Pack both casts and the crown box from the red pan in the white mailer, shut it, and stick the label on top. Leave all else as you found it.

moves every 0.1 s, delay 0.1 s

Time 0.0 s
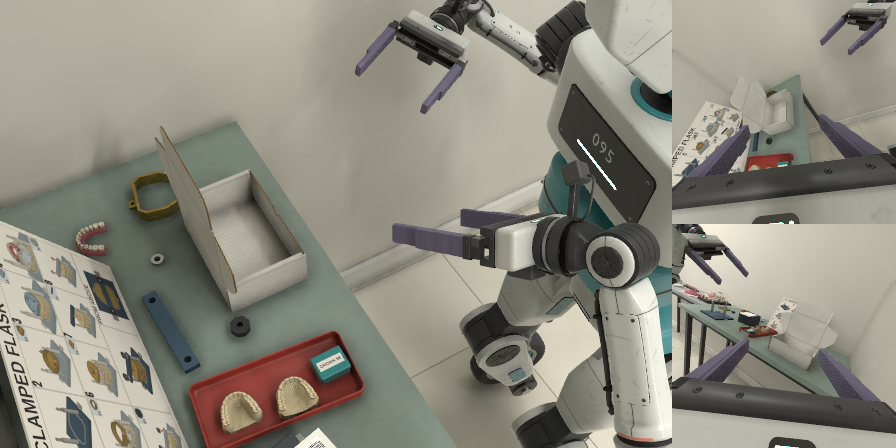C552 R521715497444507417418484554128e623741527 L529691402433549555574543552128e592711315

hold
B498500504
B494500515
B489500529
B483499543
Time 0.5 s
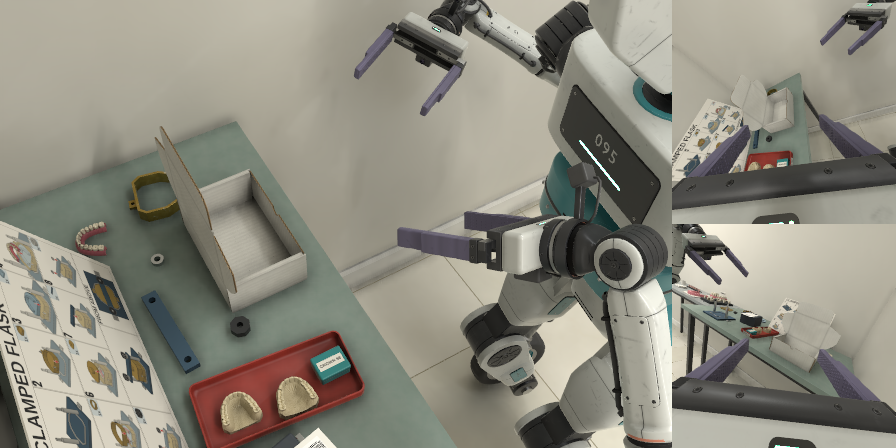C552 R520715494447507416416484552128e622741528 L531691399431550553572543554128e596711314

R500500499 L501500499 B479499554
B475499563
R500499499 B473498569
B472498572
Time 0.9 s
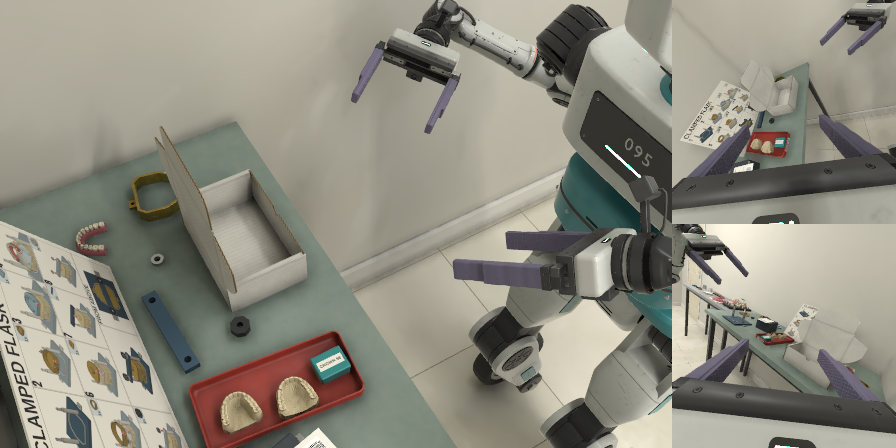C552 R521716479462507408408484537128e616741530 L548691388423550540562543566128e623711315

B472498572
L500500500 B473498569
B475498563
B479499554
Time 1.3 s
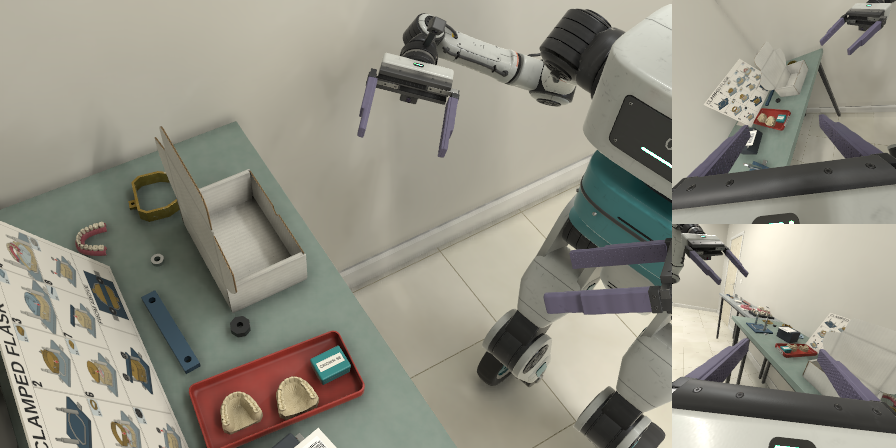C552 R525715462483507402403484516128e606741531 L571691378416549523546543577128e660711323

B484500542
B489500529
R499501501 B494500515
R499501502 L498500501
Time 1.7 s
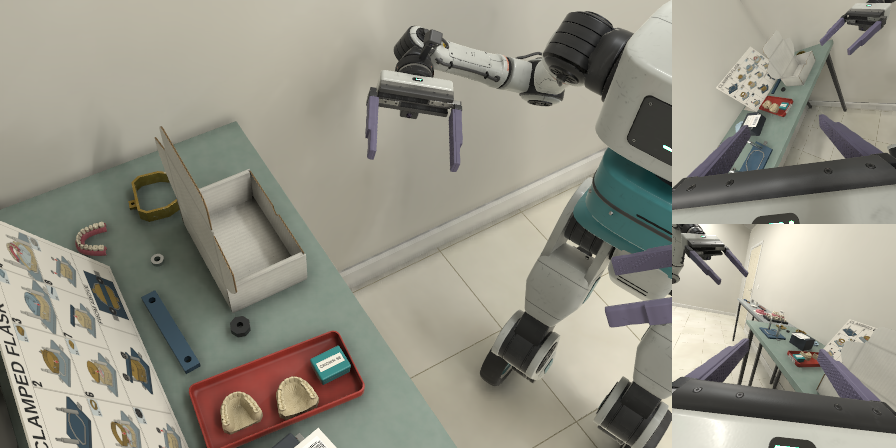C552 R529715452494507400401484505128e601741531 L584691375414549513537543582128e682711332

hold
hold
hold
R499501499500500500460
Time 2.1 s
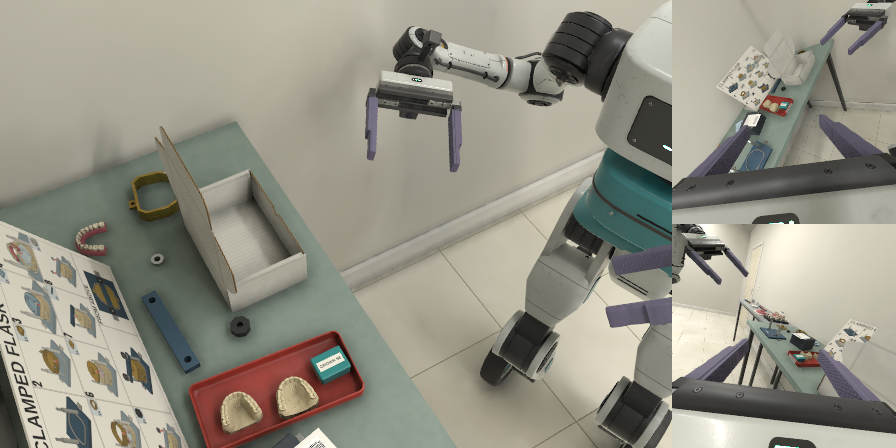C552 R528715453494507400401484505128e601741531 L584691375414550513537543582128e683711332

R492504494502502499460
R484508488504505498460
R474513480507509496500
R467516473509512495500
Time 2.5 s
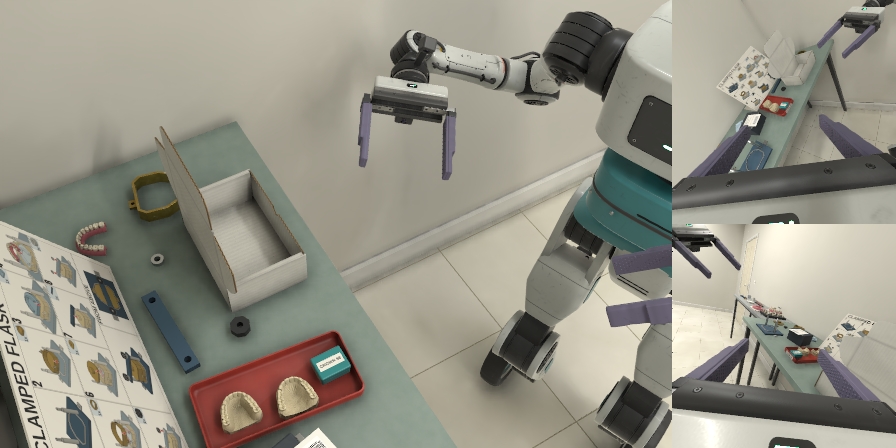C552 R524718449489511401401486509128e599741531 L584691375414550513537543582128e683711332

R466516469510513493500
R468515467510513491500
R472512465511513490500
R477509464510513490460e452485503
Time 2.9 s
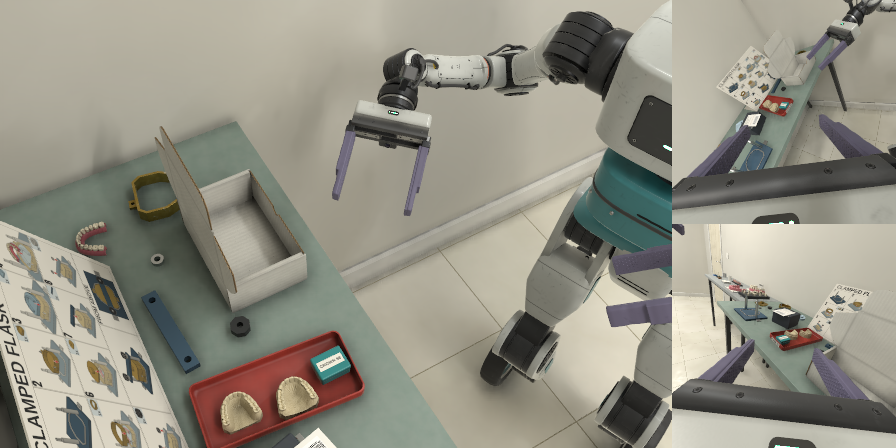C552 R509725435474528407403495525097e587738535 L584691375414550513537543582128e683711332

R483505463509512489467e447486495
R488501462509511488500e440483488
R493498462509510487500
R497496463508509486500
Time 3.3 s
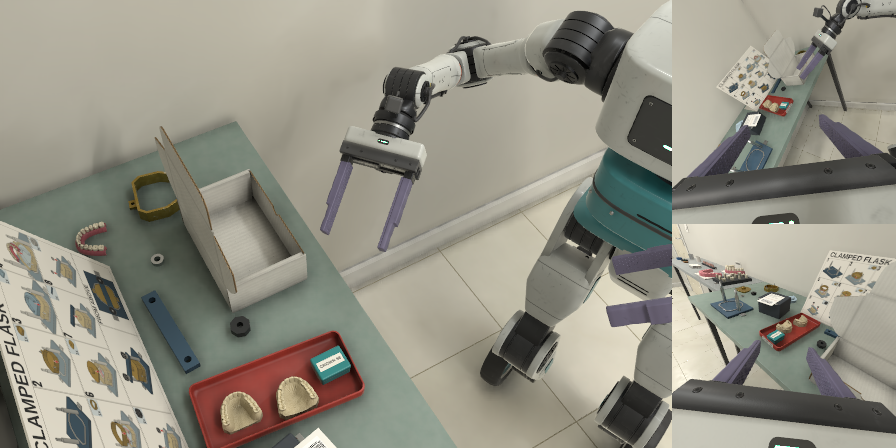C552 R503726419466545417409506541074e563731533 L584691375414550513537543582128e683711332

R499494468507508487500
R501494473506507489500e453463479
R503494476505506490500e461465479
R502496478505506490500e468474474
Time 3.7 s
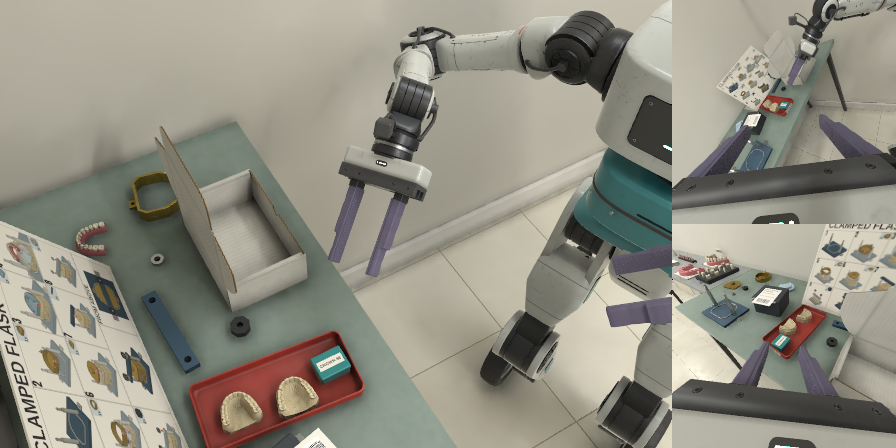C552 R503724405467559426416517552055e539717523 L584691375414550513537543582128e683710332

R501498479505506491500e475489465
R501498479506506492500
R501500476507508491500
R500502473509509490500
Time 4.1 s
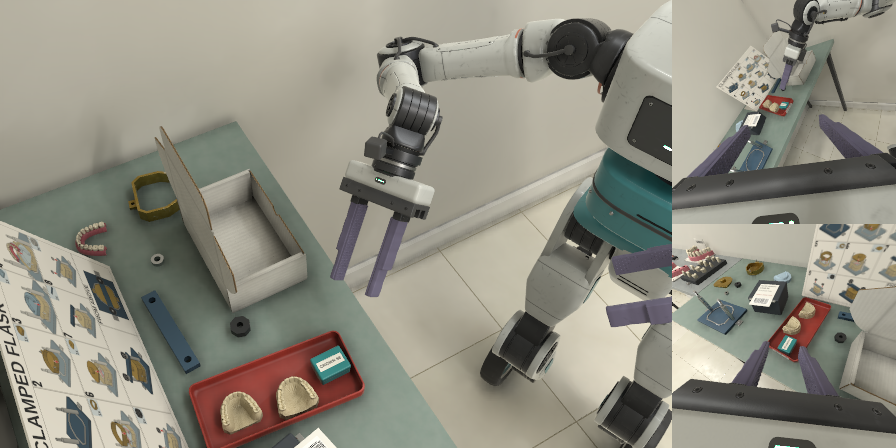C552 R503723396469570435425523561055e527712508 L584691375414550513537543582128e683711332

R500506474512510491500
R498510479513511493500
R496514484513511495500
R495518488514510497500e499490459
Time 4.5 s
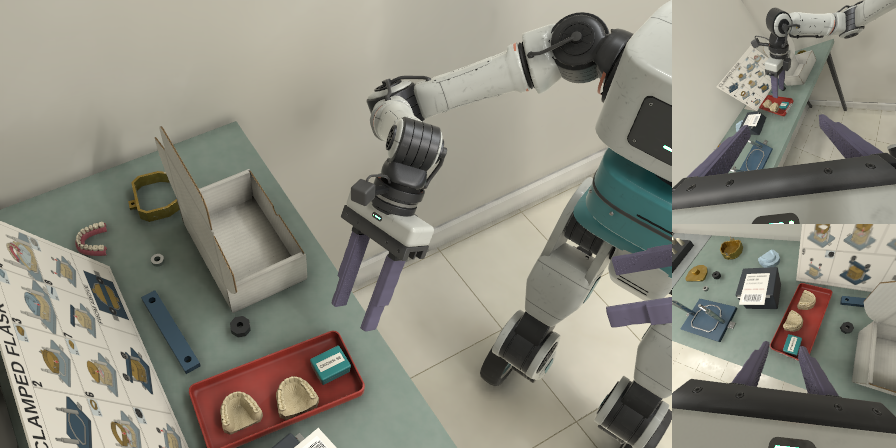C552 R503727386470584454439520576055e523713482 L584691375414550513537543582128e683711332

R494519493514509499500e498485470
R494519497513508500500e498485478
R495515499509506500500e499489485
R496510500506504501500e499492491
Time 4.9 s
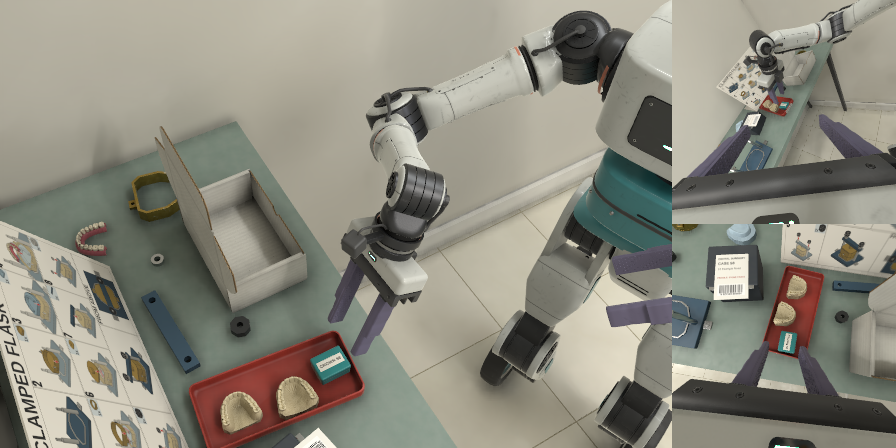C552 R500735383467591476450504586055e522707467 L584691375414550513537543582128e683711332

R498506500503502501500e499494496
R500503500501501500500e498494501
hold
hold
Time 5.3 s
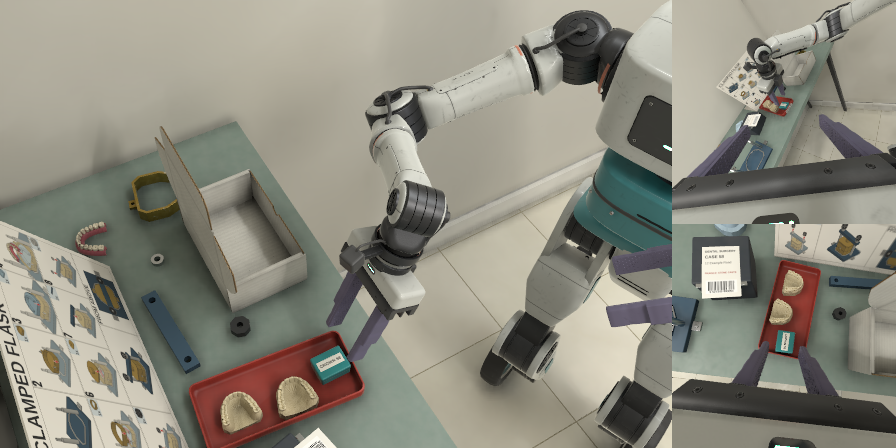C552 R499737383466592481453500588055e521704465 L584691375414549513537543582128e683711332

hold
R496507500
R492515500500501500500
R490522499
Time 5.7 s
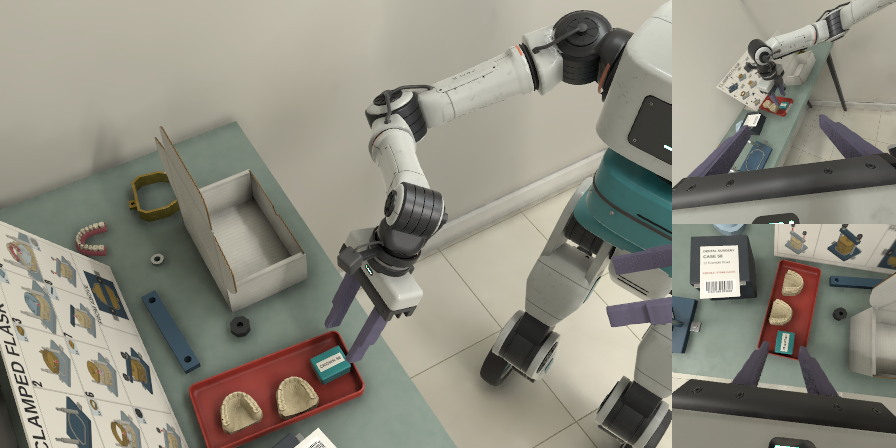C552 R498739383466592481452500588055e521704465 L584691375414549513537543582128e683711332

R490524497
R491524496
R493521496
R494517497
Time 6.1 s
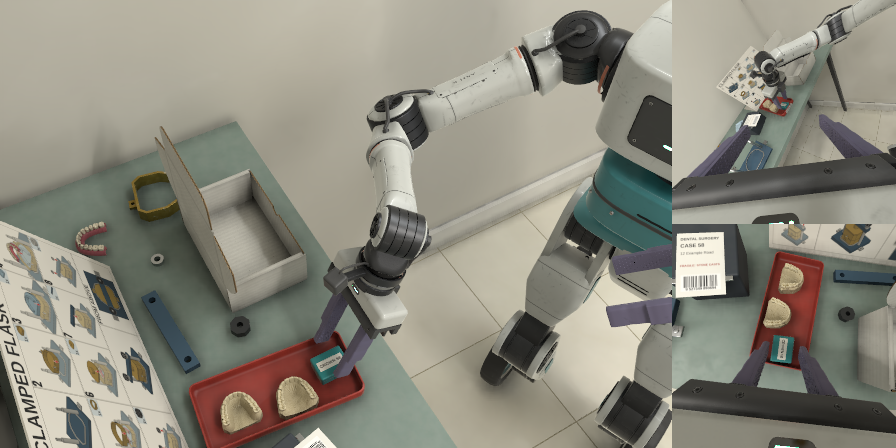C552 R494749382466592482453500588055e522707466 L584691375414550513537543582128e683711332

R495512497
R498507498
hold
hold
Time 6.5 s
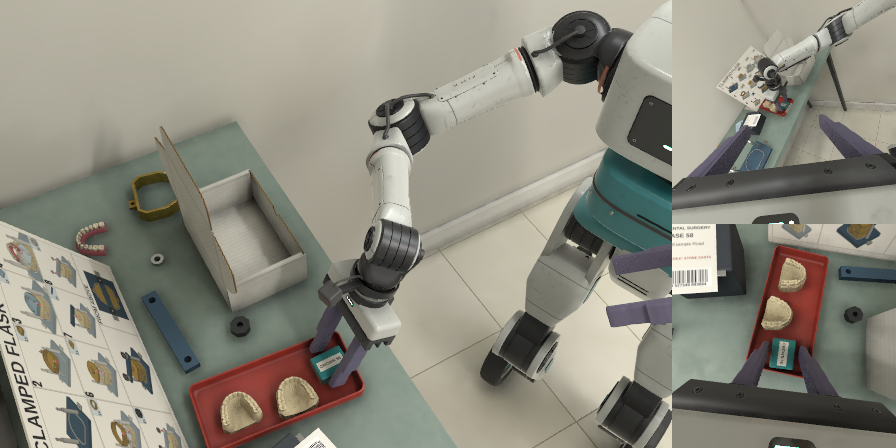C552 R493754381466592482453500588055e523709466 L584691375414550513537543582128e683711332

R499499501500501500496
hold
R500500500
hold
R500500500500500500496
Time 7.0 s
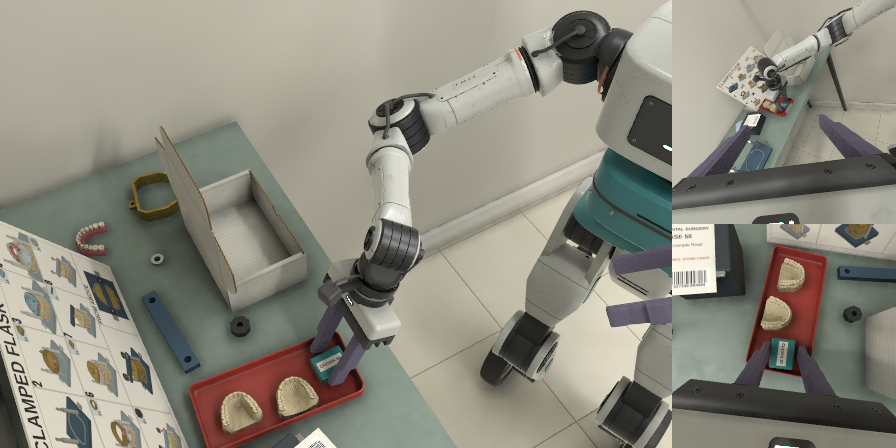C552 R493754381466592482454500589051e523709466 L584691375414549513537543582128e683711332

hold
R500500500500500500496
hold
R500500500500500500496
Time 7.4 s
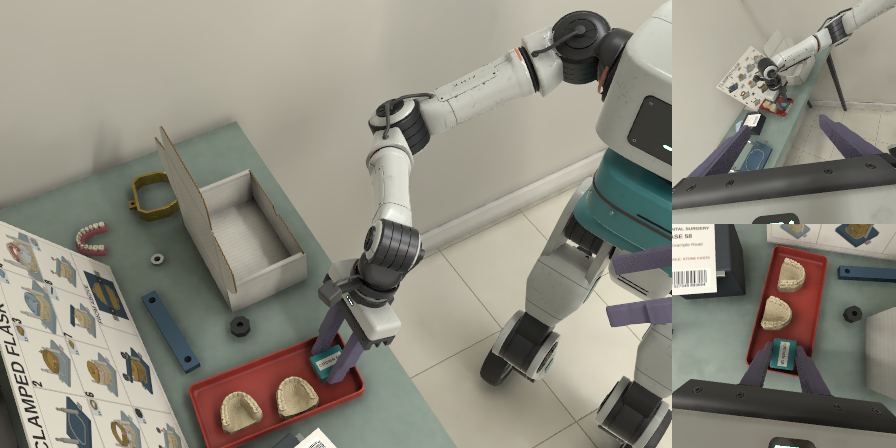C552 R493754381466592482454500589043e523709466 L584691375414549513537543582128e683711332

hold
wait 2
R500490500500500500496
R500478501
R501465504
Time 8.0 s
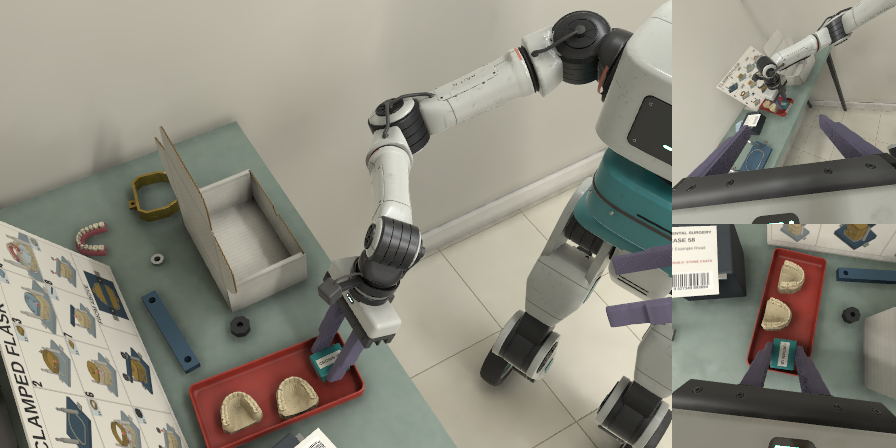C552 R493751381465592482454500589041e523709466 L584691375414550513537543582128e683711332

R501459510499501499500
R494465525496503497500
R485476539494504495500
R481482546492505495500
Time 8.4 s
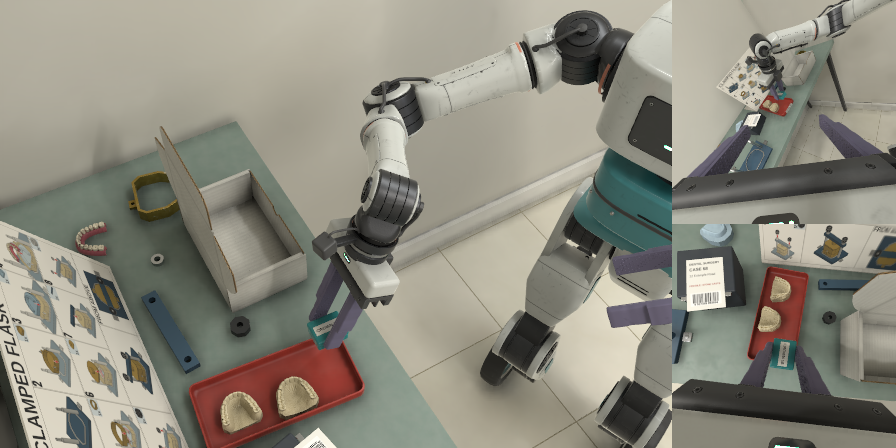C552 R491736389467592479457505590041e520703469 L584691375414549513537543582128e683711332

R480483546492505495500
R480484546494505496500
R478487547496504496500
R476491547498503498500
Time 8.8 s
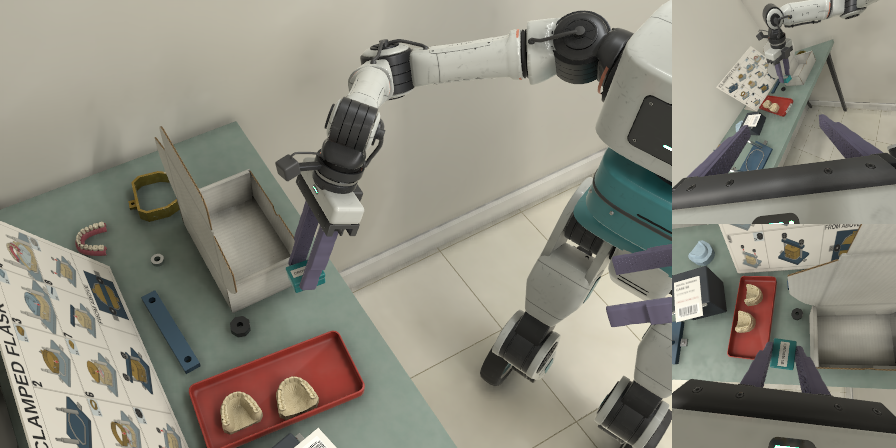C552 R482729409471591471464518592041e519700491 L584691375414549513537543582128e683711332

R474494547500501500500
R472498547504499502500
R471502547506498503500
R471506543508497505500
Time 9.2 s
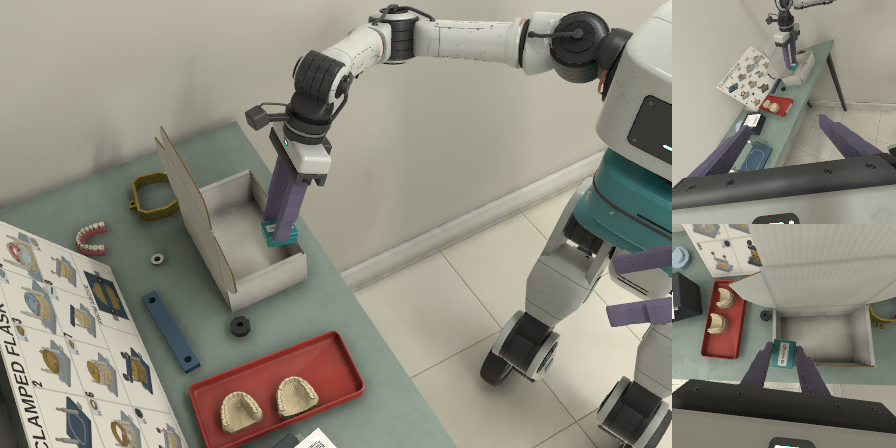C552 R471727430471592473464516592038e522695508 L584691375414549513537543582128e683711332

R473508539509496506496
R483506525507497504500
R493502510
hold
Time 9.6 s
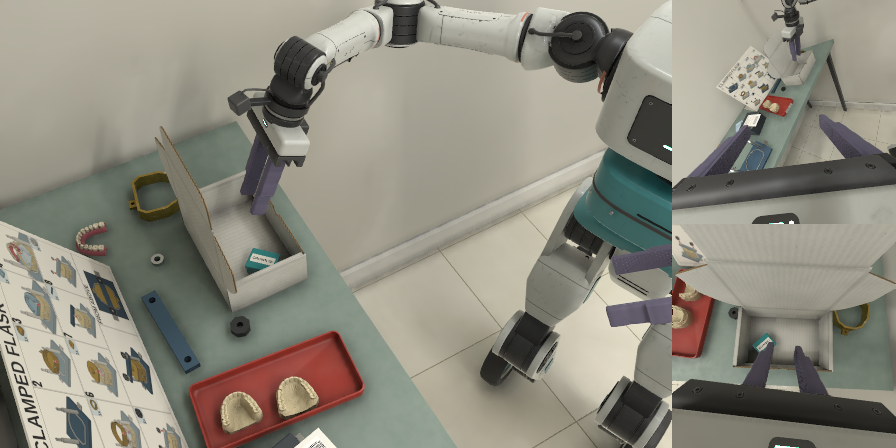C552 R461729443466592481459504591038e524691515 L584691375414549513537543582128e683711332

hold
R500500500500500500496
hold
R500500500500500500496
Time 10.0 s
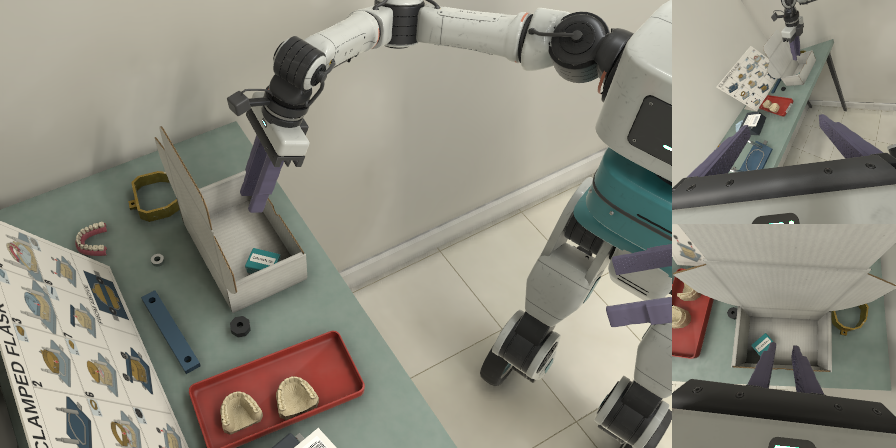C552 R461729443466592481459504591030e524691515 L584691375414550513537543582128e683711332

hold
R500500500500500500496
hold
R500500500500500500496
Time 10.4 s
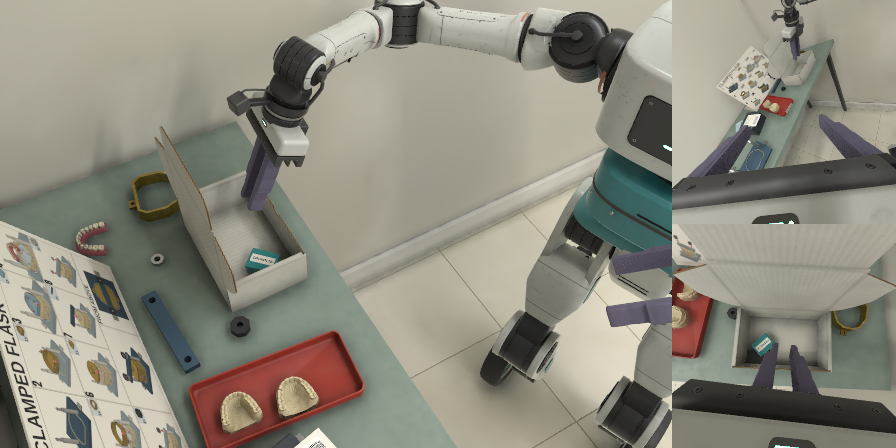C552 R461729443466592481459504591022e524691515 L584691375414549513537543582128e683711332

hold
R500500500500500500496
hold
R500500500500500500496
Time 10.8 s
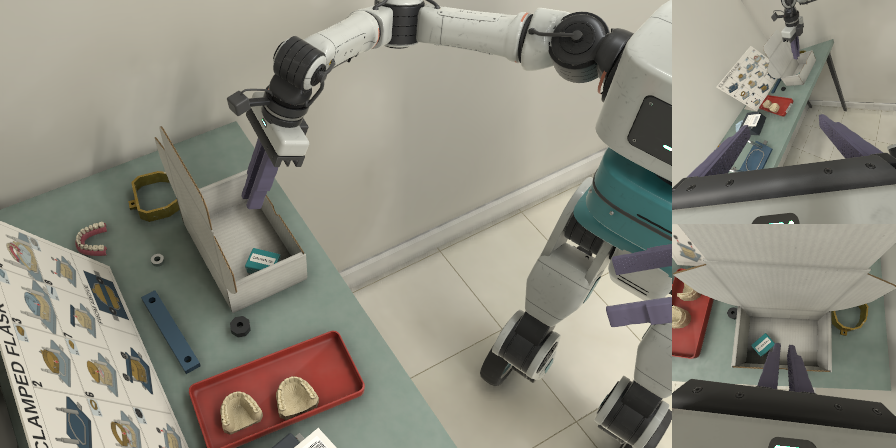C552 R461729443466592481459504591014e524691515 L584691375414549513537543582128e683711332

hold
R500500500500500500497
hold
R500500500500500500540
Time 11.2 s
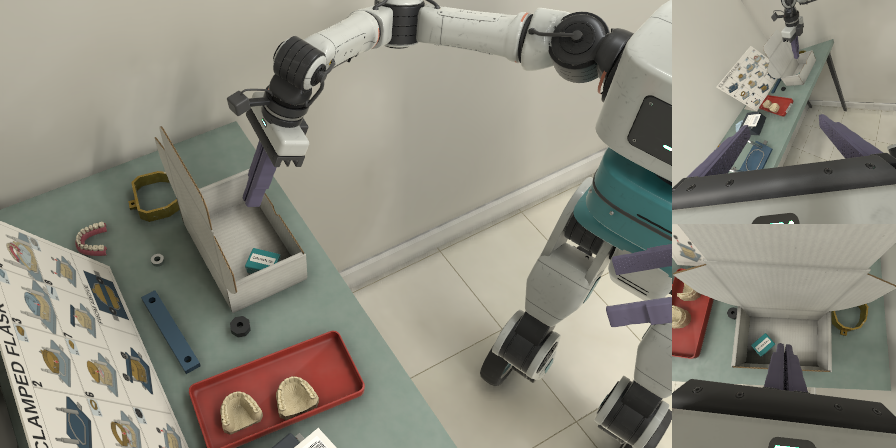C552 R461729443466592481459504591003e524691515 L584691375414549513537543582128e683711332

R501502497501498499540
R503505493503496497540
R505508488504492495540
R506510485506488494535
R507510485507486493500
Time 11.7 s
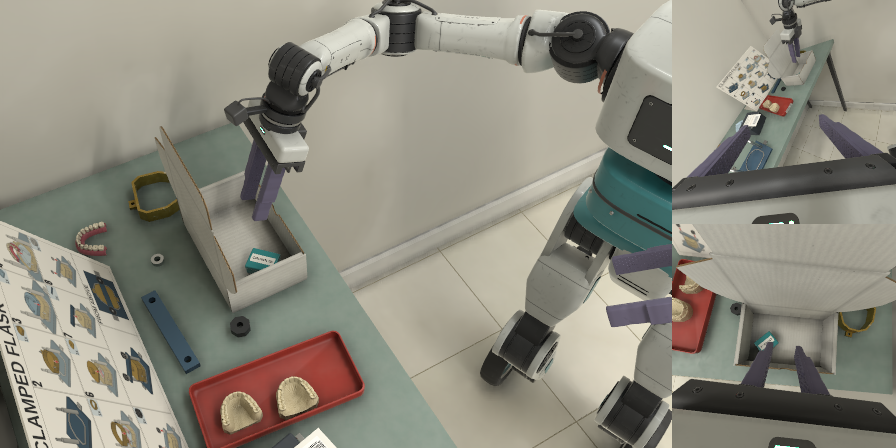C552 R462731440471594482453502588043e522693510 L584691375414550513537543582128e683711332

R507509485506484494500
R505507488505483495500
R504505492504483496500
R502503495503482498500
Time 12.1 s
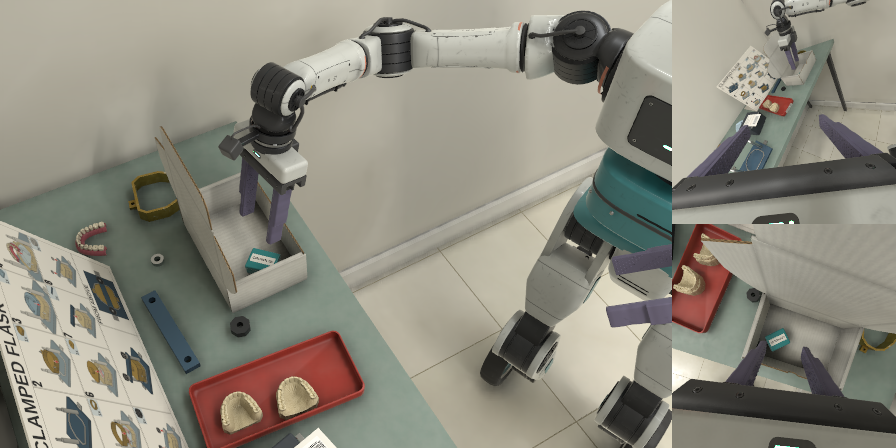C552 R465735434484598486434500575065e519696499 L584691375414550513537543582128e683711332

R501501497501482499500
R500500499500482500500
R500499500500482500500
R500499500500483500500
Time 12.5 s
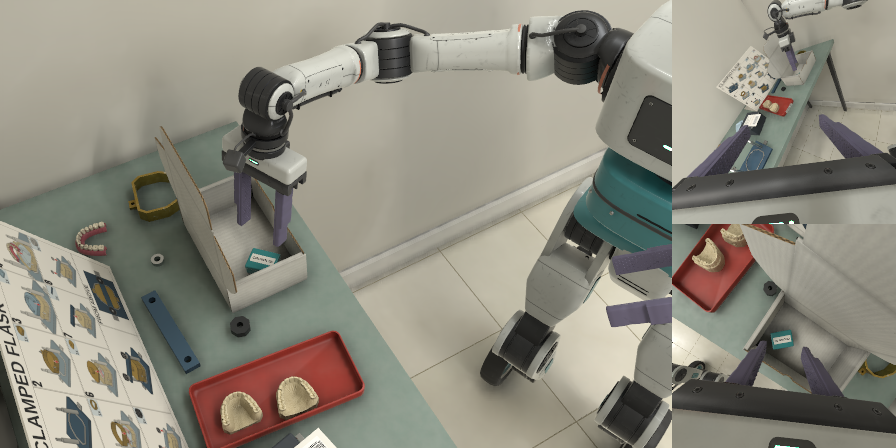C552 R466736433490598485416500554065e519695496 L584691375414549513537543582128e683711332

R500499500500484500500
R500499500500488500500
R500500500500492500500
R500500500500495500500
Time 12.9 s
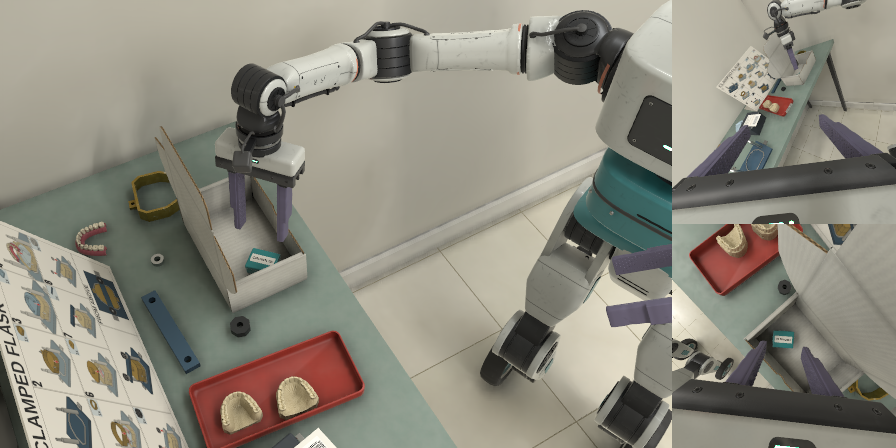C552 R466735433494598483406500534065e518694495 L584691375414549513537543582128e683711332

hold
hold
R499509498500499500500
R498519496500498500500
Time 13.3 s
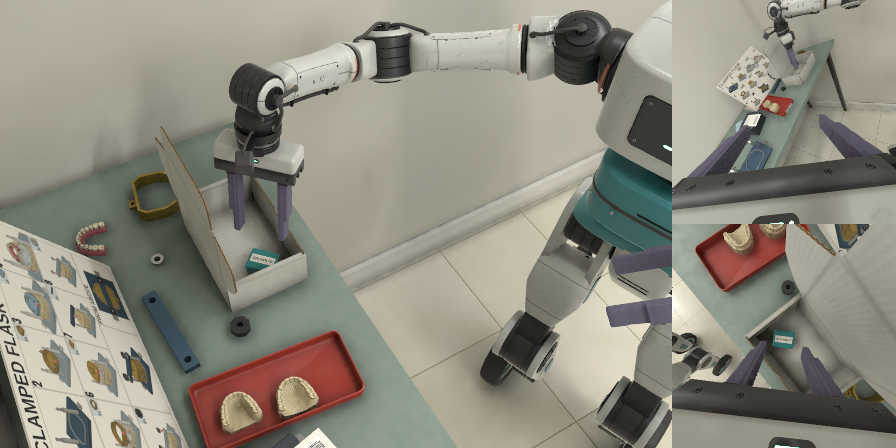C552 R466735433495598483404500529065e518694495 L584691375414550513537543582128e683711332

R498526495
R498528495500499500500
R499528495500499500500
R499525495
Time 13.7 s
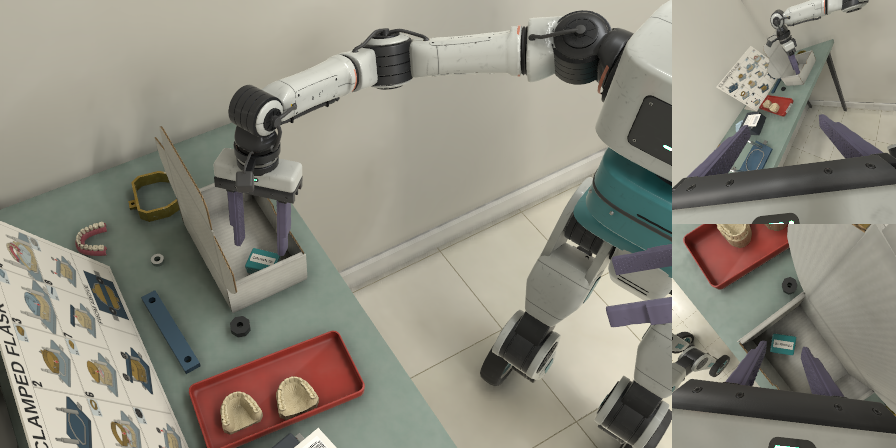C552 R465745431495598483404500527065e519697494 L584691375414550513537543582128e683711332

R499520496
R499515498
R500508499
hold
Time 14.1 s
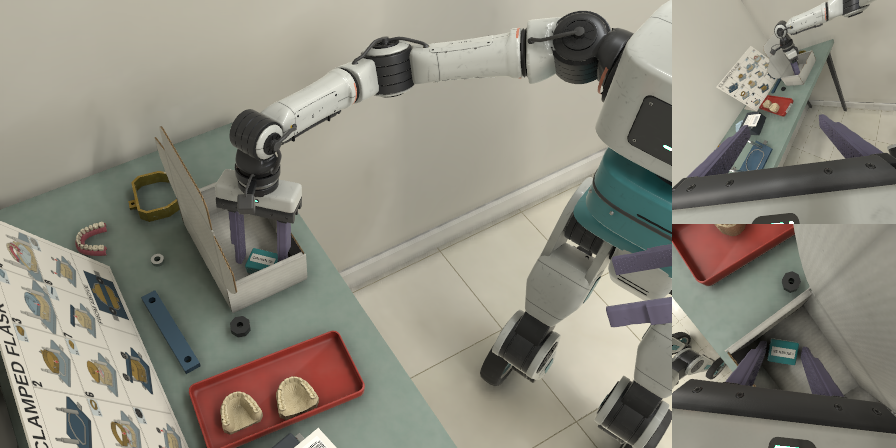C552 R465754429496598483404500527065e519700494 L584691375414550513537543582128e683711332

hold
R500500500500500500496
hold
hold
hold
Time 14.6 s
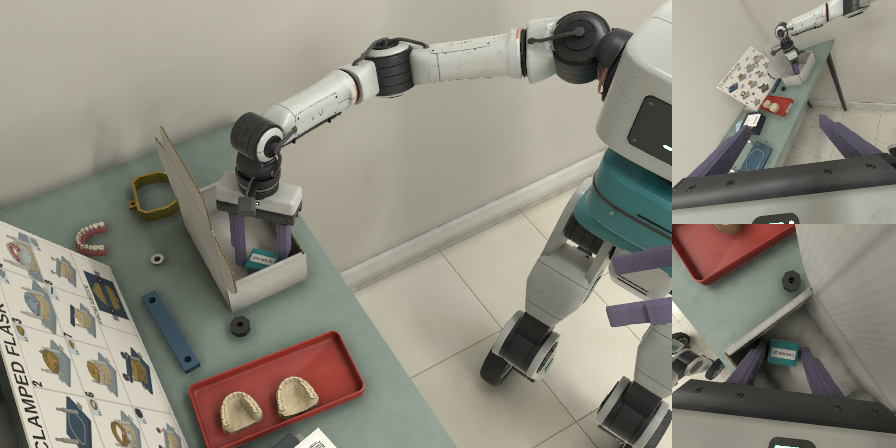C552 R465755429495598483404500527065e519701494 L584691375414549513537543582128e683711332

R500499500500500500496
hold
R500500500500500500496
hold
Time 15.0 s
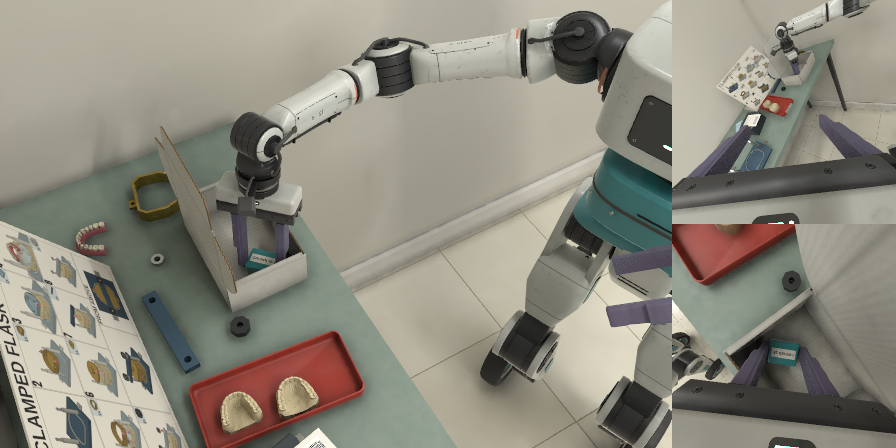C552 R465755429495598483404500527057e519701494 L584691375414549513537543582128e683711332

R500500500500500500496
hold
R500500500500500500496
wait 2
R499493501500501500500
R499487503500503500500
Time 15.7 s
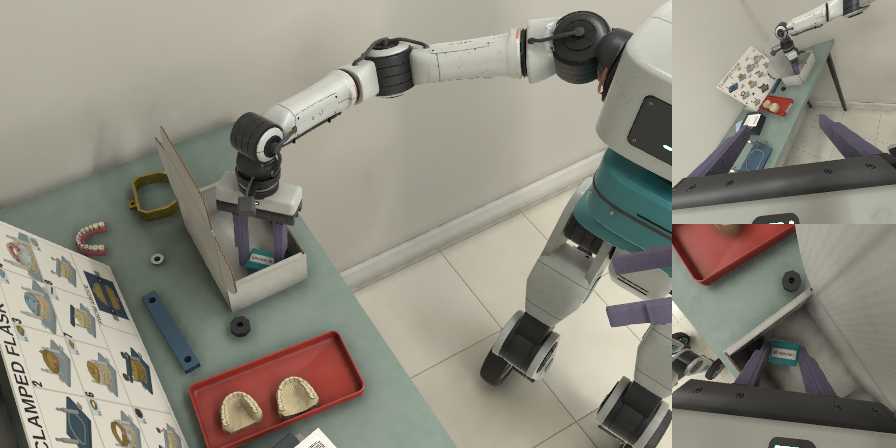C552 R465755429495598483404500527051e519701494 L584691375414549513537543582128e683711332

R498490506500508500500
R498497509500513500500
R497500511500516500500
R497500512500517500500
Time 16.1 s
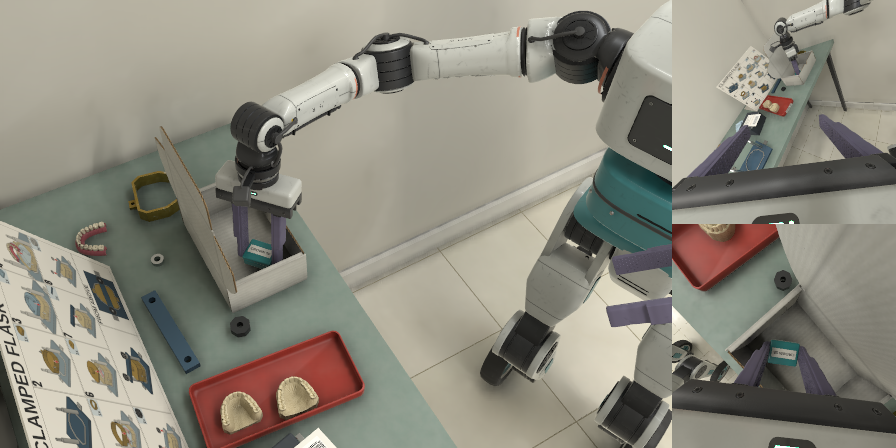C552 R464751431493598484407500537051e519699496 L584691375414549513537543582128e683711332

R497500512500517500500
R497501512500517500500
R497500512500517500500
R497500512500517500500
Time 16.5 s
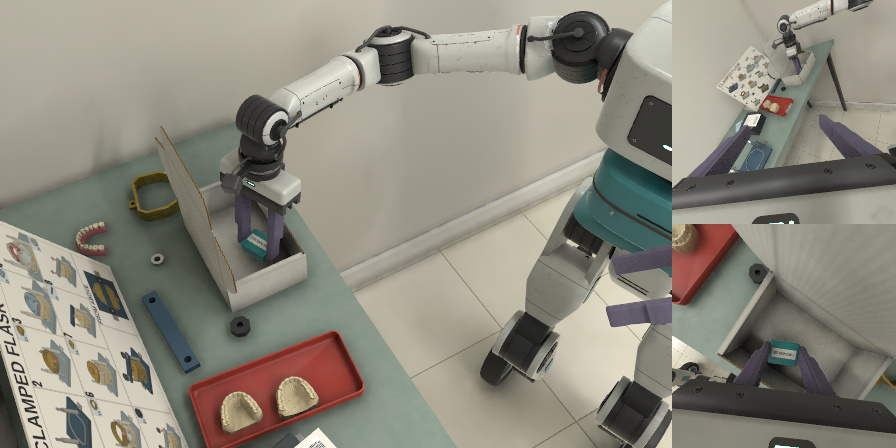C552 R462751437489598486420500560051e520699500 L584691375414549513537543582128e683711332

R497500512500518500500
R497500512500518499500
R497500512501517499500
R497500512501516500500
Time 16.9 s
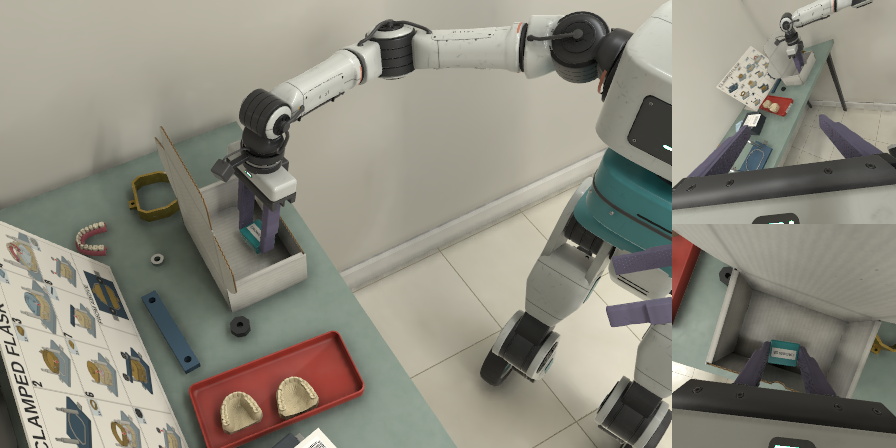C552 R461751442486598489439500579051e521698503 L584691375414549513537543582128e683711332

R498501510500513501500
R498503508500510500500
R499507505500506500500
R500510502500503500510
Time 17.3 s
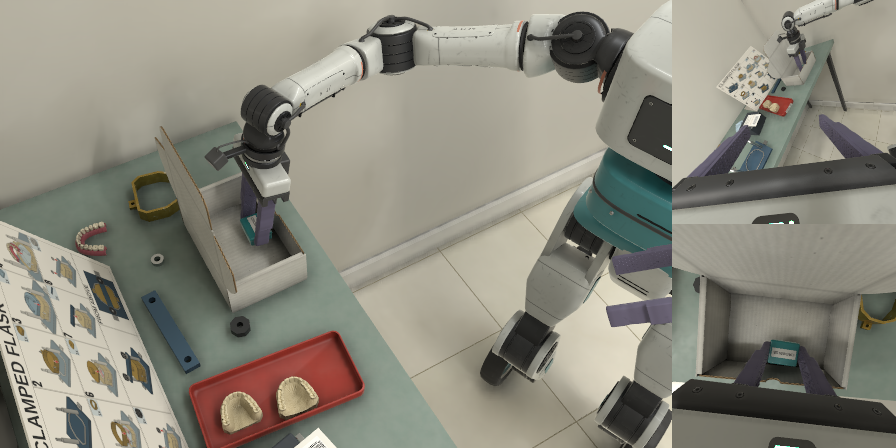C552 R460752446484598492456500590051e522698505 L584691375414549513537543582128e683711332

R501507500
hold
R500501500
hold
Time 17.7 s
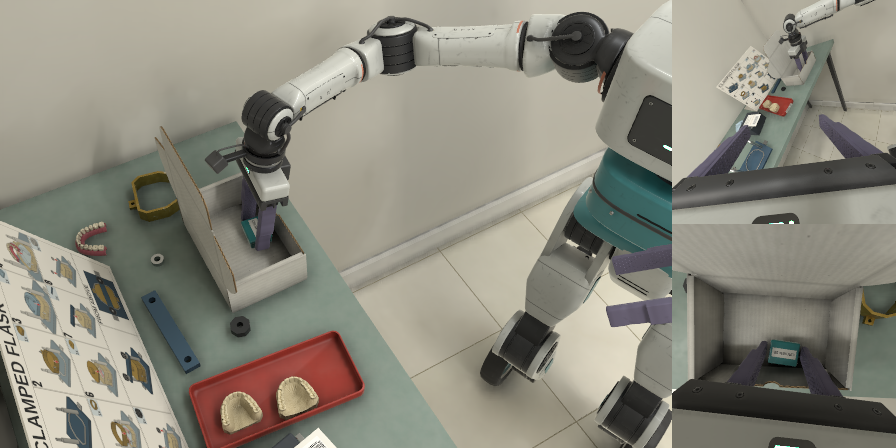C552 R460755447484598493459500591061e522699506 L584691375414550513537543582128e683711332

hold
hold
R500489500
R500477500
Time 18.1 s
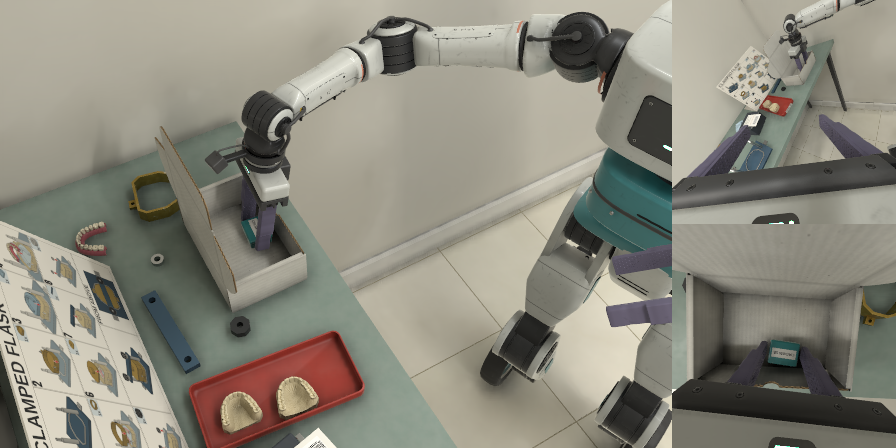C552 R460755447484598493459500591061e522699506 L584691375414550513537543582128e683711332

R502464501
R505457500500500500503
R510459489499500502500
R514468475498500504500
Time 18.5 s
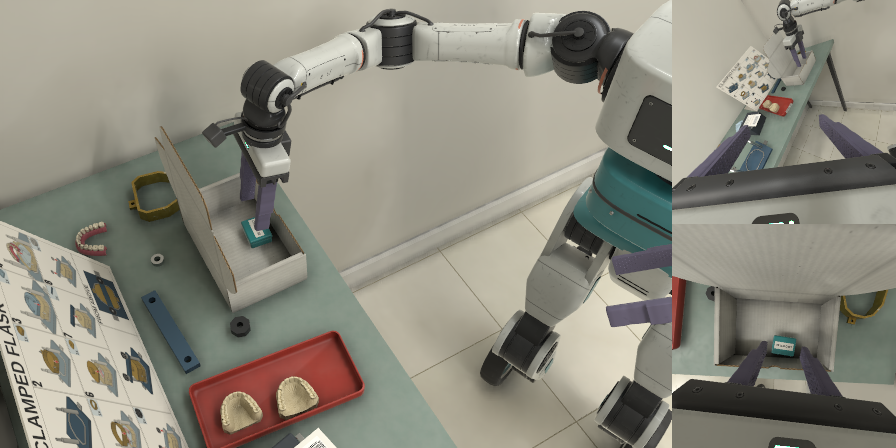C552 R462738447483598492459500591061e521695505 L584691375414549513537543582128e683711332

R514483461497500507500
R514495451496500508500
R514502447496500509500
R513502446496500509500
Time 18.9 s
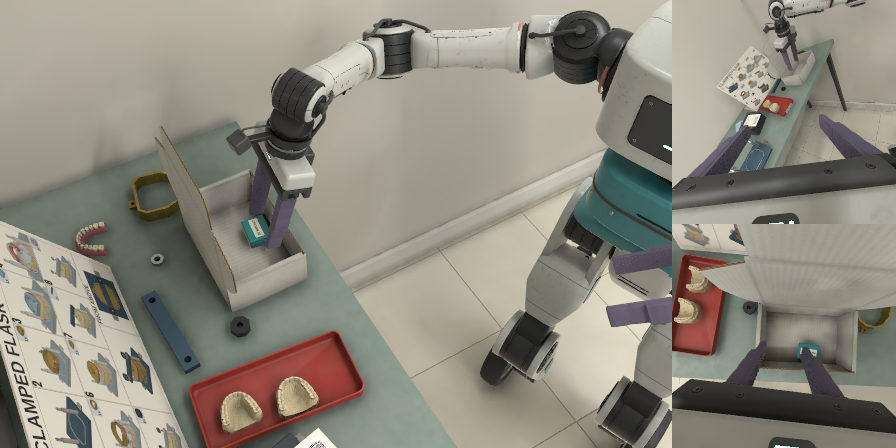C552 R468732429473596488459500591064e519696499 L584691375414550513537543582128e683711332

R512502446496500509500
R510502446496500509500
R507503446496500508500
R503504445496500507500
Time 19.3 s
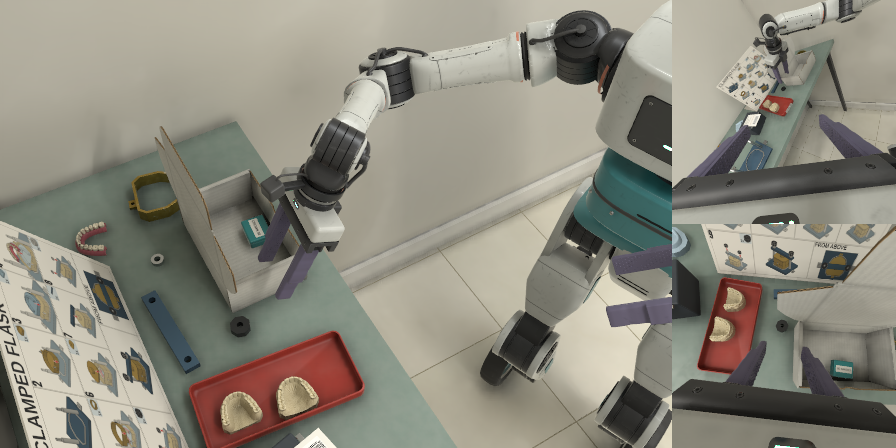C552 R473733405460590483459499591064e518700486 L584691375414550513537543582128e683711332

R499505445496500507500
R496506446496499507500
R493506451497499506500
R491506457498500505500
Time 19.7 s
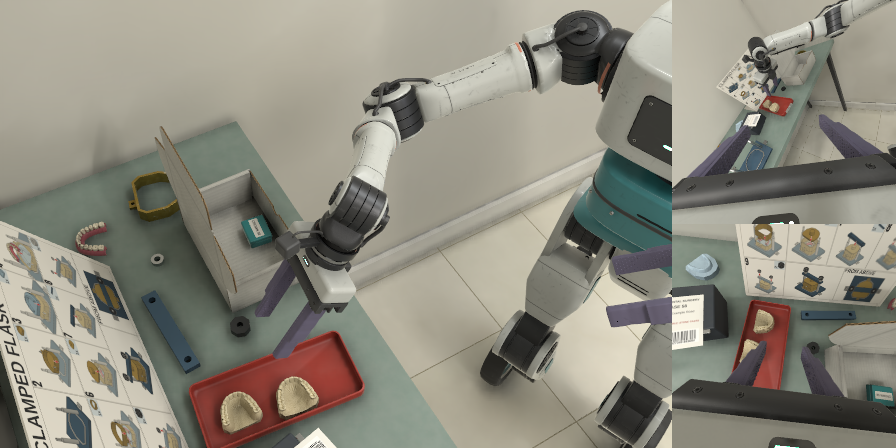C552 R472735381452585478459500591064e520702468 L584691375414550513537543582128e683711332

R491504468498500504500
R493503479
R496502490
R498501496499500501500
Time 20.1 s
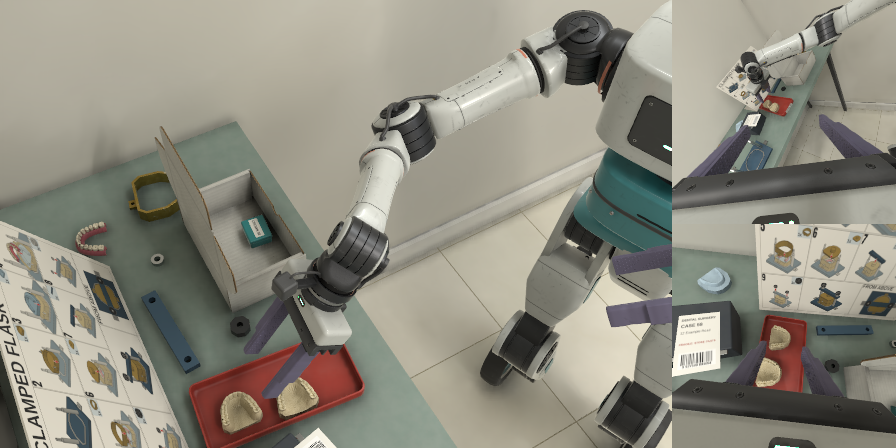C552 R469737369448583477459500591064e524701455 L584691375414550513537543582128e683711332

hold
hold
hold
hold
R496508497500499500495
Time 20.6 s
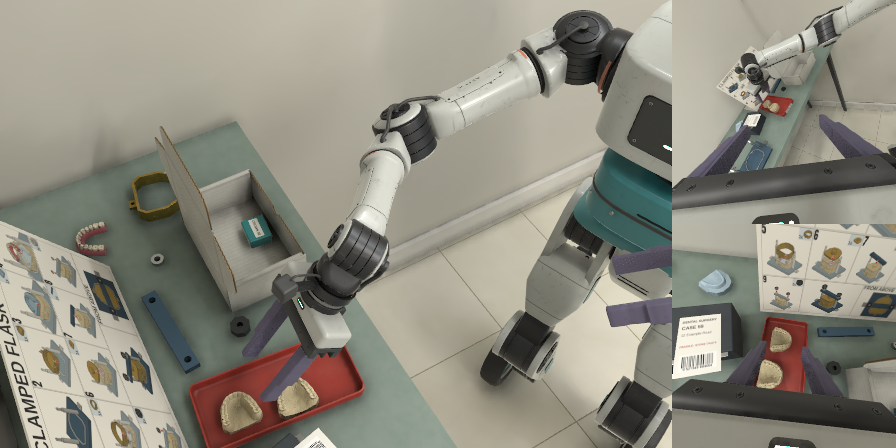C552 R469737368448582476459500591064e524701454 L584691375414549513537543582128e683711332

R491516494
R488522492
R486523492
R486522493
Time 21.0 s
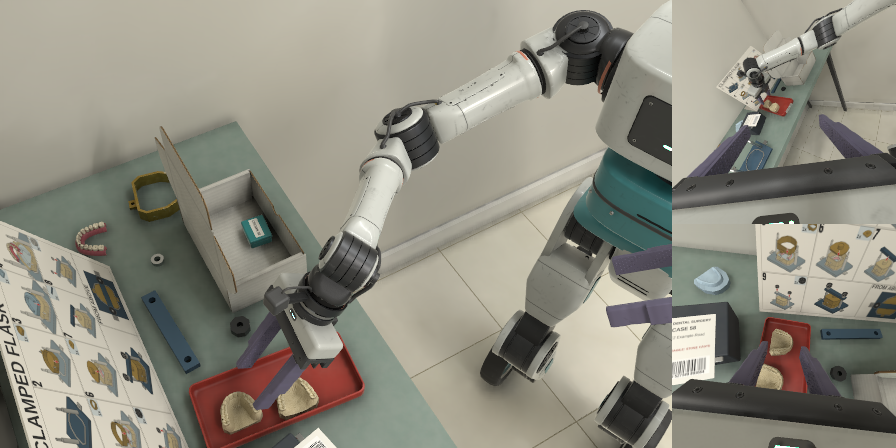C552 R465743366448582476458500591060e525702452 L584691375414550513537543582128e683711332

R487520494
R489516495
R492512496
R496506498
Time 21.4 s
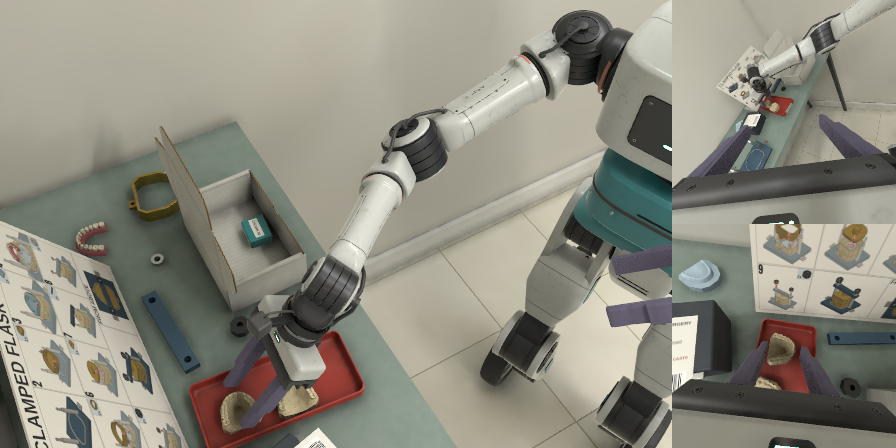C552 R460752363448582476458500591059e528703447 L584691375414550513537543582128e683711332

R499502499
hold
R500500500500499500492
hold
hold
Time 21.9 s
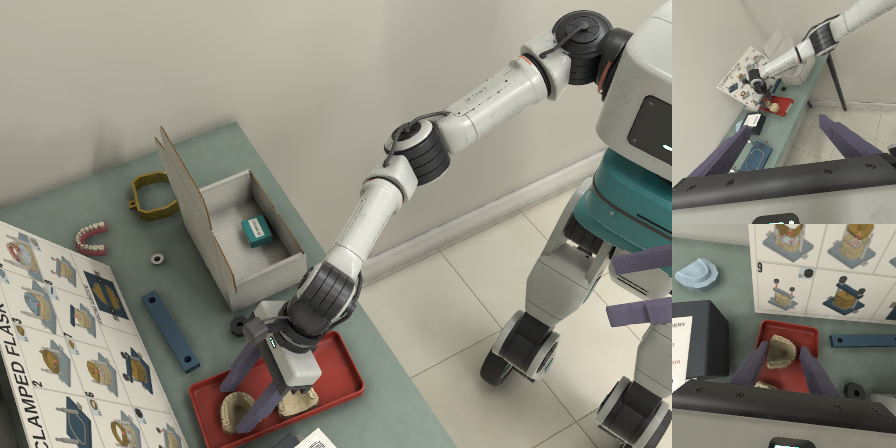C552 R459753363448582476457500591059e528703446 L584691375414549513537543582128e683711332

hold
R500500500500500500492
hold
R500500500500500500492
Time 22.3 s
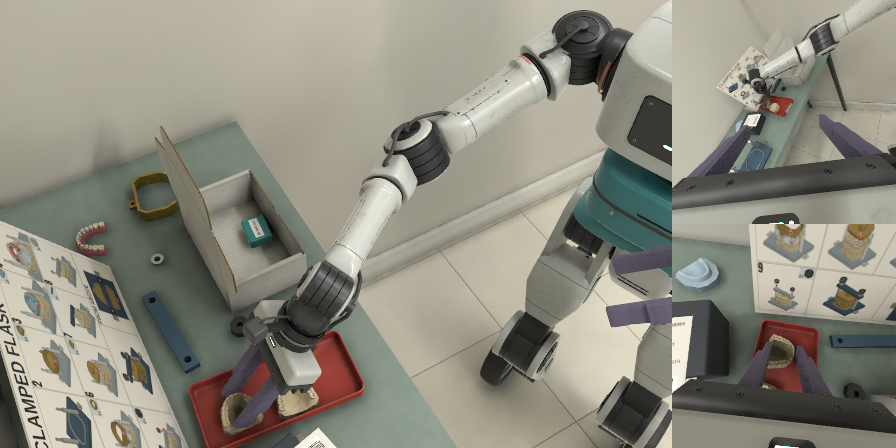C552 R459753363448582475457500590043e528703446 L584691375414549513537543582128e683711332

hold
R500501500500500500492
hold
R501502500500500500492
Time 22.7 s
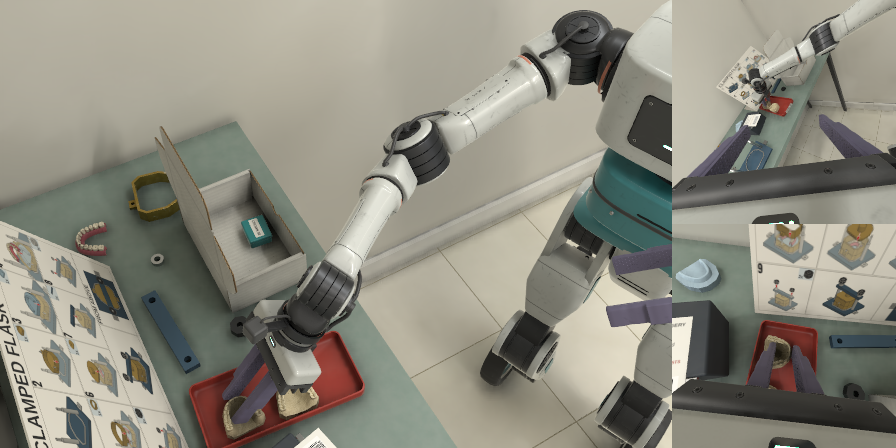C552 R458753363448582475457500590028e528703446 L584691375414549513537543582128e683711332

hold
R500503500501500499492
hold
R500503500500500500500
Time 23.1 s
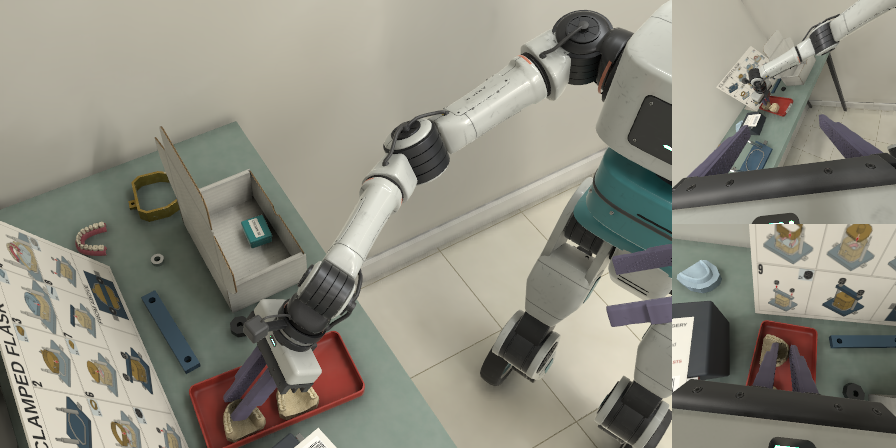C552 R459753363448582475457500590021e528703446 L584691375414549513537543582128e683711332

hold
hold
R499501504
R497499509
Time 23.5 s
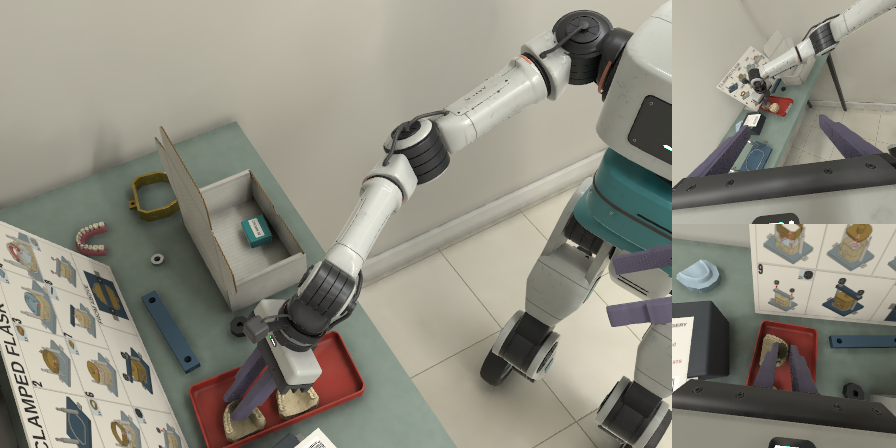C552 R459753363448582475457500590021e528703446 L584691375414549513537543582128e683711332

R495499512
R494499512500500500515
R497499507
hold
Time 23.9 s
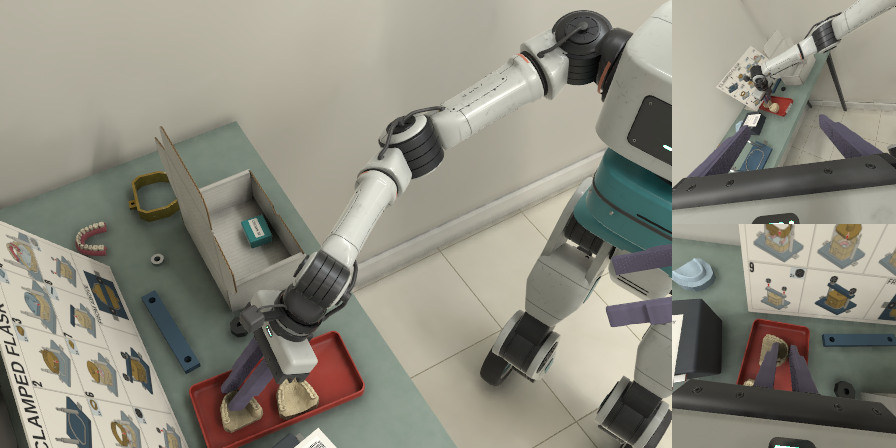C552 R457753367448582475457500590020e526704451 L584691375414549513537543582128e683711332

hold
hold
hold
R504491502
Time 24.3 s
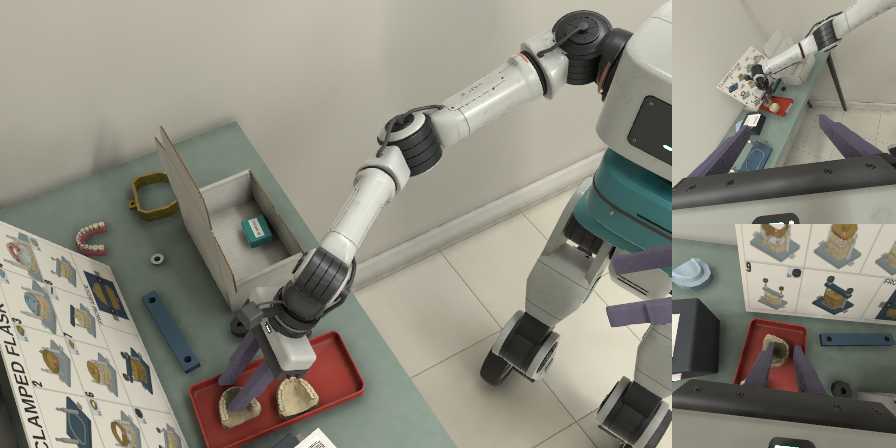C552 R457752368448582475457500590036e526704451 L584691375414549513537543582128e683711332

R509482503500500500534
R516475504500497500500e495500512
R522473504500494499500
R520478504500493499500
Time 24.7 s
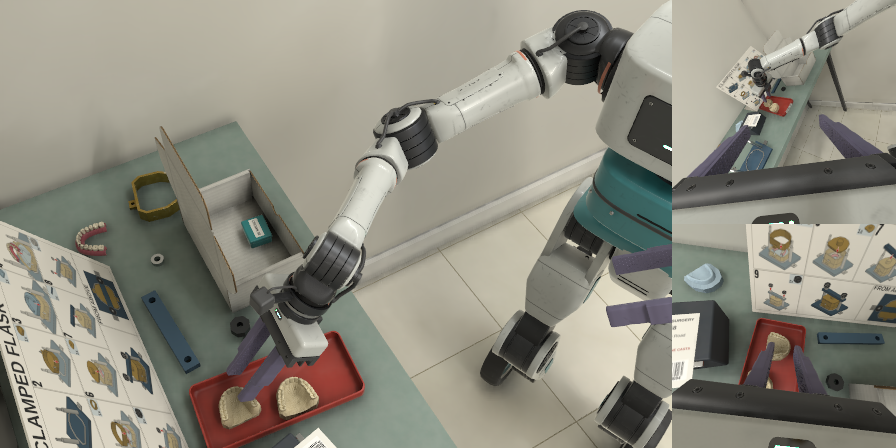C552 R462744369448582474454500589036e524703454 L584691375414549513537543582128e683711332

R514486502500494500500
R508494501
R503498500
hold
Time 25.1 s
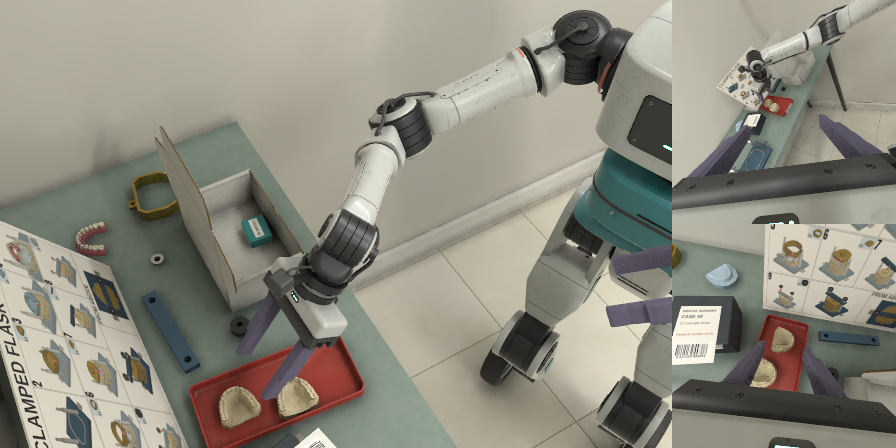C552 R467739370450582470449500586070e523703459 L584691375414549513537543582128e683711332

hold
R496507498500499500500
R491516495
R488523493
R486524492
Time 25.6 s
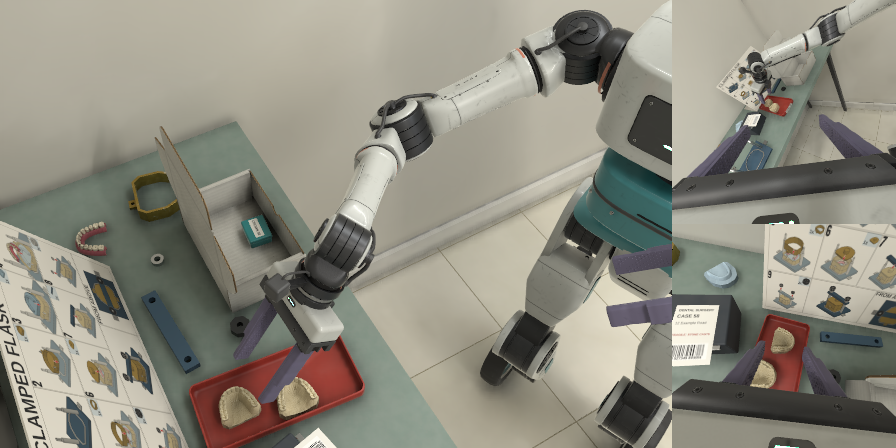C552 R465742369451582470448500585070e523704458 L584691375414549513537543582128e683711332

R487522493
R488520493500499500500
R490516494
R493512495
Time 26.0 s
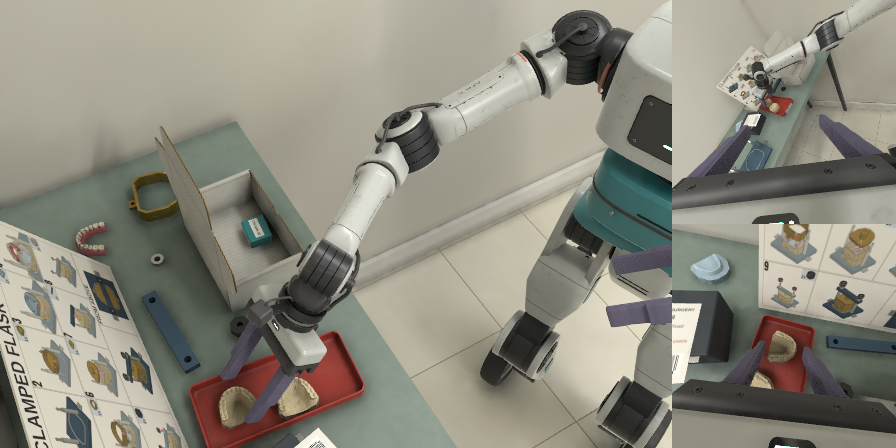C552 R460752366451582470448500585070e526705453 L584691375414550513537543582128e683711332

R496506498
hold
R500500500
R500500500500501500492
hold
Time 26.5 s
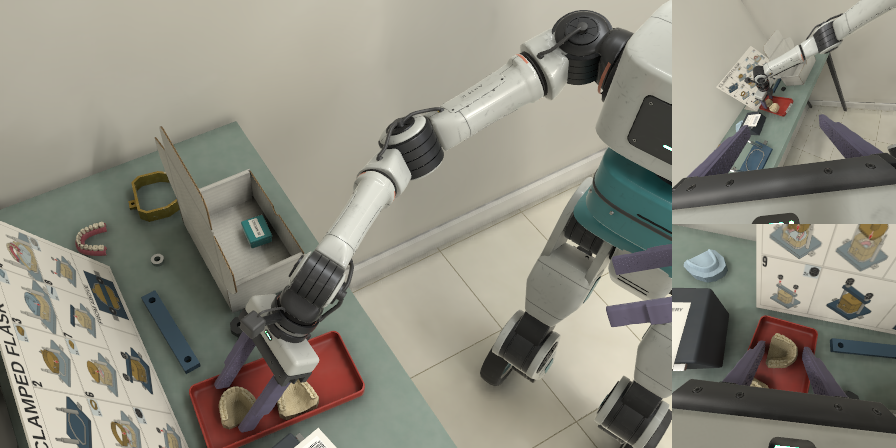C552 R458755365451582470447500585070e527705451 L584691375414549513537543582128e683711332

R500500500500500500500
R500500500500500500492
hold
R500500500500500500492
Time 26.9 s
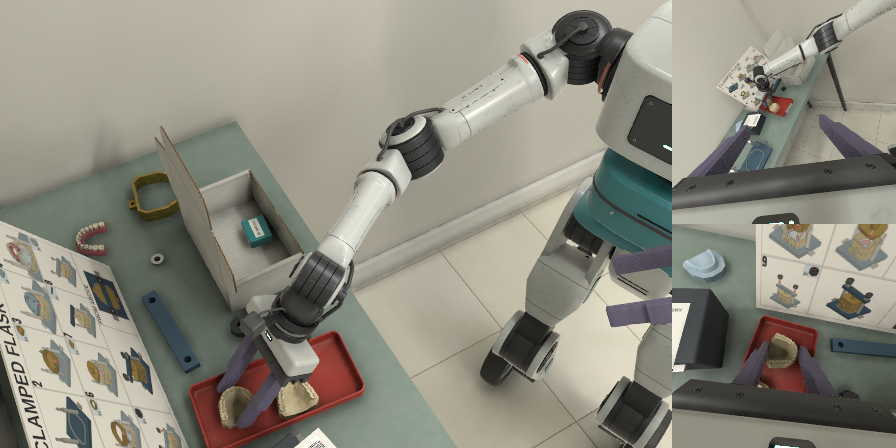C552 R458755365451582470448500585055e527705451 L584691375414549513537543582128e683711332

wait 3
R500500500500500500492
hold
hold
R500490500
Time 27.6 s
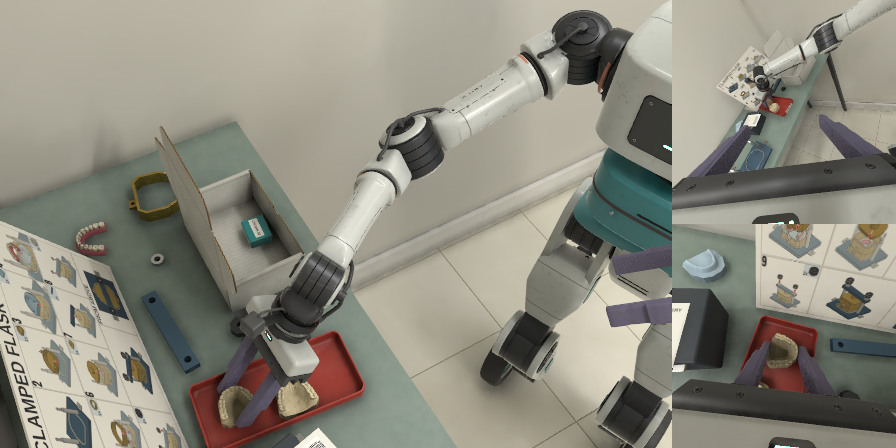C552 R458755365451582470448500585052e527705451 L584691375414550513537543582128e683711332

R501478501
R505465504
R509460510499499499500
R514465524498497497500
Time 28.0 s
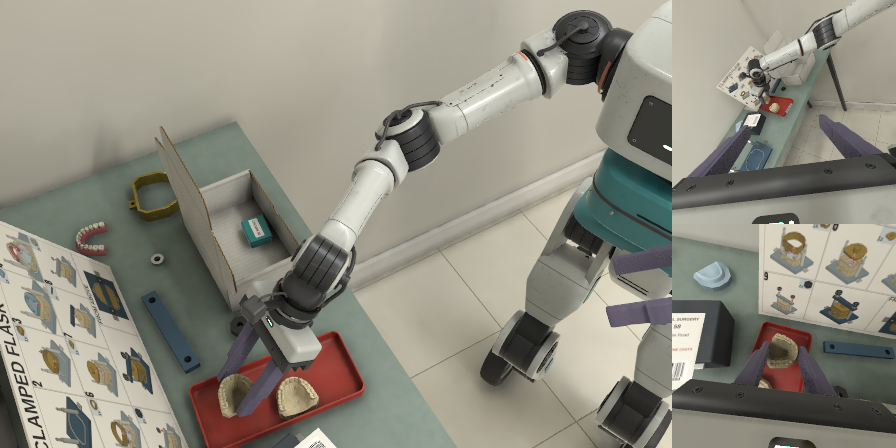C552 R459744366451582470448500585052e525702452 L584691375414549513537543582128e683711332

R520475538496495495500
R522482545496495494500
R522483546496495493500
R520485547496495494500
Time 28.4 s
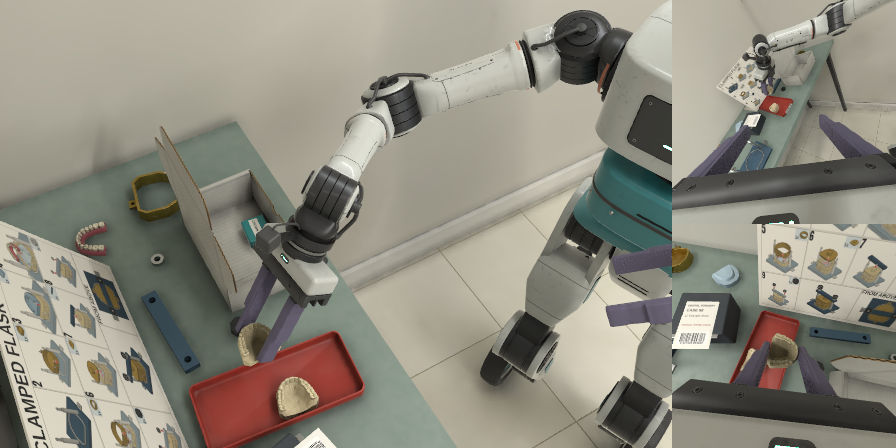C552 R468733382458583462442509581052e520702471 L584691375414549513537543582128e683711332

R515486549497495495500
R506489551499496497500
R497493552500496499500
R486499550502497502500
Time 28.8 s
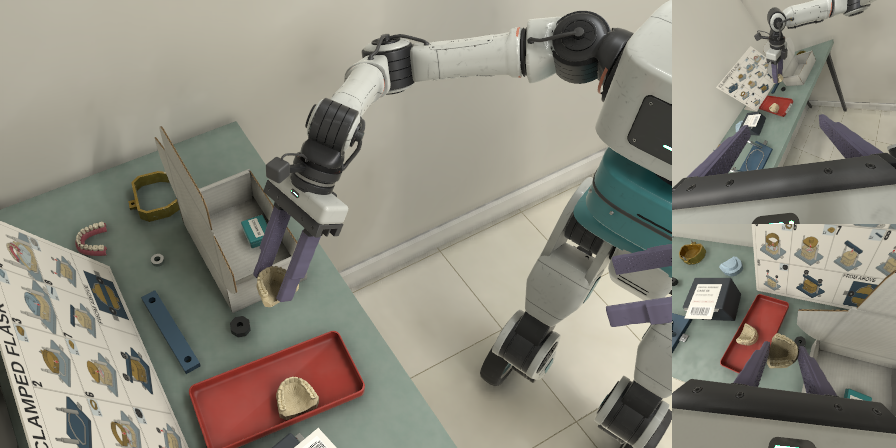C552 R472728403465583456438514577052e520700495 L584691375414549513537543582128e683711332

R476503547504499504500
R470507540505501506500
R469508533505501507500
R475507524504501506500
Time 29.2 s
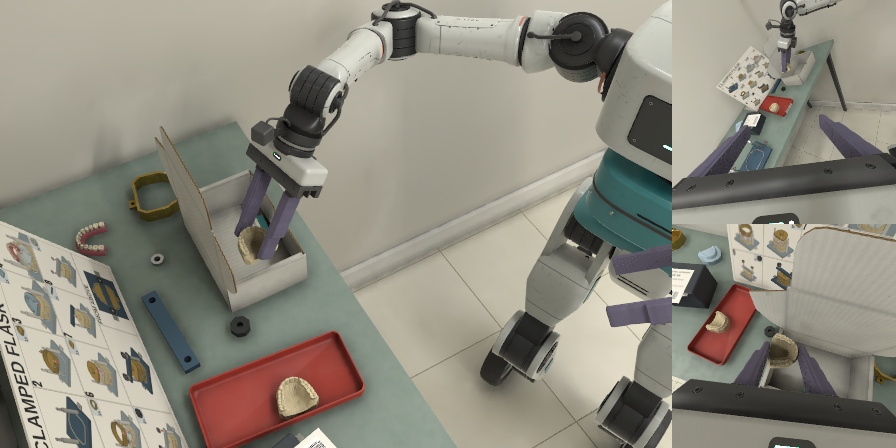C552 R462729422460583460436506577052e523695511 L584691375414549513537543582128e683711332

R483504515503501504500
R491502508
hold
R499500501
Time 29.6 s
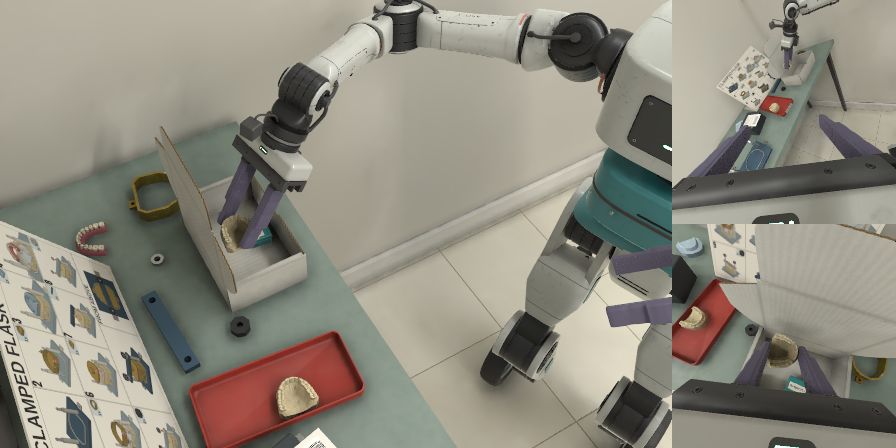C552 R455731428456582464436500577052e524694514 L584691375414550513537543582128e683711332

hold
hold
hold
R497509497
R494519495
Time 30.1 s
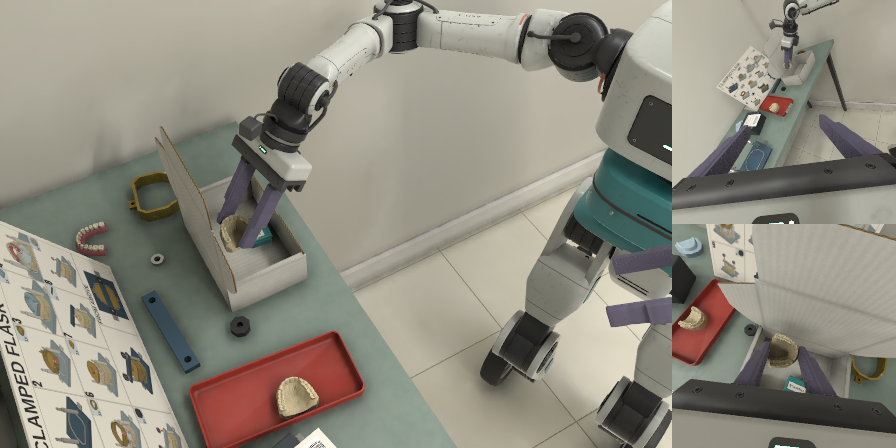C552 R455731428456582464437500577052e524693514 L584691375414549513537543582128e683711332

R495529496
R497535498
R499536499
R500534500
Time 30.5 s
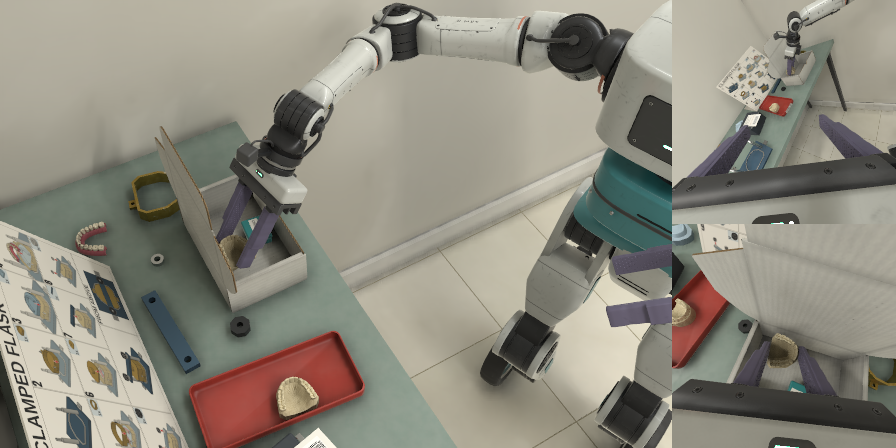C552 R453745426456582464437500577052e524697513 L584691375414549513537543582128e683711332

R500526500
R501518500500500500510
R501509500
hold
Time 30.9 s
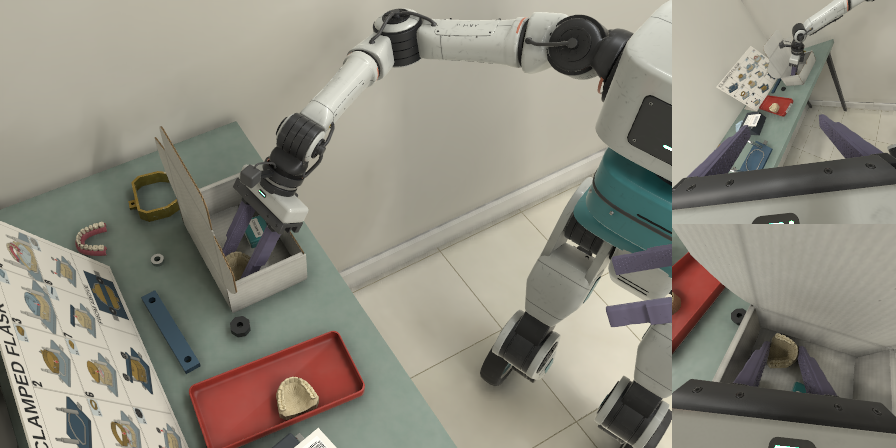C552 R453755426456582464437500577052e525700513 L584691375414550513537543582128e683711332

hold
hold
hold
R500489500
R500478500
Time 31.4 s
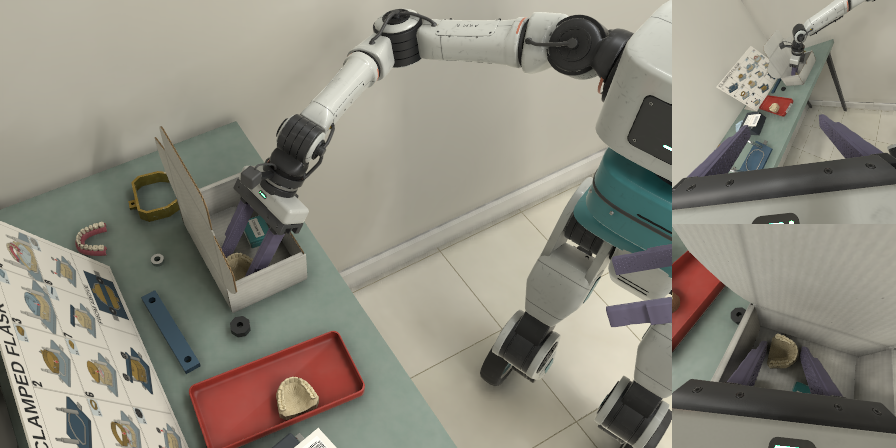C552 R453755426456582464437500577062e525700513 L584691375414550513537543582128e683711332

R502466502
R505458502500500500514
R510454497500496500500
R516458489501491500500
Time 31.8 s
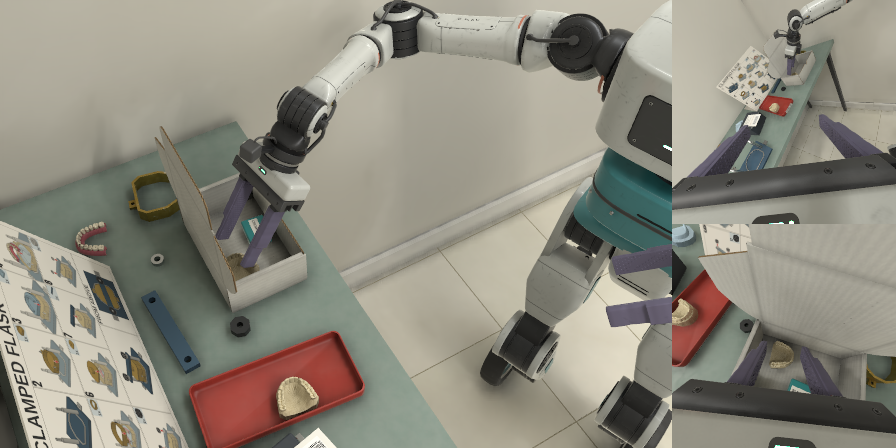C552 R455739427456582463436500577062e525696514 L584691375414549513537543582128e683711332

R520469479502486500500
R522480471502482500500
R523485468501481500500
R523485468501481500500
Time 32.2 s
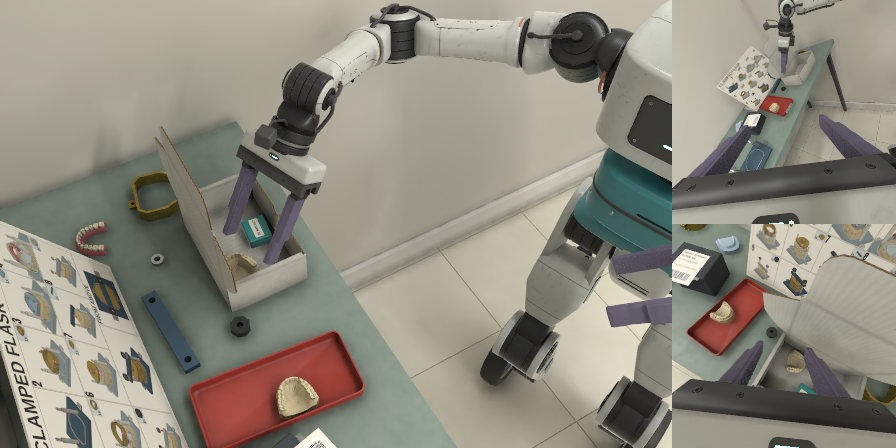C552 R464726417465583456420498561076e522695510 L584691375414550513537543582128e683711332

R524484468502481500500
R524484467502481500500
R523485468501481500500
R523486469501481500500
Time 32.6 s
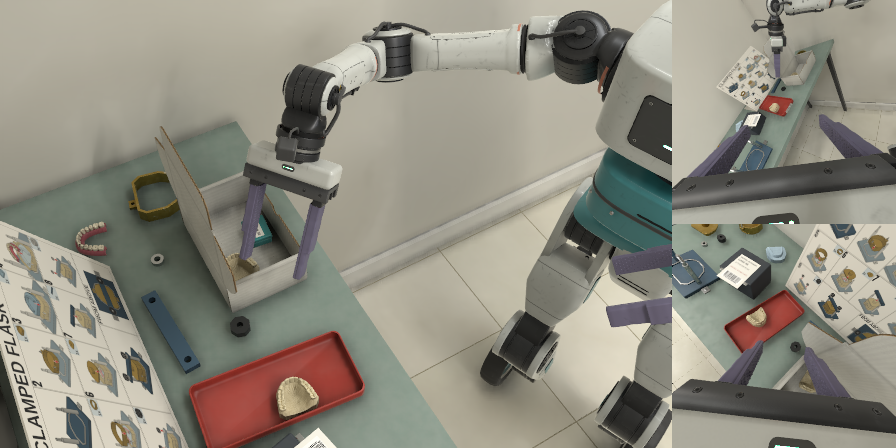C552 R474719403478584450406497535076e519696498 L584691375414550513537543582128e683711332

R522488469502481500500
R519492469503481500500
R515500470503481500500
R511510471504482499500
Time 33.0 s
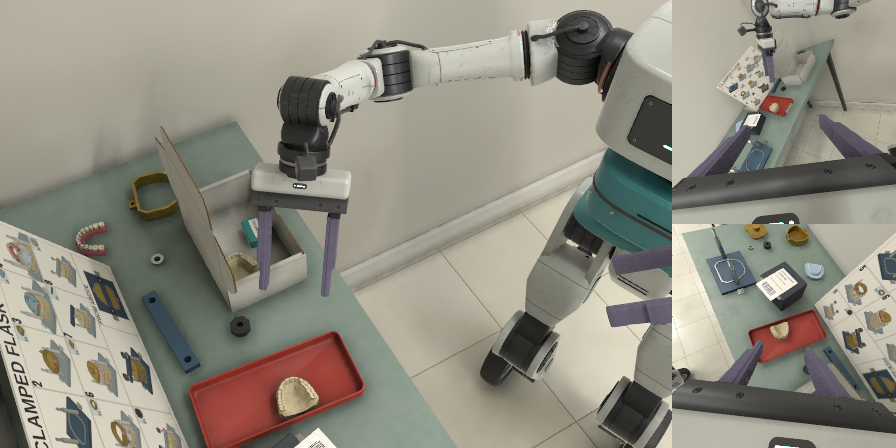C552 R483715389493586449400496507076e517695484 L584691375414550513537543582128e683711332

R504522472505482499500
R498531473506483500500
R493536479506486500500
R490536484505489500500
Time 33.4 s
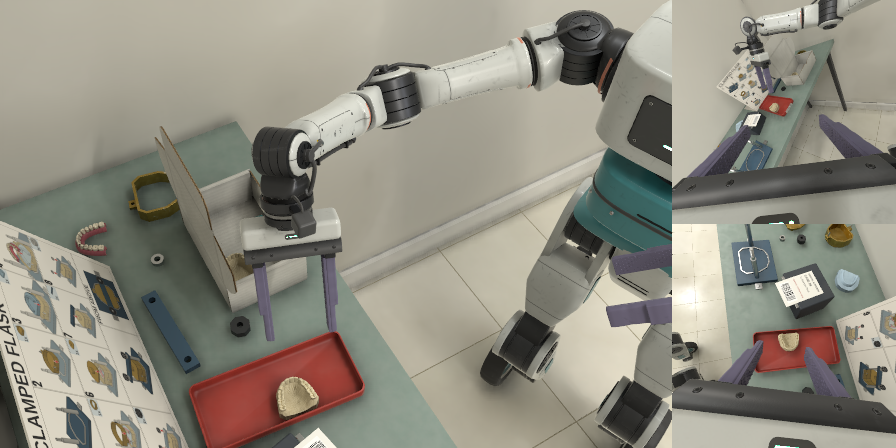C552 R484726377508590456402499480076e518693467 L584691375414550513537543582128e683711332

R490529490504493500500
R492520494503496501500
R495510497
R497504499
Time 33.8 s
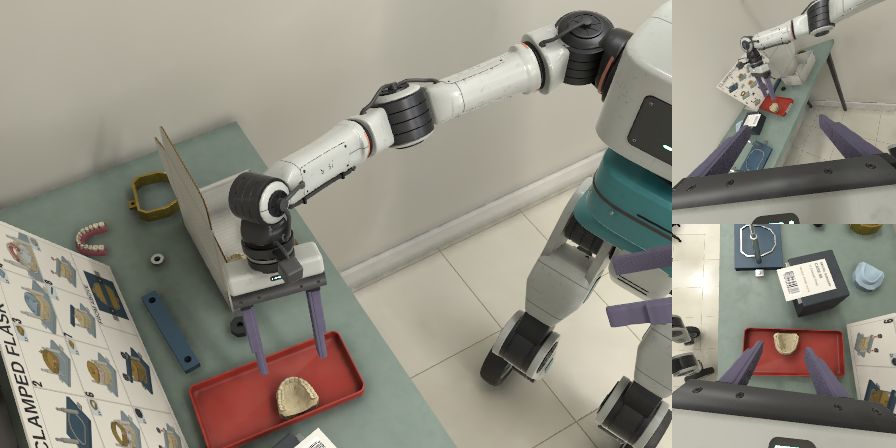C552 R481737373512592463405500470076e522690453 L584691375414550513537543582128e683711332

hold
hold
hold
R500504498500503500500
R500509496500507500500
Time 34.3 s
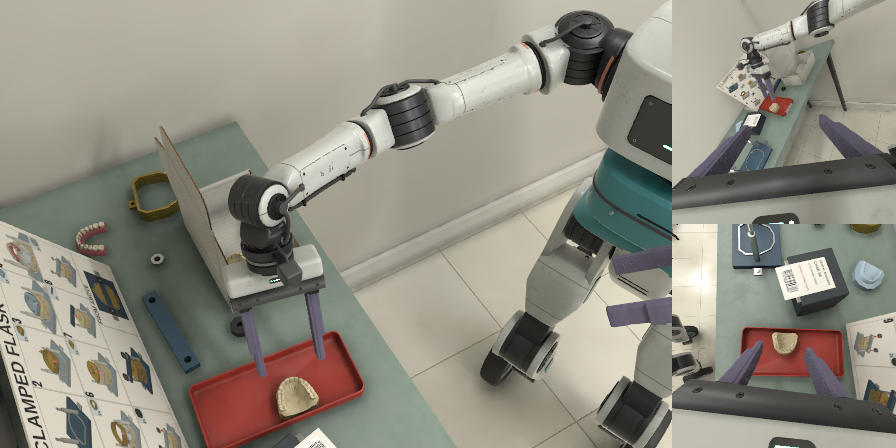C552 R480737373511592463405500470076e522690453 L584691375414549513537543582128e683711332

R501513493500511500500
R501516490500513500500
R501519489500512500500
R500520490500508500500
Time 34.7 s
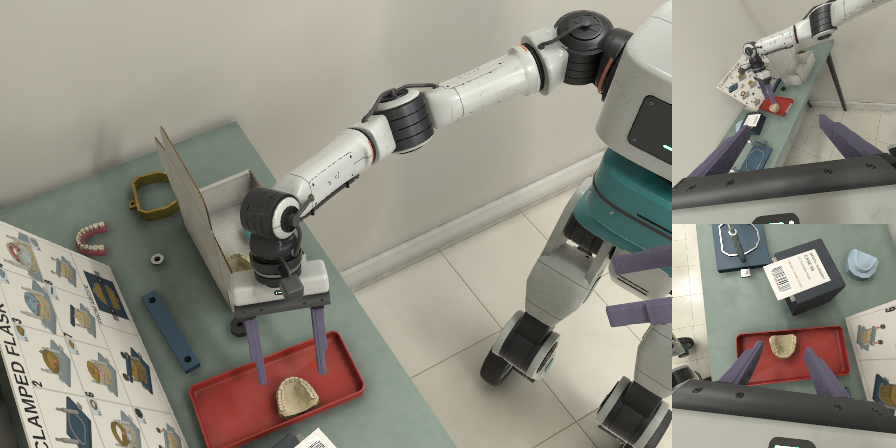C552 R480742370506592461401500485076e522695454 L584691375414550513537543582128e683711332

R499519491500504500500
R496516492
R491509495
R486502497
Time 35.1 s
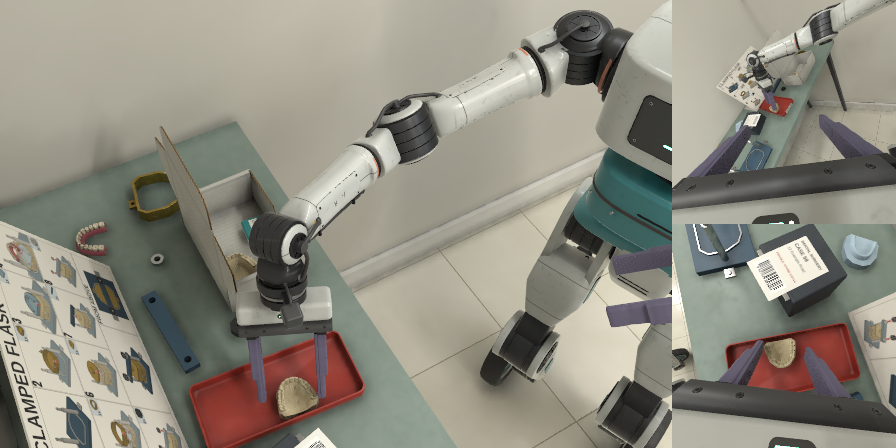C552 R480750366503592461400500492076e524697451 L584691375414550513537543582128e683711332

R484500498
R487500499
R496502500
R505506501
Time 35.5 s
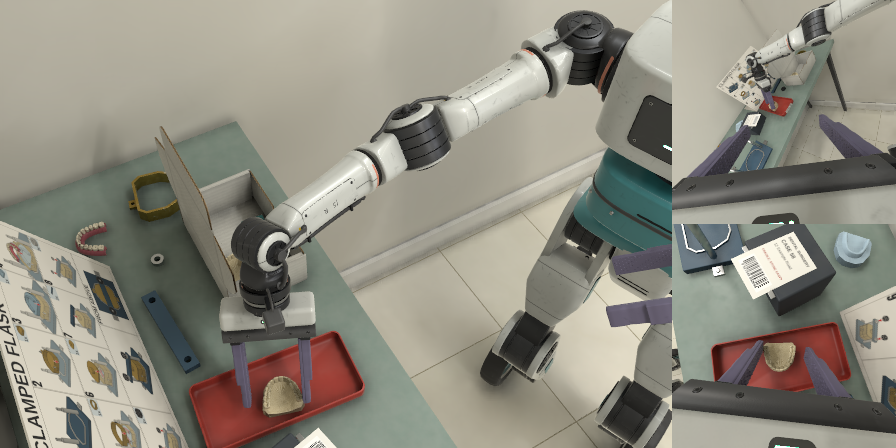C552 R474751365503592461400500492076e528691442 L584691375414550513537543582128e683711332

R505510501
R502511501
R501507500
hold
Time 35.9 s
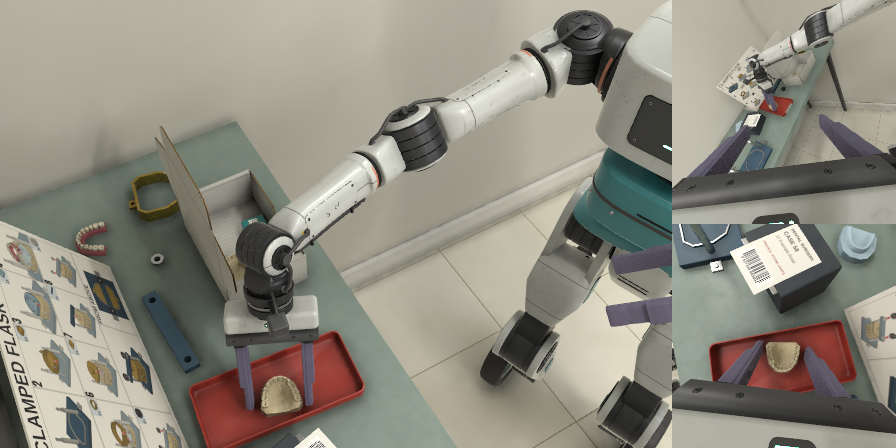C552 R475755366503592461400500492076e527695445 L584691375414549513537543582128e683711332

hold
R500500500500500500492
hold
hold
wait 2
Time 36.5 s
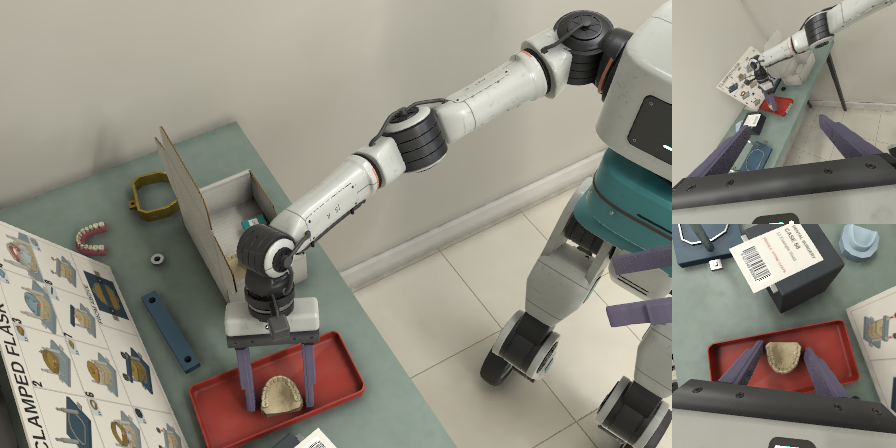C552 R476755366503592461400500492070e527695445 L584691375414550513537543582128e683711332

R500500500500500500492
hold
R500500500500500500492
hold
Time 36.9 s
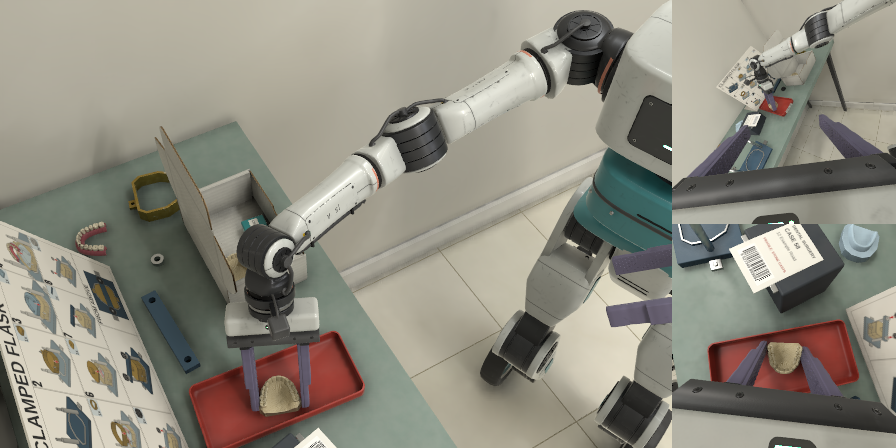C552 R476755366503592461400500492063e527695445 L584691375414550513537543582128e683711332

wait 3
R500490500
R500478501
R500465506500502500500
R500460514500504499500
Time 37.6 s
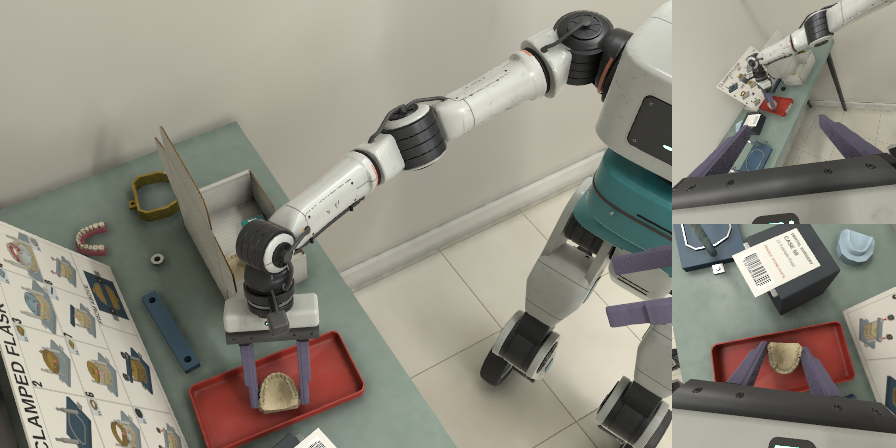C552 R476751366503592461400500492063e526693446 L584691375414550513537543582128e683711332

R501468525500507499500
R502480535500511500500e486514547
R503487543500515500500e489518553
R503487549500517499500
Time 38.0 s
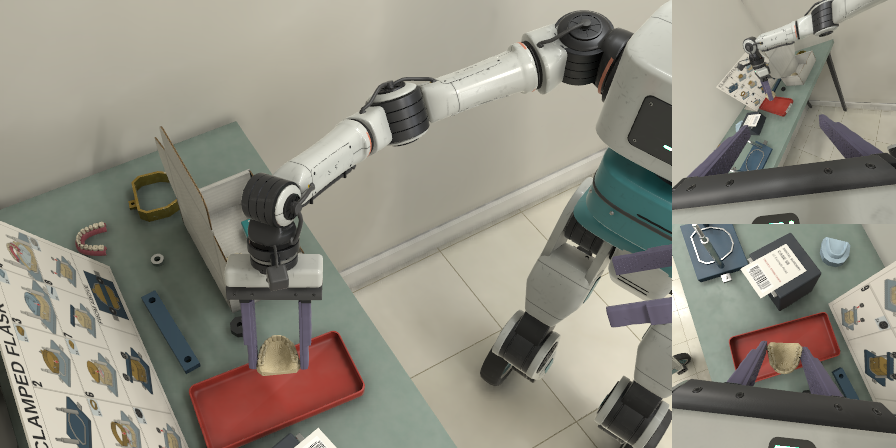C552 R476738376498592461400499504063e520695461 L584691375414549513537543582128e683711332

R503487552500518499500
R501488553500519499500
R498489552500519499500
R493491549500519499500
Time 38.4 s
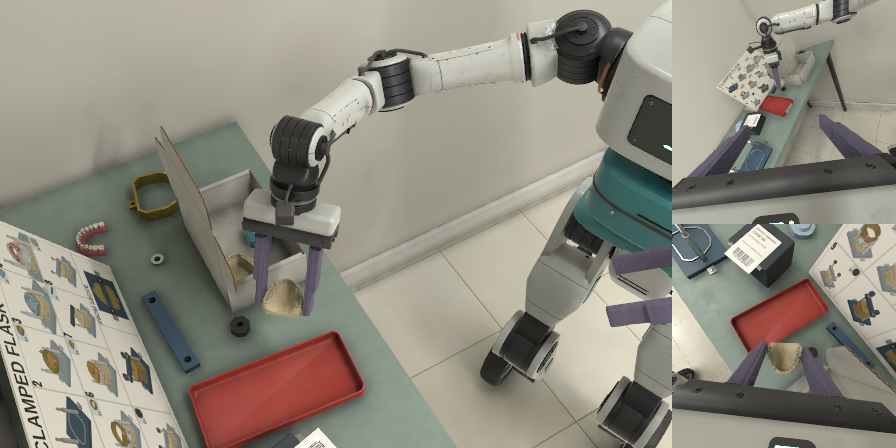C552 R477732398487592463405499530063e518698485 L584691375414549513537543582128e683711333

R488494546500520499500
R482496544500520499500
R477498542500519499500
R473500539501519500500
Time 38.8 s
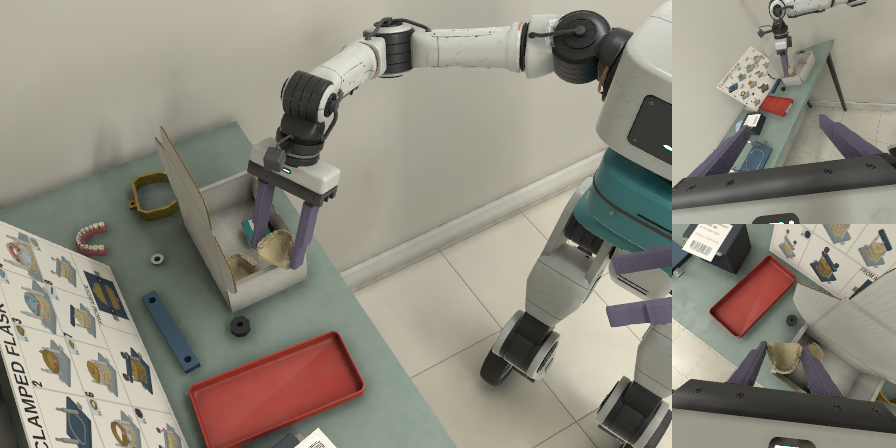C552 R472729418478592467418500557063e520695502 L584691375414549513537543582128e683711333

R469502536501520500500
R465503534500520500500
R465504533500519500500
R468504530500517501500
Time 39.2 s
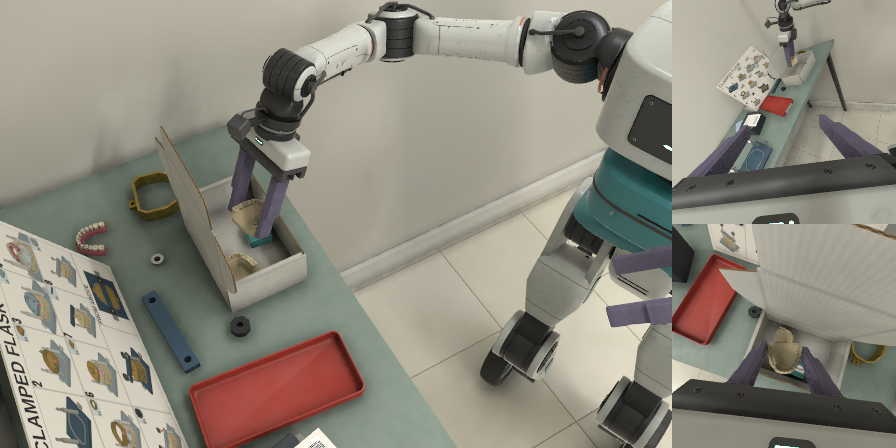C552 R459729434470592476438501578063e521693508 L584691375414549513537543582128e683711333

R473503524501514501500
R481502517501510501500
R489501510500507500500
R494500505
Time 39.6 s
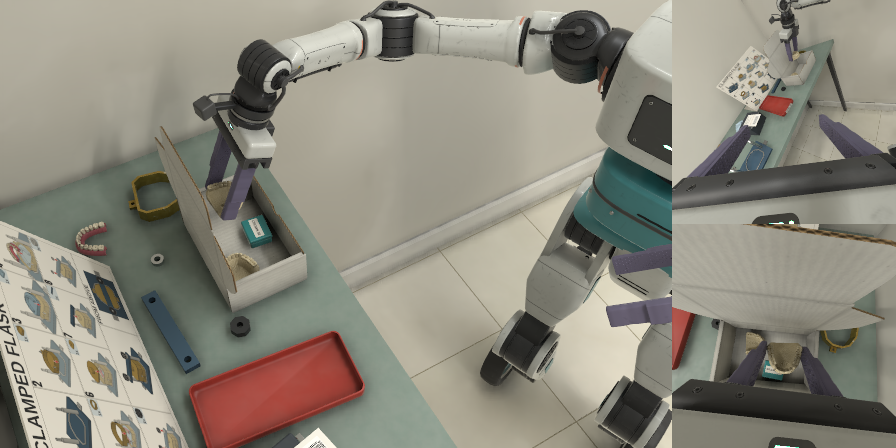C552 R447731445465592483456500590063e521692507 L584691375414550513537543582128e683711332

R498500501
hold
hold
hold
R497506499
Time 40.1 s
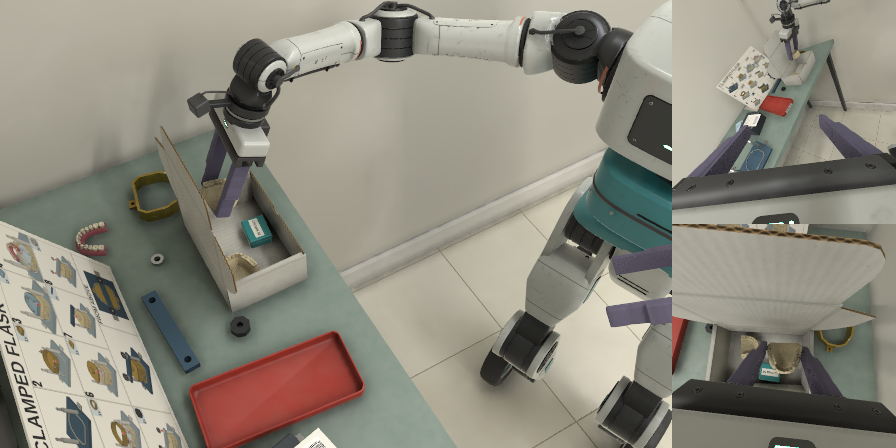C552 R446731446465592484459500591063e521692507 L584691375414550513537543582128e683711332

R494514497
R494522496
R495526496500500501500
R497528498
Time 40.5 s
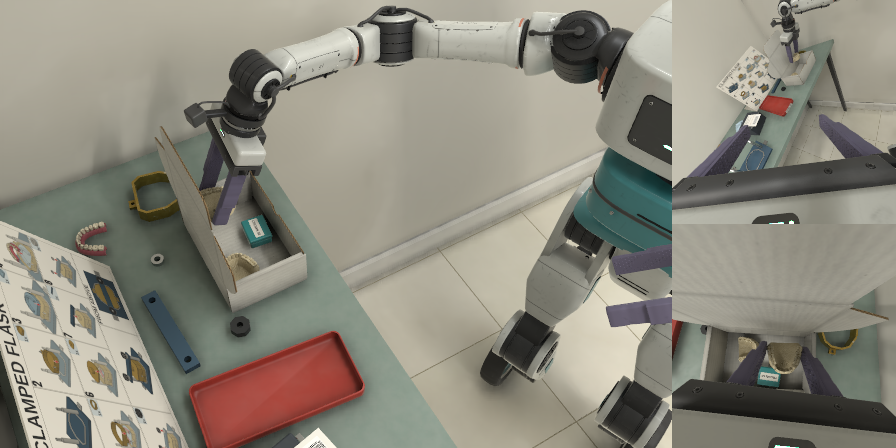C552 R444737446465592484459500591063e521694506 L584691375414550513537543582128e683711332

R499529499
R500528500
R500525500
R500518500
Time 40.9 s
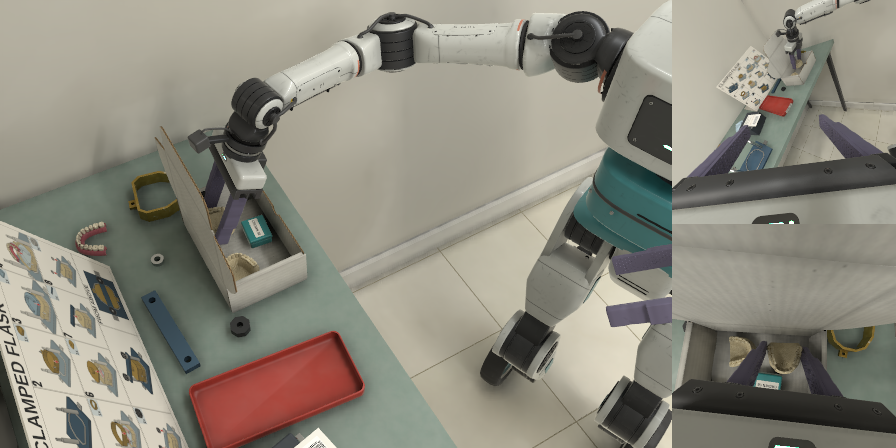C552 R443749445464592484459500591063e522698506 L584691375414550513537543582128e683711332

R500512500500500500510
R500506501
hold
hold
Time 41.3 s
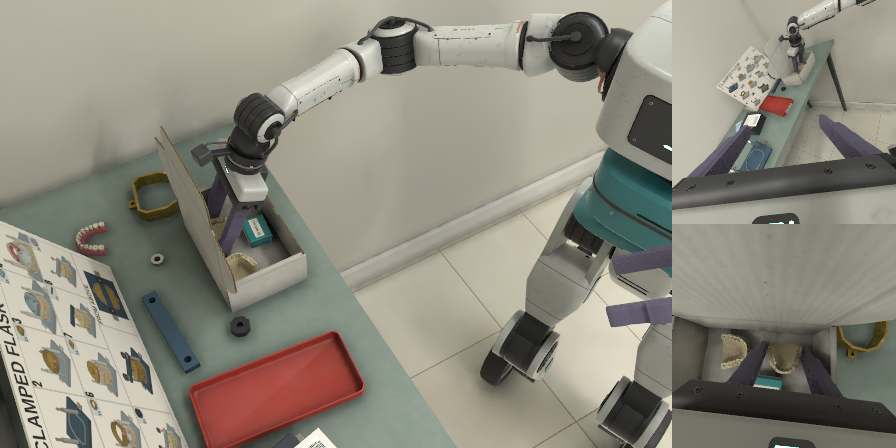C552 R443756445464592484458500591063e522699507 L584691375414550513537543582128e683711332

hold
hold
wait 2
R500490500 L492502495502500497460
R501479500 L483506489505499495460
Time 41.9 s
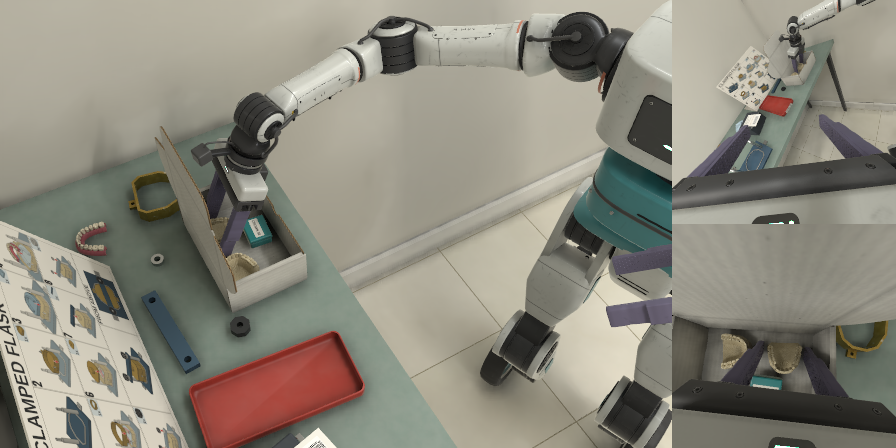C552 R443755445464592484458500591073e522699507 L583691375414550513537543582128e683711332

R502467500 L473514484508495495460
R505459500500499500492 L466522482509491497460
R510454495498498501500 L463529483509487500460
R515455488496497503500 L463533486509485503460
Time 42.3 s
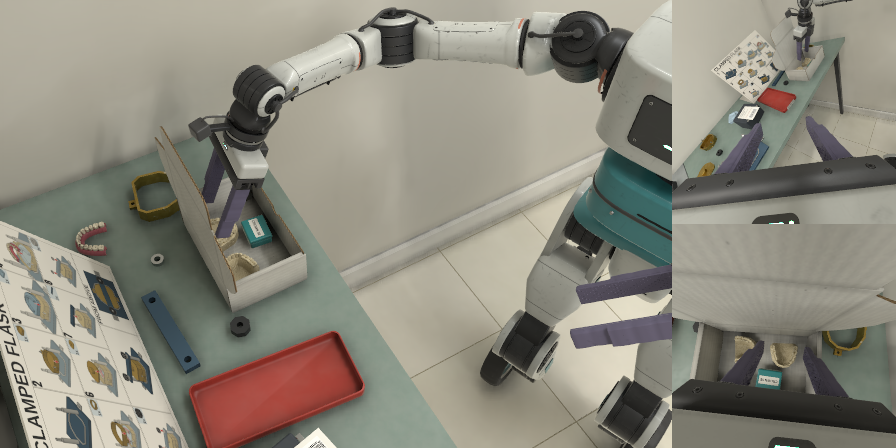C552 R444740445464592483458500591073e522695507 L571698368416554512532530590071e676712334

R520462475493494506500 L467533488508485505460
R523470463490491508500 L471529490507486505460
R524474457489490509492 L478522492505489504500
R525475457489491509500 L485515495503492503500
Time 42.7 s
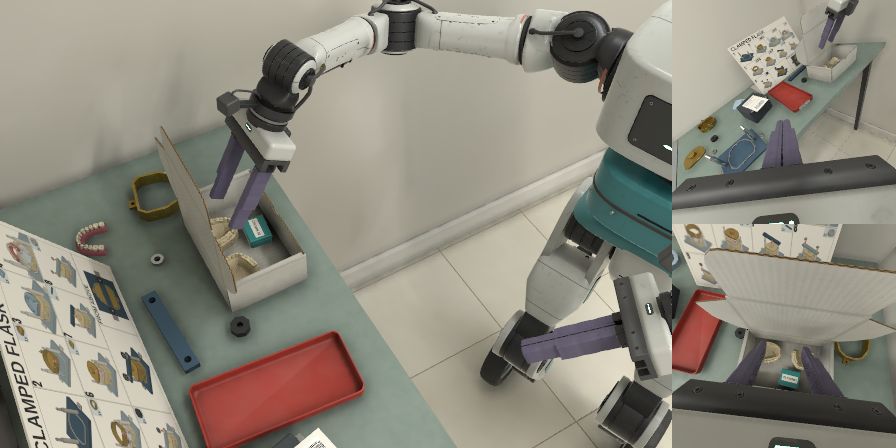C552 R453724432457585469449506586057e523692511 L557712364412548500511520597000e672723341

R525474457488491509492 L493508497
R525473457488490509500 L498502499
R525473457489490509492
R526473457489490509500
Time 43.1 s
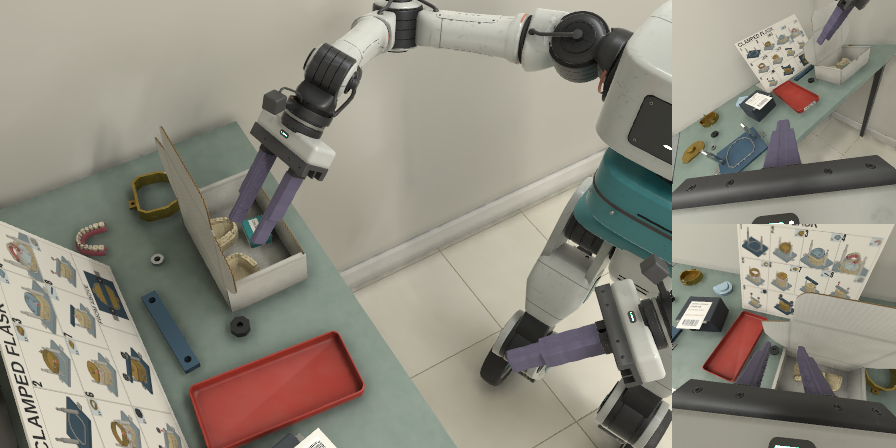C552 R464712414452571449436511576041e523692513 L554715362412547496506519598000e671727344

R526473457488490509492
R526473458488490509500
R526473458488490509492
R526472458489491509500
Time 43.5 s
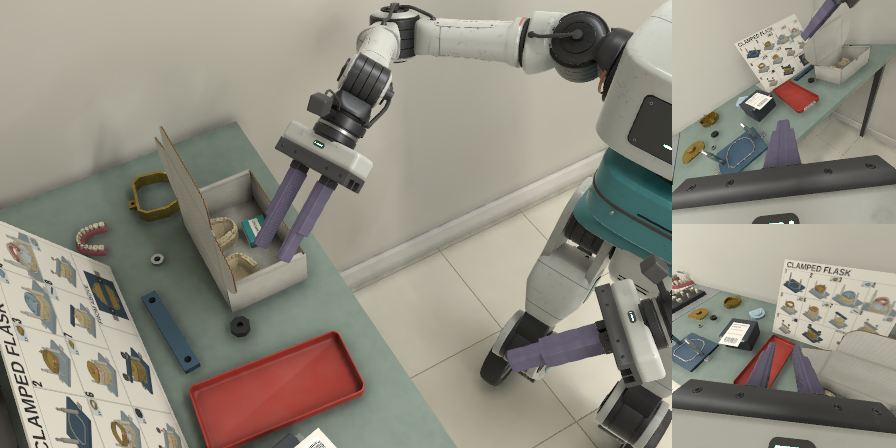C552 R476700395452554431424513564025e522695509 L554715362412547496506519598000e671727344

R527472458489491509492
R527473457488490510500
R528476457488490510493
R529480457488490510500
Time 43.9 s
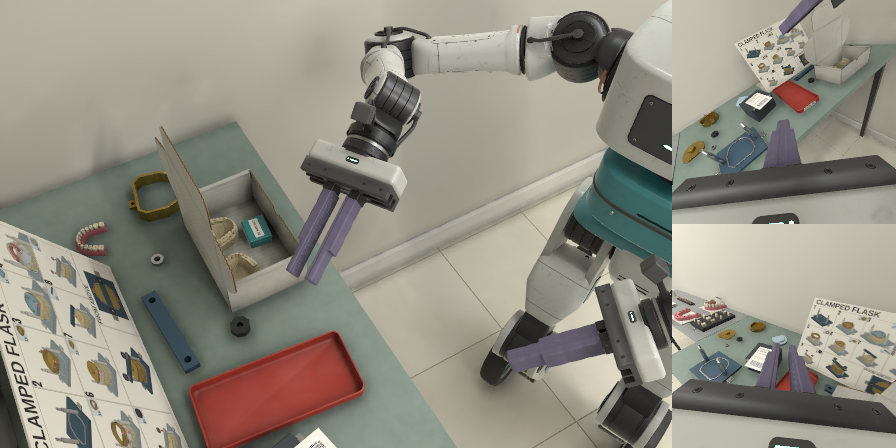C552 R487688377456535417414511550010e520700500 L554715362412547496506519598000e671727344

R530483456488490510496e501517474
R530487457488490510500e502517475
R527490461488490509497
R524494466490491508500
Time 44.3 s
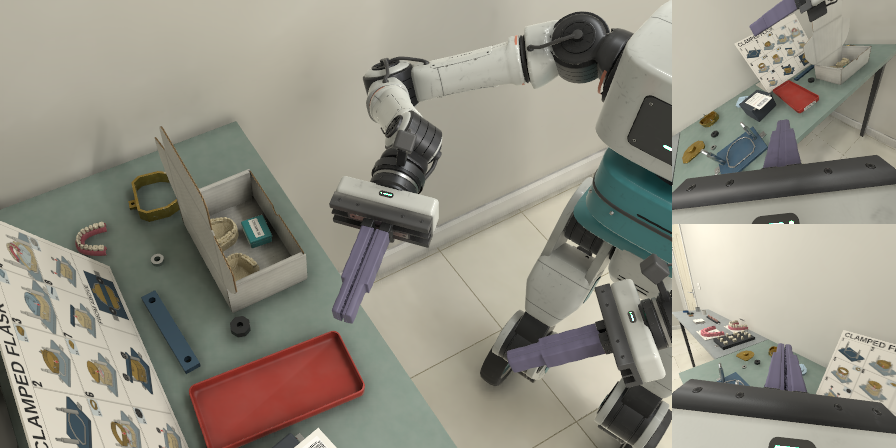C552 R500682358466513407406505535000e521707488 L554715362412547496506519598000e671727344

R519497474492494506500
R513499483494496504500
R506500492
R501500498499499501500
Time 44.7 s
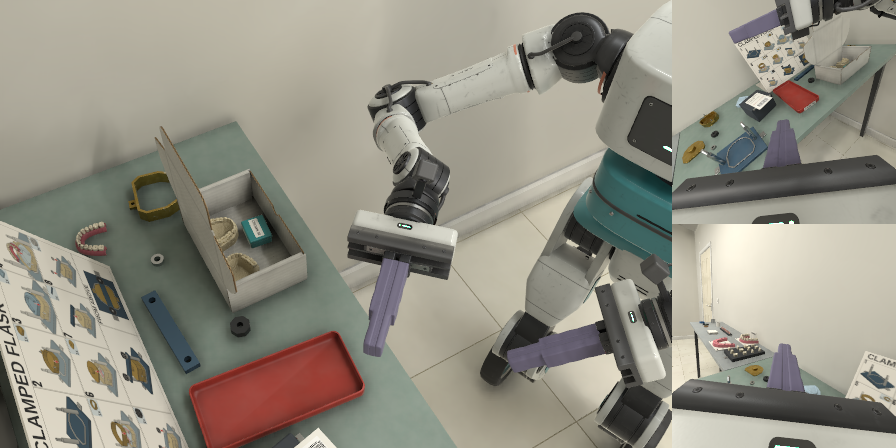C552 R508680348473501404404500527000e523714480 L554714362412547496506519598000e671727344

R500500500
hold
B500500499
B496500492
B490500478
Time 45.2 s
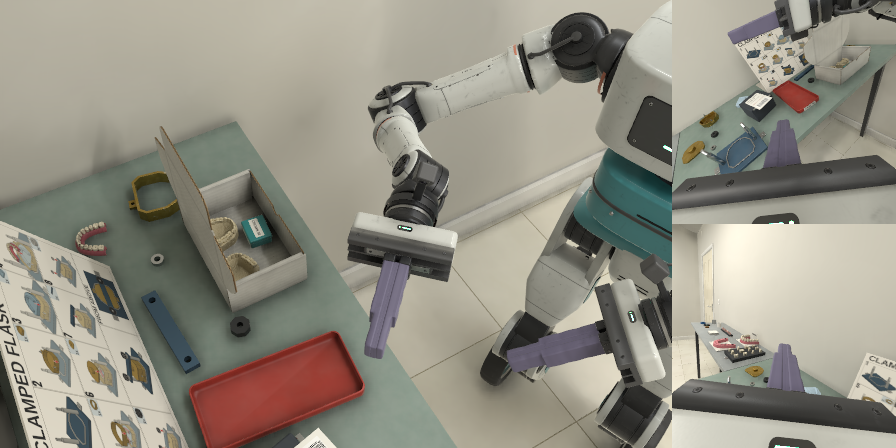C552 R508680348474501404404500526000e523714480 L554714362412547496506519598000e671727344

R500498502 L500499502 B483501461
R499498503 B477501448
B473501438
R500500502 L499500501 B471502432
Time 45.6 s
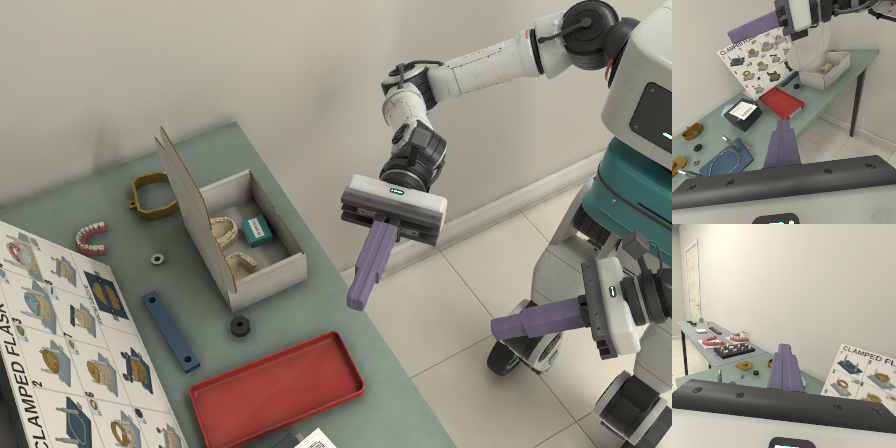C552 R502680368464501407407500536000e531714498 L550715378412547506516519597000e664727347

L499500501 B470502430
B471502432
R501499499500501500500 B473502438
R500500499 B477501448
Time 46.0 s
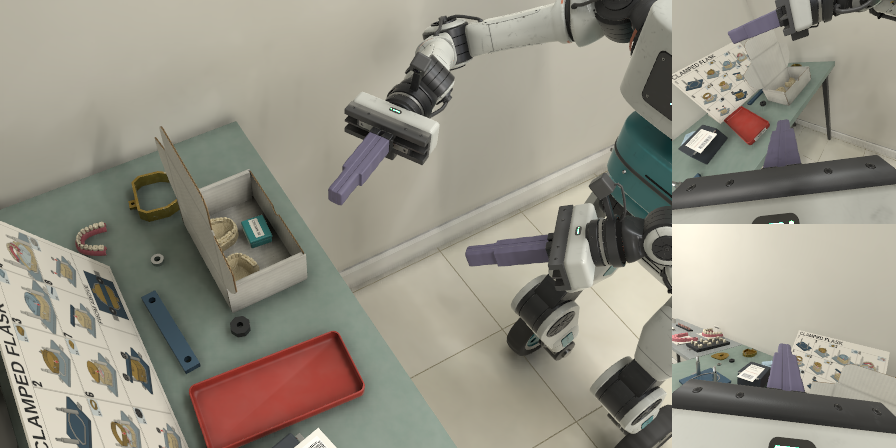C552 R496680410445501416416500555000e552714530 L545715409415547524536519591000e650727355

L501500498501500500500 B483500462
R499501499 B491500477
R499501497 B499501491
L499501498 B510500497
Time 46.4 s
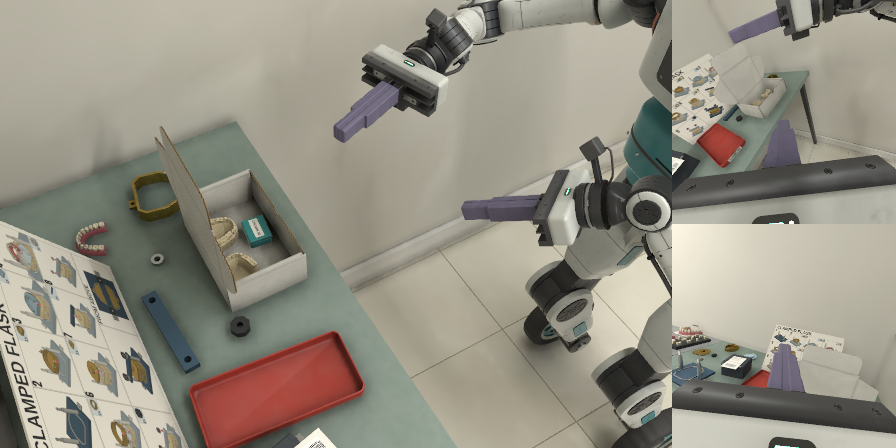C552 R498680434435500424424500565000e568714546 L546714428418547534547518586000e644727361

R499501498 L499501498500500500500 B525500495
B539500491
B550499487
R499501499500499500500 B556499485
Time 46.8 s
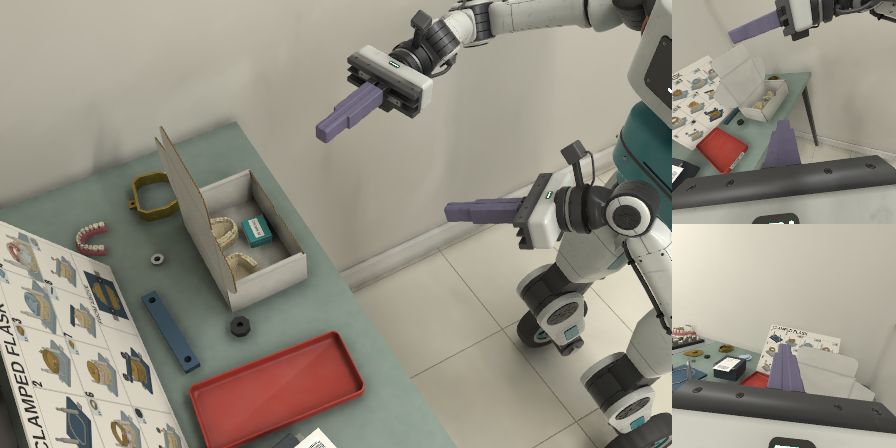C552 R489680432433501426426500567000e561715543 L537714425419546536548519586000e634728357

L500500501 B559499485
B557499486
B550499487
B540500489
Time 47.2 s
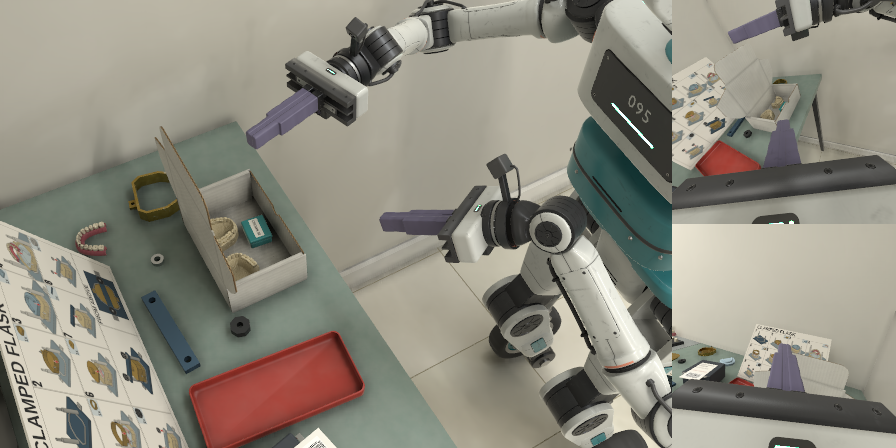C552 R464680430431501428428500569000e541714539 L512715421421547539552518583000e606727349

B527500493
B512500497
hold
hold
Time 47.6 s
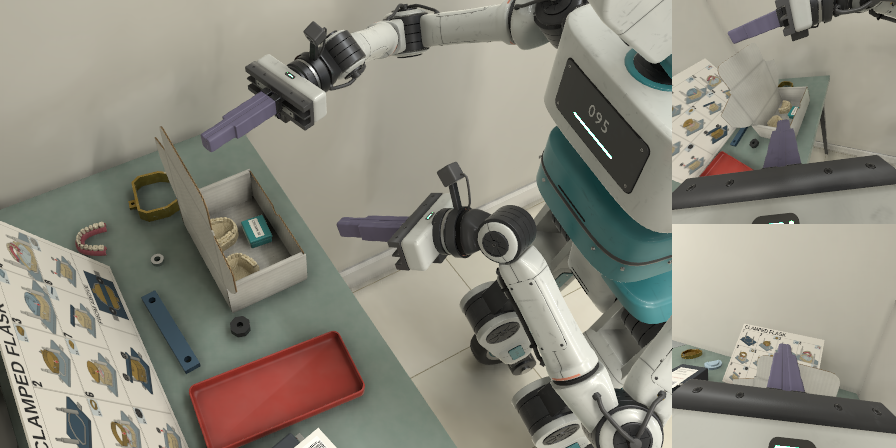C552 R451681430429501429429500571000e531714536 L499715419422547541554518582000e591727345

hold
hold
hold
R500500500
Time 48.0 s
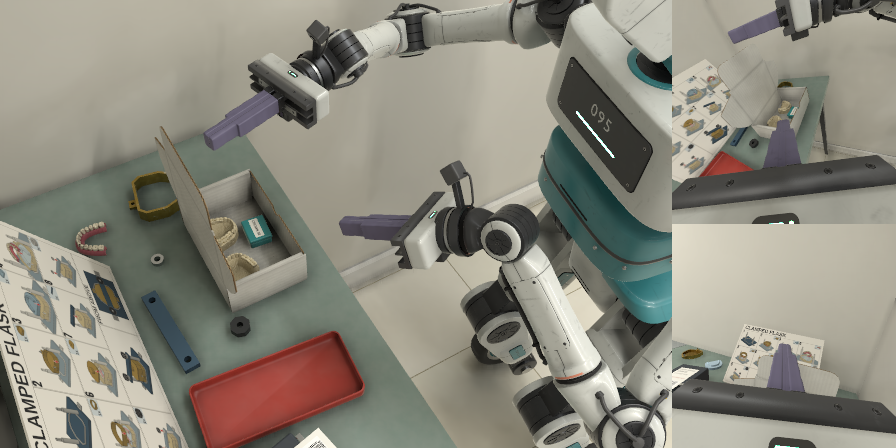C552 R452680430429501430430500571000e532714537 L500715420422547541554518582000e592728345

hold
hold
hold
R497497496502497498500 L494504501501498498500
R493493493504494497500 L486509502502495495500
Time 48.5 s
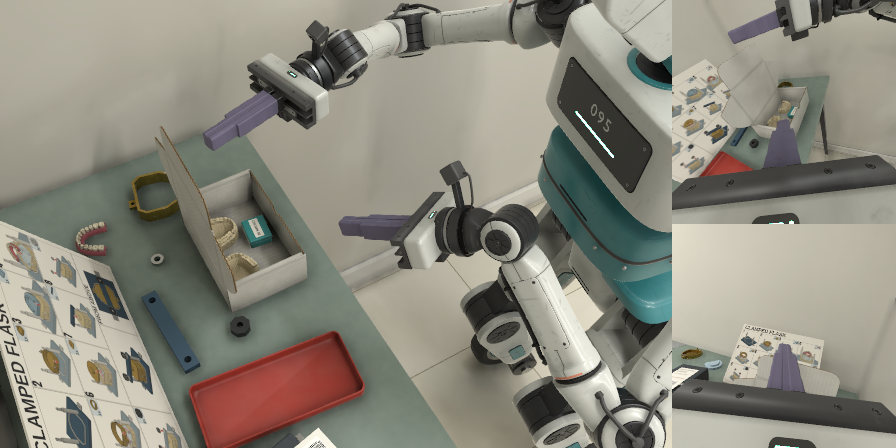C552 R452680430429501430430500571000e531714536 L500715420422546541554518582000e591728345

R488488491506490496500 L475516504504491494500
R484484489507487494500e483459494 L468522506507489494500
R481479490501488497500e486478484 L466525507508490496500
R481479489494490502500 L467525506507491499500
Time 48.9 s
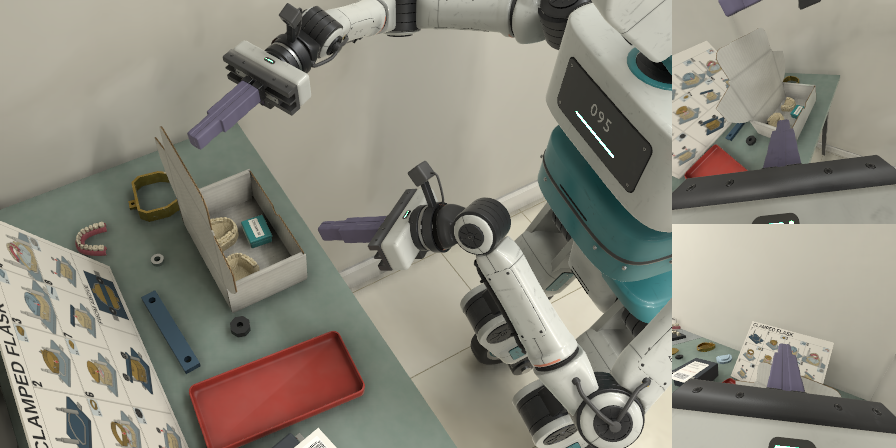C552 R447676426439511421421500561000e525700536 L490721422421551535545509589000e586729353

R485488494488497505500 L475521505506493501500
R491494501485504508500 L483514503504496502500
R496500505484507509500 L491507501502498502500
R498500506483507509500 L496502501501499501500
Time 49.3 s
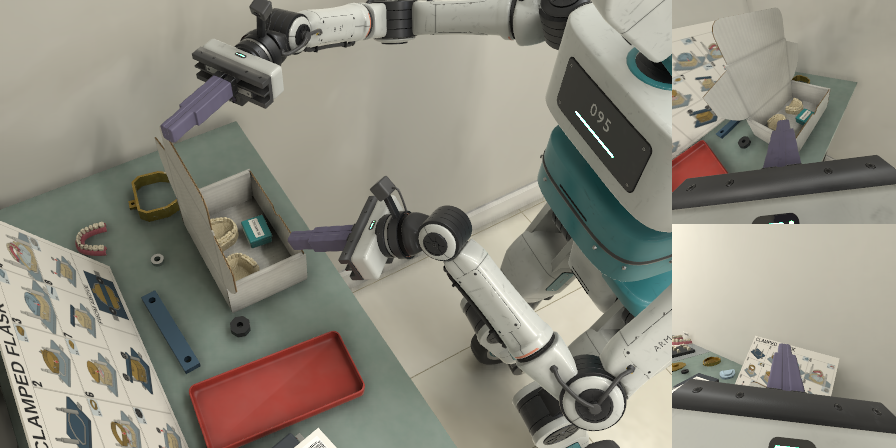C552 R440670424444495417417503556000e524703531 L479730424418548532536501593000e585733360

R499502506483507508500
R499502507484508508500 L500500500
R499502507484508508500
R498503508484509508500
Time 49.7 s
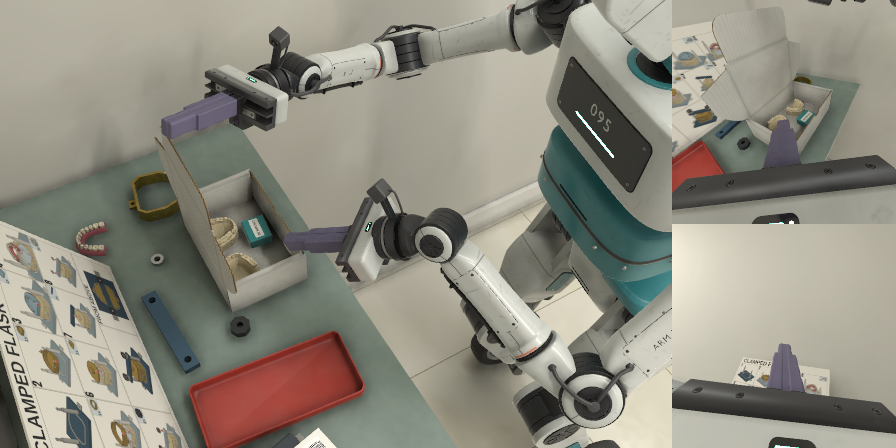C552 R440670426438469428423508563000e530721524 L478730424417547531535500594000e585734361

R497506509485510508500
R497510508488511506500
R497512504498508499500
R496512499509503493500
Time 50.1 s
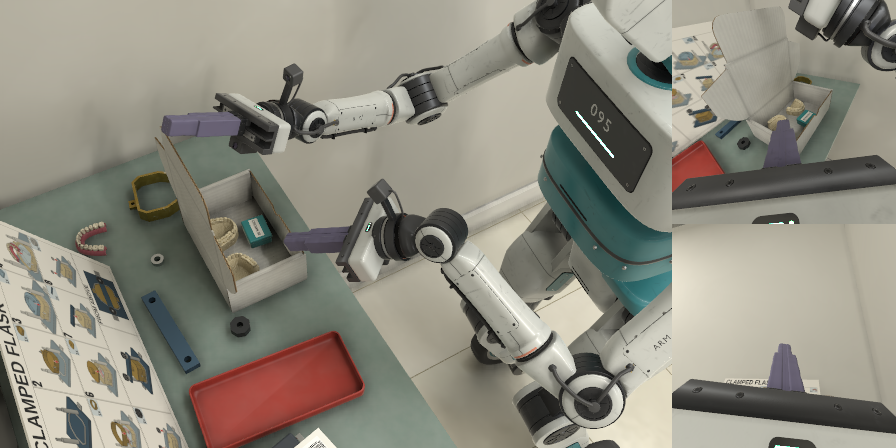C552 R439672430434448446432514572000e538736510 L478730424417547531535500594000e585734361

R497508497515499490500
R498508495517497489500
R499507495517497489500e489490505
R499506496516497490500e485485509
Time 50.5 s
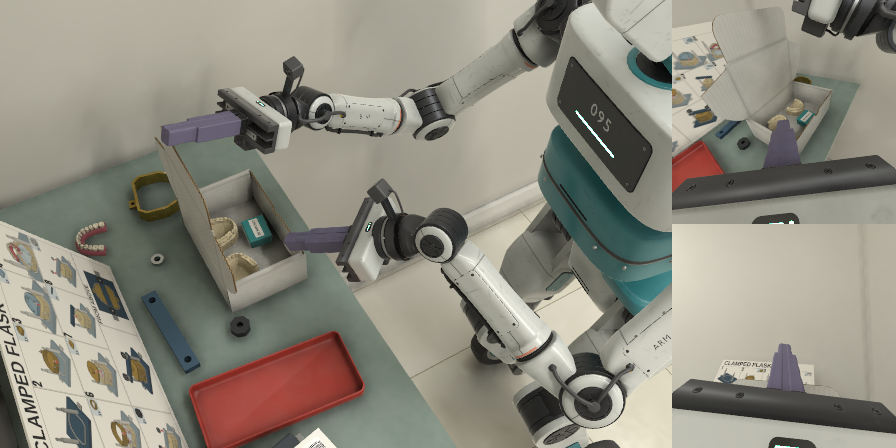C552 R438677429428468439434509574000e540738505 L478730424417547531535500594000e585734361

R499506496515497490500e484483508
R500506496514497491500e485482507
R501504497511497493500e487483508
R500502499507498495500e490486509
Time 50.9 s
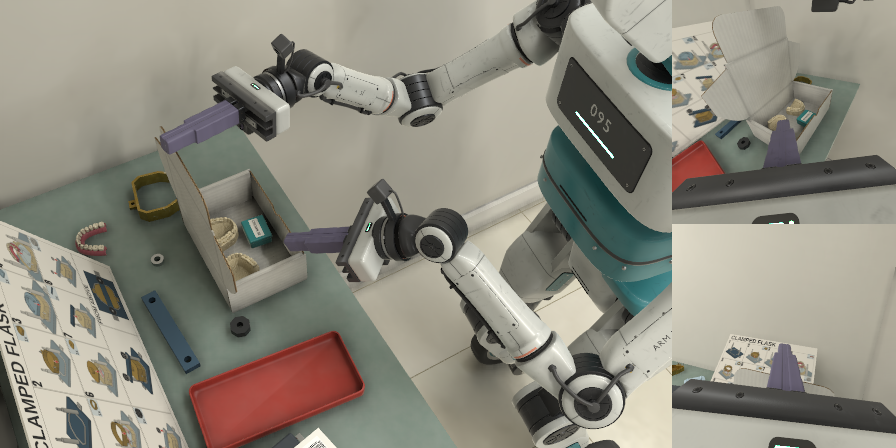C552 R437680427427493432431502573000e534731508 L478730424417547531535500594000e585734361

R500502500
hold
R500501500501500500500
hold
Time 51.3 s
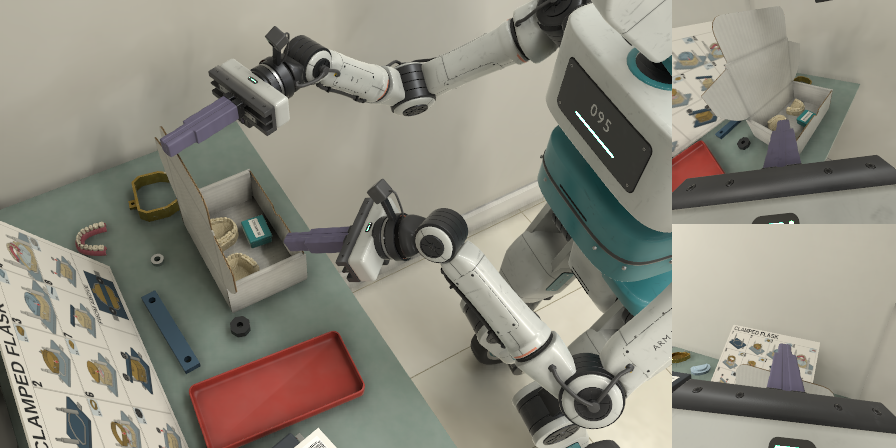C552 R437680427428500430430500572000e531727511 L478730424417547531535500594000e585734361

R500500500500500500500
hold
R500501500 L500501500
R499507500 L500507500
R498514500 L499514500
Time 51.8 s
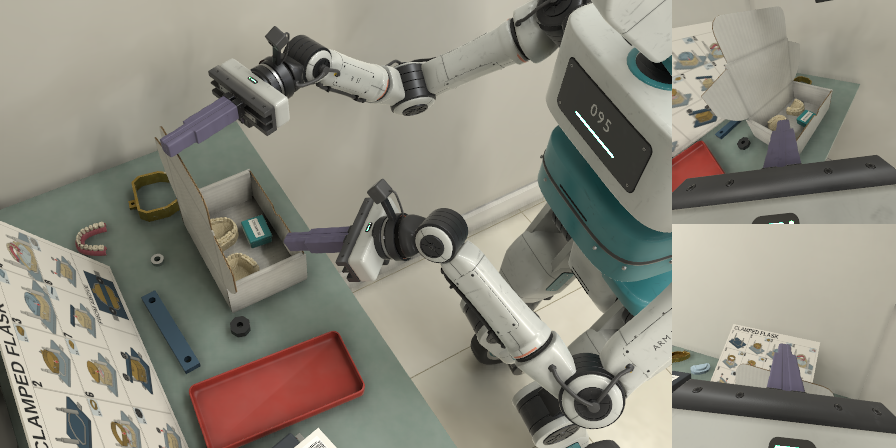C552 R437680427428501430430500572000e531727511 L478730424417547531535500594000e585734361

R501517502 L499518500
R505515504 L499517501
R511510506 L500510500
R514505508
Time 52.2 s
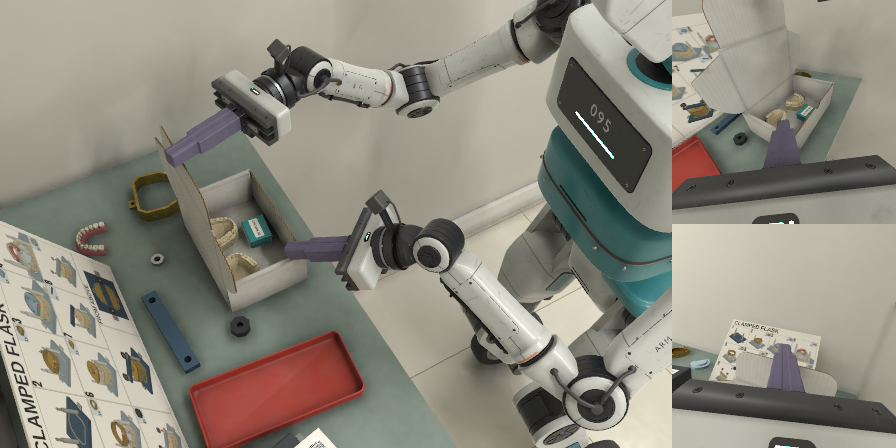C552 R438687428428501430430500572000e534731513 L477737424417547531535500593000e588736362

R515507508
R515509508
R514513508
R513517507
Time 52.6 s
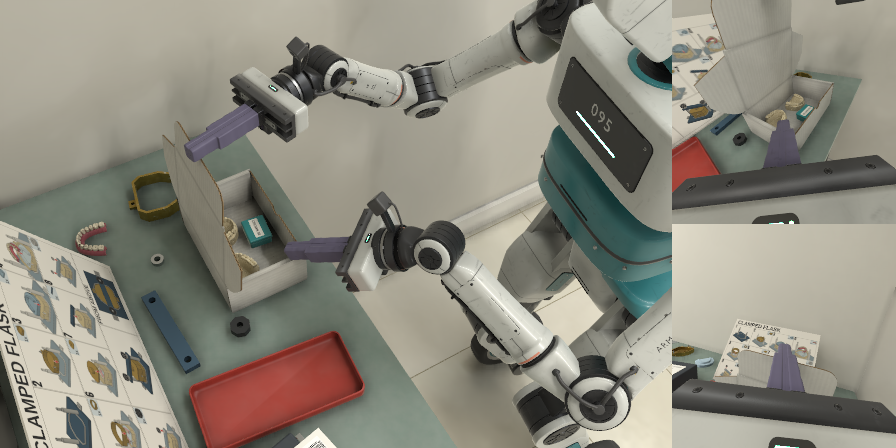C552 R445688432428499430430500572000e539735517 L478737424417546532536500593000e588737362

R512524507
R511532506
R506540504
R501544501
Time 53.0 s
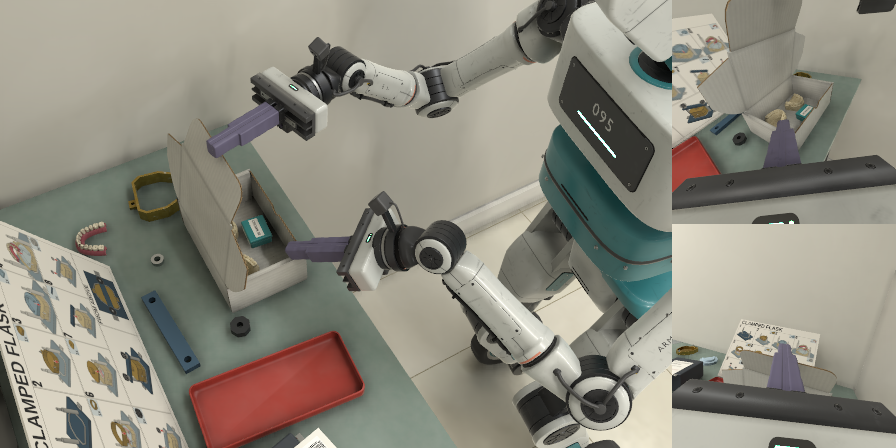C552 R452691436428497430430499572000e545739521 L478737424417546532536500593000e588737362

R499533500
R496529498
R491527495
R488526493
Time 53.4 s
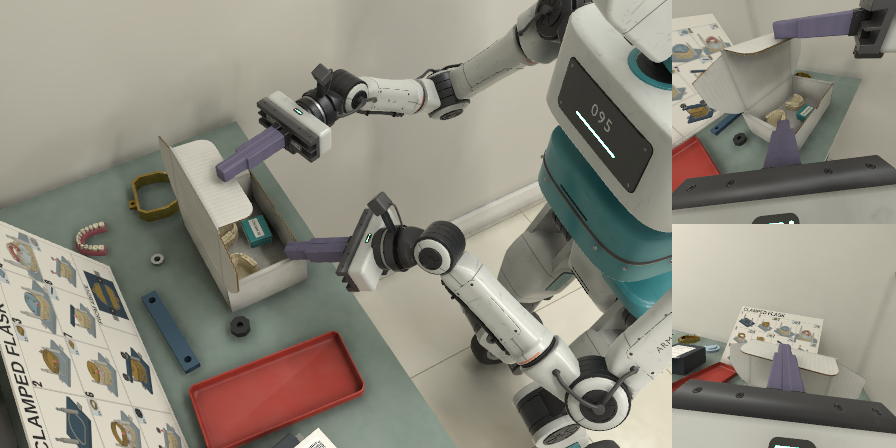C552 R452705436428499430430500572000e551743524 L478737424417546532536500593000e588737362

R487522493
R488514493
R498504499
R509495505
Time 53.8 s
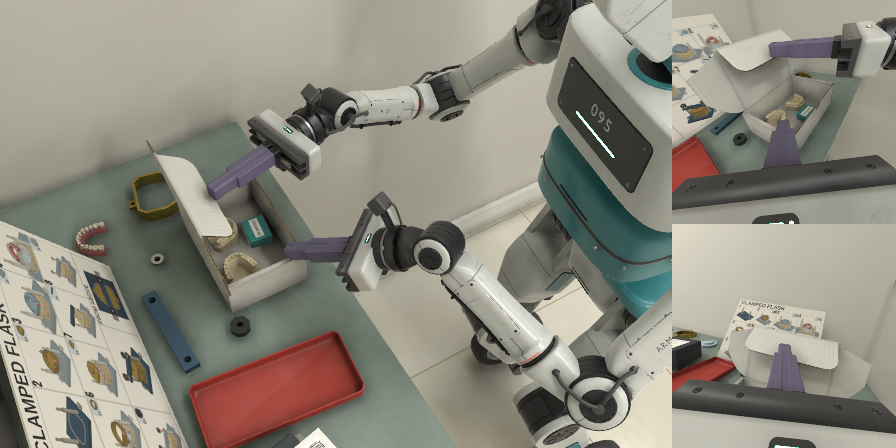C552 R448713433428500430430500572000e550743523 L477737424417546532536500593000e588737362

R513485508e504499508
R512478507e499497507 L500503500
R507475504e494495501 L500496499
R500473500e488493495 L499487498
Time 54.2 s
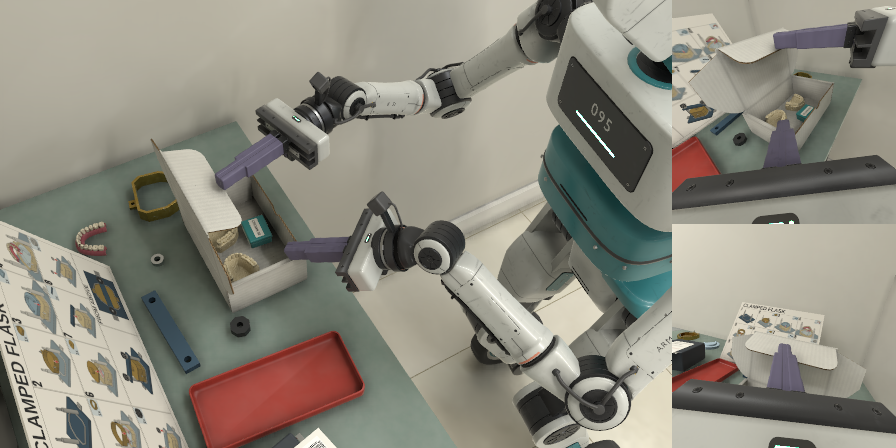C552 R452707436428501430430500572000e551743525 L477737424417546531536500593000e588737362

R489475495 L496477488
R478482490501500499500 L494474477
R467492485502499498500 L491476465
R462501484502499498500 L488480458
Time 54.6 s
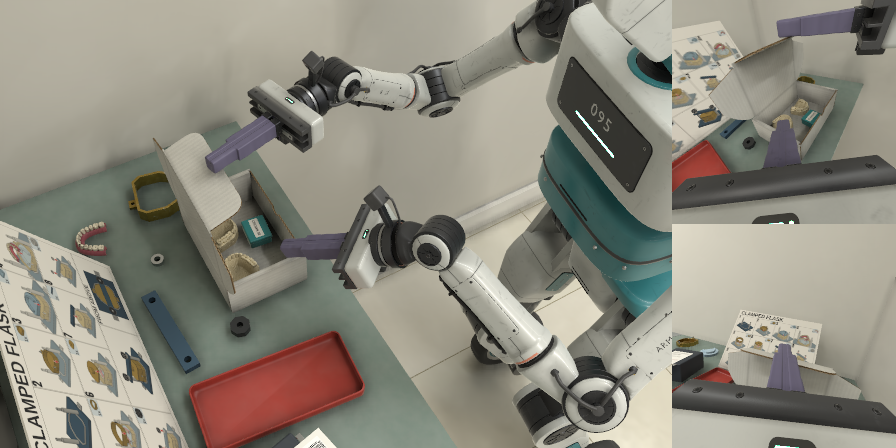C552 R448697434428502430430500572000e544738521 L476729419417547531535500594000e585732358

R471512489 L487482456
R486520495501501499500 L486483458
R495523499 L482486464
R498520500 L478489472
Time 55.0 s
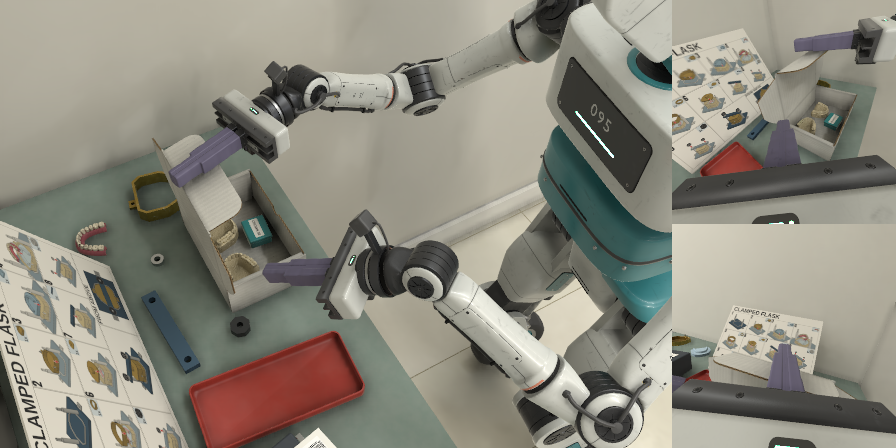C552 R436701429429505430430500571000e537733516 L471721401418547531535500593000e585725349

R499513500 L479494481
L483497490
L489500496
hold
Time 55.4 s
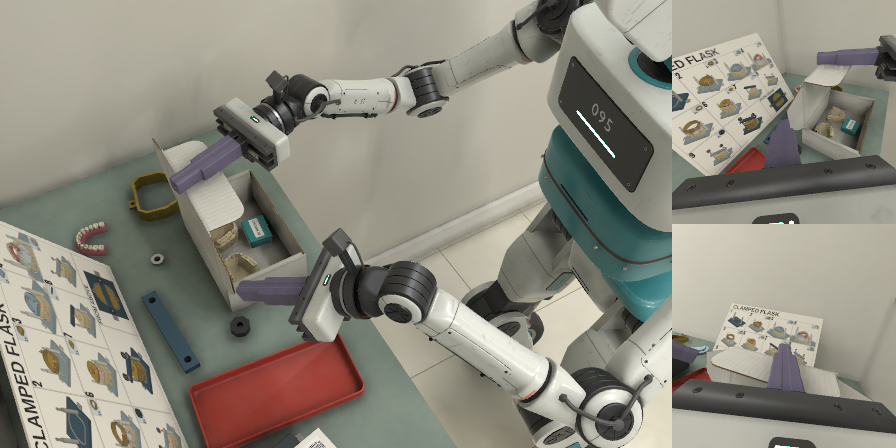C552 R436703429428503430430500572000e538734516 L462717392418547531536500593000e581719348

L499501500
hold
hold
hold
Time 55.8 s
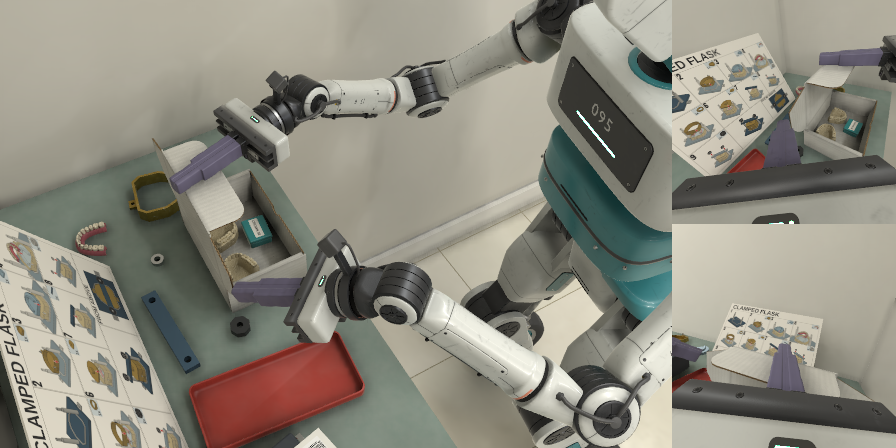C552 R436703429428503430430500572000e538734516 L461717392417547531535500594000e581719349

hold
L498502500
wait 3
L490504501
L482507503
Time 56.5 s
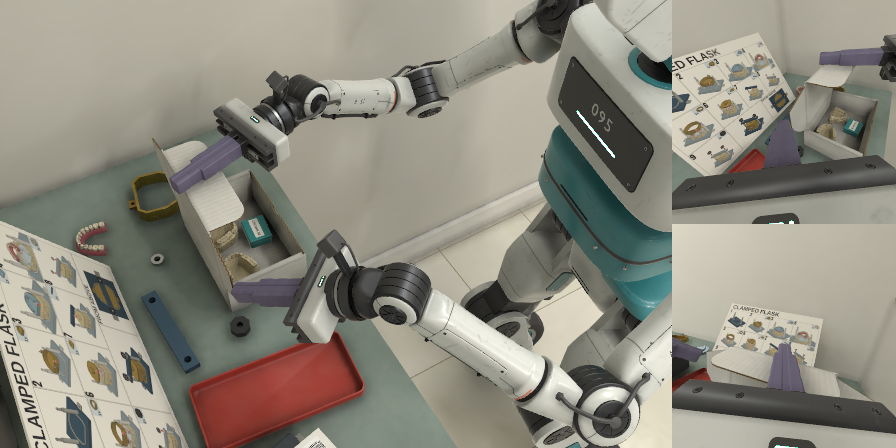C552 R436703429428503430430500572000e538734516 L461717392417547531535500594000e581719349

L480508503500501500500
L484507503
L492505505
L500502509
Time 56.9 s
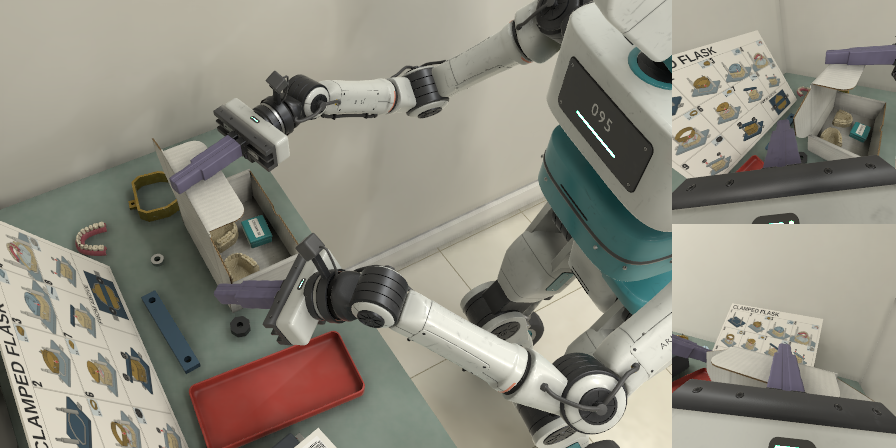C552 R436703429428503430430500572000e538734516 L454720393418547532536500593000e577717353

L507501510
L511501511
L513501515
L513501519
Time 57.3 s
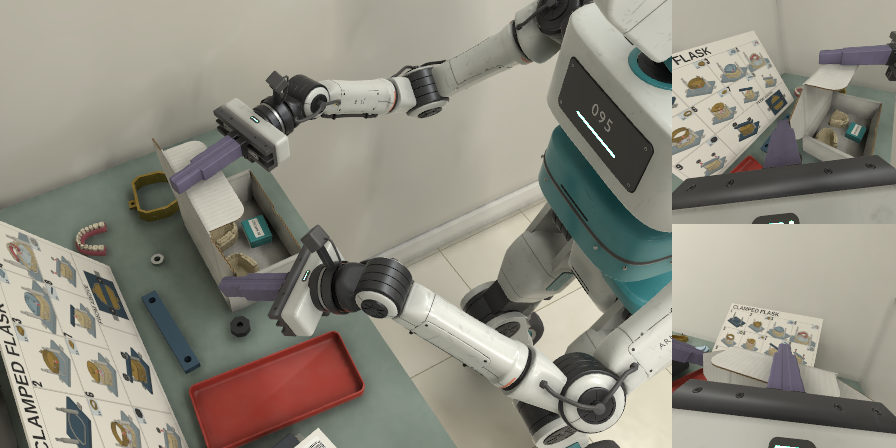C552 R436703429428503430430500572000e538734516 L457720397417547531536500593000e578719353

L510502525
L505502530
L498502533
L491502533
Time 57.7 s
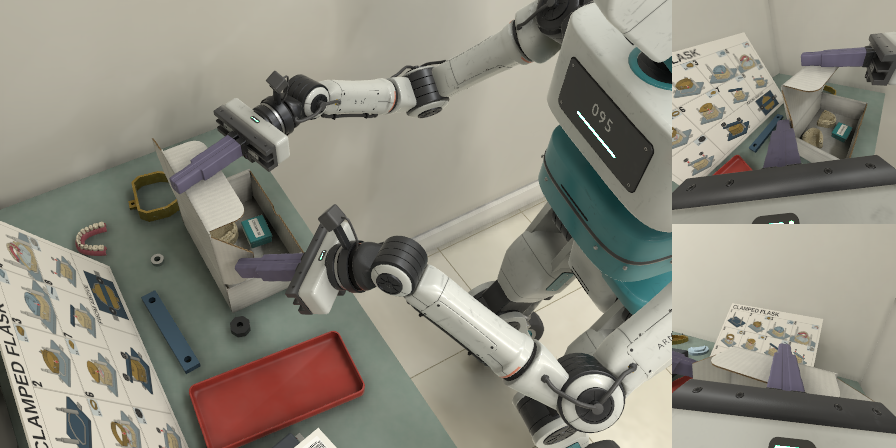C552 R436703429428503430430500572000e538734516 L461720406417547531536500593000e578721355

L483502528
L480502524
L480501518
L482501512
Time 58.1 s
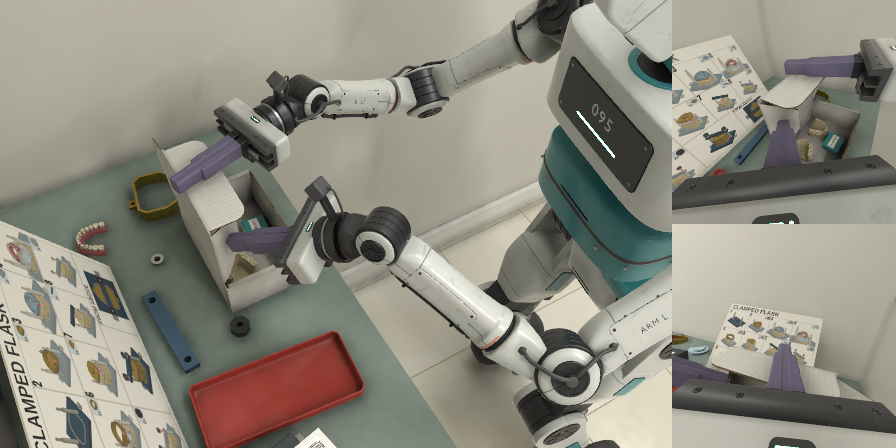C552 R436703429428503430430500572000e538734516 L456720417417547531536500593000e572719364

L487500506
L491501501
L494501499
L498501499
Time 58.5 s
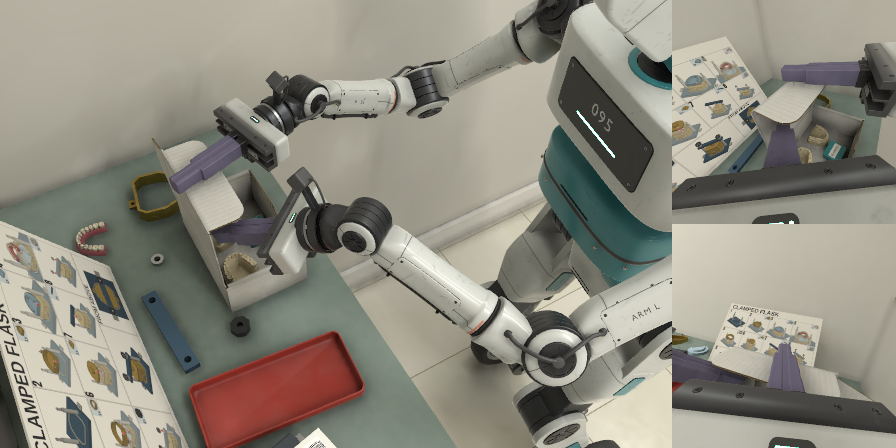C552 R436703429428503430430500572000e538734516 L451720420418547532536500593000e569716368

L507501500
L518501499
L529501497
R499511499 L535501495
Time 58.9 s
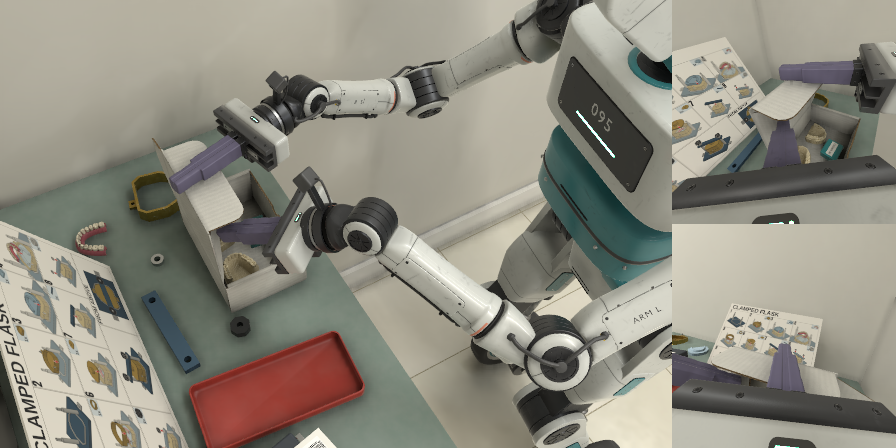C552 R436703429428503430430500572000e538734516 L454720421418547532536500593000e571718366

R499503498 L538495493501500501500
R498495499 L535486491501500503500
R496485508502502497500 L523469493503500507500
R492479521503504495500 L509453497504500510500
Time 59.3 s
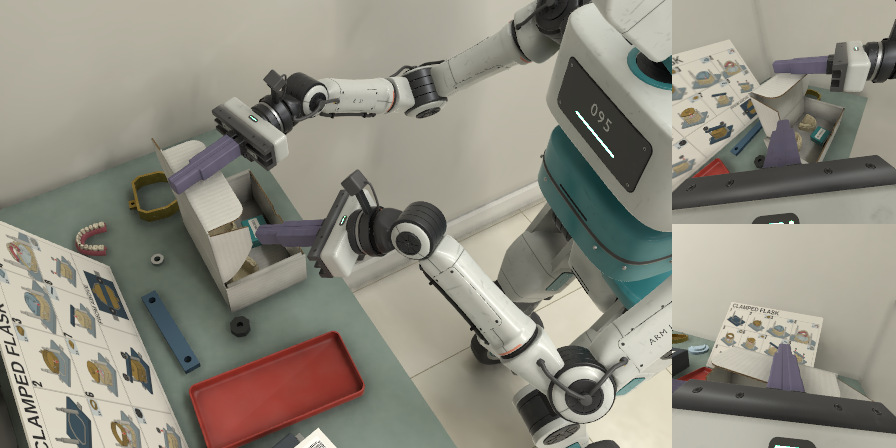C552 R435703429429505430430500572000e538734516 L470717418416544532536500593000e579725358

R488486535505506493500 L498447501505500512500
R485495544507506492500 L489451504505500513500
R485498548507506491500 L473471508504500511500
R485499549507507490500 L458492512503500509500
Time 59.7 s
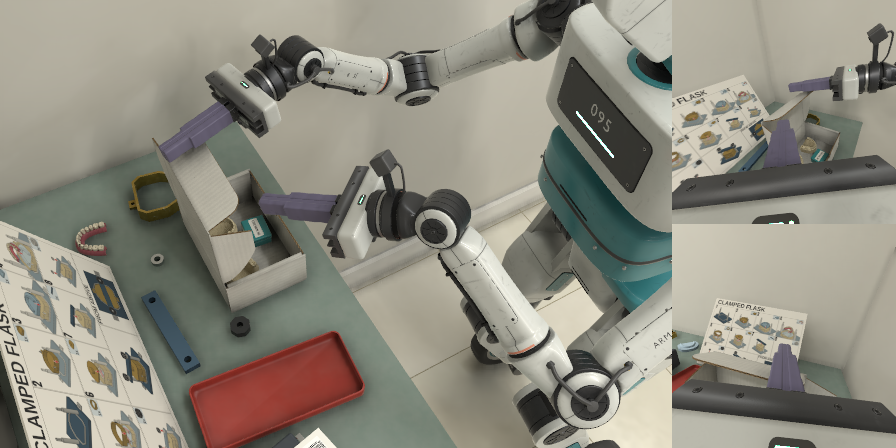C552 R431697443424517437436501577000e533728520 L470696418410527535536500593000e578723357

R484500549507507490500 L451505515503500507500
R485503547507507491500 L451508515503500506500
R489517538507507491500 L455508514502500506500
R492532526506506492500 L461507512501500505500
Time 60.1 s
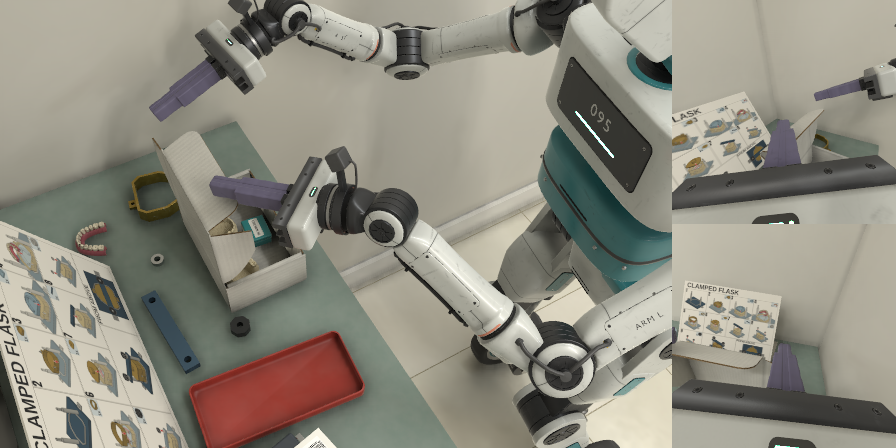C552 R424697464422534447444502583000e530719528 L450695424408515536536499593000e571720368

R496539514505505494500 L470506509501499504500
R499538505504503496500 L480504506501499503500
R500529501502502497500 L490503503
R500520500501502498500
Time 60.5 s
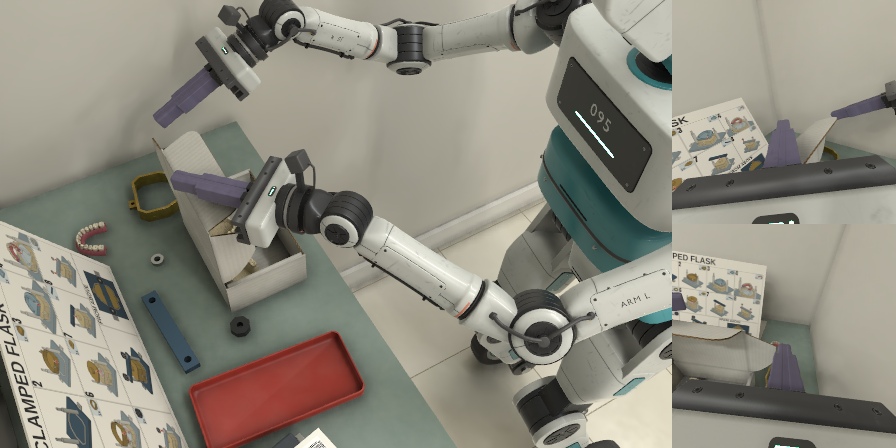C552 R422712471422545456450500587000e532720531 L437697428407509536536500593000e566714376

R500510499
hold
hold
hold
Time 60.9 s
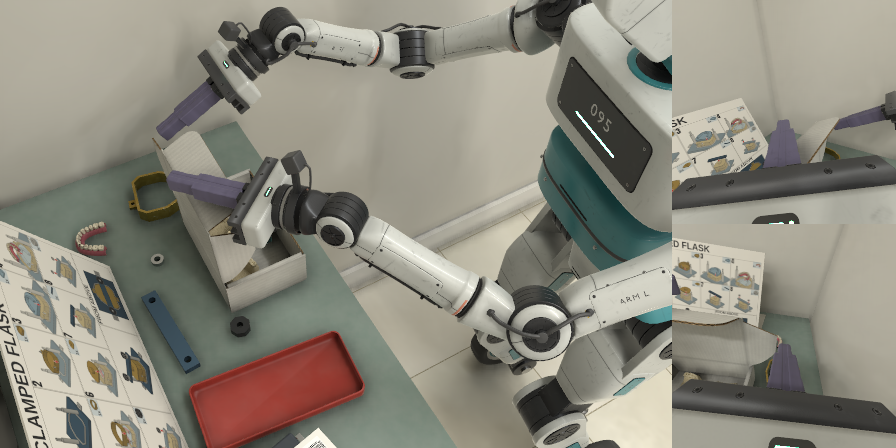C552 R422717471423547457452500588000e533722530 L436697428407509536536500593000e565714377

hold
hold
L501500500
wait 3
L499505500500501500500
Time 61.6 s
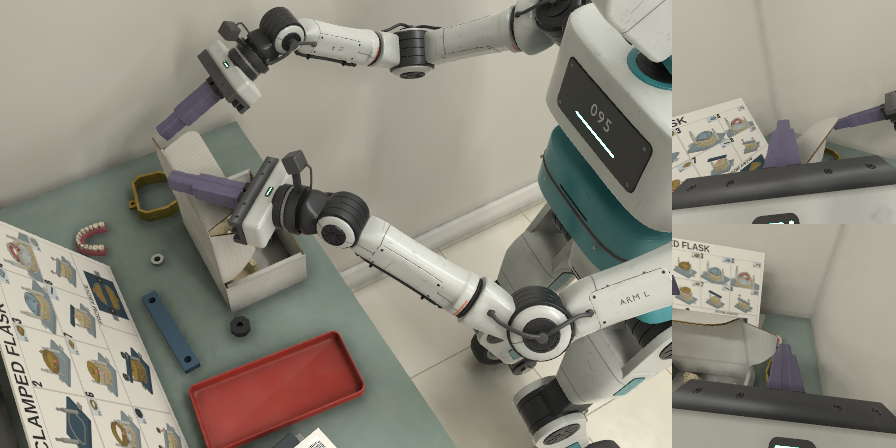C552 R422717471423547457452500588000e533722530 L436697428407509536536500593000e565714377

R499501500 L499511500
R493504497 L498515500
R486507494500501500500 L498517501500501500500
R483507493 L498516501
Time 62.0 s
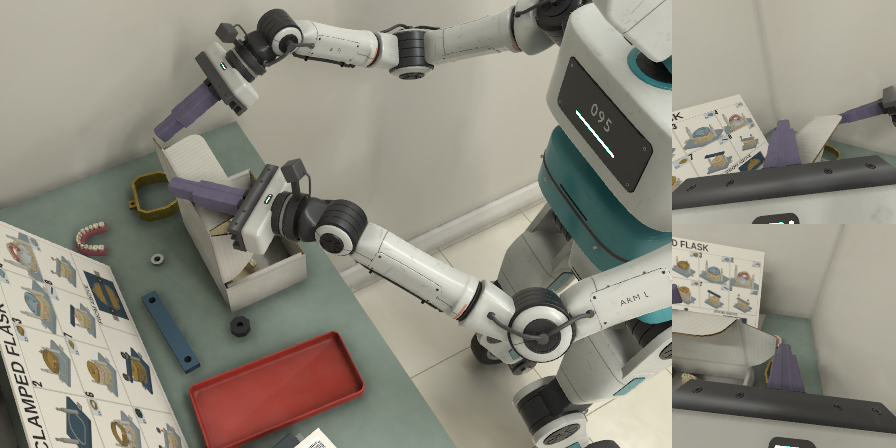C552 R420718470422547458452500588000e532722529 L436702428407509537537500593000e566715376

R486506492500501500500 L498513499
R494504492 L499512500
R502502491
R509501496e504507499
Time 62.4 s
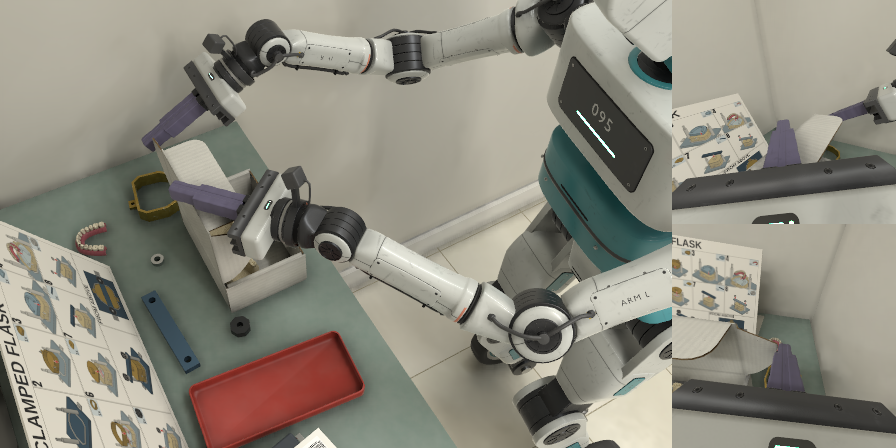C552 R416720467422547458453500588000e530720524 L436703429408507537538500593000e566715376

R514502501
R519502499
R522502497
R525502492
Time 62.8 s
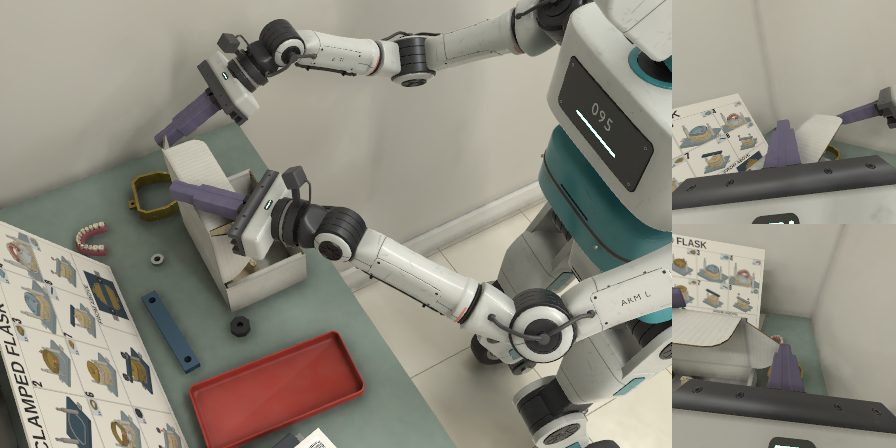C552 R422720468421546460454500589000e533724526 L436703429408507537538500593000e566715376

R528502488
R527503482
R523503477
R516503472
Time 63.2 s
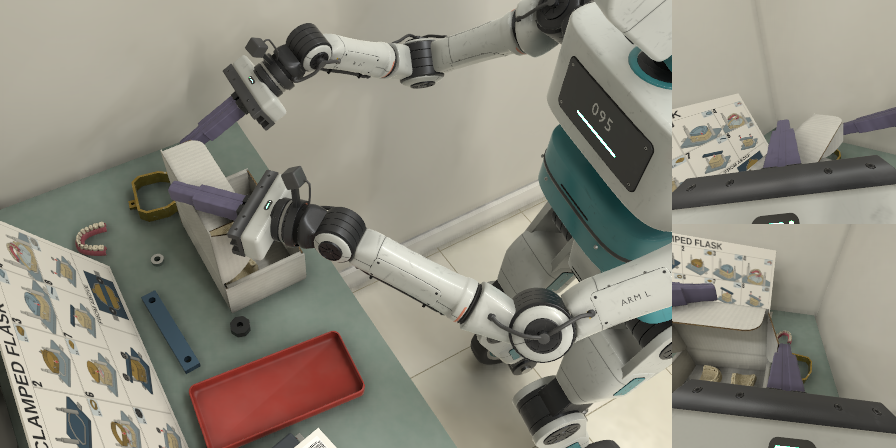C552 R434720464421546459454500589000e537728530 L436703428407507537537501593000e566715376

R510502470
R504501470
R498501471
R495501477
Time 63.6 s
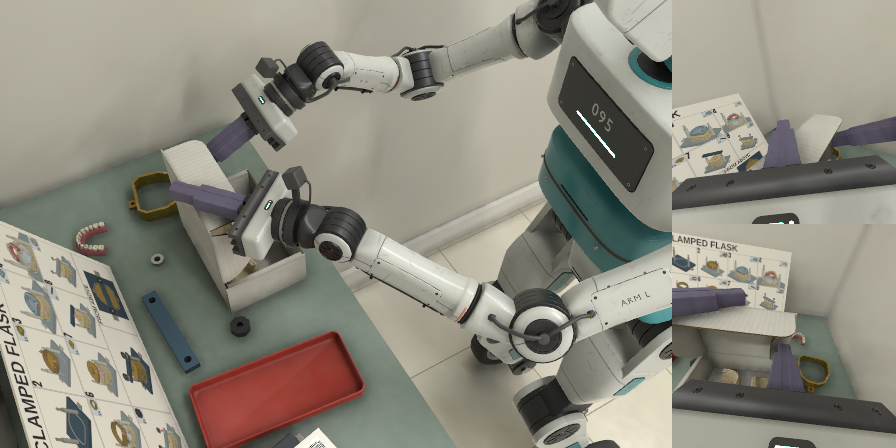C552 R437720452422547459454500589000e536730523 L436703428407507537537500593000e566715376

R495501482
R495501488
R495501493
R496501496
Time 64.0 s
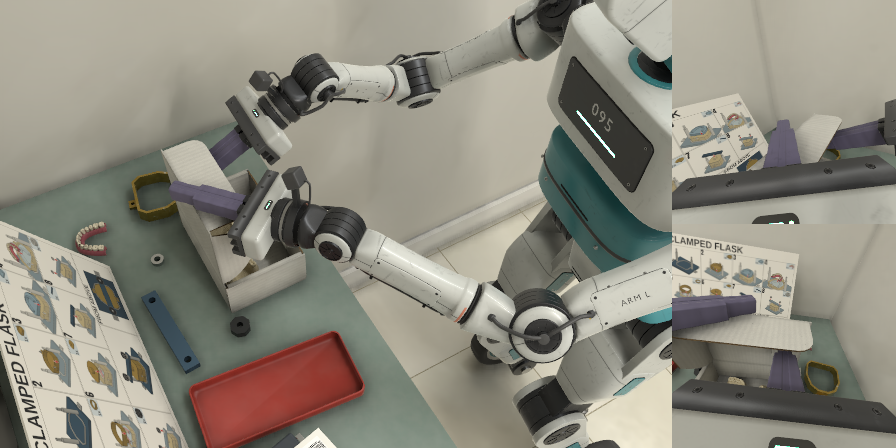C552 R436720445422547459453500589000e534729517 L436703428407507537537500593000e566715376

R498501499
R503501506
R509501514
R513501524
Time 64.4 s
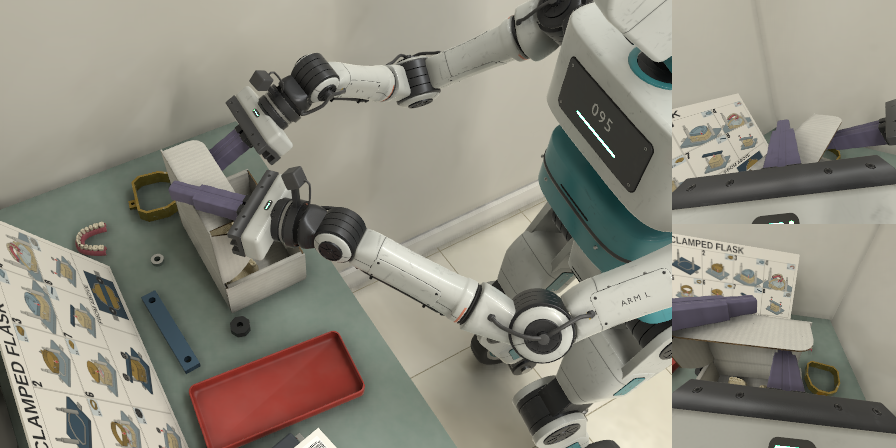C552 R437720446422547458453500588000e534729517 L436703428407507537537500593000e566715376

R516502530
R516502534
R516503533501498499500
R525506520501493499500
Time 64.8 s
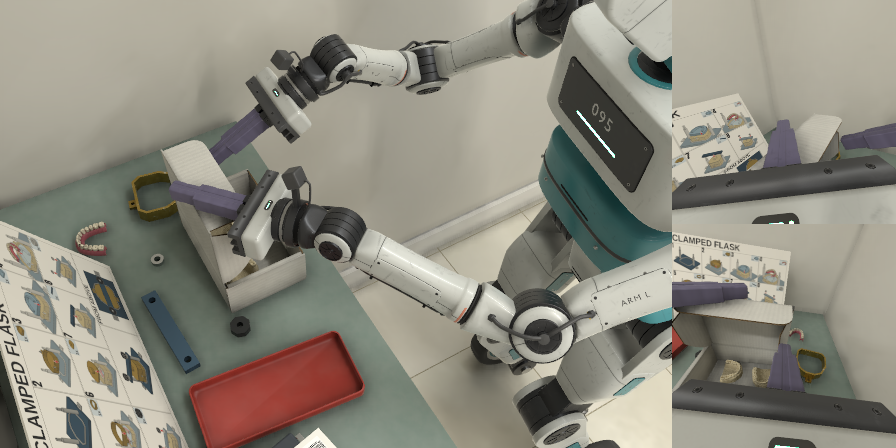C552 R444720459422547458453500588000e540731529 L436703428408507537538500593000e566715376

R535510504501487499500
R540512493501484499500e521503525
R541512488501483499500
R541513487501483499500
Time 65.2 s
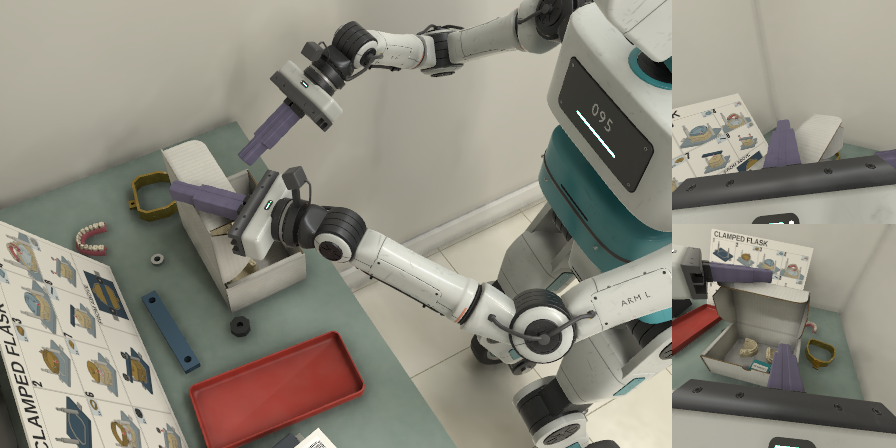C552 R460724460432548445437499577000e549731542 L436703428408507537538500593000e566715376

R540512487500483498500
R537511488500484498500
R531510490501487499500
R523508492501490499500
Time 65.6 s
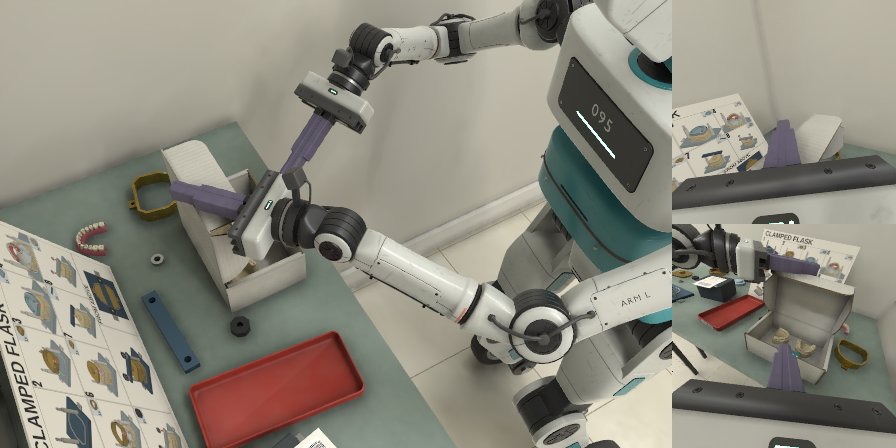C552 R477728455447549431420500560000e556731550 L436703428408507537538500593000e566715376

R516505495500493499500
R507503498
R501502499500499500500
hold
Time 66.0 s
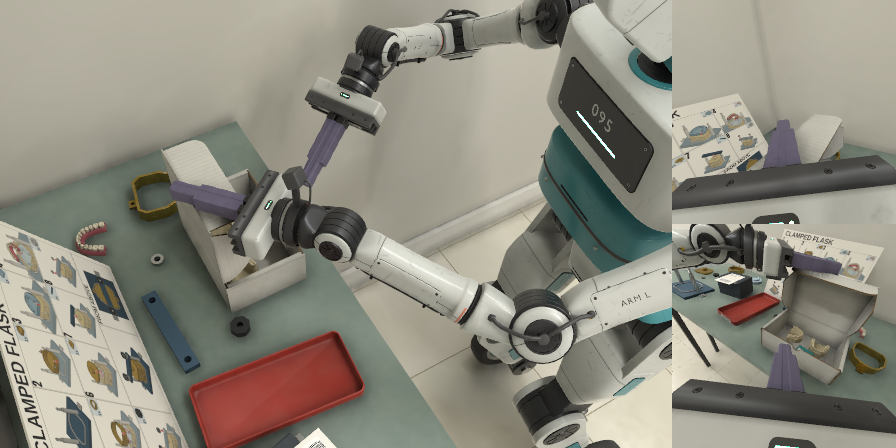C552 R483730453453550427416500554000e559730553 L436703428408507537538500593000e566715376

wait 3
R498502501
R497503501
hold
hold
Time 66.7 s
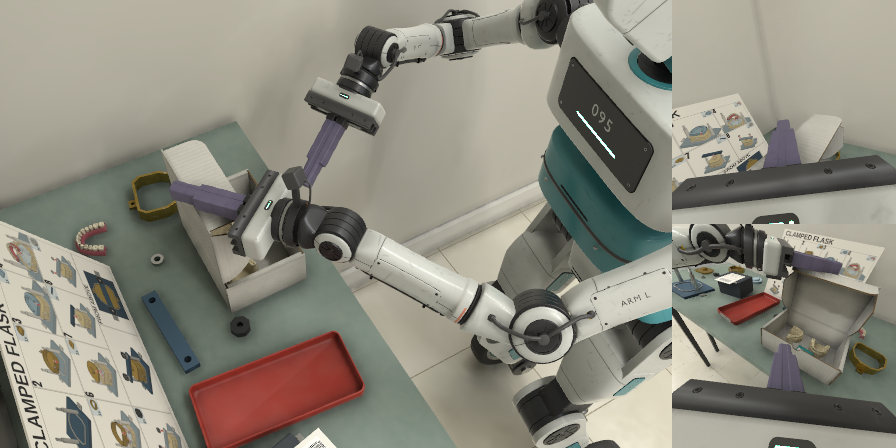C552 R483730453453550427415500553000e559730553 L436703428408507537538500593000e566715376

hold
L506511506499499497500
L513510512499498496500
L518511515498498492500
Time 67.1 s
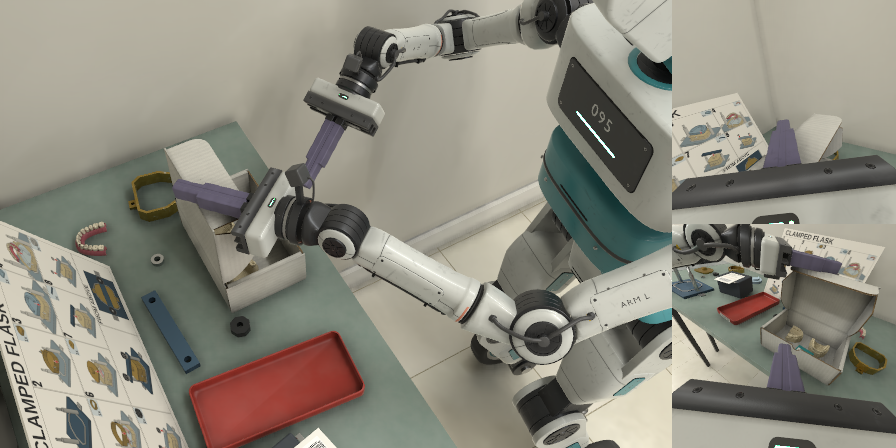C552 R483730453454550427415500553000e559730553 L438703430407508537537500593000e567717377

L520512516496499489500
L519514515494499485500
L518515515493500483500e492486500
L518516514493500481500e489476493
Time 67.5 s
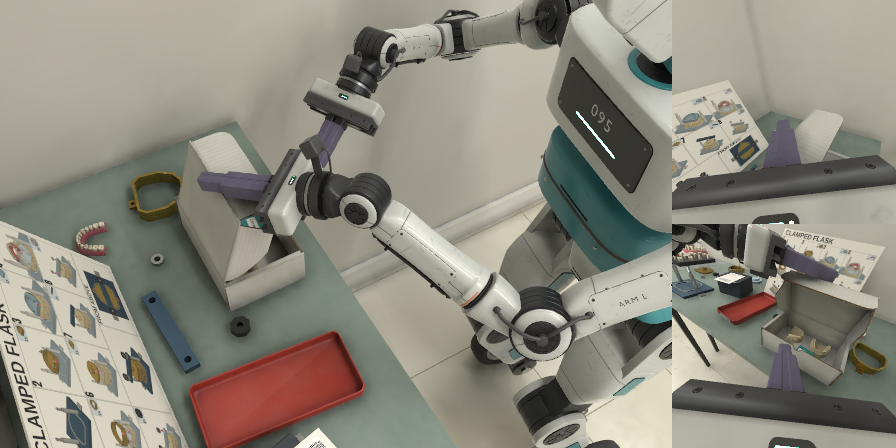C552 R483730453454550427415500553000e559730553 L447706436410526534535500594000e568720380

L518517510493500481500e487471492
L518518509493500481500e488471497
L517518508494500482500e489471500
L516517508494500483500e491474505
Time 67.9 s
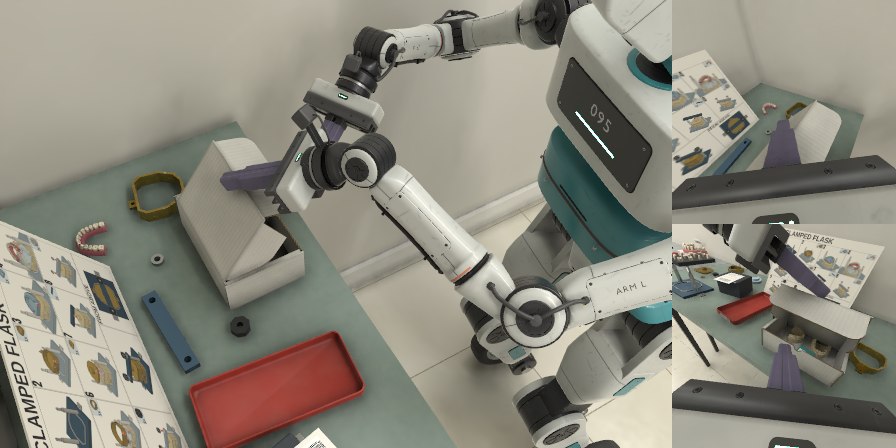C552 R482730453454550427416500554000e559730553 L454713441420553529535500594000e563709378

L514514507495501485500e493478508
L511511505496501489500e495482505
L508508503497500493500e496486503
L504504502499500496500
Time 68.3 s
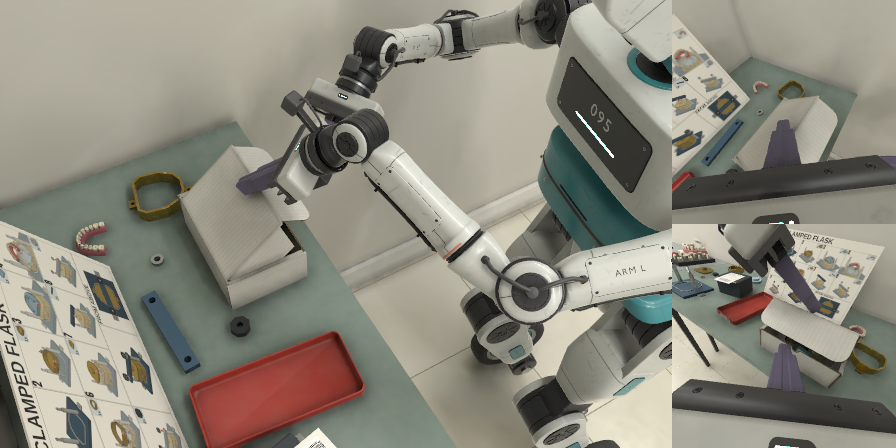C552 R482730453454550427416500554000e559730553 L459719443432569525535500594000e560699381

L501501501
hold
hold
R492500498500499500500
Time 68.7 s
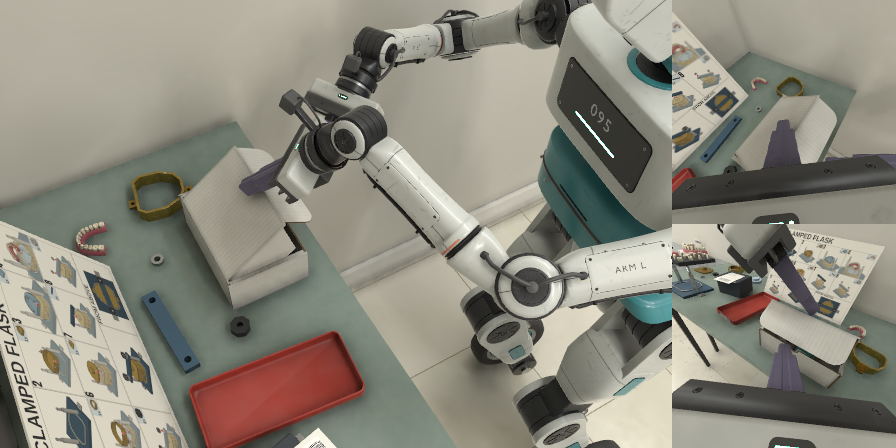C552 R482730453454550427416500553000e559730553 L460720443434570525535500594000e559698381

R484500495
R481502493
R480503493500500500500
R481504493
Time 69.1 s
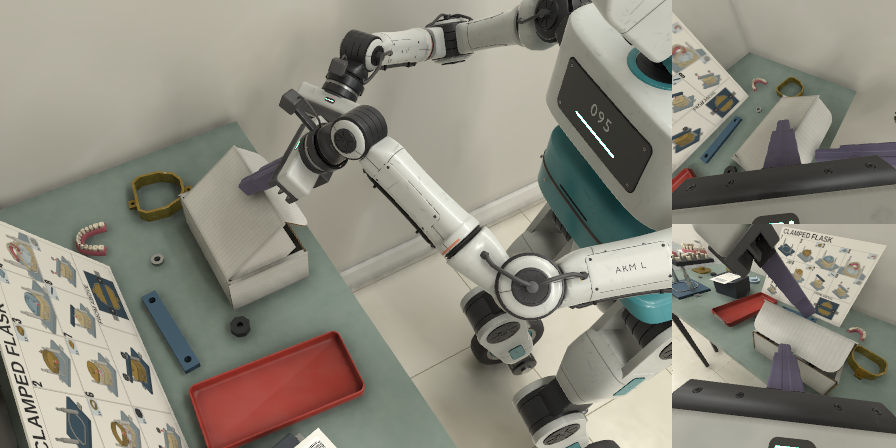C552 R476731451455550426415500553000e555730550 L460719443433570525535500594000e559697381

R483504492
R486504492
R489502494 L501502501
R495502497 L503506502499501499500
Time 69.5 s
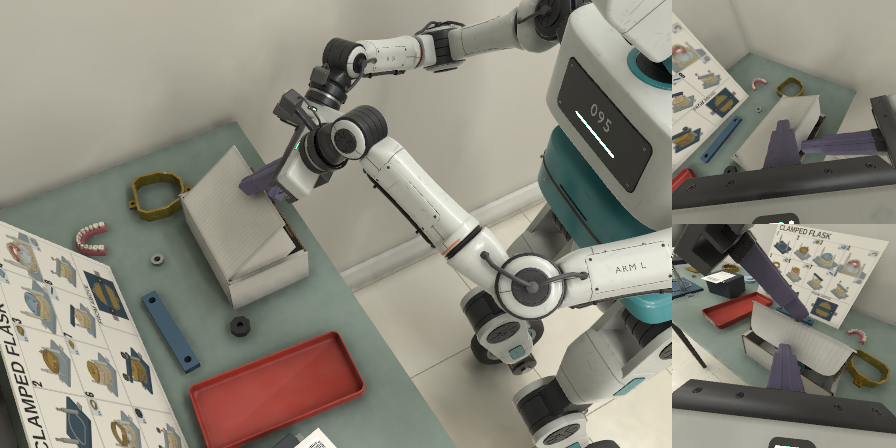C552 R470733448455550426415500552000e550731545 L460719443433570525535500594000e559698381

R500503501 L506510504499501498500
R503504502 L509514505
R504503503 L509514506500501498500
R505502503 L509514506499502497500
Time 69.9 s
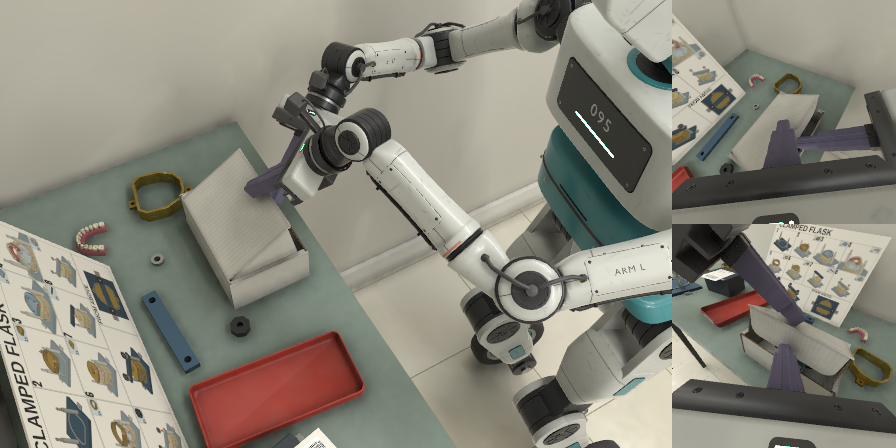C552 R470735448455551427415500552000e550731544 L462723445434571525535500594000e560699381

R505501503 L508512505
R508498505 L506509504
R512493507 L504506502
R518491510 L503509502499500497500
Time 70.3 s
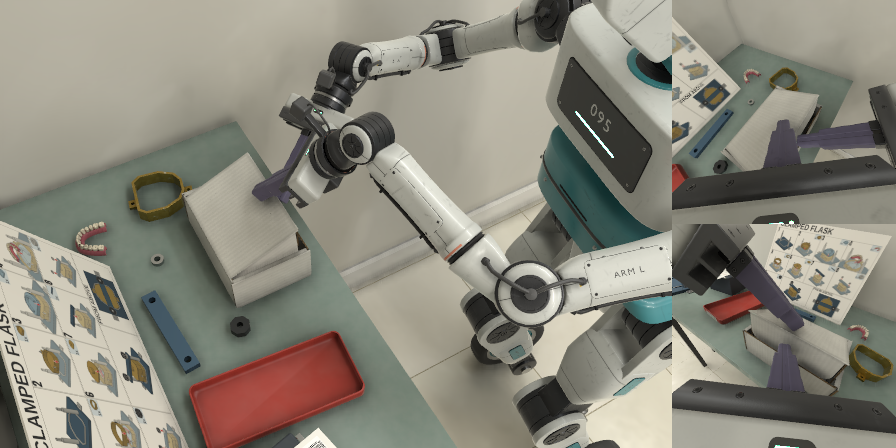C552 R473735450455550426415500553000e553731547 L465726446436572525537500593000e560701381

R523491512 L503514502499500496500
R520493510 L503516501498500496500
R514495507 L503517501498500496500
R507498504 L502516500499500497500
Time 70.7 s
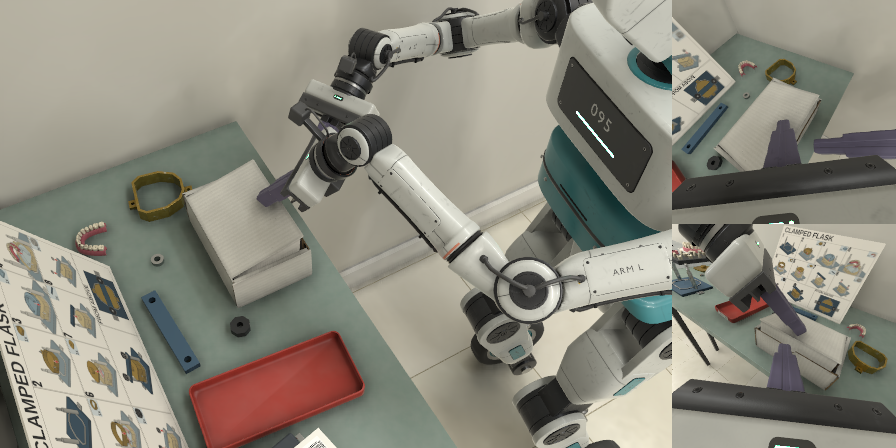C552 R481732455454550427415500553000e558729554 L466732447440576523537500593000e560702382

L501514500500500498500
L501513500499500498500
L501511500499500498500
hold
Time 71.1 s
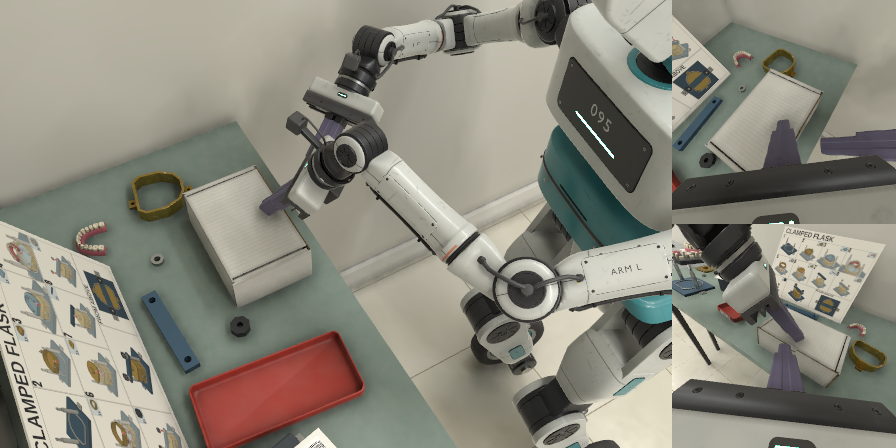C552 R482731455454550426415500553000e560728555 L467738447442578523537500593000e560703383

L500502500
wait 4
R501499500
hold
hold
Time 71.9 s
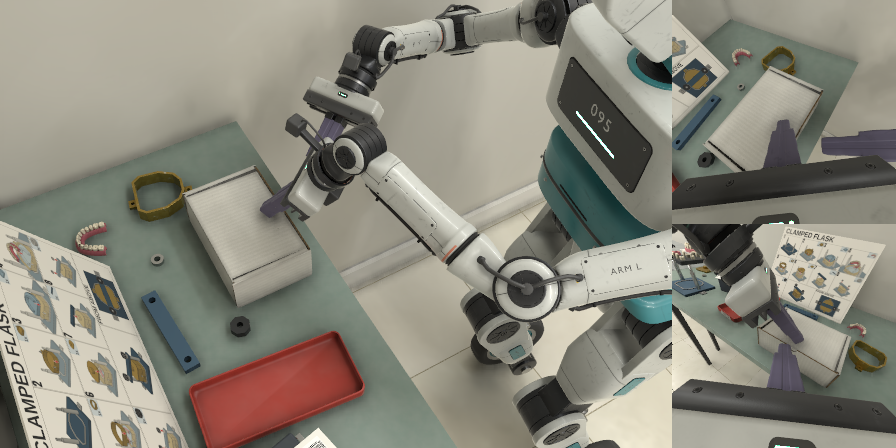C552 R483731455454550426415500553000e560728555 L467739447443579523537500593000e561704384

hold
R503494499498501497534 L501491501
R507486498496502493500 L504480500500501500500
R511479495494503489500 L513472492502504499500
R514475491493504486500e488500491 L523473480505506497500
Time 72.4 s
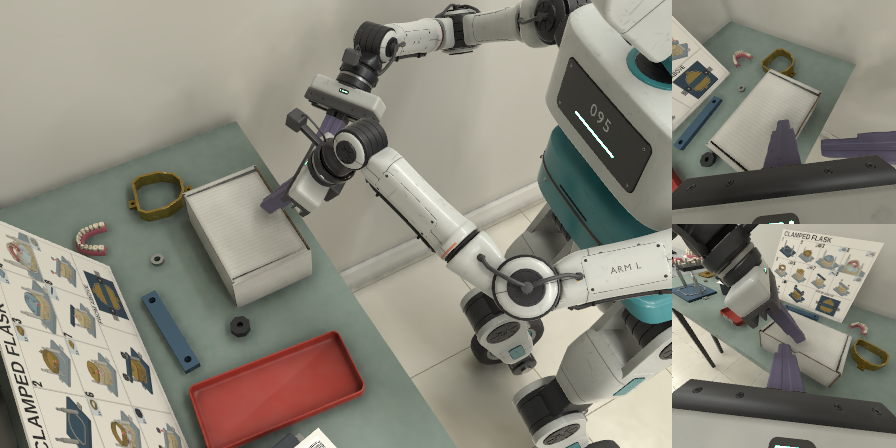C552 R484728455456550426416506554007e559728555 L468735447443579523537500593000e560702383

R516476484492505484500e485502487 L529481469507509496500
R517479478491506484500 L534491464508511495500
R517483471491505484500 L537495461508511495500e522519456
R516487466491505483500 L537495461508511495500
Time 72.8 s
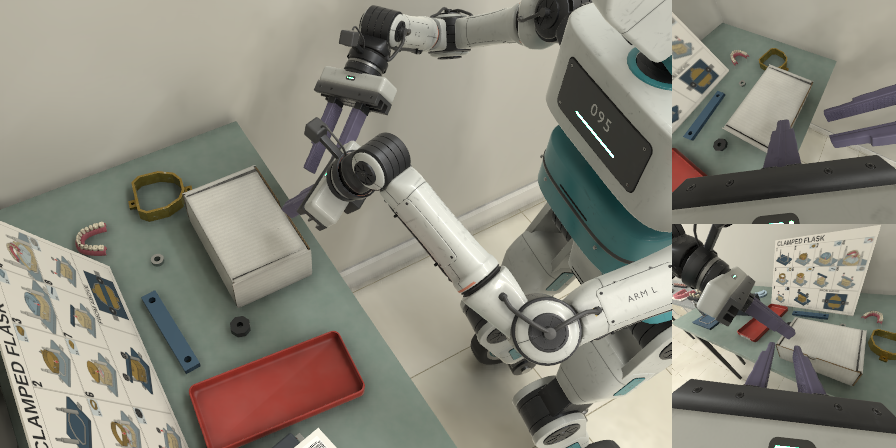C552 R491718448461550423424531558034e553728550 L479727436450579536548490587000e565705366

R516493459491505483500 L536496460508511496500
R516497453491505484500 L536497459507510498500
R516501449491505484500 L535498459506508500500
R516503448491505485500 L534499458505506502500
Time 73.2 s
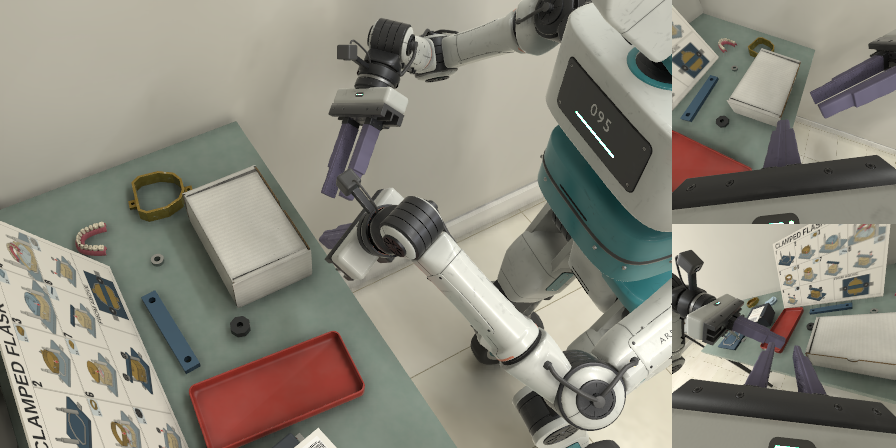C552 R498715431468548419440556557034e545732536 L495725418461576552560478577000e577712349

R515504447492505485500 L533500457503504504500
R515504447492505485500 L532501457502503506500e546514471
R515504447492505485500 L531503457502501509500
R514504447491506485500 L530504456501499511500
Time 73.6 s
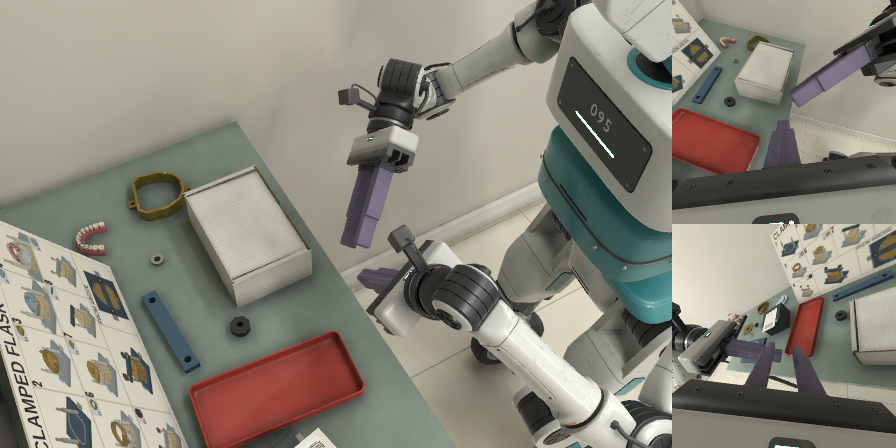C552 R504716408472545415459574553034e542738516 L509725400460570558566478572000e594718335

R512506447491506485500 L529504455500498512500
R509509447491505484500 L527505456500497513500
R505511448491505484500 L525505459499497513500
R501513449491506484500 L523504464499497511500e558497494
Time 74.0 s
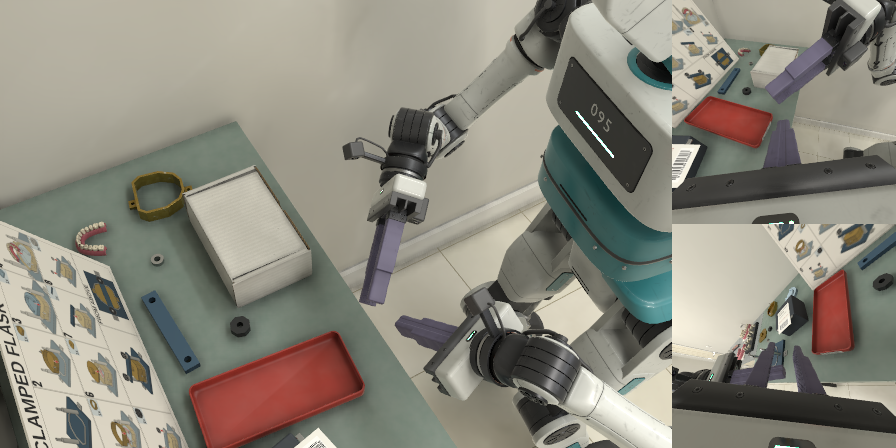C552 R510719384476540412482588544034e547743495 L522726381445561557567490574000e623721324

R497516450491506484500 L517503473500498508500
R493518452491506484500 L510503482500499505500
R490519457492505485500 L505501491500499503500
R489518463492505487500e504493481 L502501497
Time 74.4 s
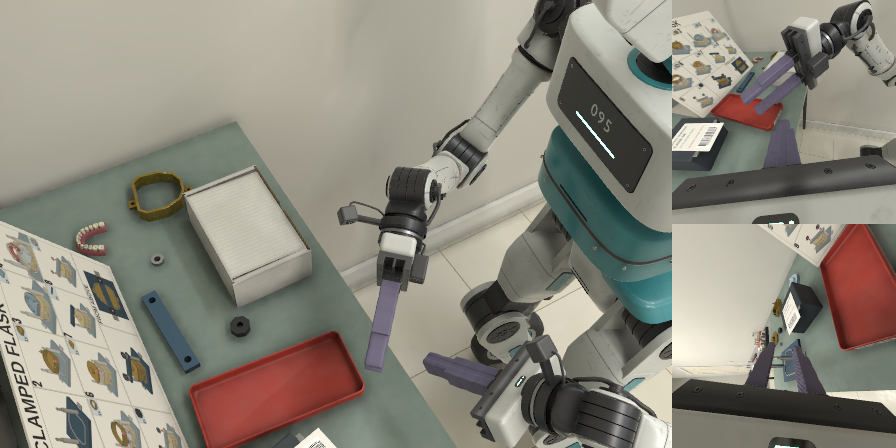C552 R509725362477534409508594533034e555744479 L529728368436553555565500576000e642719323

R490514474494504490500e498493490
R492510484496503493500e495495495
R495506492e493496500
R497503498e493497503
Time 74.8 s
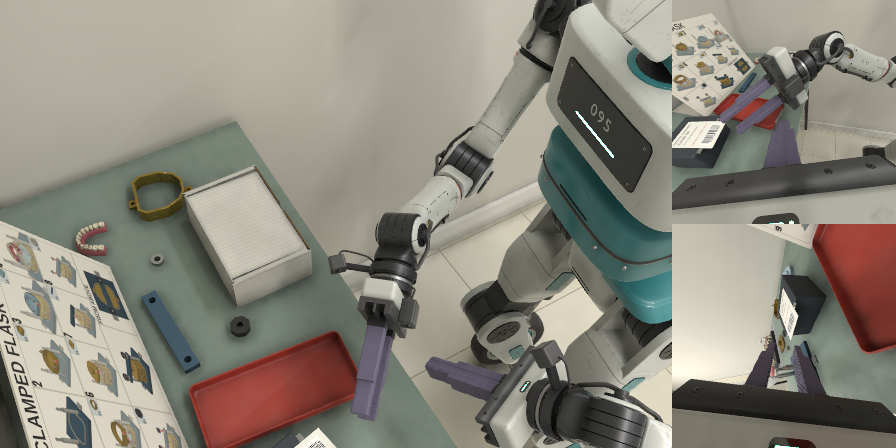C552 R506731349478529407525594523034e555741472 L530728367435553555564500577000e644719323

R498501501500500500500e496499503
Re499500501
hold
hold
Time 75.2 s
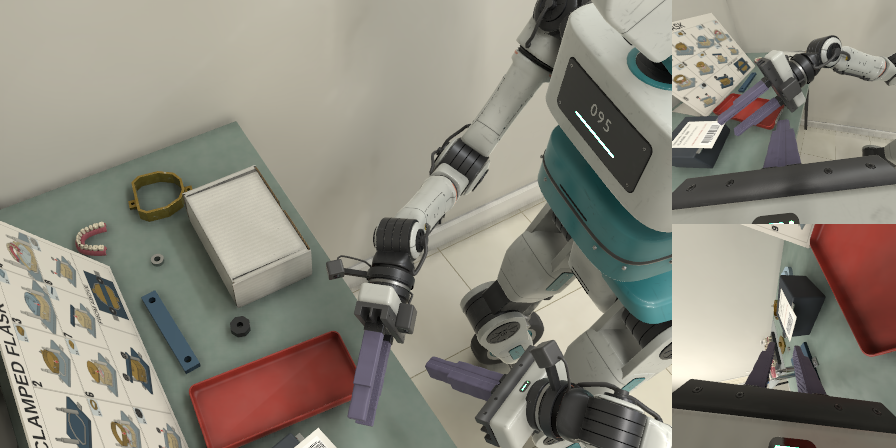C552 R505732349477529407525594523034e553740473 L530728367435553555564500577000e644719323

R496505496
R492510492
R489512489
R487511489
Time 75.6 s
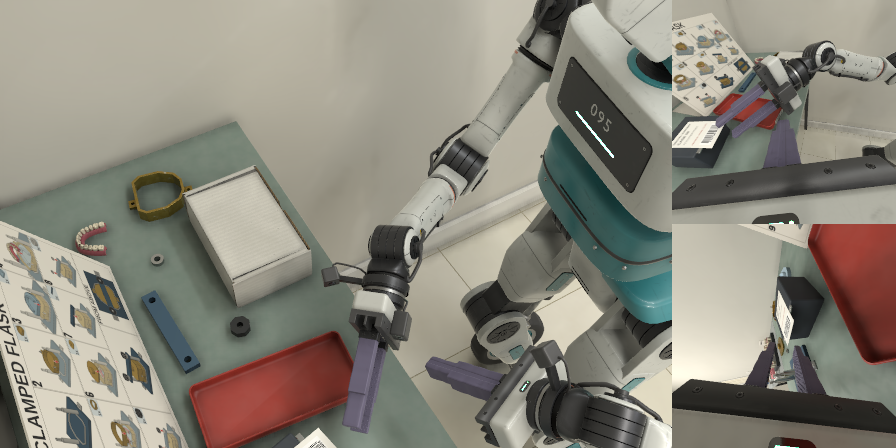C552 R503735346477529407525594523034e553739472 L530728367435553555564500577000e644719323

R487508489
R488505489
R490502490
R491500492
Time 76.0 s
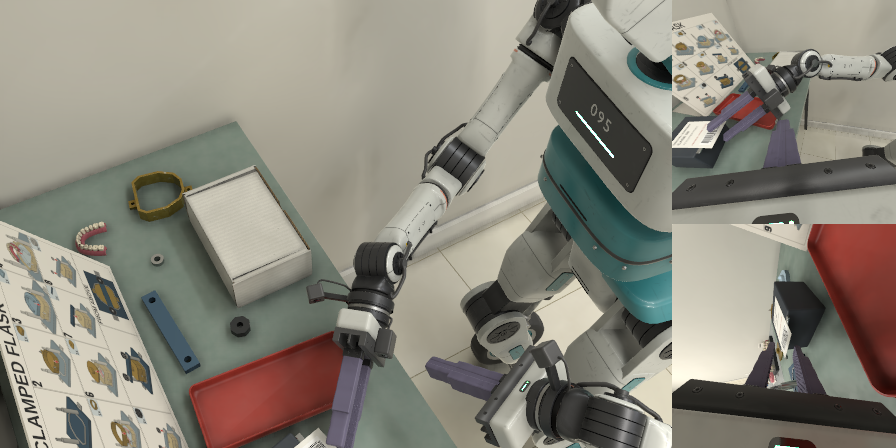C552 R497738341478529407525594523034e550735468 L530728367435553555564500577000e644719323

R495499496500500500500
R498500499
hold
R500500500500500500466
hold
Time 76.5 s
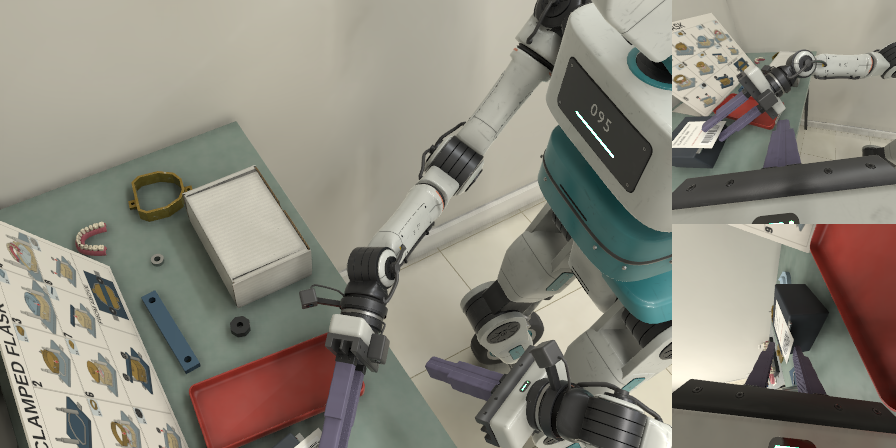C552 R495738340478529407525594523034e548732466 L530728367435553555564500577000e644719323

hold
hold
hold
hold
hold
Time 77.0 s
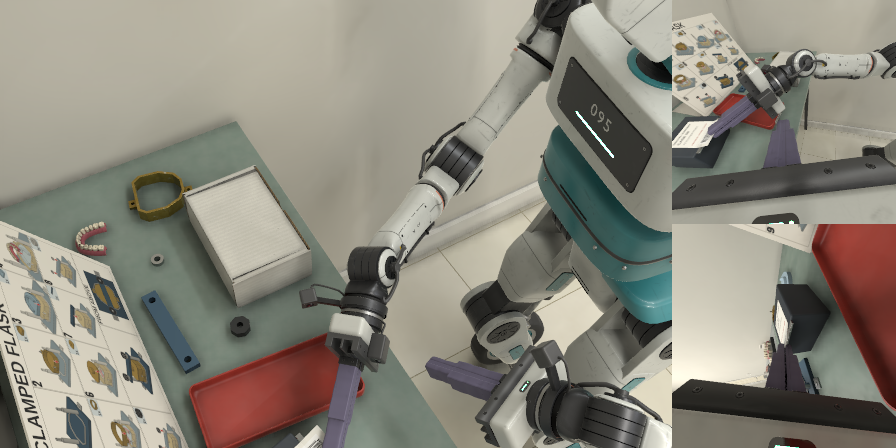C552 R495737340478528407525594522000e548732466 L530728367435553555564500577000e644719323

hold
R500493499 L502499501498499497500
R499483498e489491501 L504498502496497494500
R498472498e484486502 L506496504494495492500
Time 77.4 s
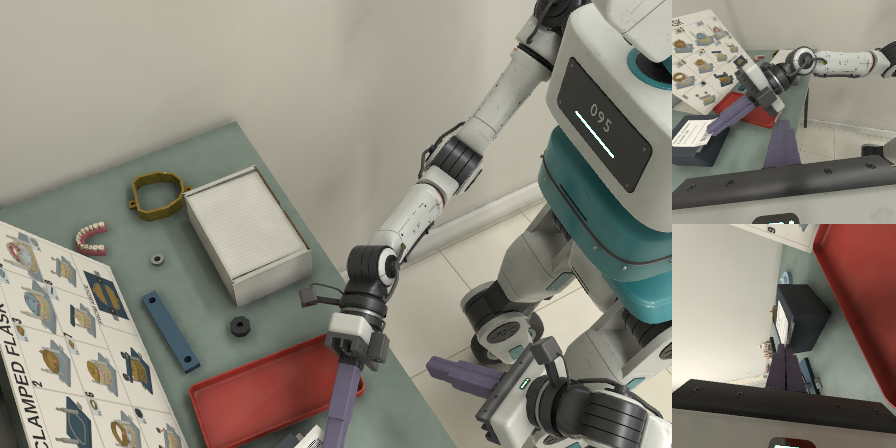C552 R495735340478528407525594523000e548732466 L530727368436556553563500577000e643718323

R497469499e486486500 L508496505492493489500
R496464504501500499500 L507496506491492487500
R494463512501502498500 L505496508491491487500
R489472528502505497500 L502495511491491487500
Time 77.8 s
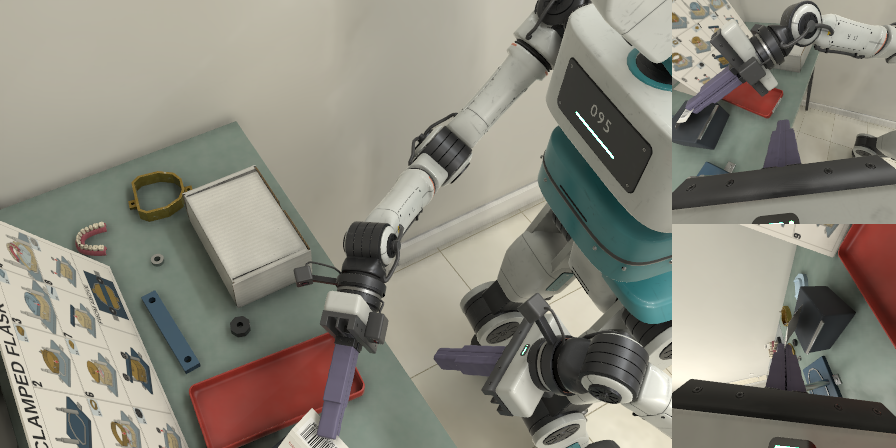C552 R494721340477530407526594523000e542726466 L533726370442572538555500584000e637712319

R484483543503507496500 L498495513491491487500
R480490551504508495500 L489495518492490487500
R480492552504508494500 L481495524492490489500
R481493552504508494500 L472497528493492492500e435482522
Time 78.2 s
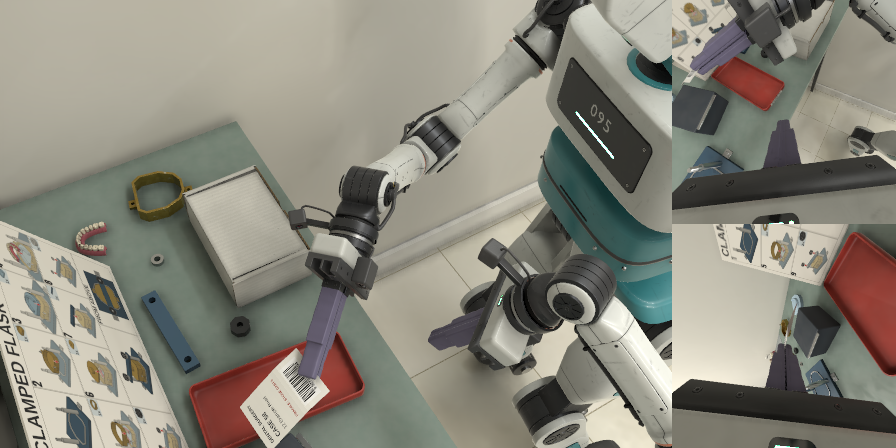C552 R487713359470536412535591524000e538727474 L531724377452585521542501591000e613710321

R481493553504508494500 L464499530496493495500e447475521
R481492553504508494500 L459500529498495499500e458479521
R481493552505508495500 L457502528500496502500e466491523
R481494552505508495500 L456503528502498505500e472499524
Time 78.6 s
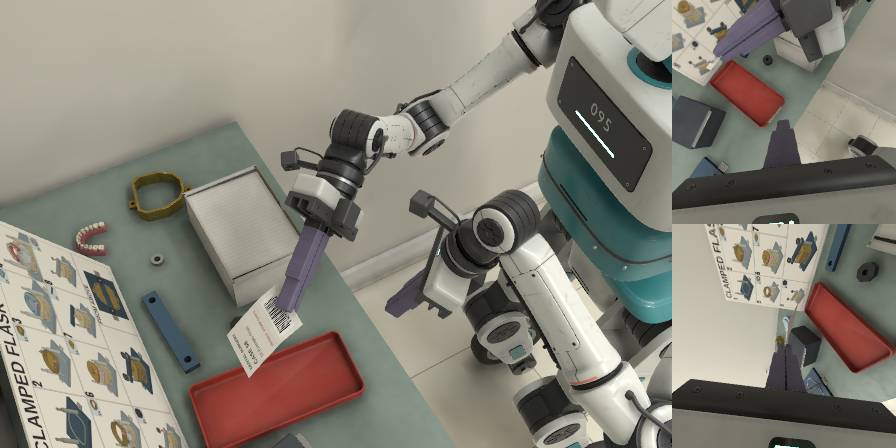C552 R479710382462543418546586524000e535728486 L515724390456589511533505594000e588701331

R481494552504507495500 L455504527503499506500
R483496553502505497500 L453504526504500507500
R484499553501504499500 L453505526505500508500
R485504552500502501500 L452505526505501509500
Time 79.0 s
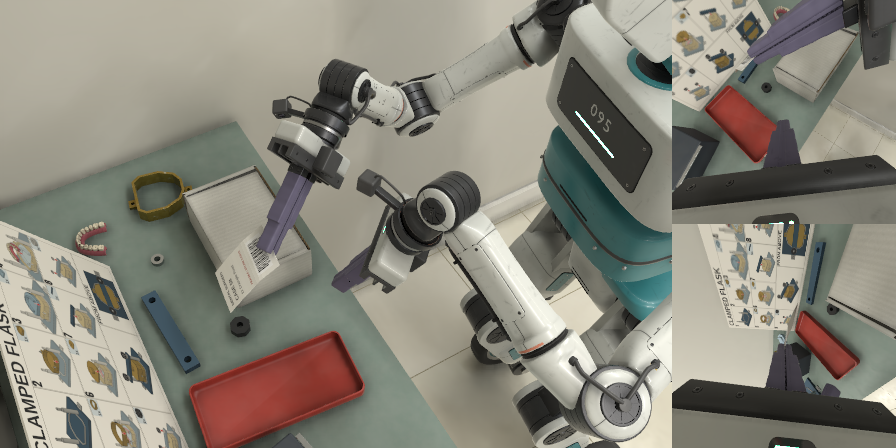C552 R471708405457549424552582524000e531727497 L495725401449585513531504595000e577701342

R487507551499500502500 L452506525505501510500
R488511551498498504500 L452506525505501510500
R490514550496496506500 L453506524505502510500
R492515545495494508500 L456505522505502510500
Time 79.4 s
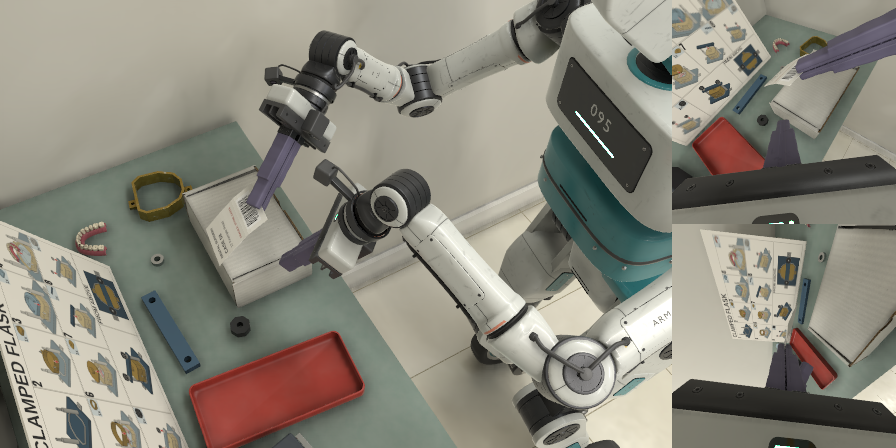C552 R465711428456545423548585522000e535731514 L475728413439577519532502595000e570703353

R495515539495494508500 L462504518505501509500
R496512529496495506500 L472503513504501507500
R498509519497497504500 L481502508503501504500
R499505509499498503500 L490501504502500503500
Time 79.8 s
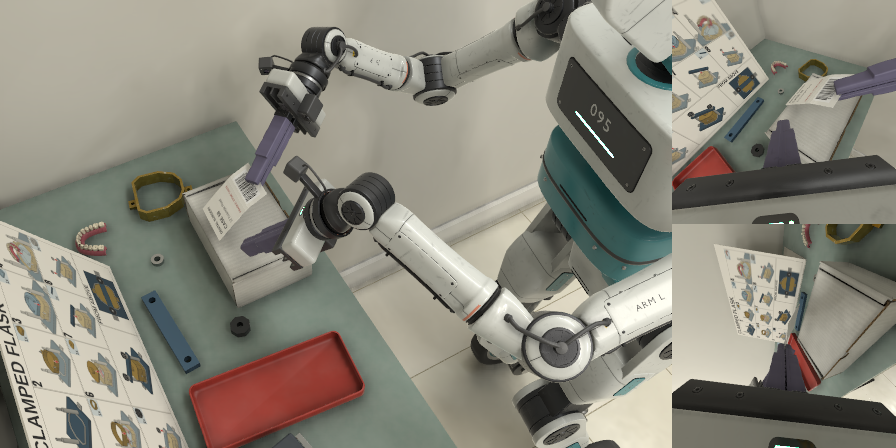C552 R463717443458535416538591519000e545737528 L461729420432570524534501594000e566704362

R500503503 L496500501
hold
hold
hold
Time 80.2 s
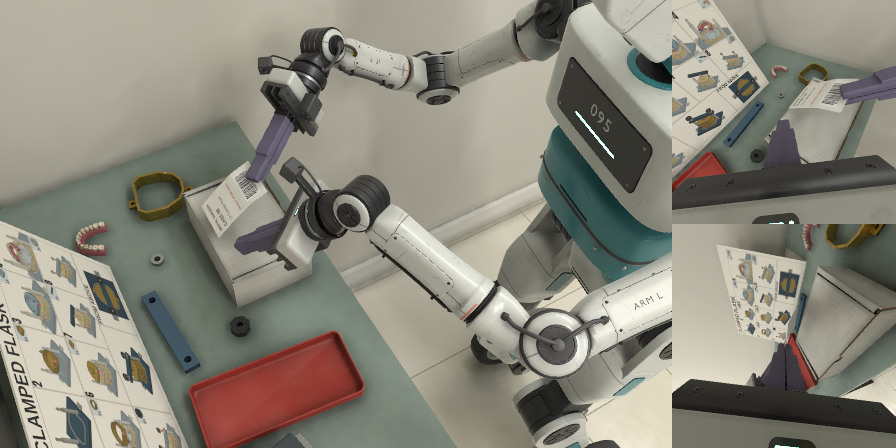C552 R463718445458534416536591519000e547738529 L459729421431568524533500594000e565704364

R501507498
R503514498500499500500
R503518498500499499500
R503518499e508507497 L499501501
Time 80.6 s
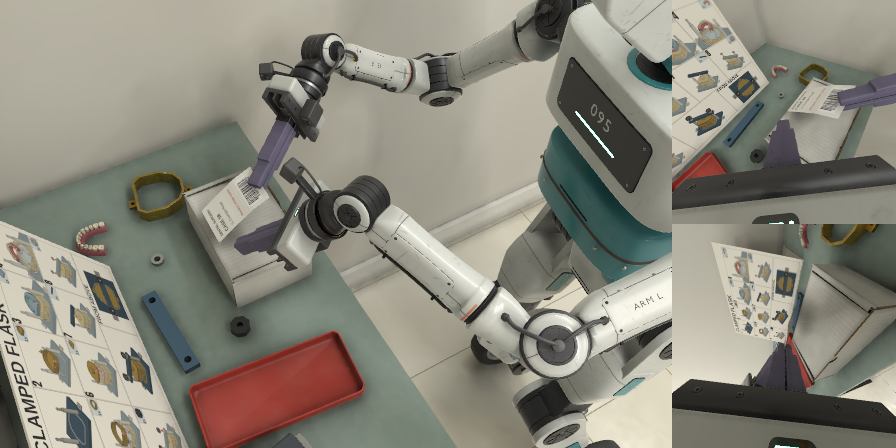C552 R464722444459534415536591520000e548739529 L459729421431568524533500594000e565704364

R504519501501500498500e508507498 L495502506
R505518502502500497500 L491503513
R505518503502500497500 L487504521
R506517504502500497500 L484505526
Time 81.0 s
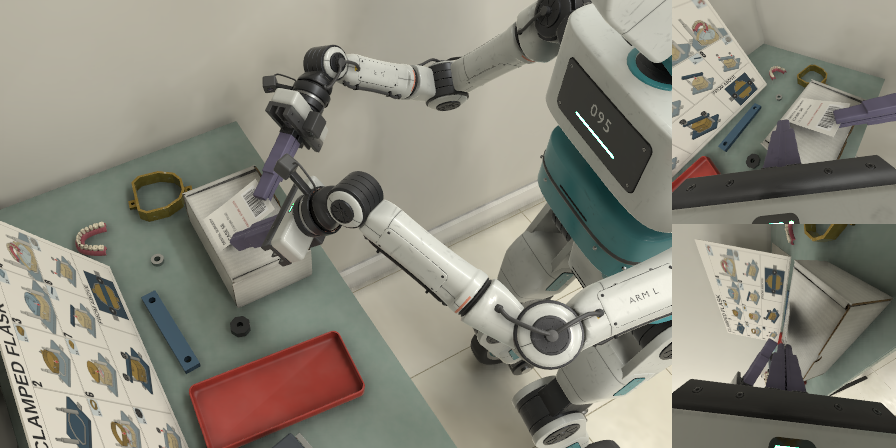C552 R466730444461537416539590521000e551741529 L456730424431568525533500594000e564704367

R505514503502500497500 L483505527500499500500
R504511502501500497500 L483506526
R502507501 L487511518
L493515510
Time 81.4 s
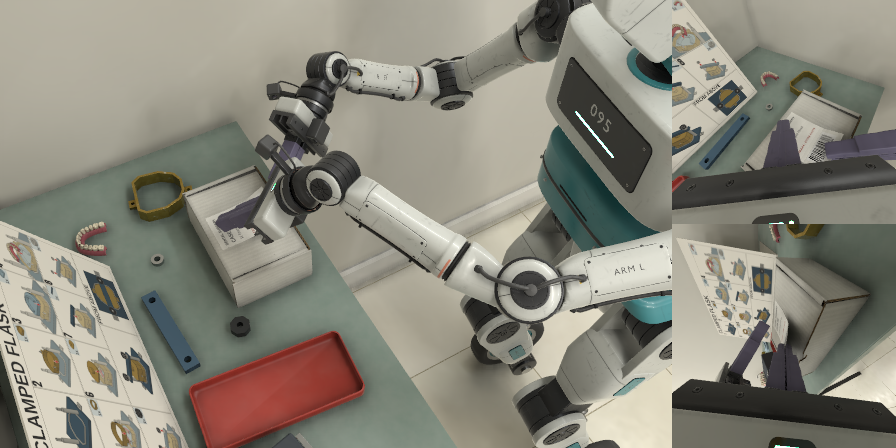C552 R468736446462540417542588523000e554742531 L449733436431568524533500594000e560700381

L497515504
L499512502
L500507500
L501508499
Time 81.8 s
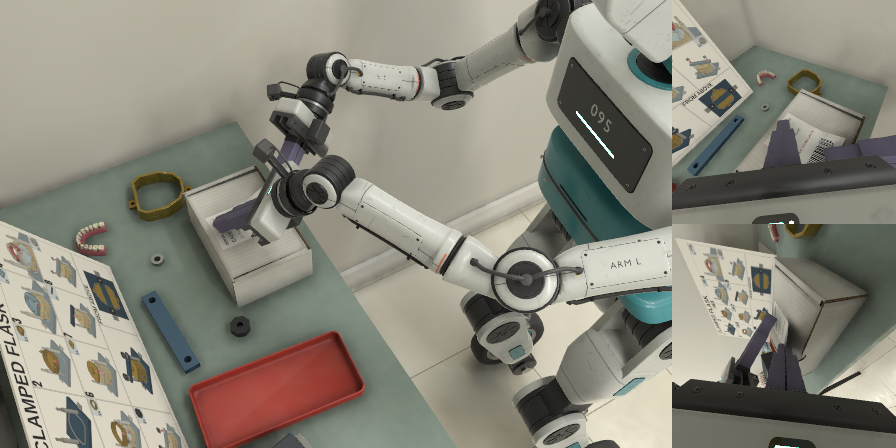C552 R468736446462540417542588523000e554742531 L448737438430567524533500594000e560701385

hold
hold
L504499498
L509492499
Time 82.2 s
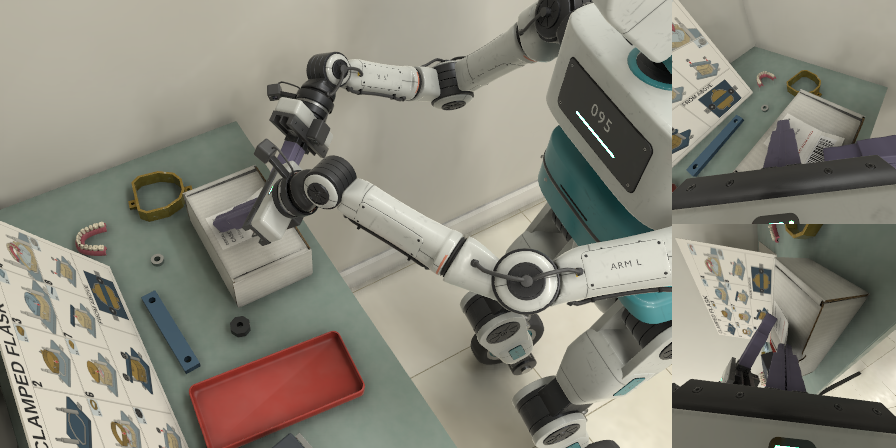C552 R468736446462540417542588523000e554742531 L448737438430567524533500594000e560701385

L517491502
L525499504
L519509503
R500500500501500500513 L507513501
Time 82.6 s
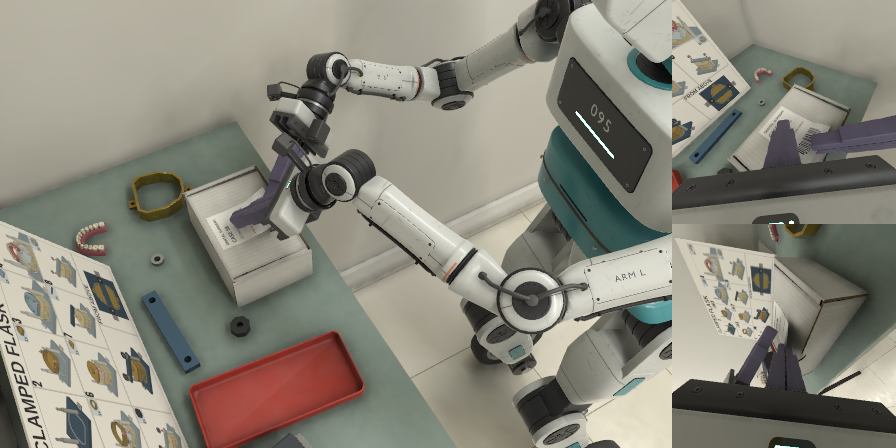C552 R468736446462540417542588523000e554743531 L456736439431568524533500595000e561704379

L501510501
L501507499
hold
hold
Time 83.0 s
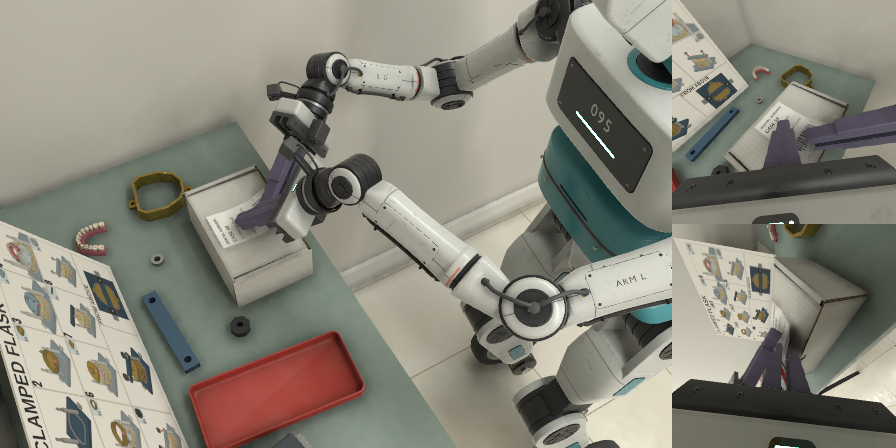C552 R468736446462541417542587524014e554742531 L457737439430567524533500594000e562706378

hold
R500501502
R504497507
R508492514
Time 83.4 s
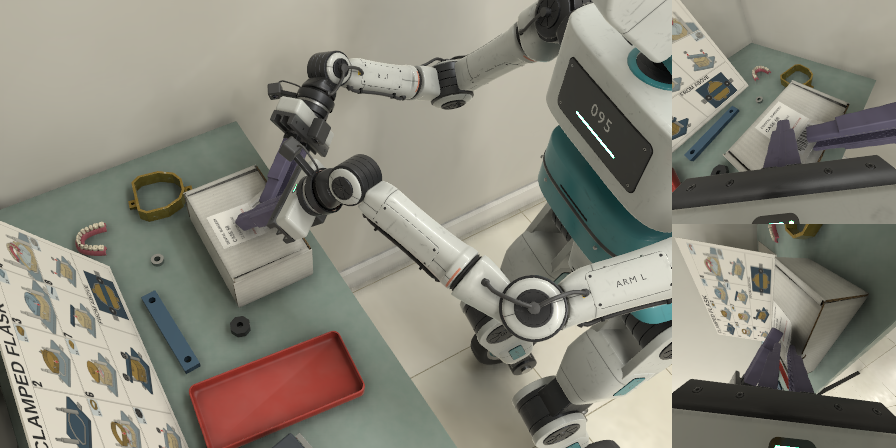C552 R468735446462541417542587524013e554742531 L457738439430567524533500594000e562706377

R510490523
R509488531500500500537
R506482536
R502476538 L500505498
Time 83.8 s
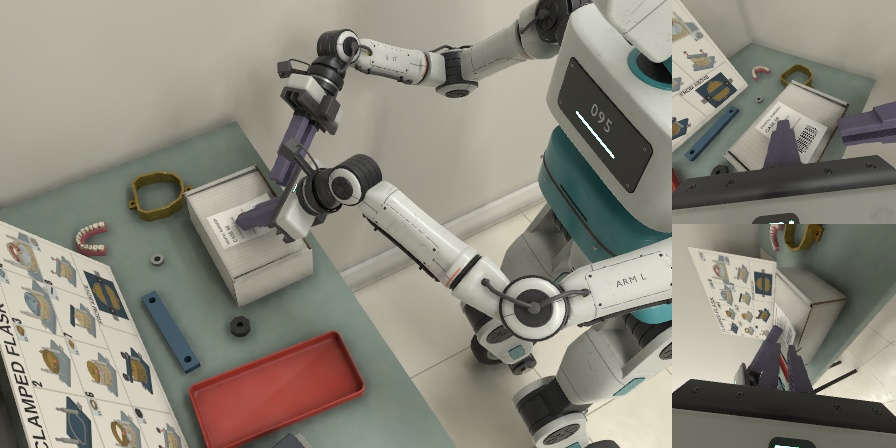C552 R472730457462541417542588523013e557741538 L457738440430567525533500594000e562706377

R500474538e498487517 L500499499
R499476536e497488514 L501492501
R499481528 L508489509
R499487518 L515493516
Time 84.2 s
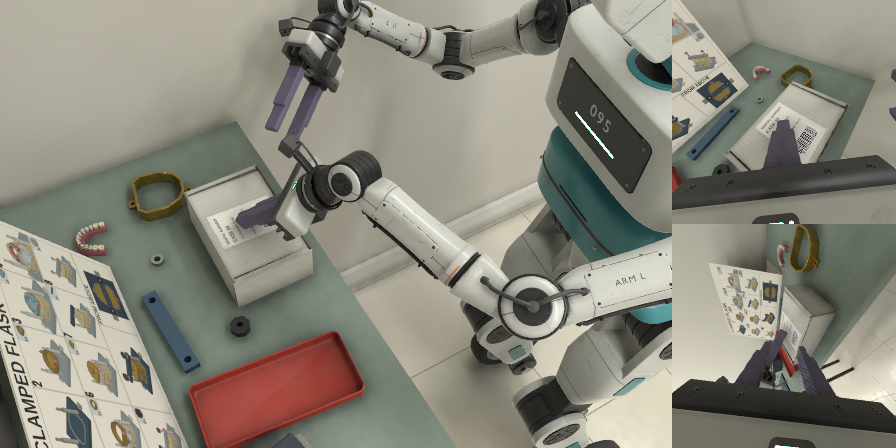C552 R472719474462541417542588524050e557736546 L457736440431568524533500595000e562705378

R500494509 L516501516
L513507513
L507511507
L503511503
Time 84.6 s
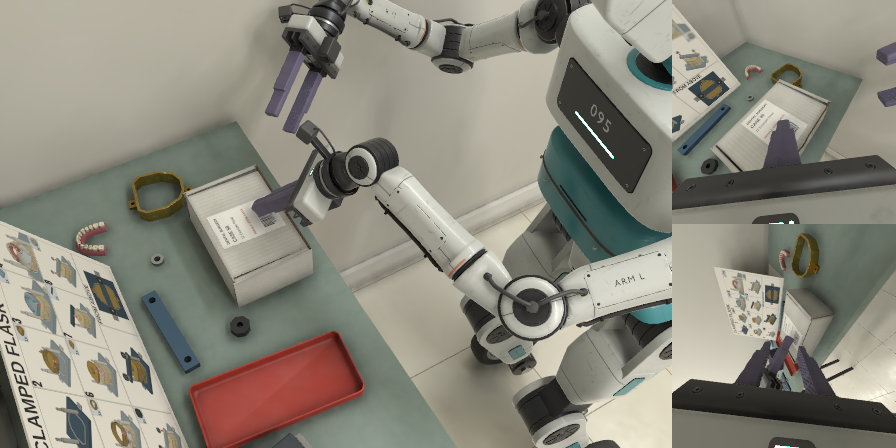C552 R473717477462541417542588524050e557734548 L464737446431568524533500594000e562707378

L500507501
hold
L500504499
R499500500
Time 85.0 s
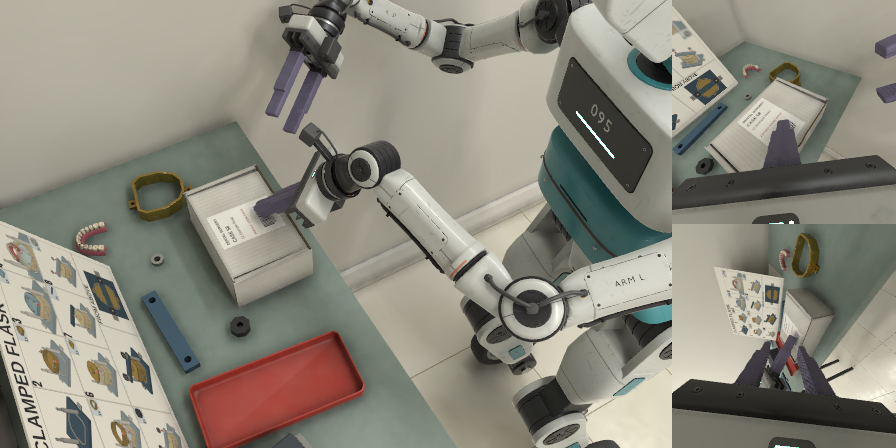C552 R473717477462541417542588524050e557734548 L464738447430568524533500594000e563708378

L500503498
L500495498
L501484498500500499540
L508470497500500500540e498491495
L518465494500500500540e500492488
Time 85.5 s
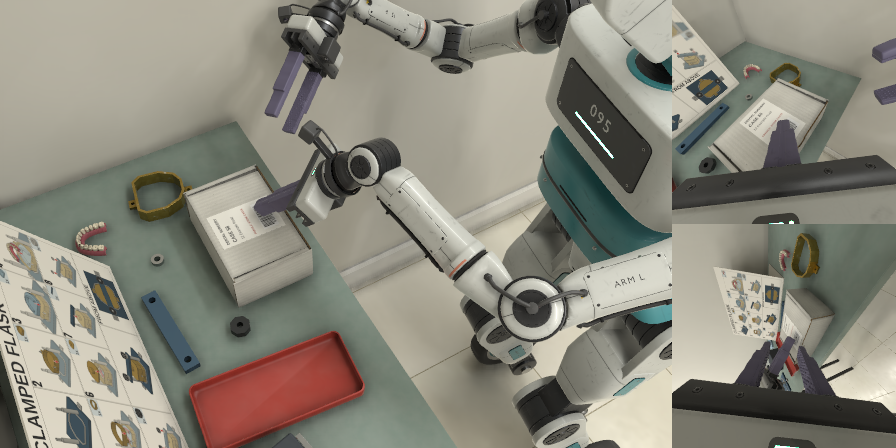C552 R472717477462541417542587524050e557734548 L464735446431568524533500594000e562707378

L529469490500500500540e503496480
L538476487500500500536
L539481487
L534485489
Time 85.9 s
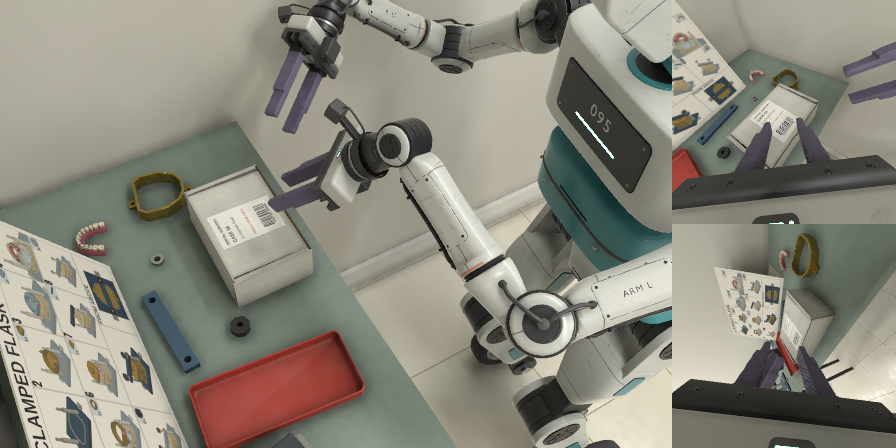C552 R472717477462541417542587524050e557734548 L476722442430568524533500594050e564705370

L520489493
L506493497
L500496500
hold
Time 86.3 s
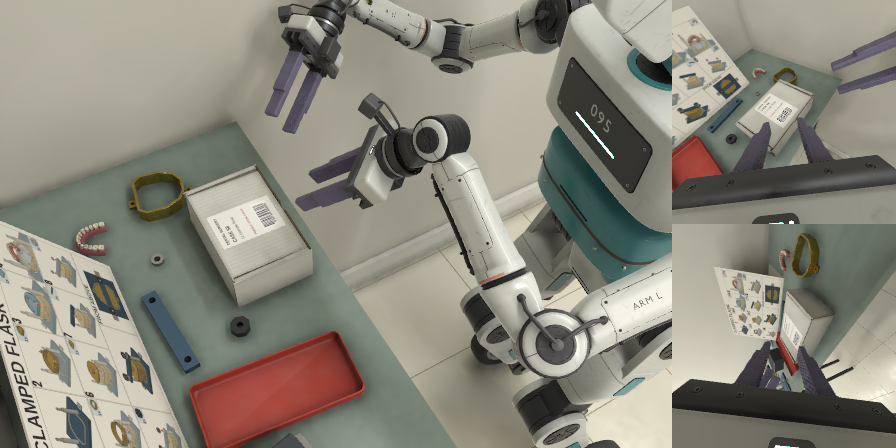C552 R472717477462541417542588524050e557733548 L485716439430568524533500595050e565705364

hold
hold
hold
hold
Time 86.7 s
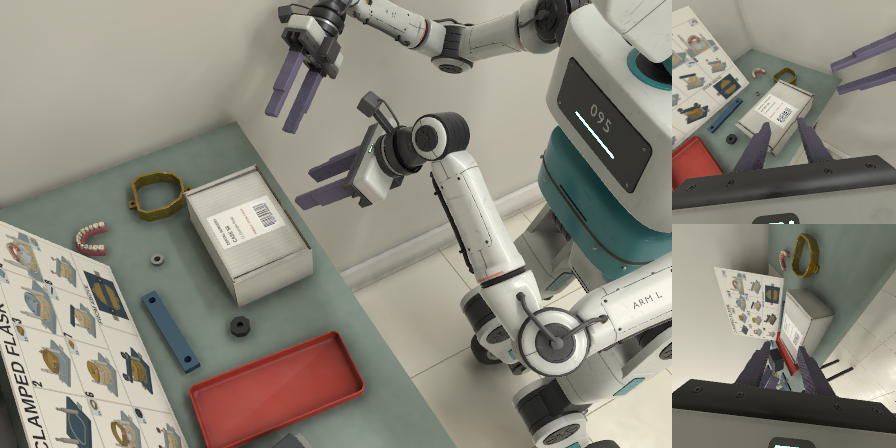C552 R472717477462541417542587524050e557733548 L485716439431568524533500595050e565704364

hold
hold
hold
hold
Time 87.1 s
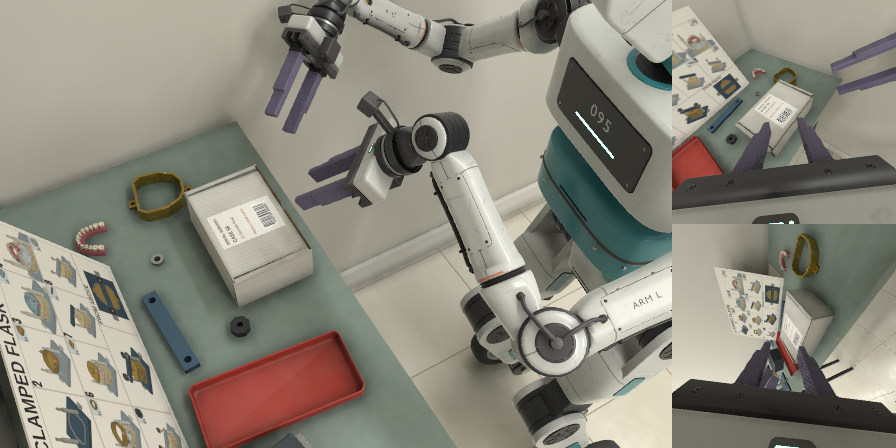C552 R472717477462541417542587524050e557733548 L485716439431568524533500595050e565704364

done
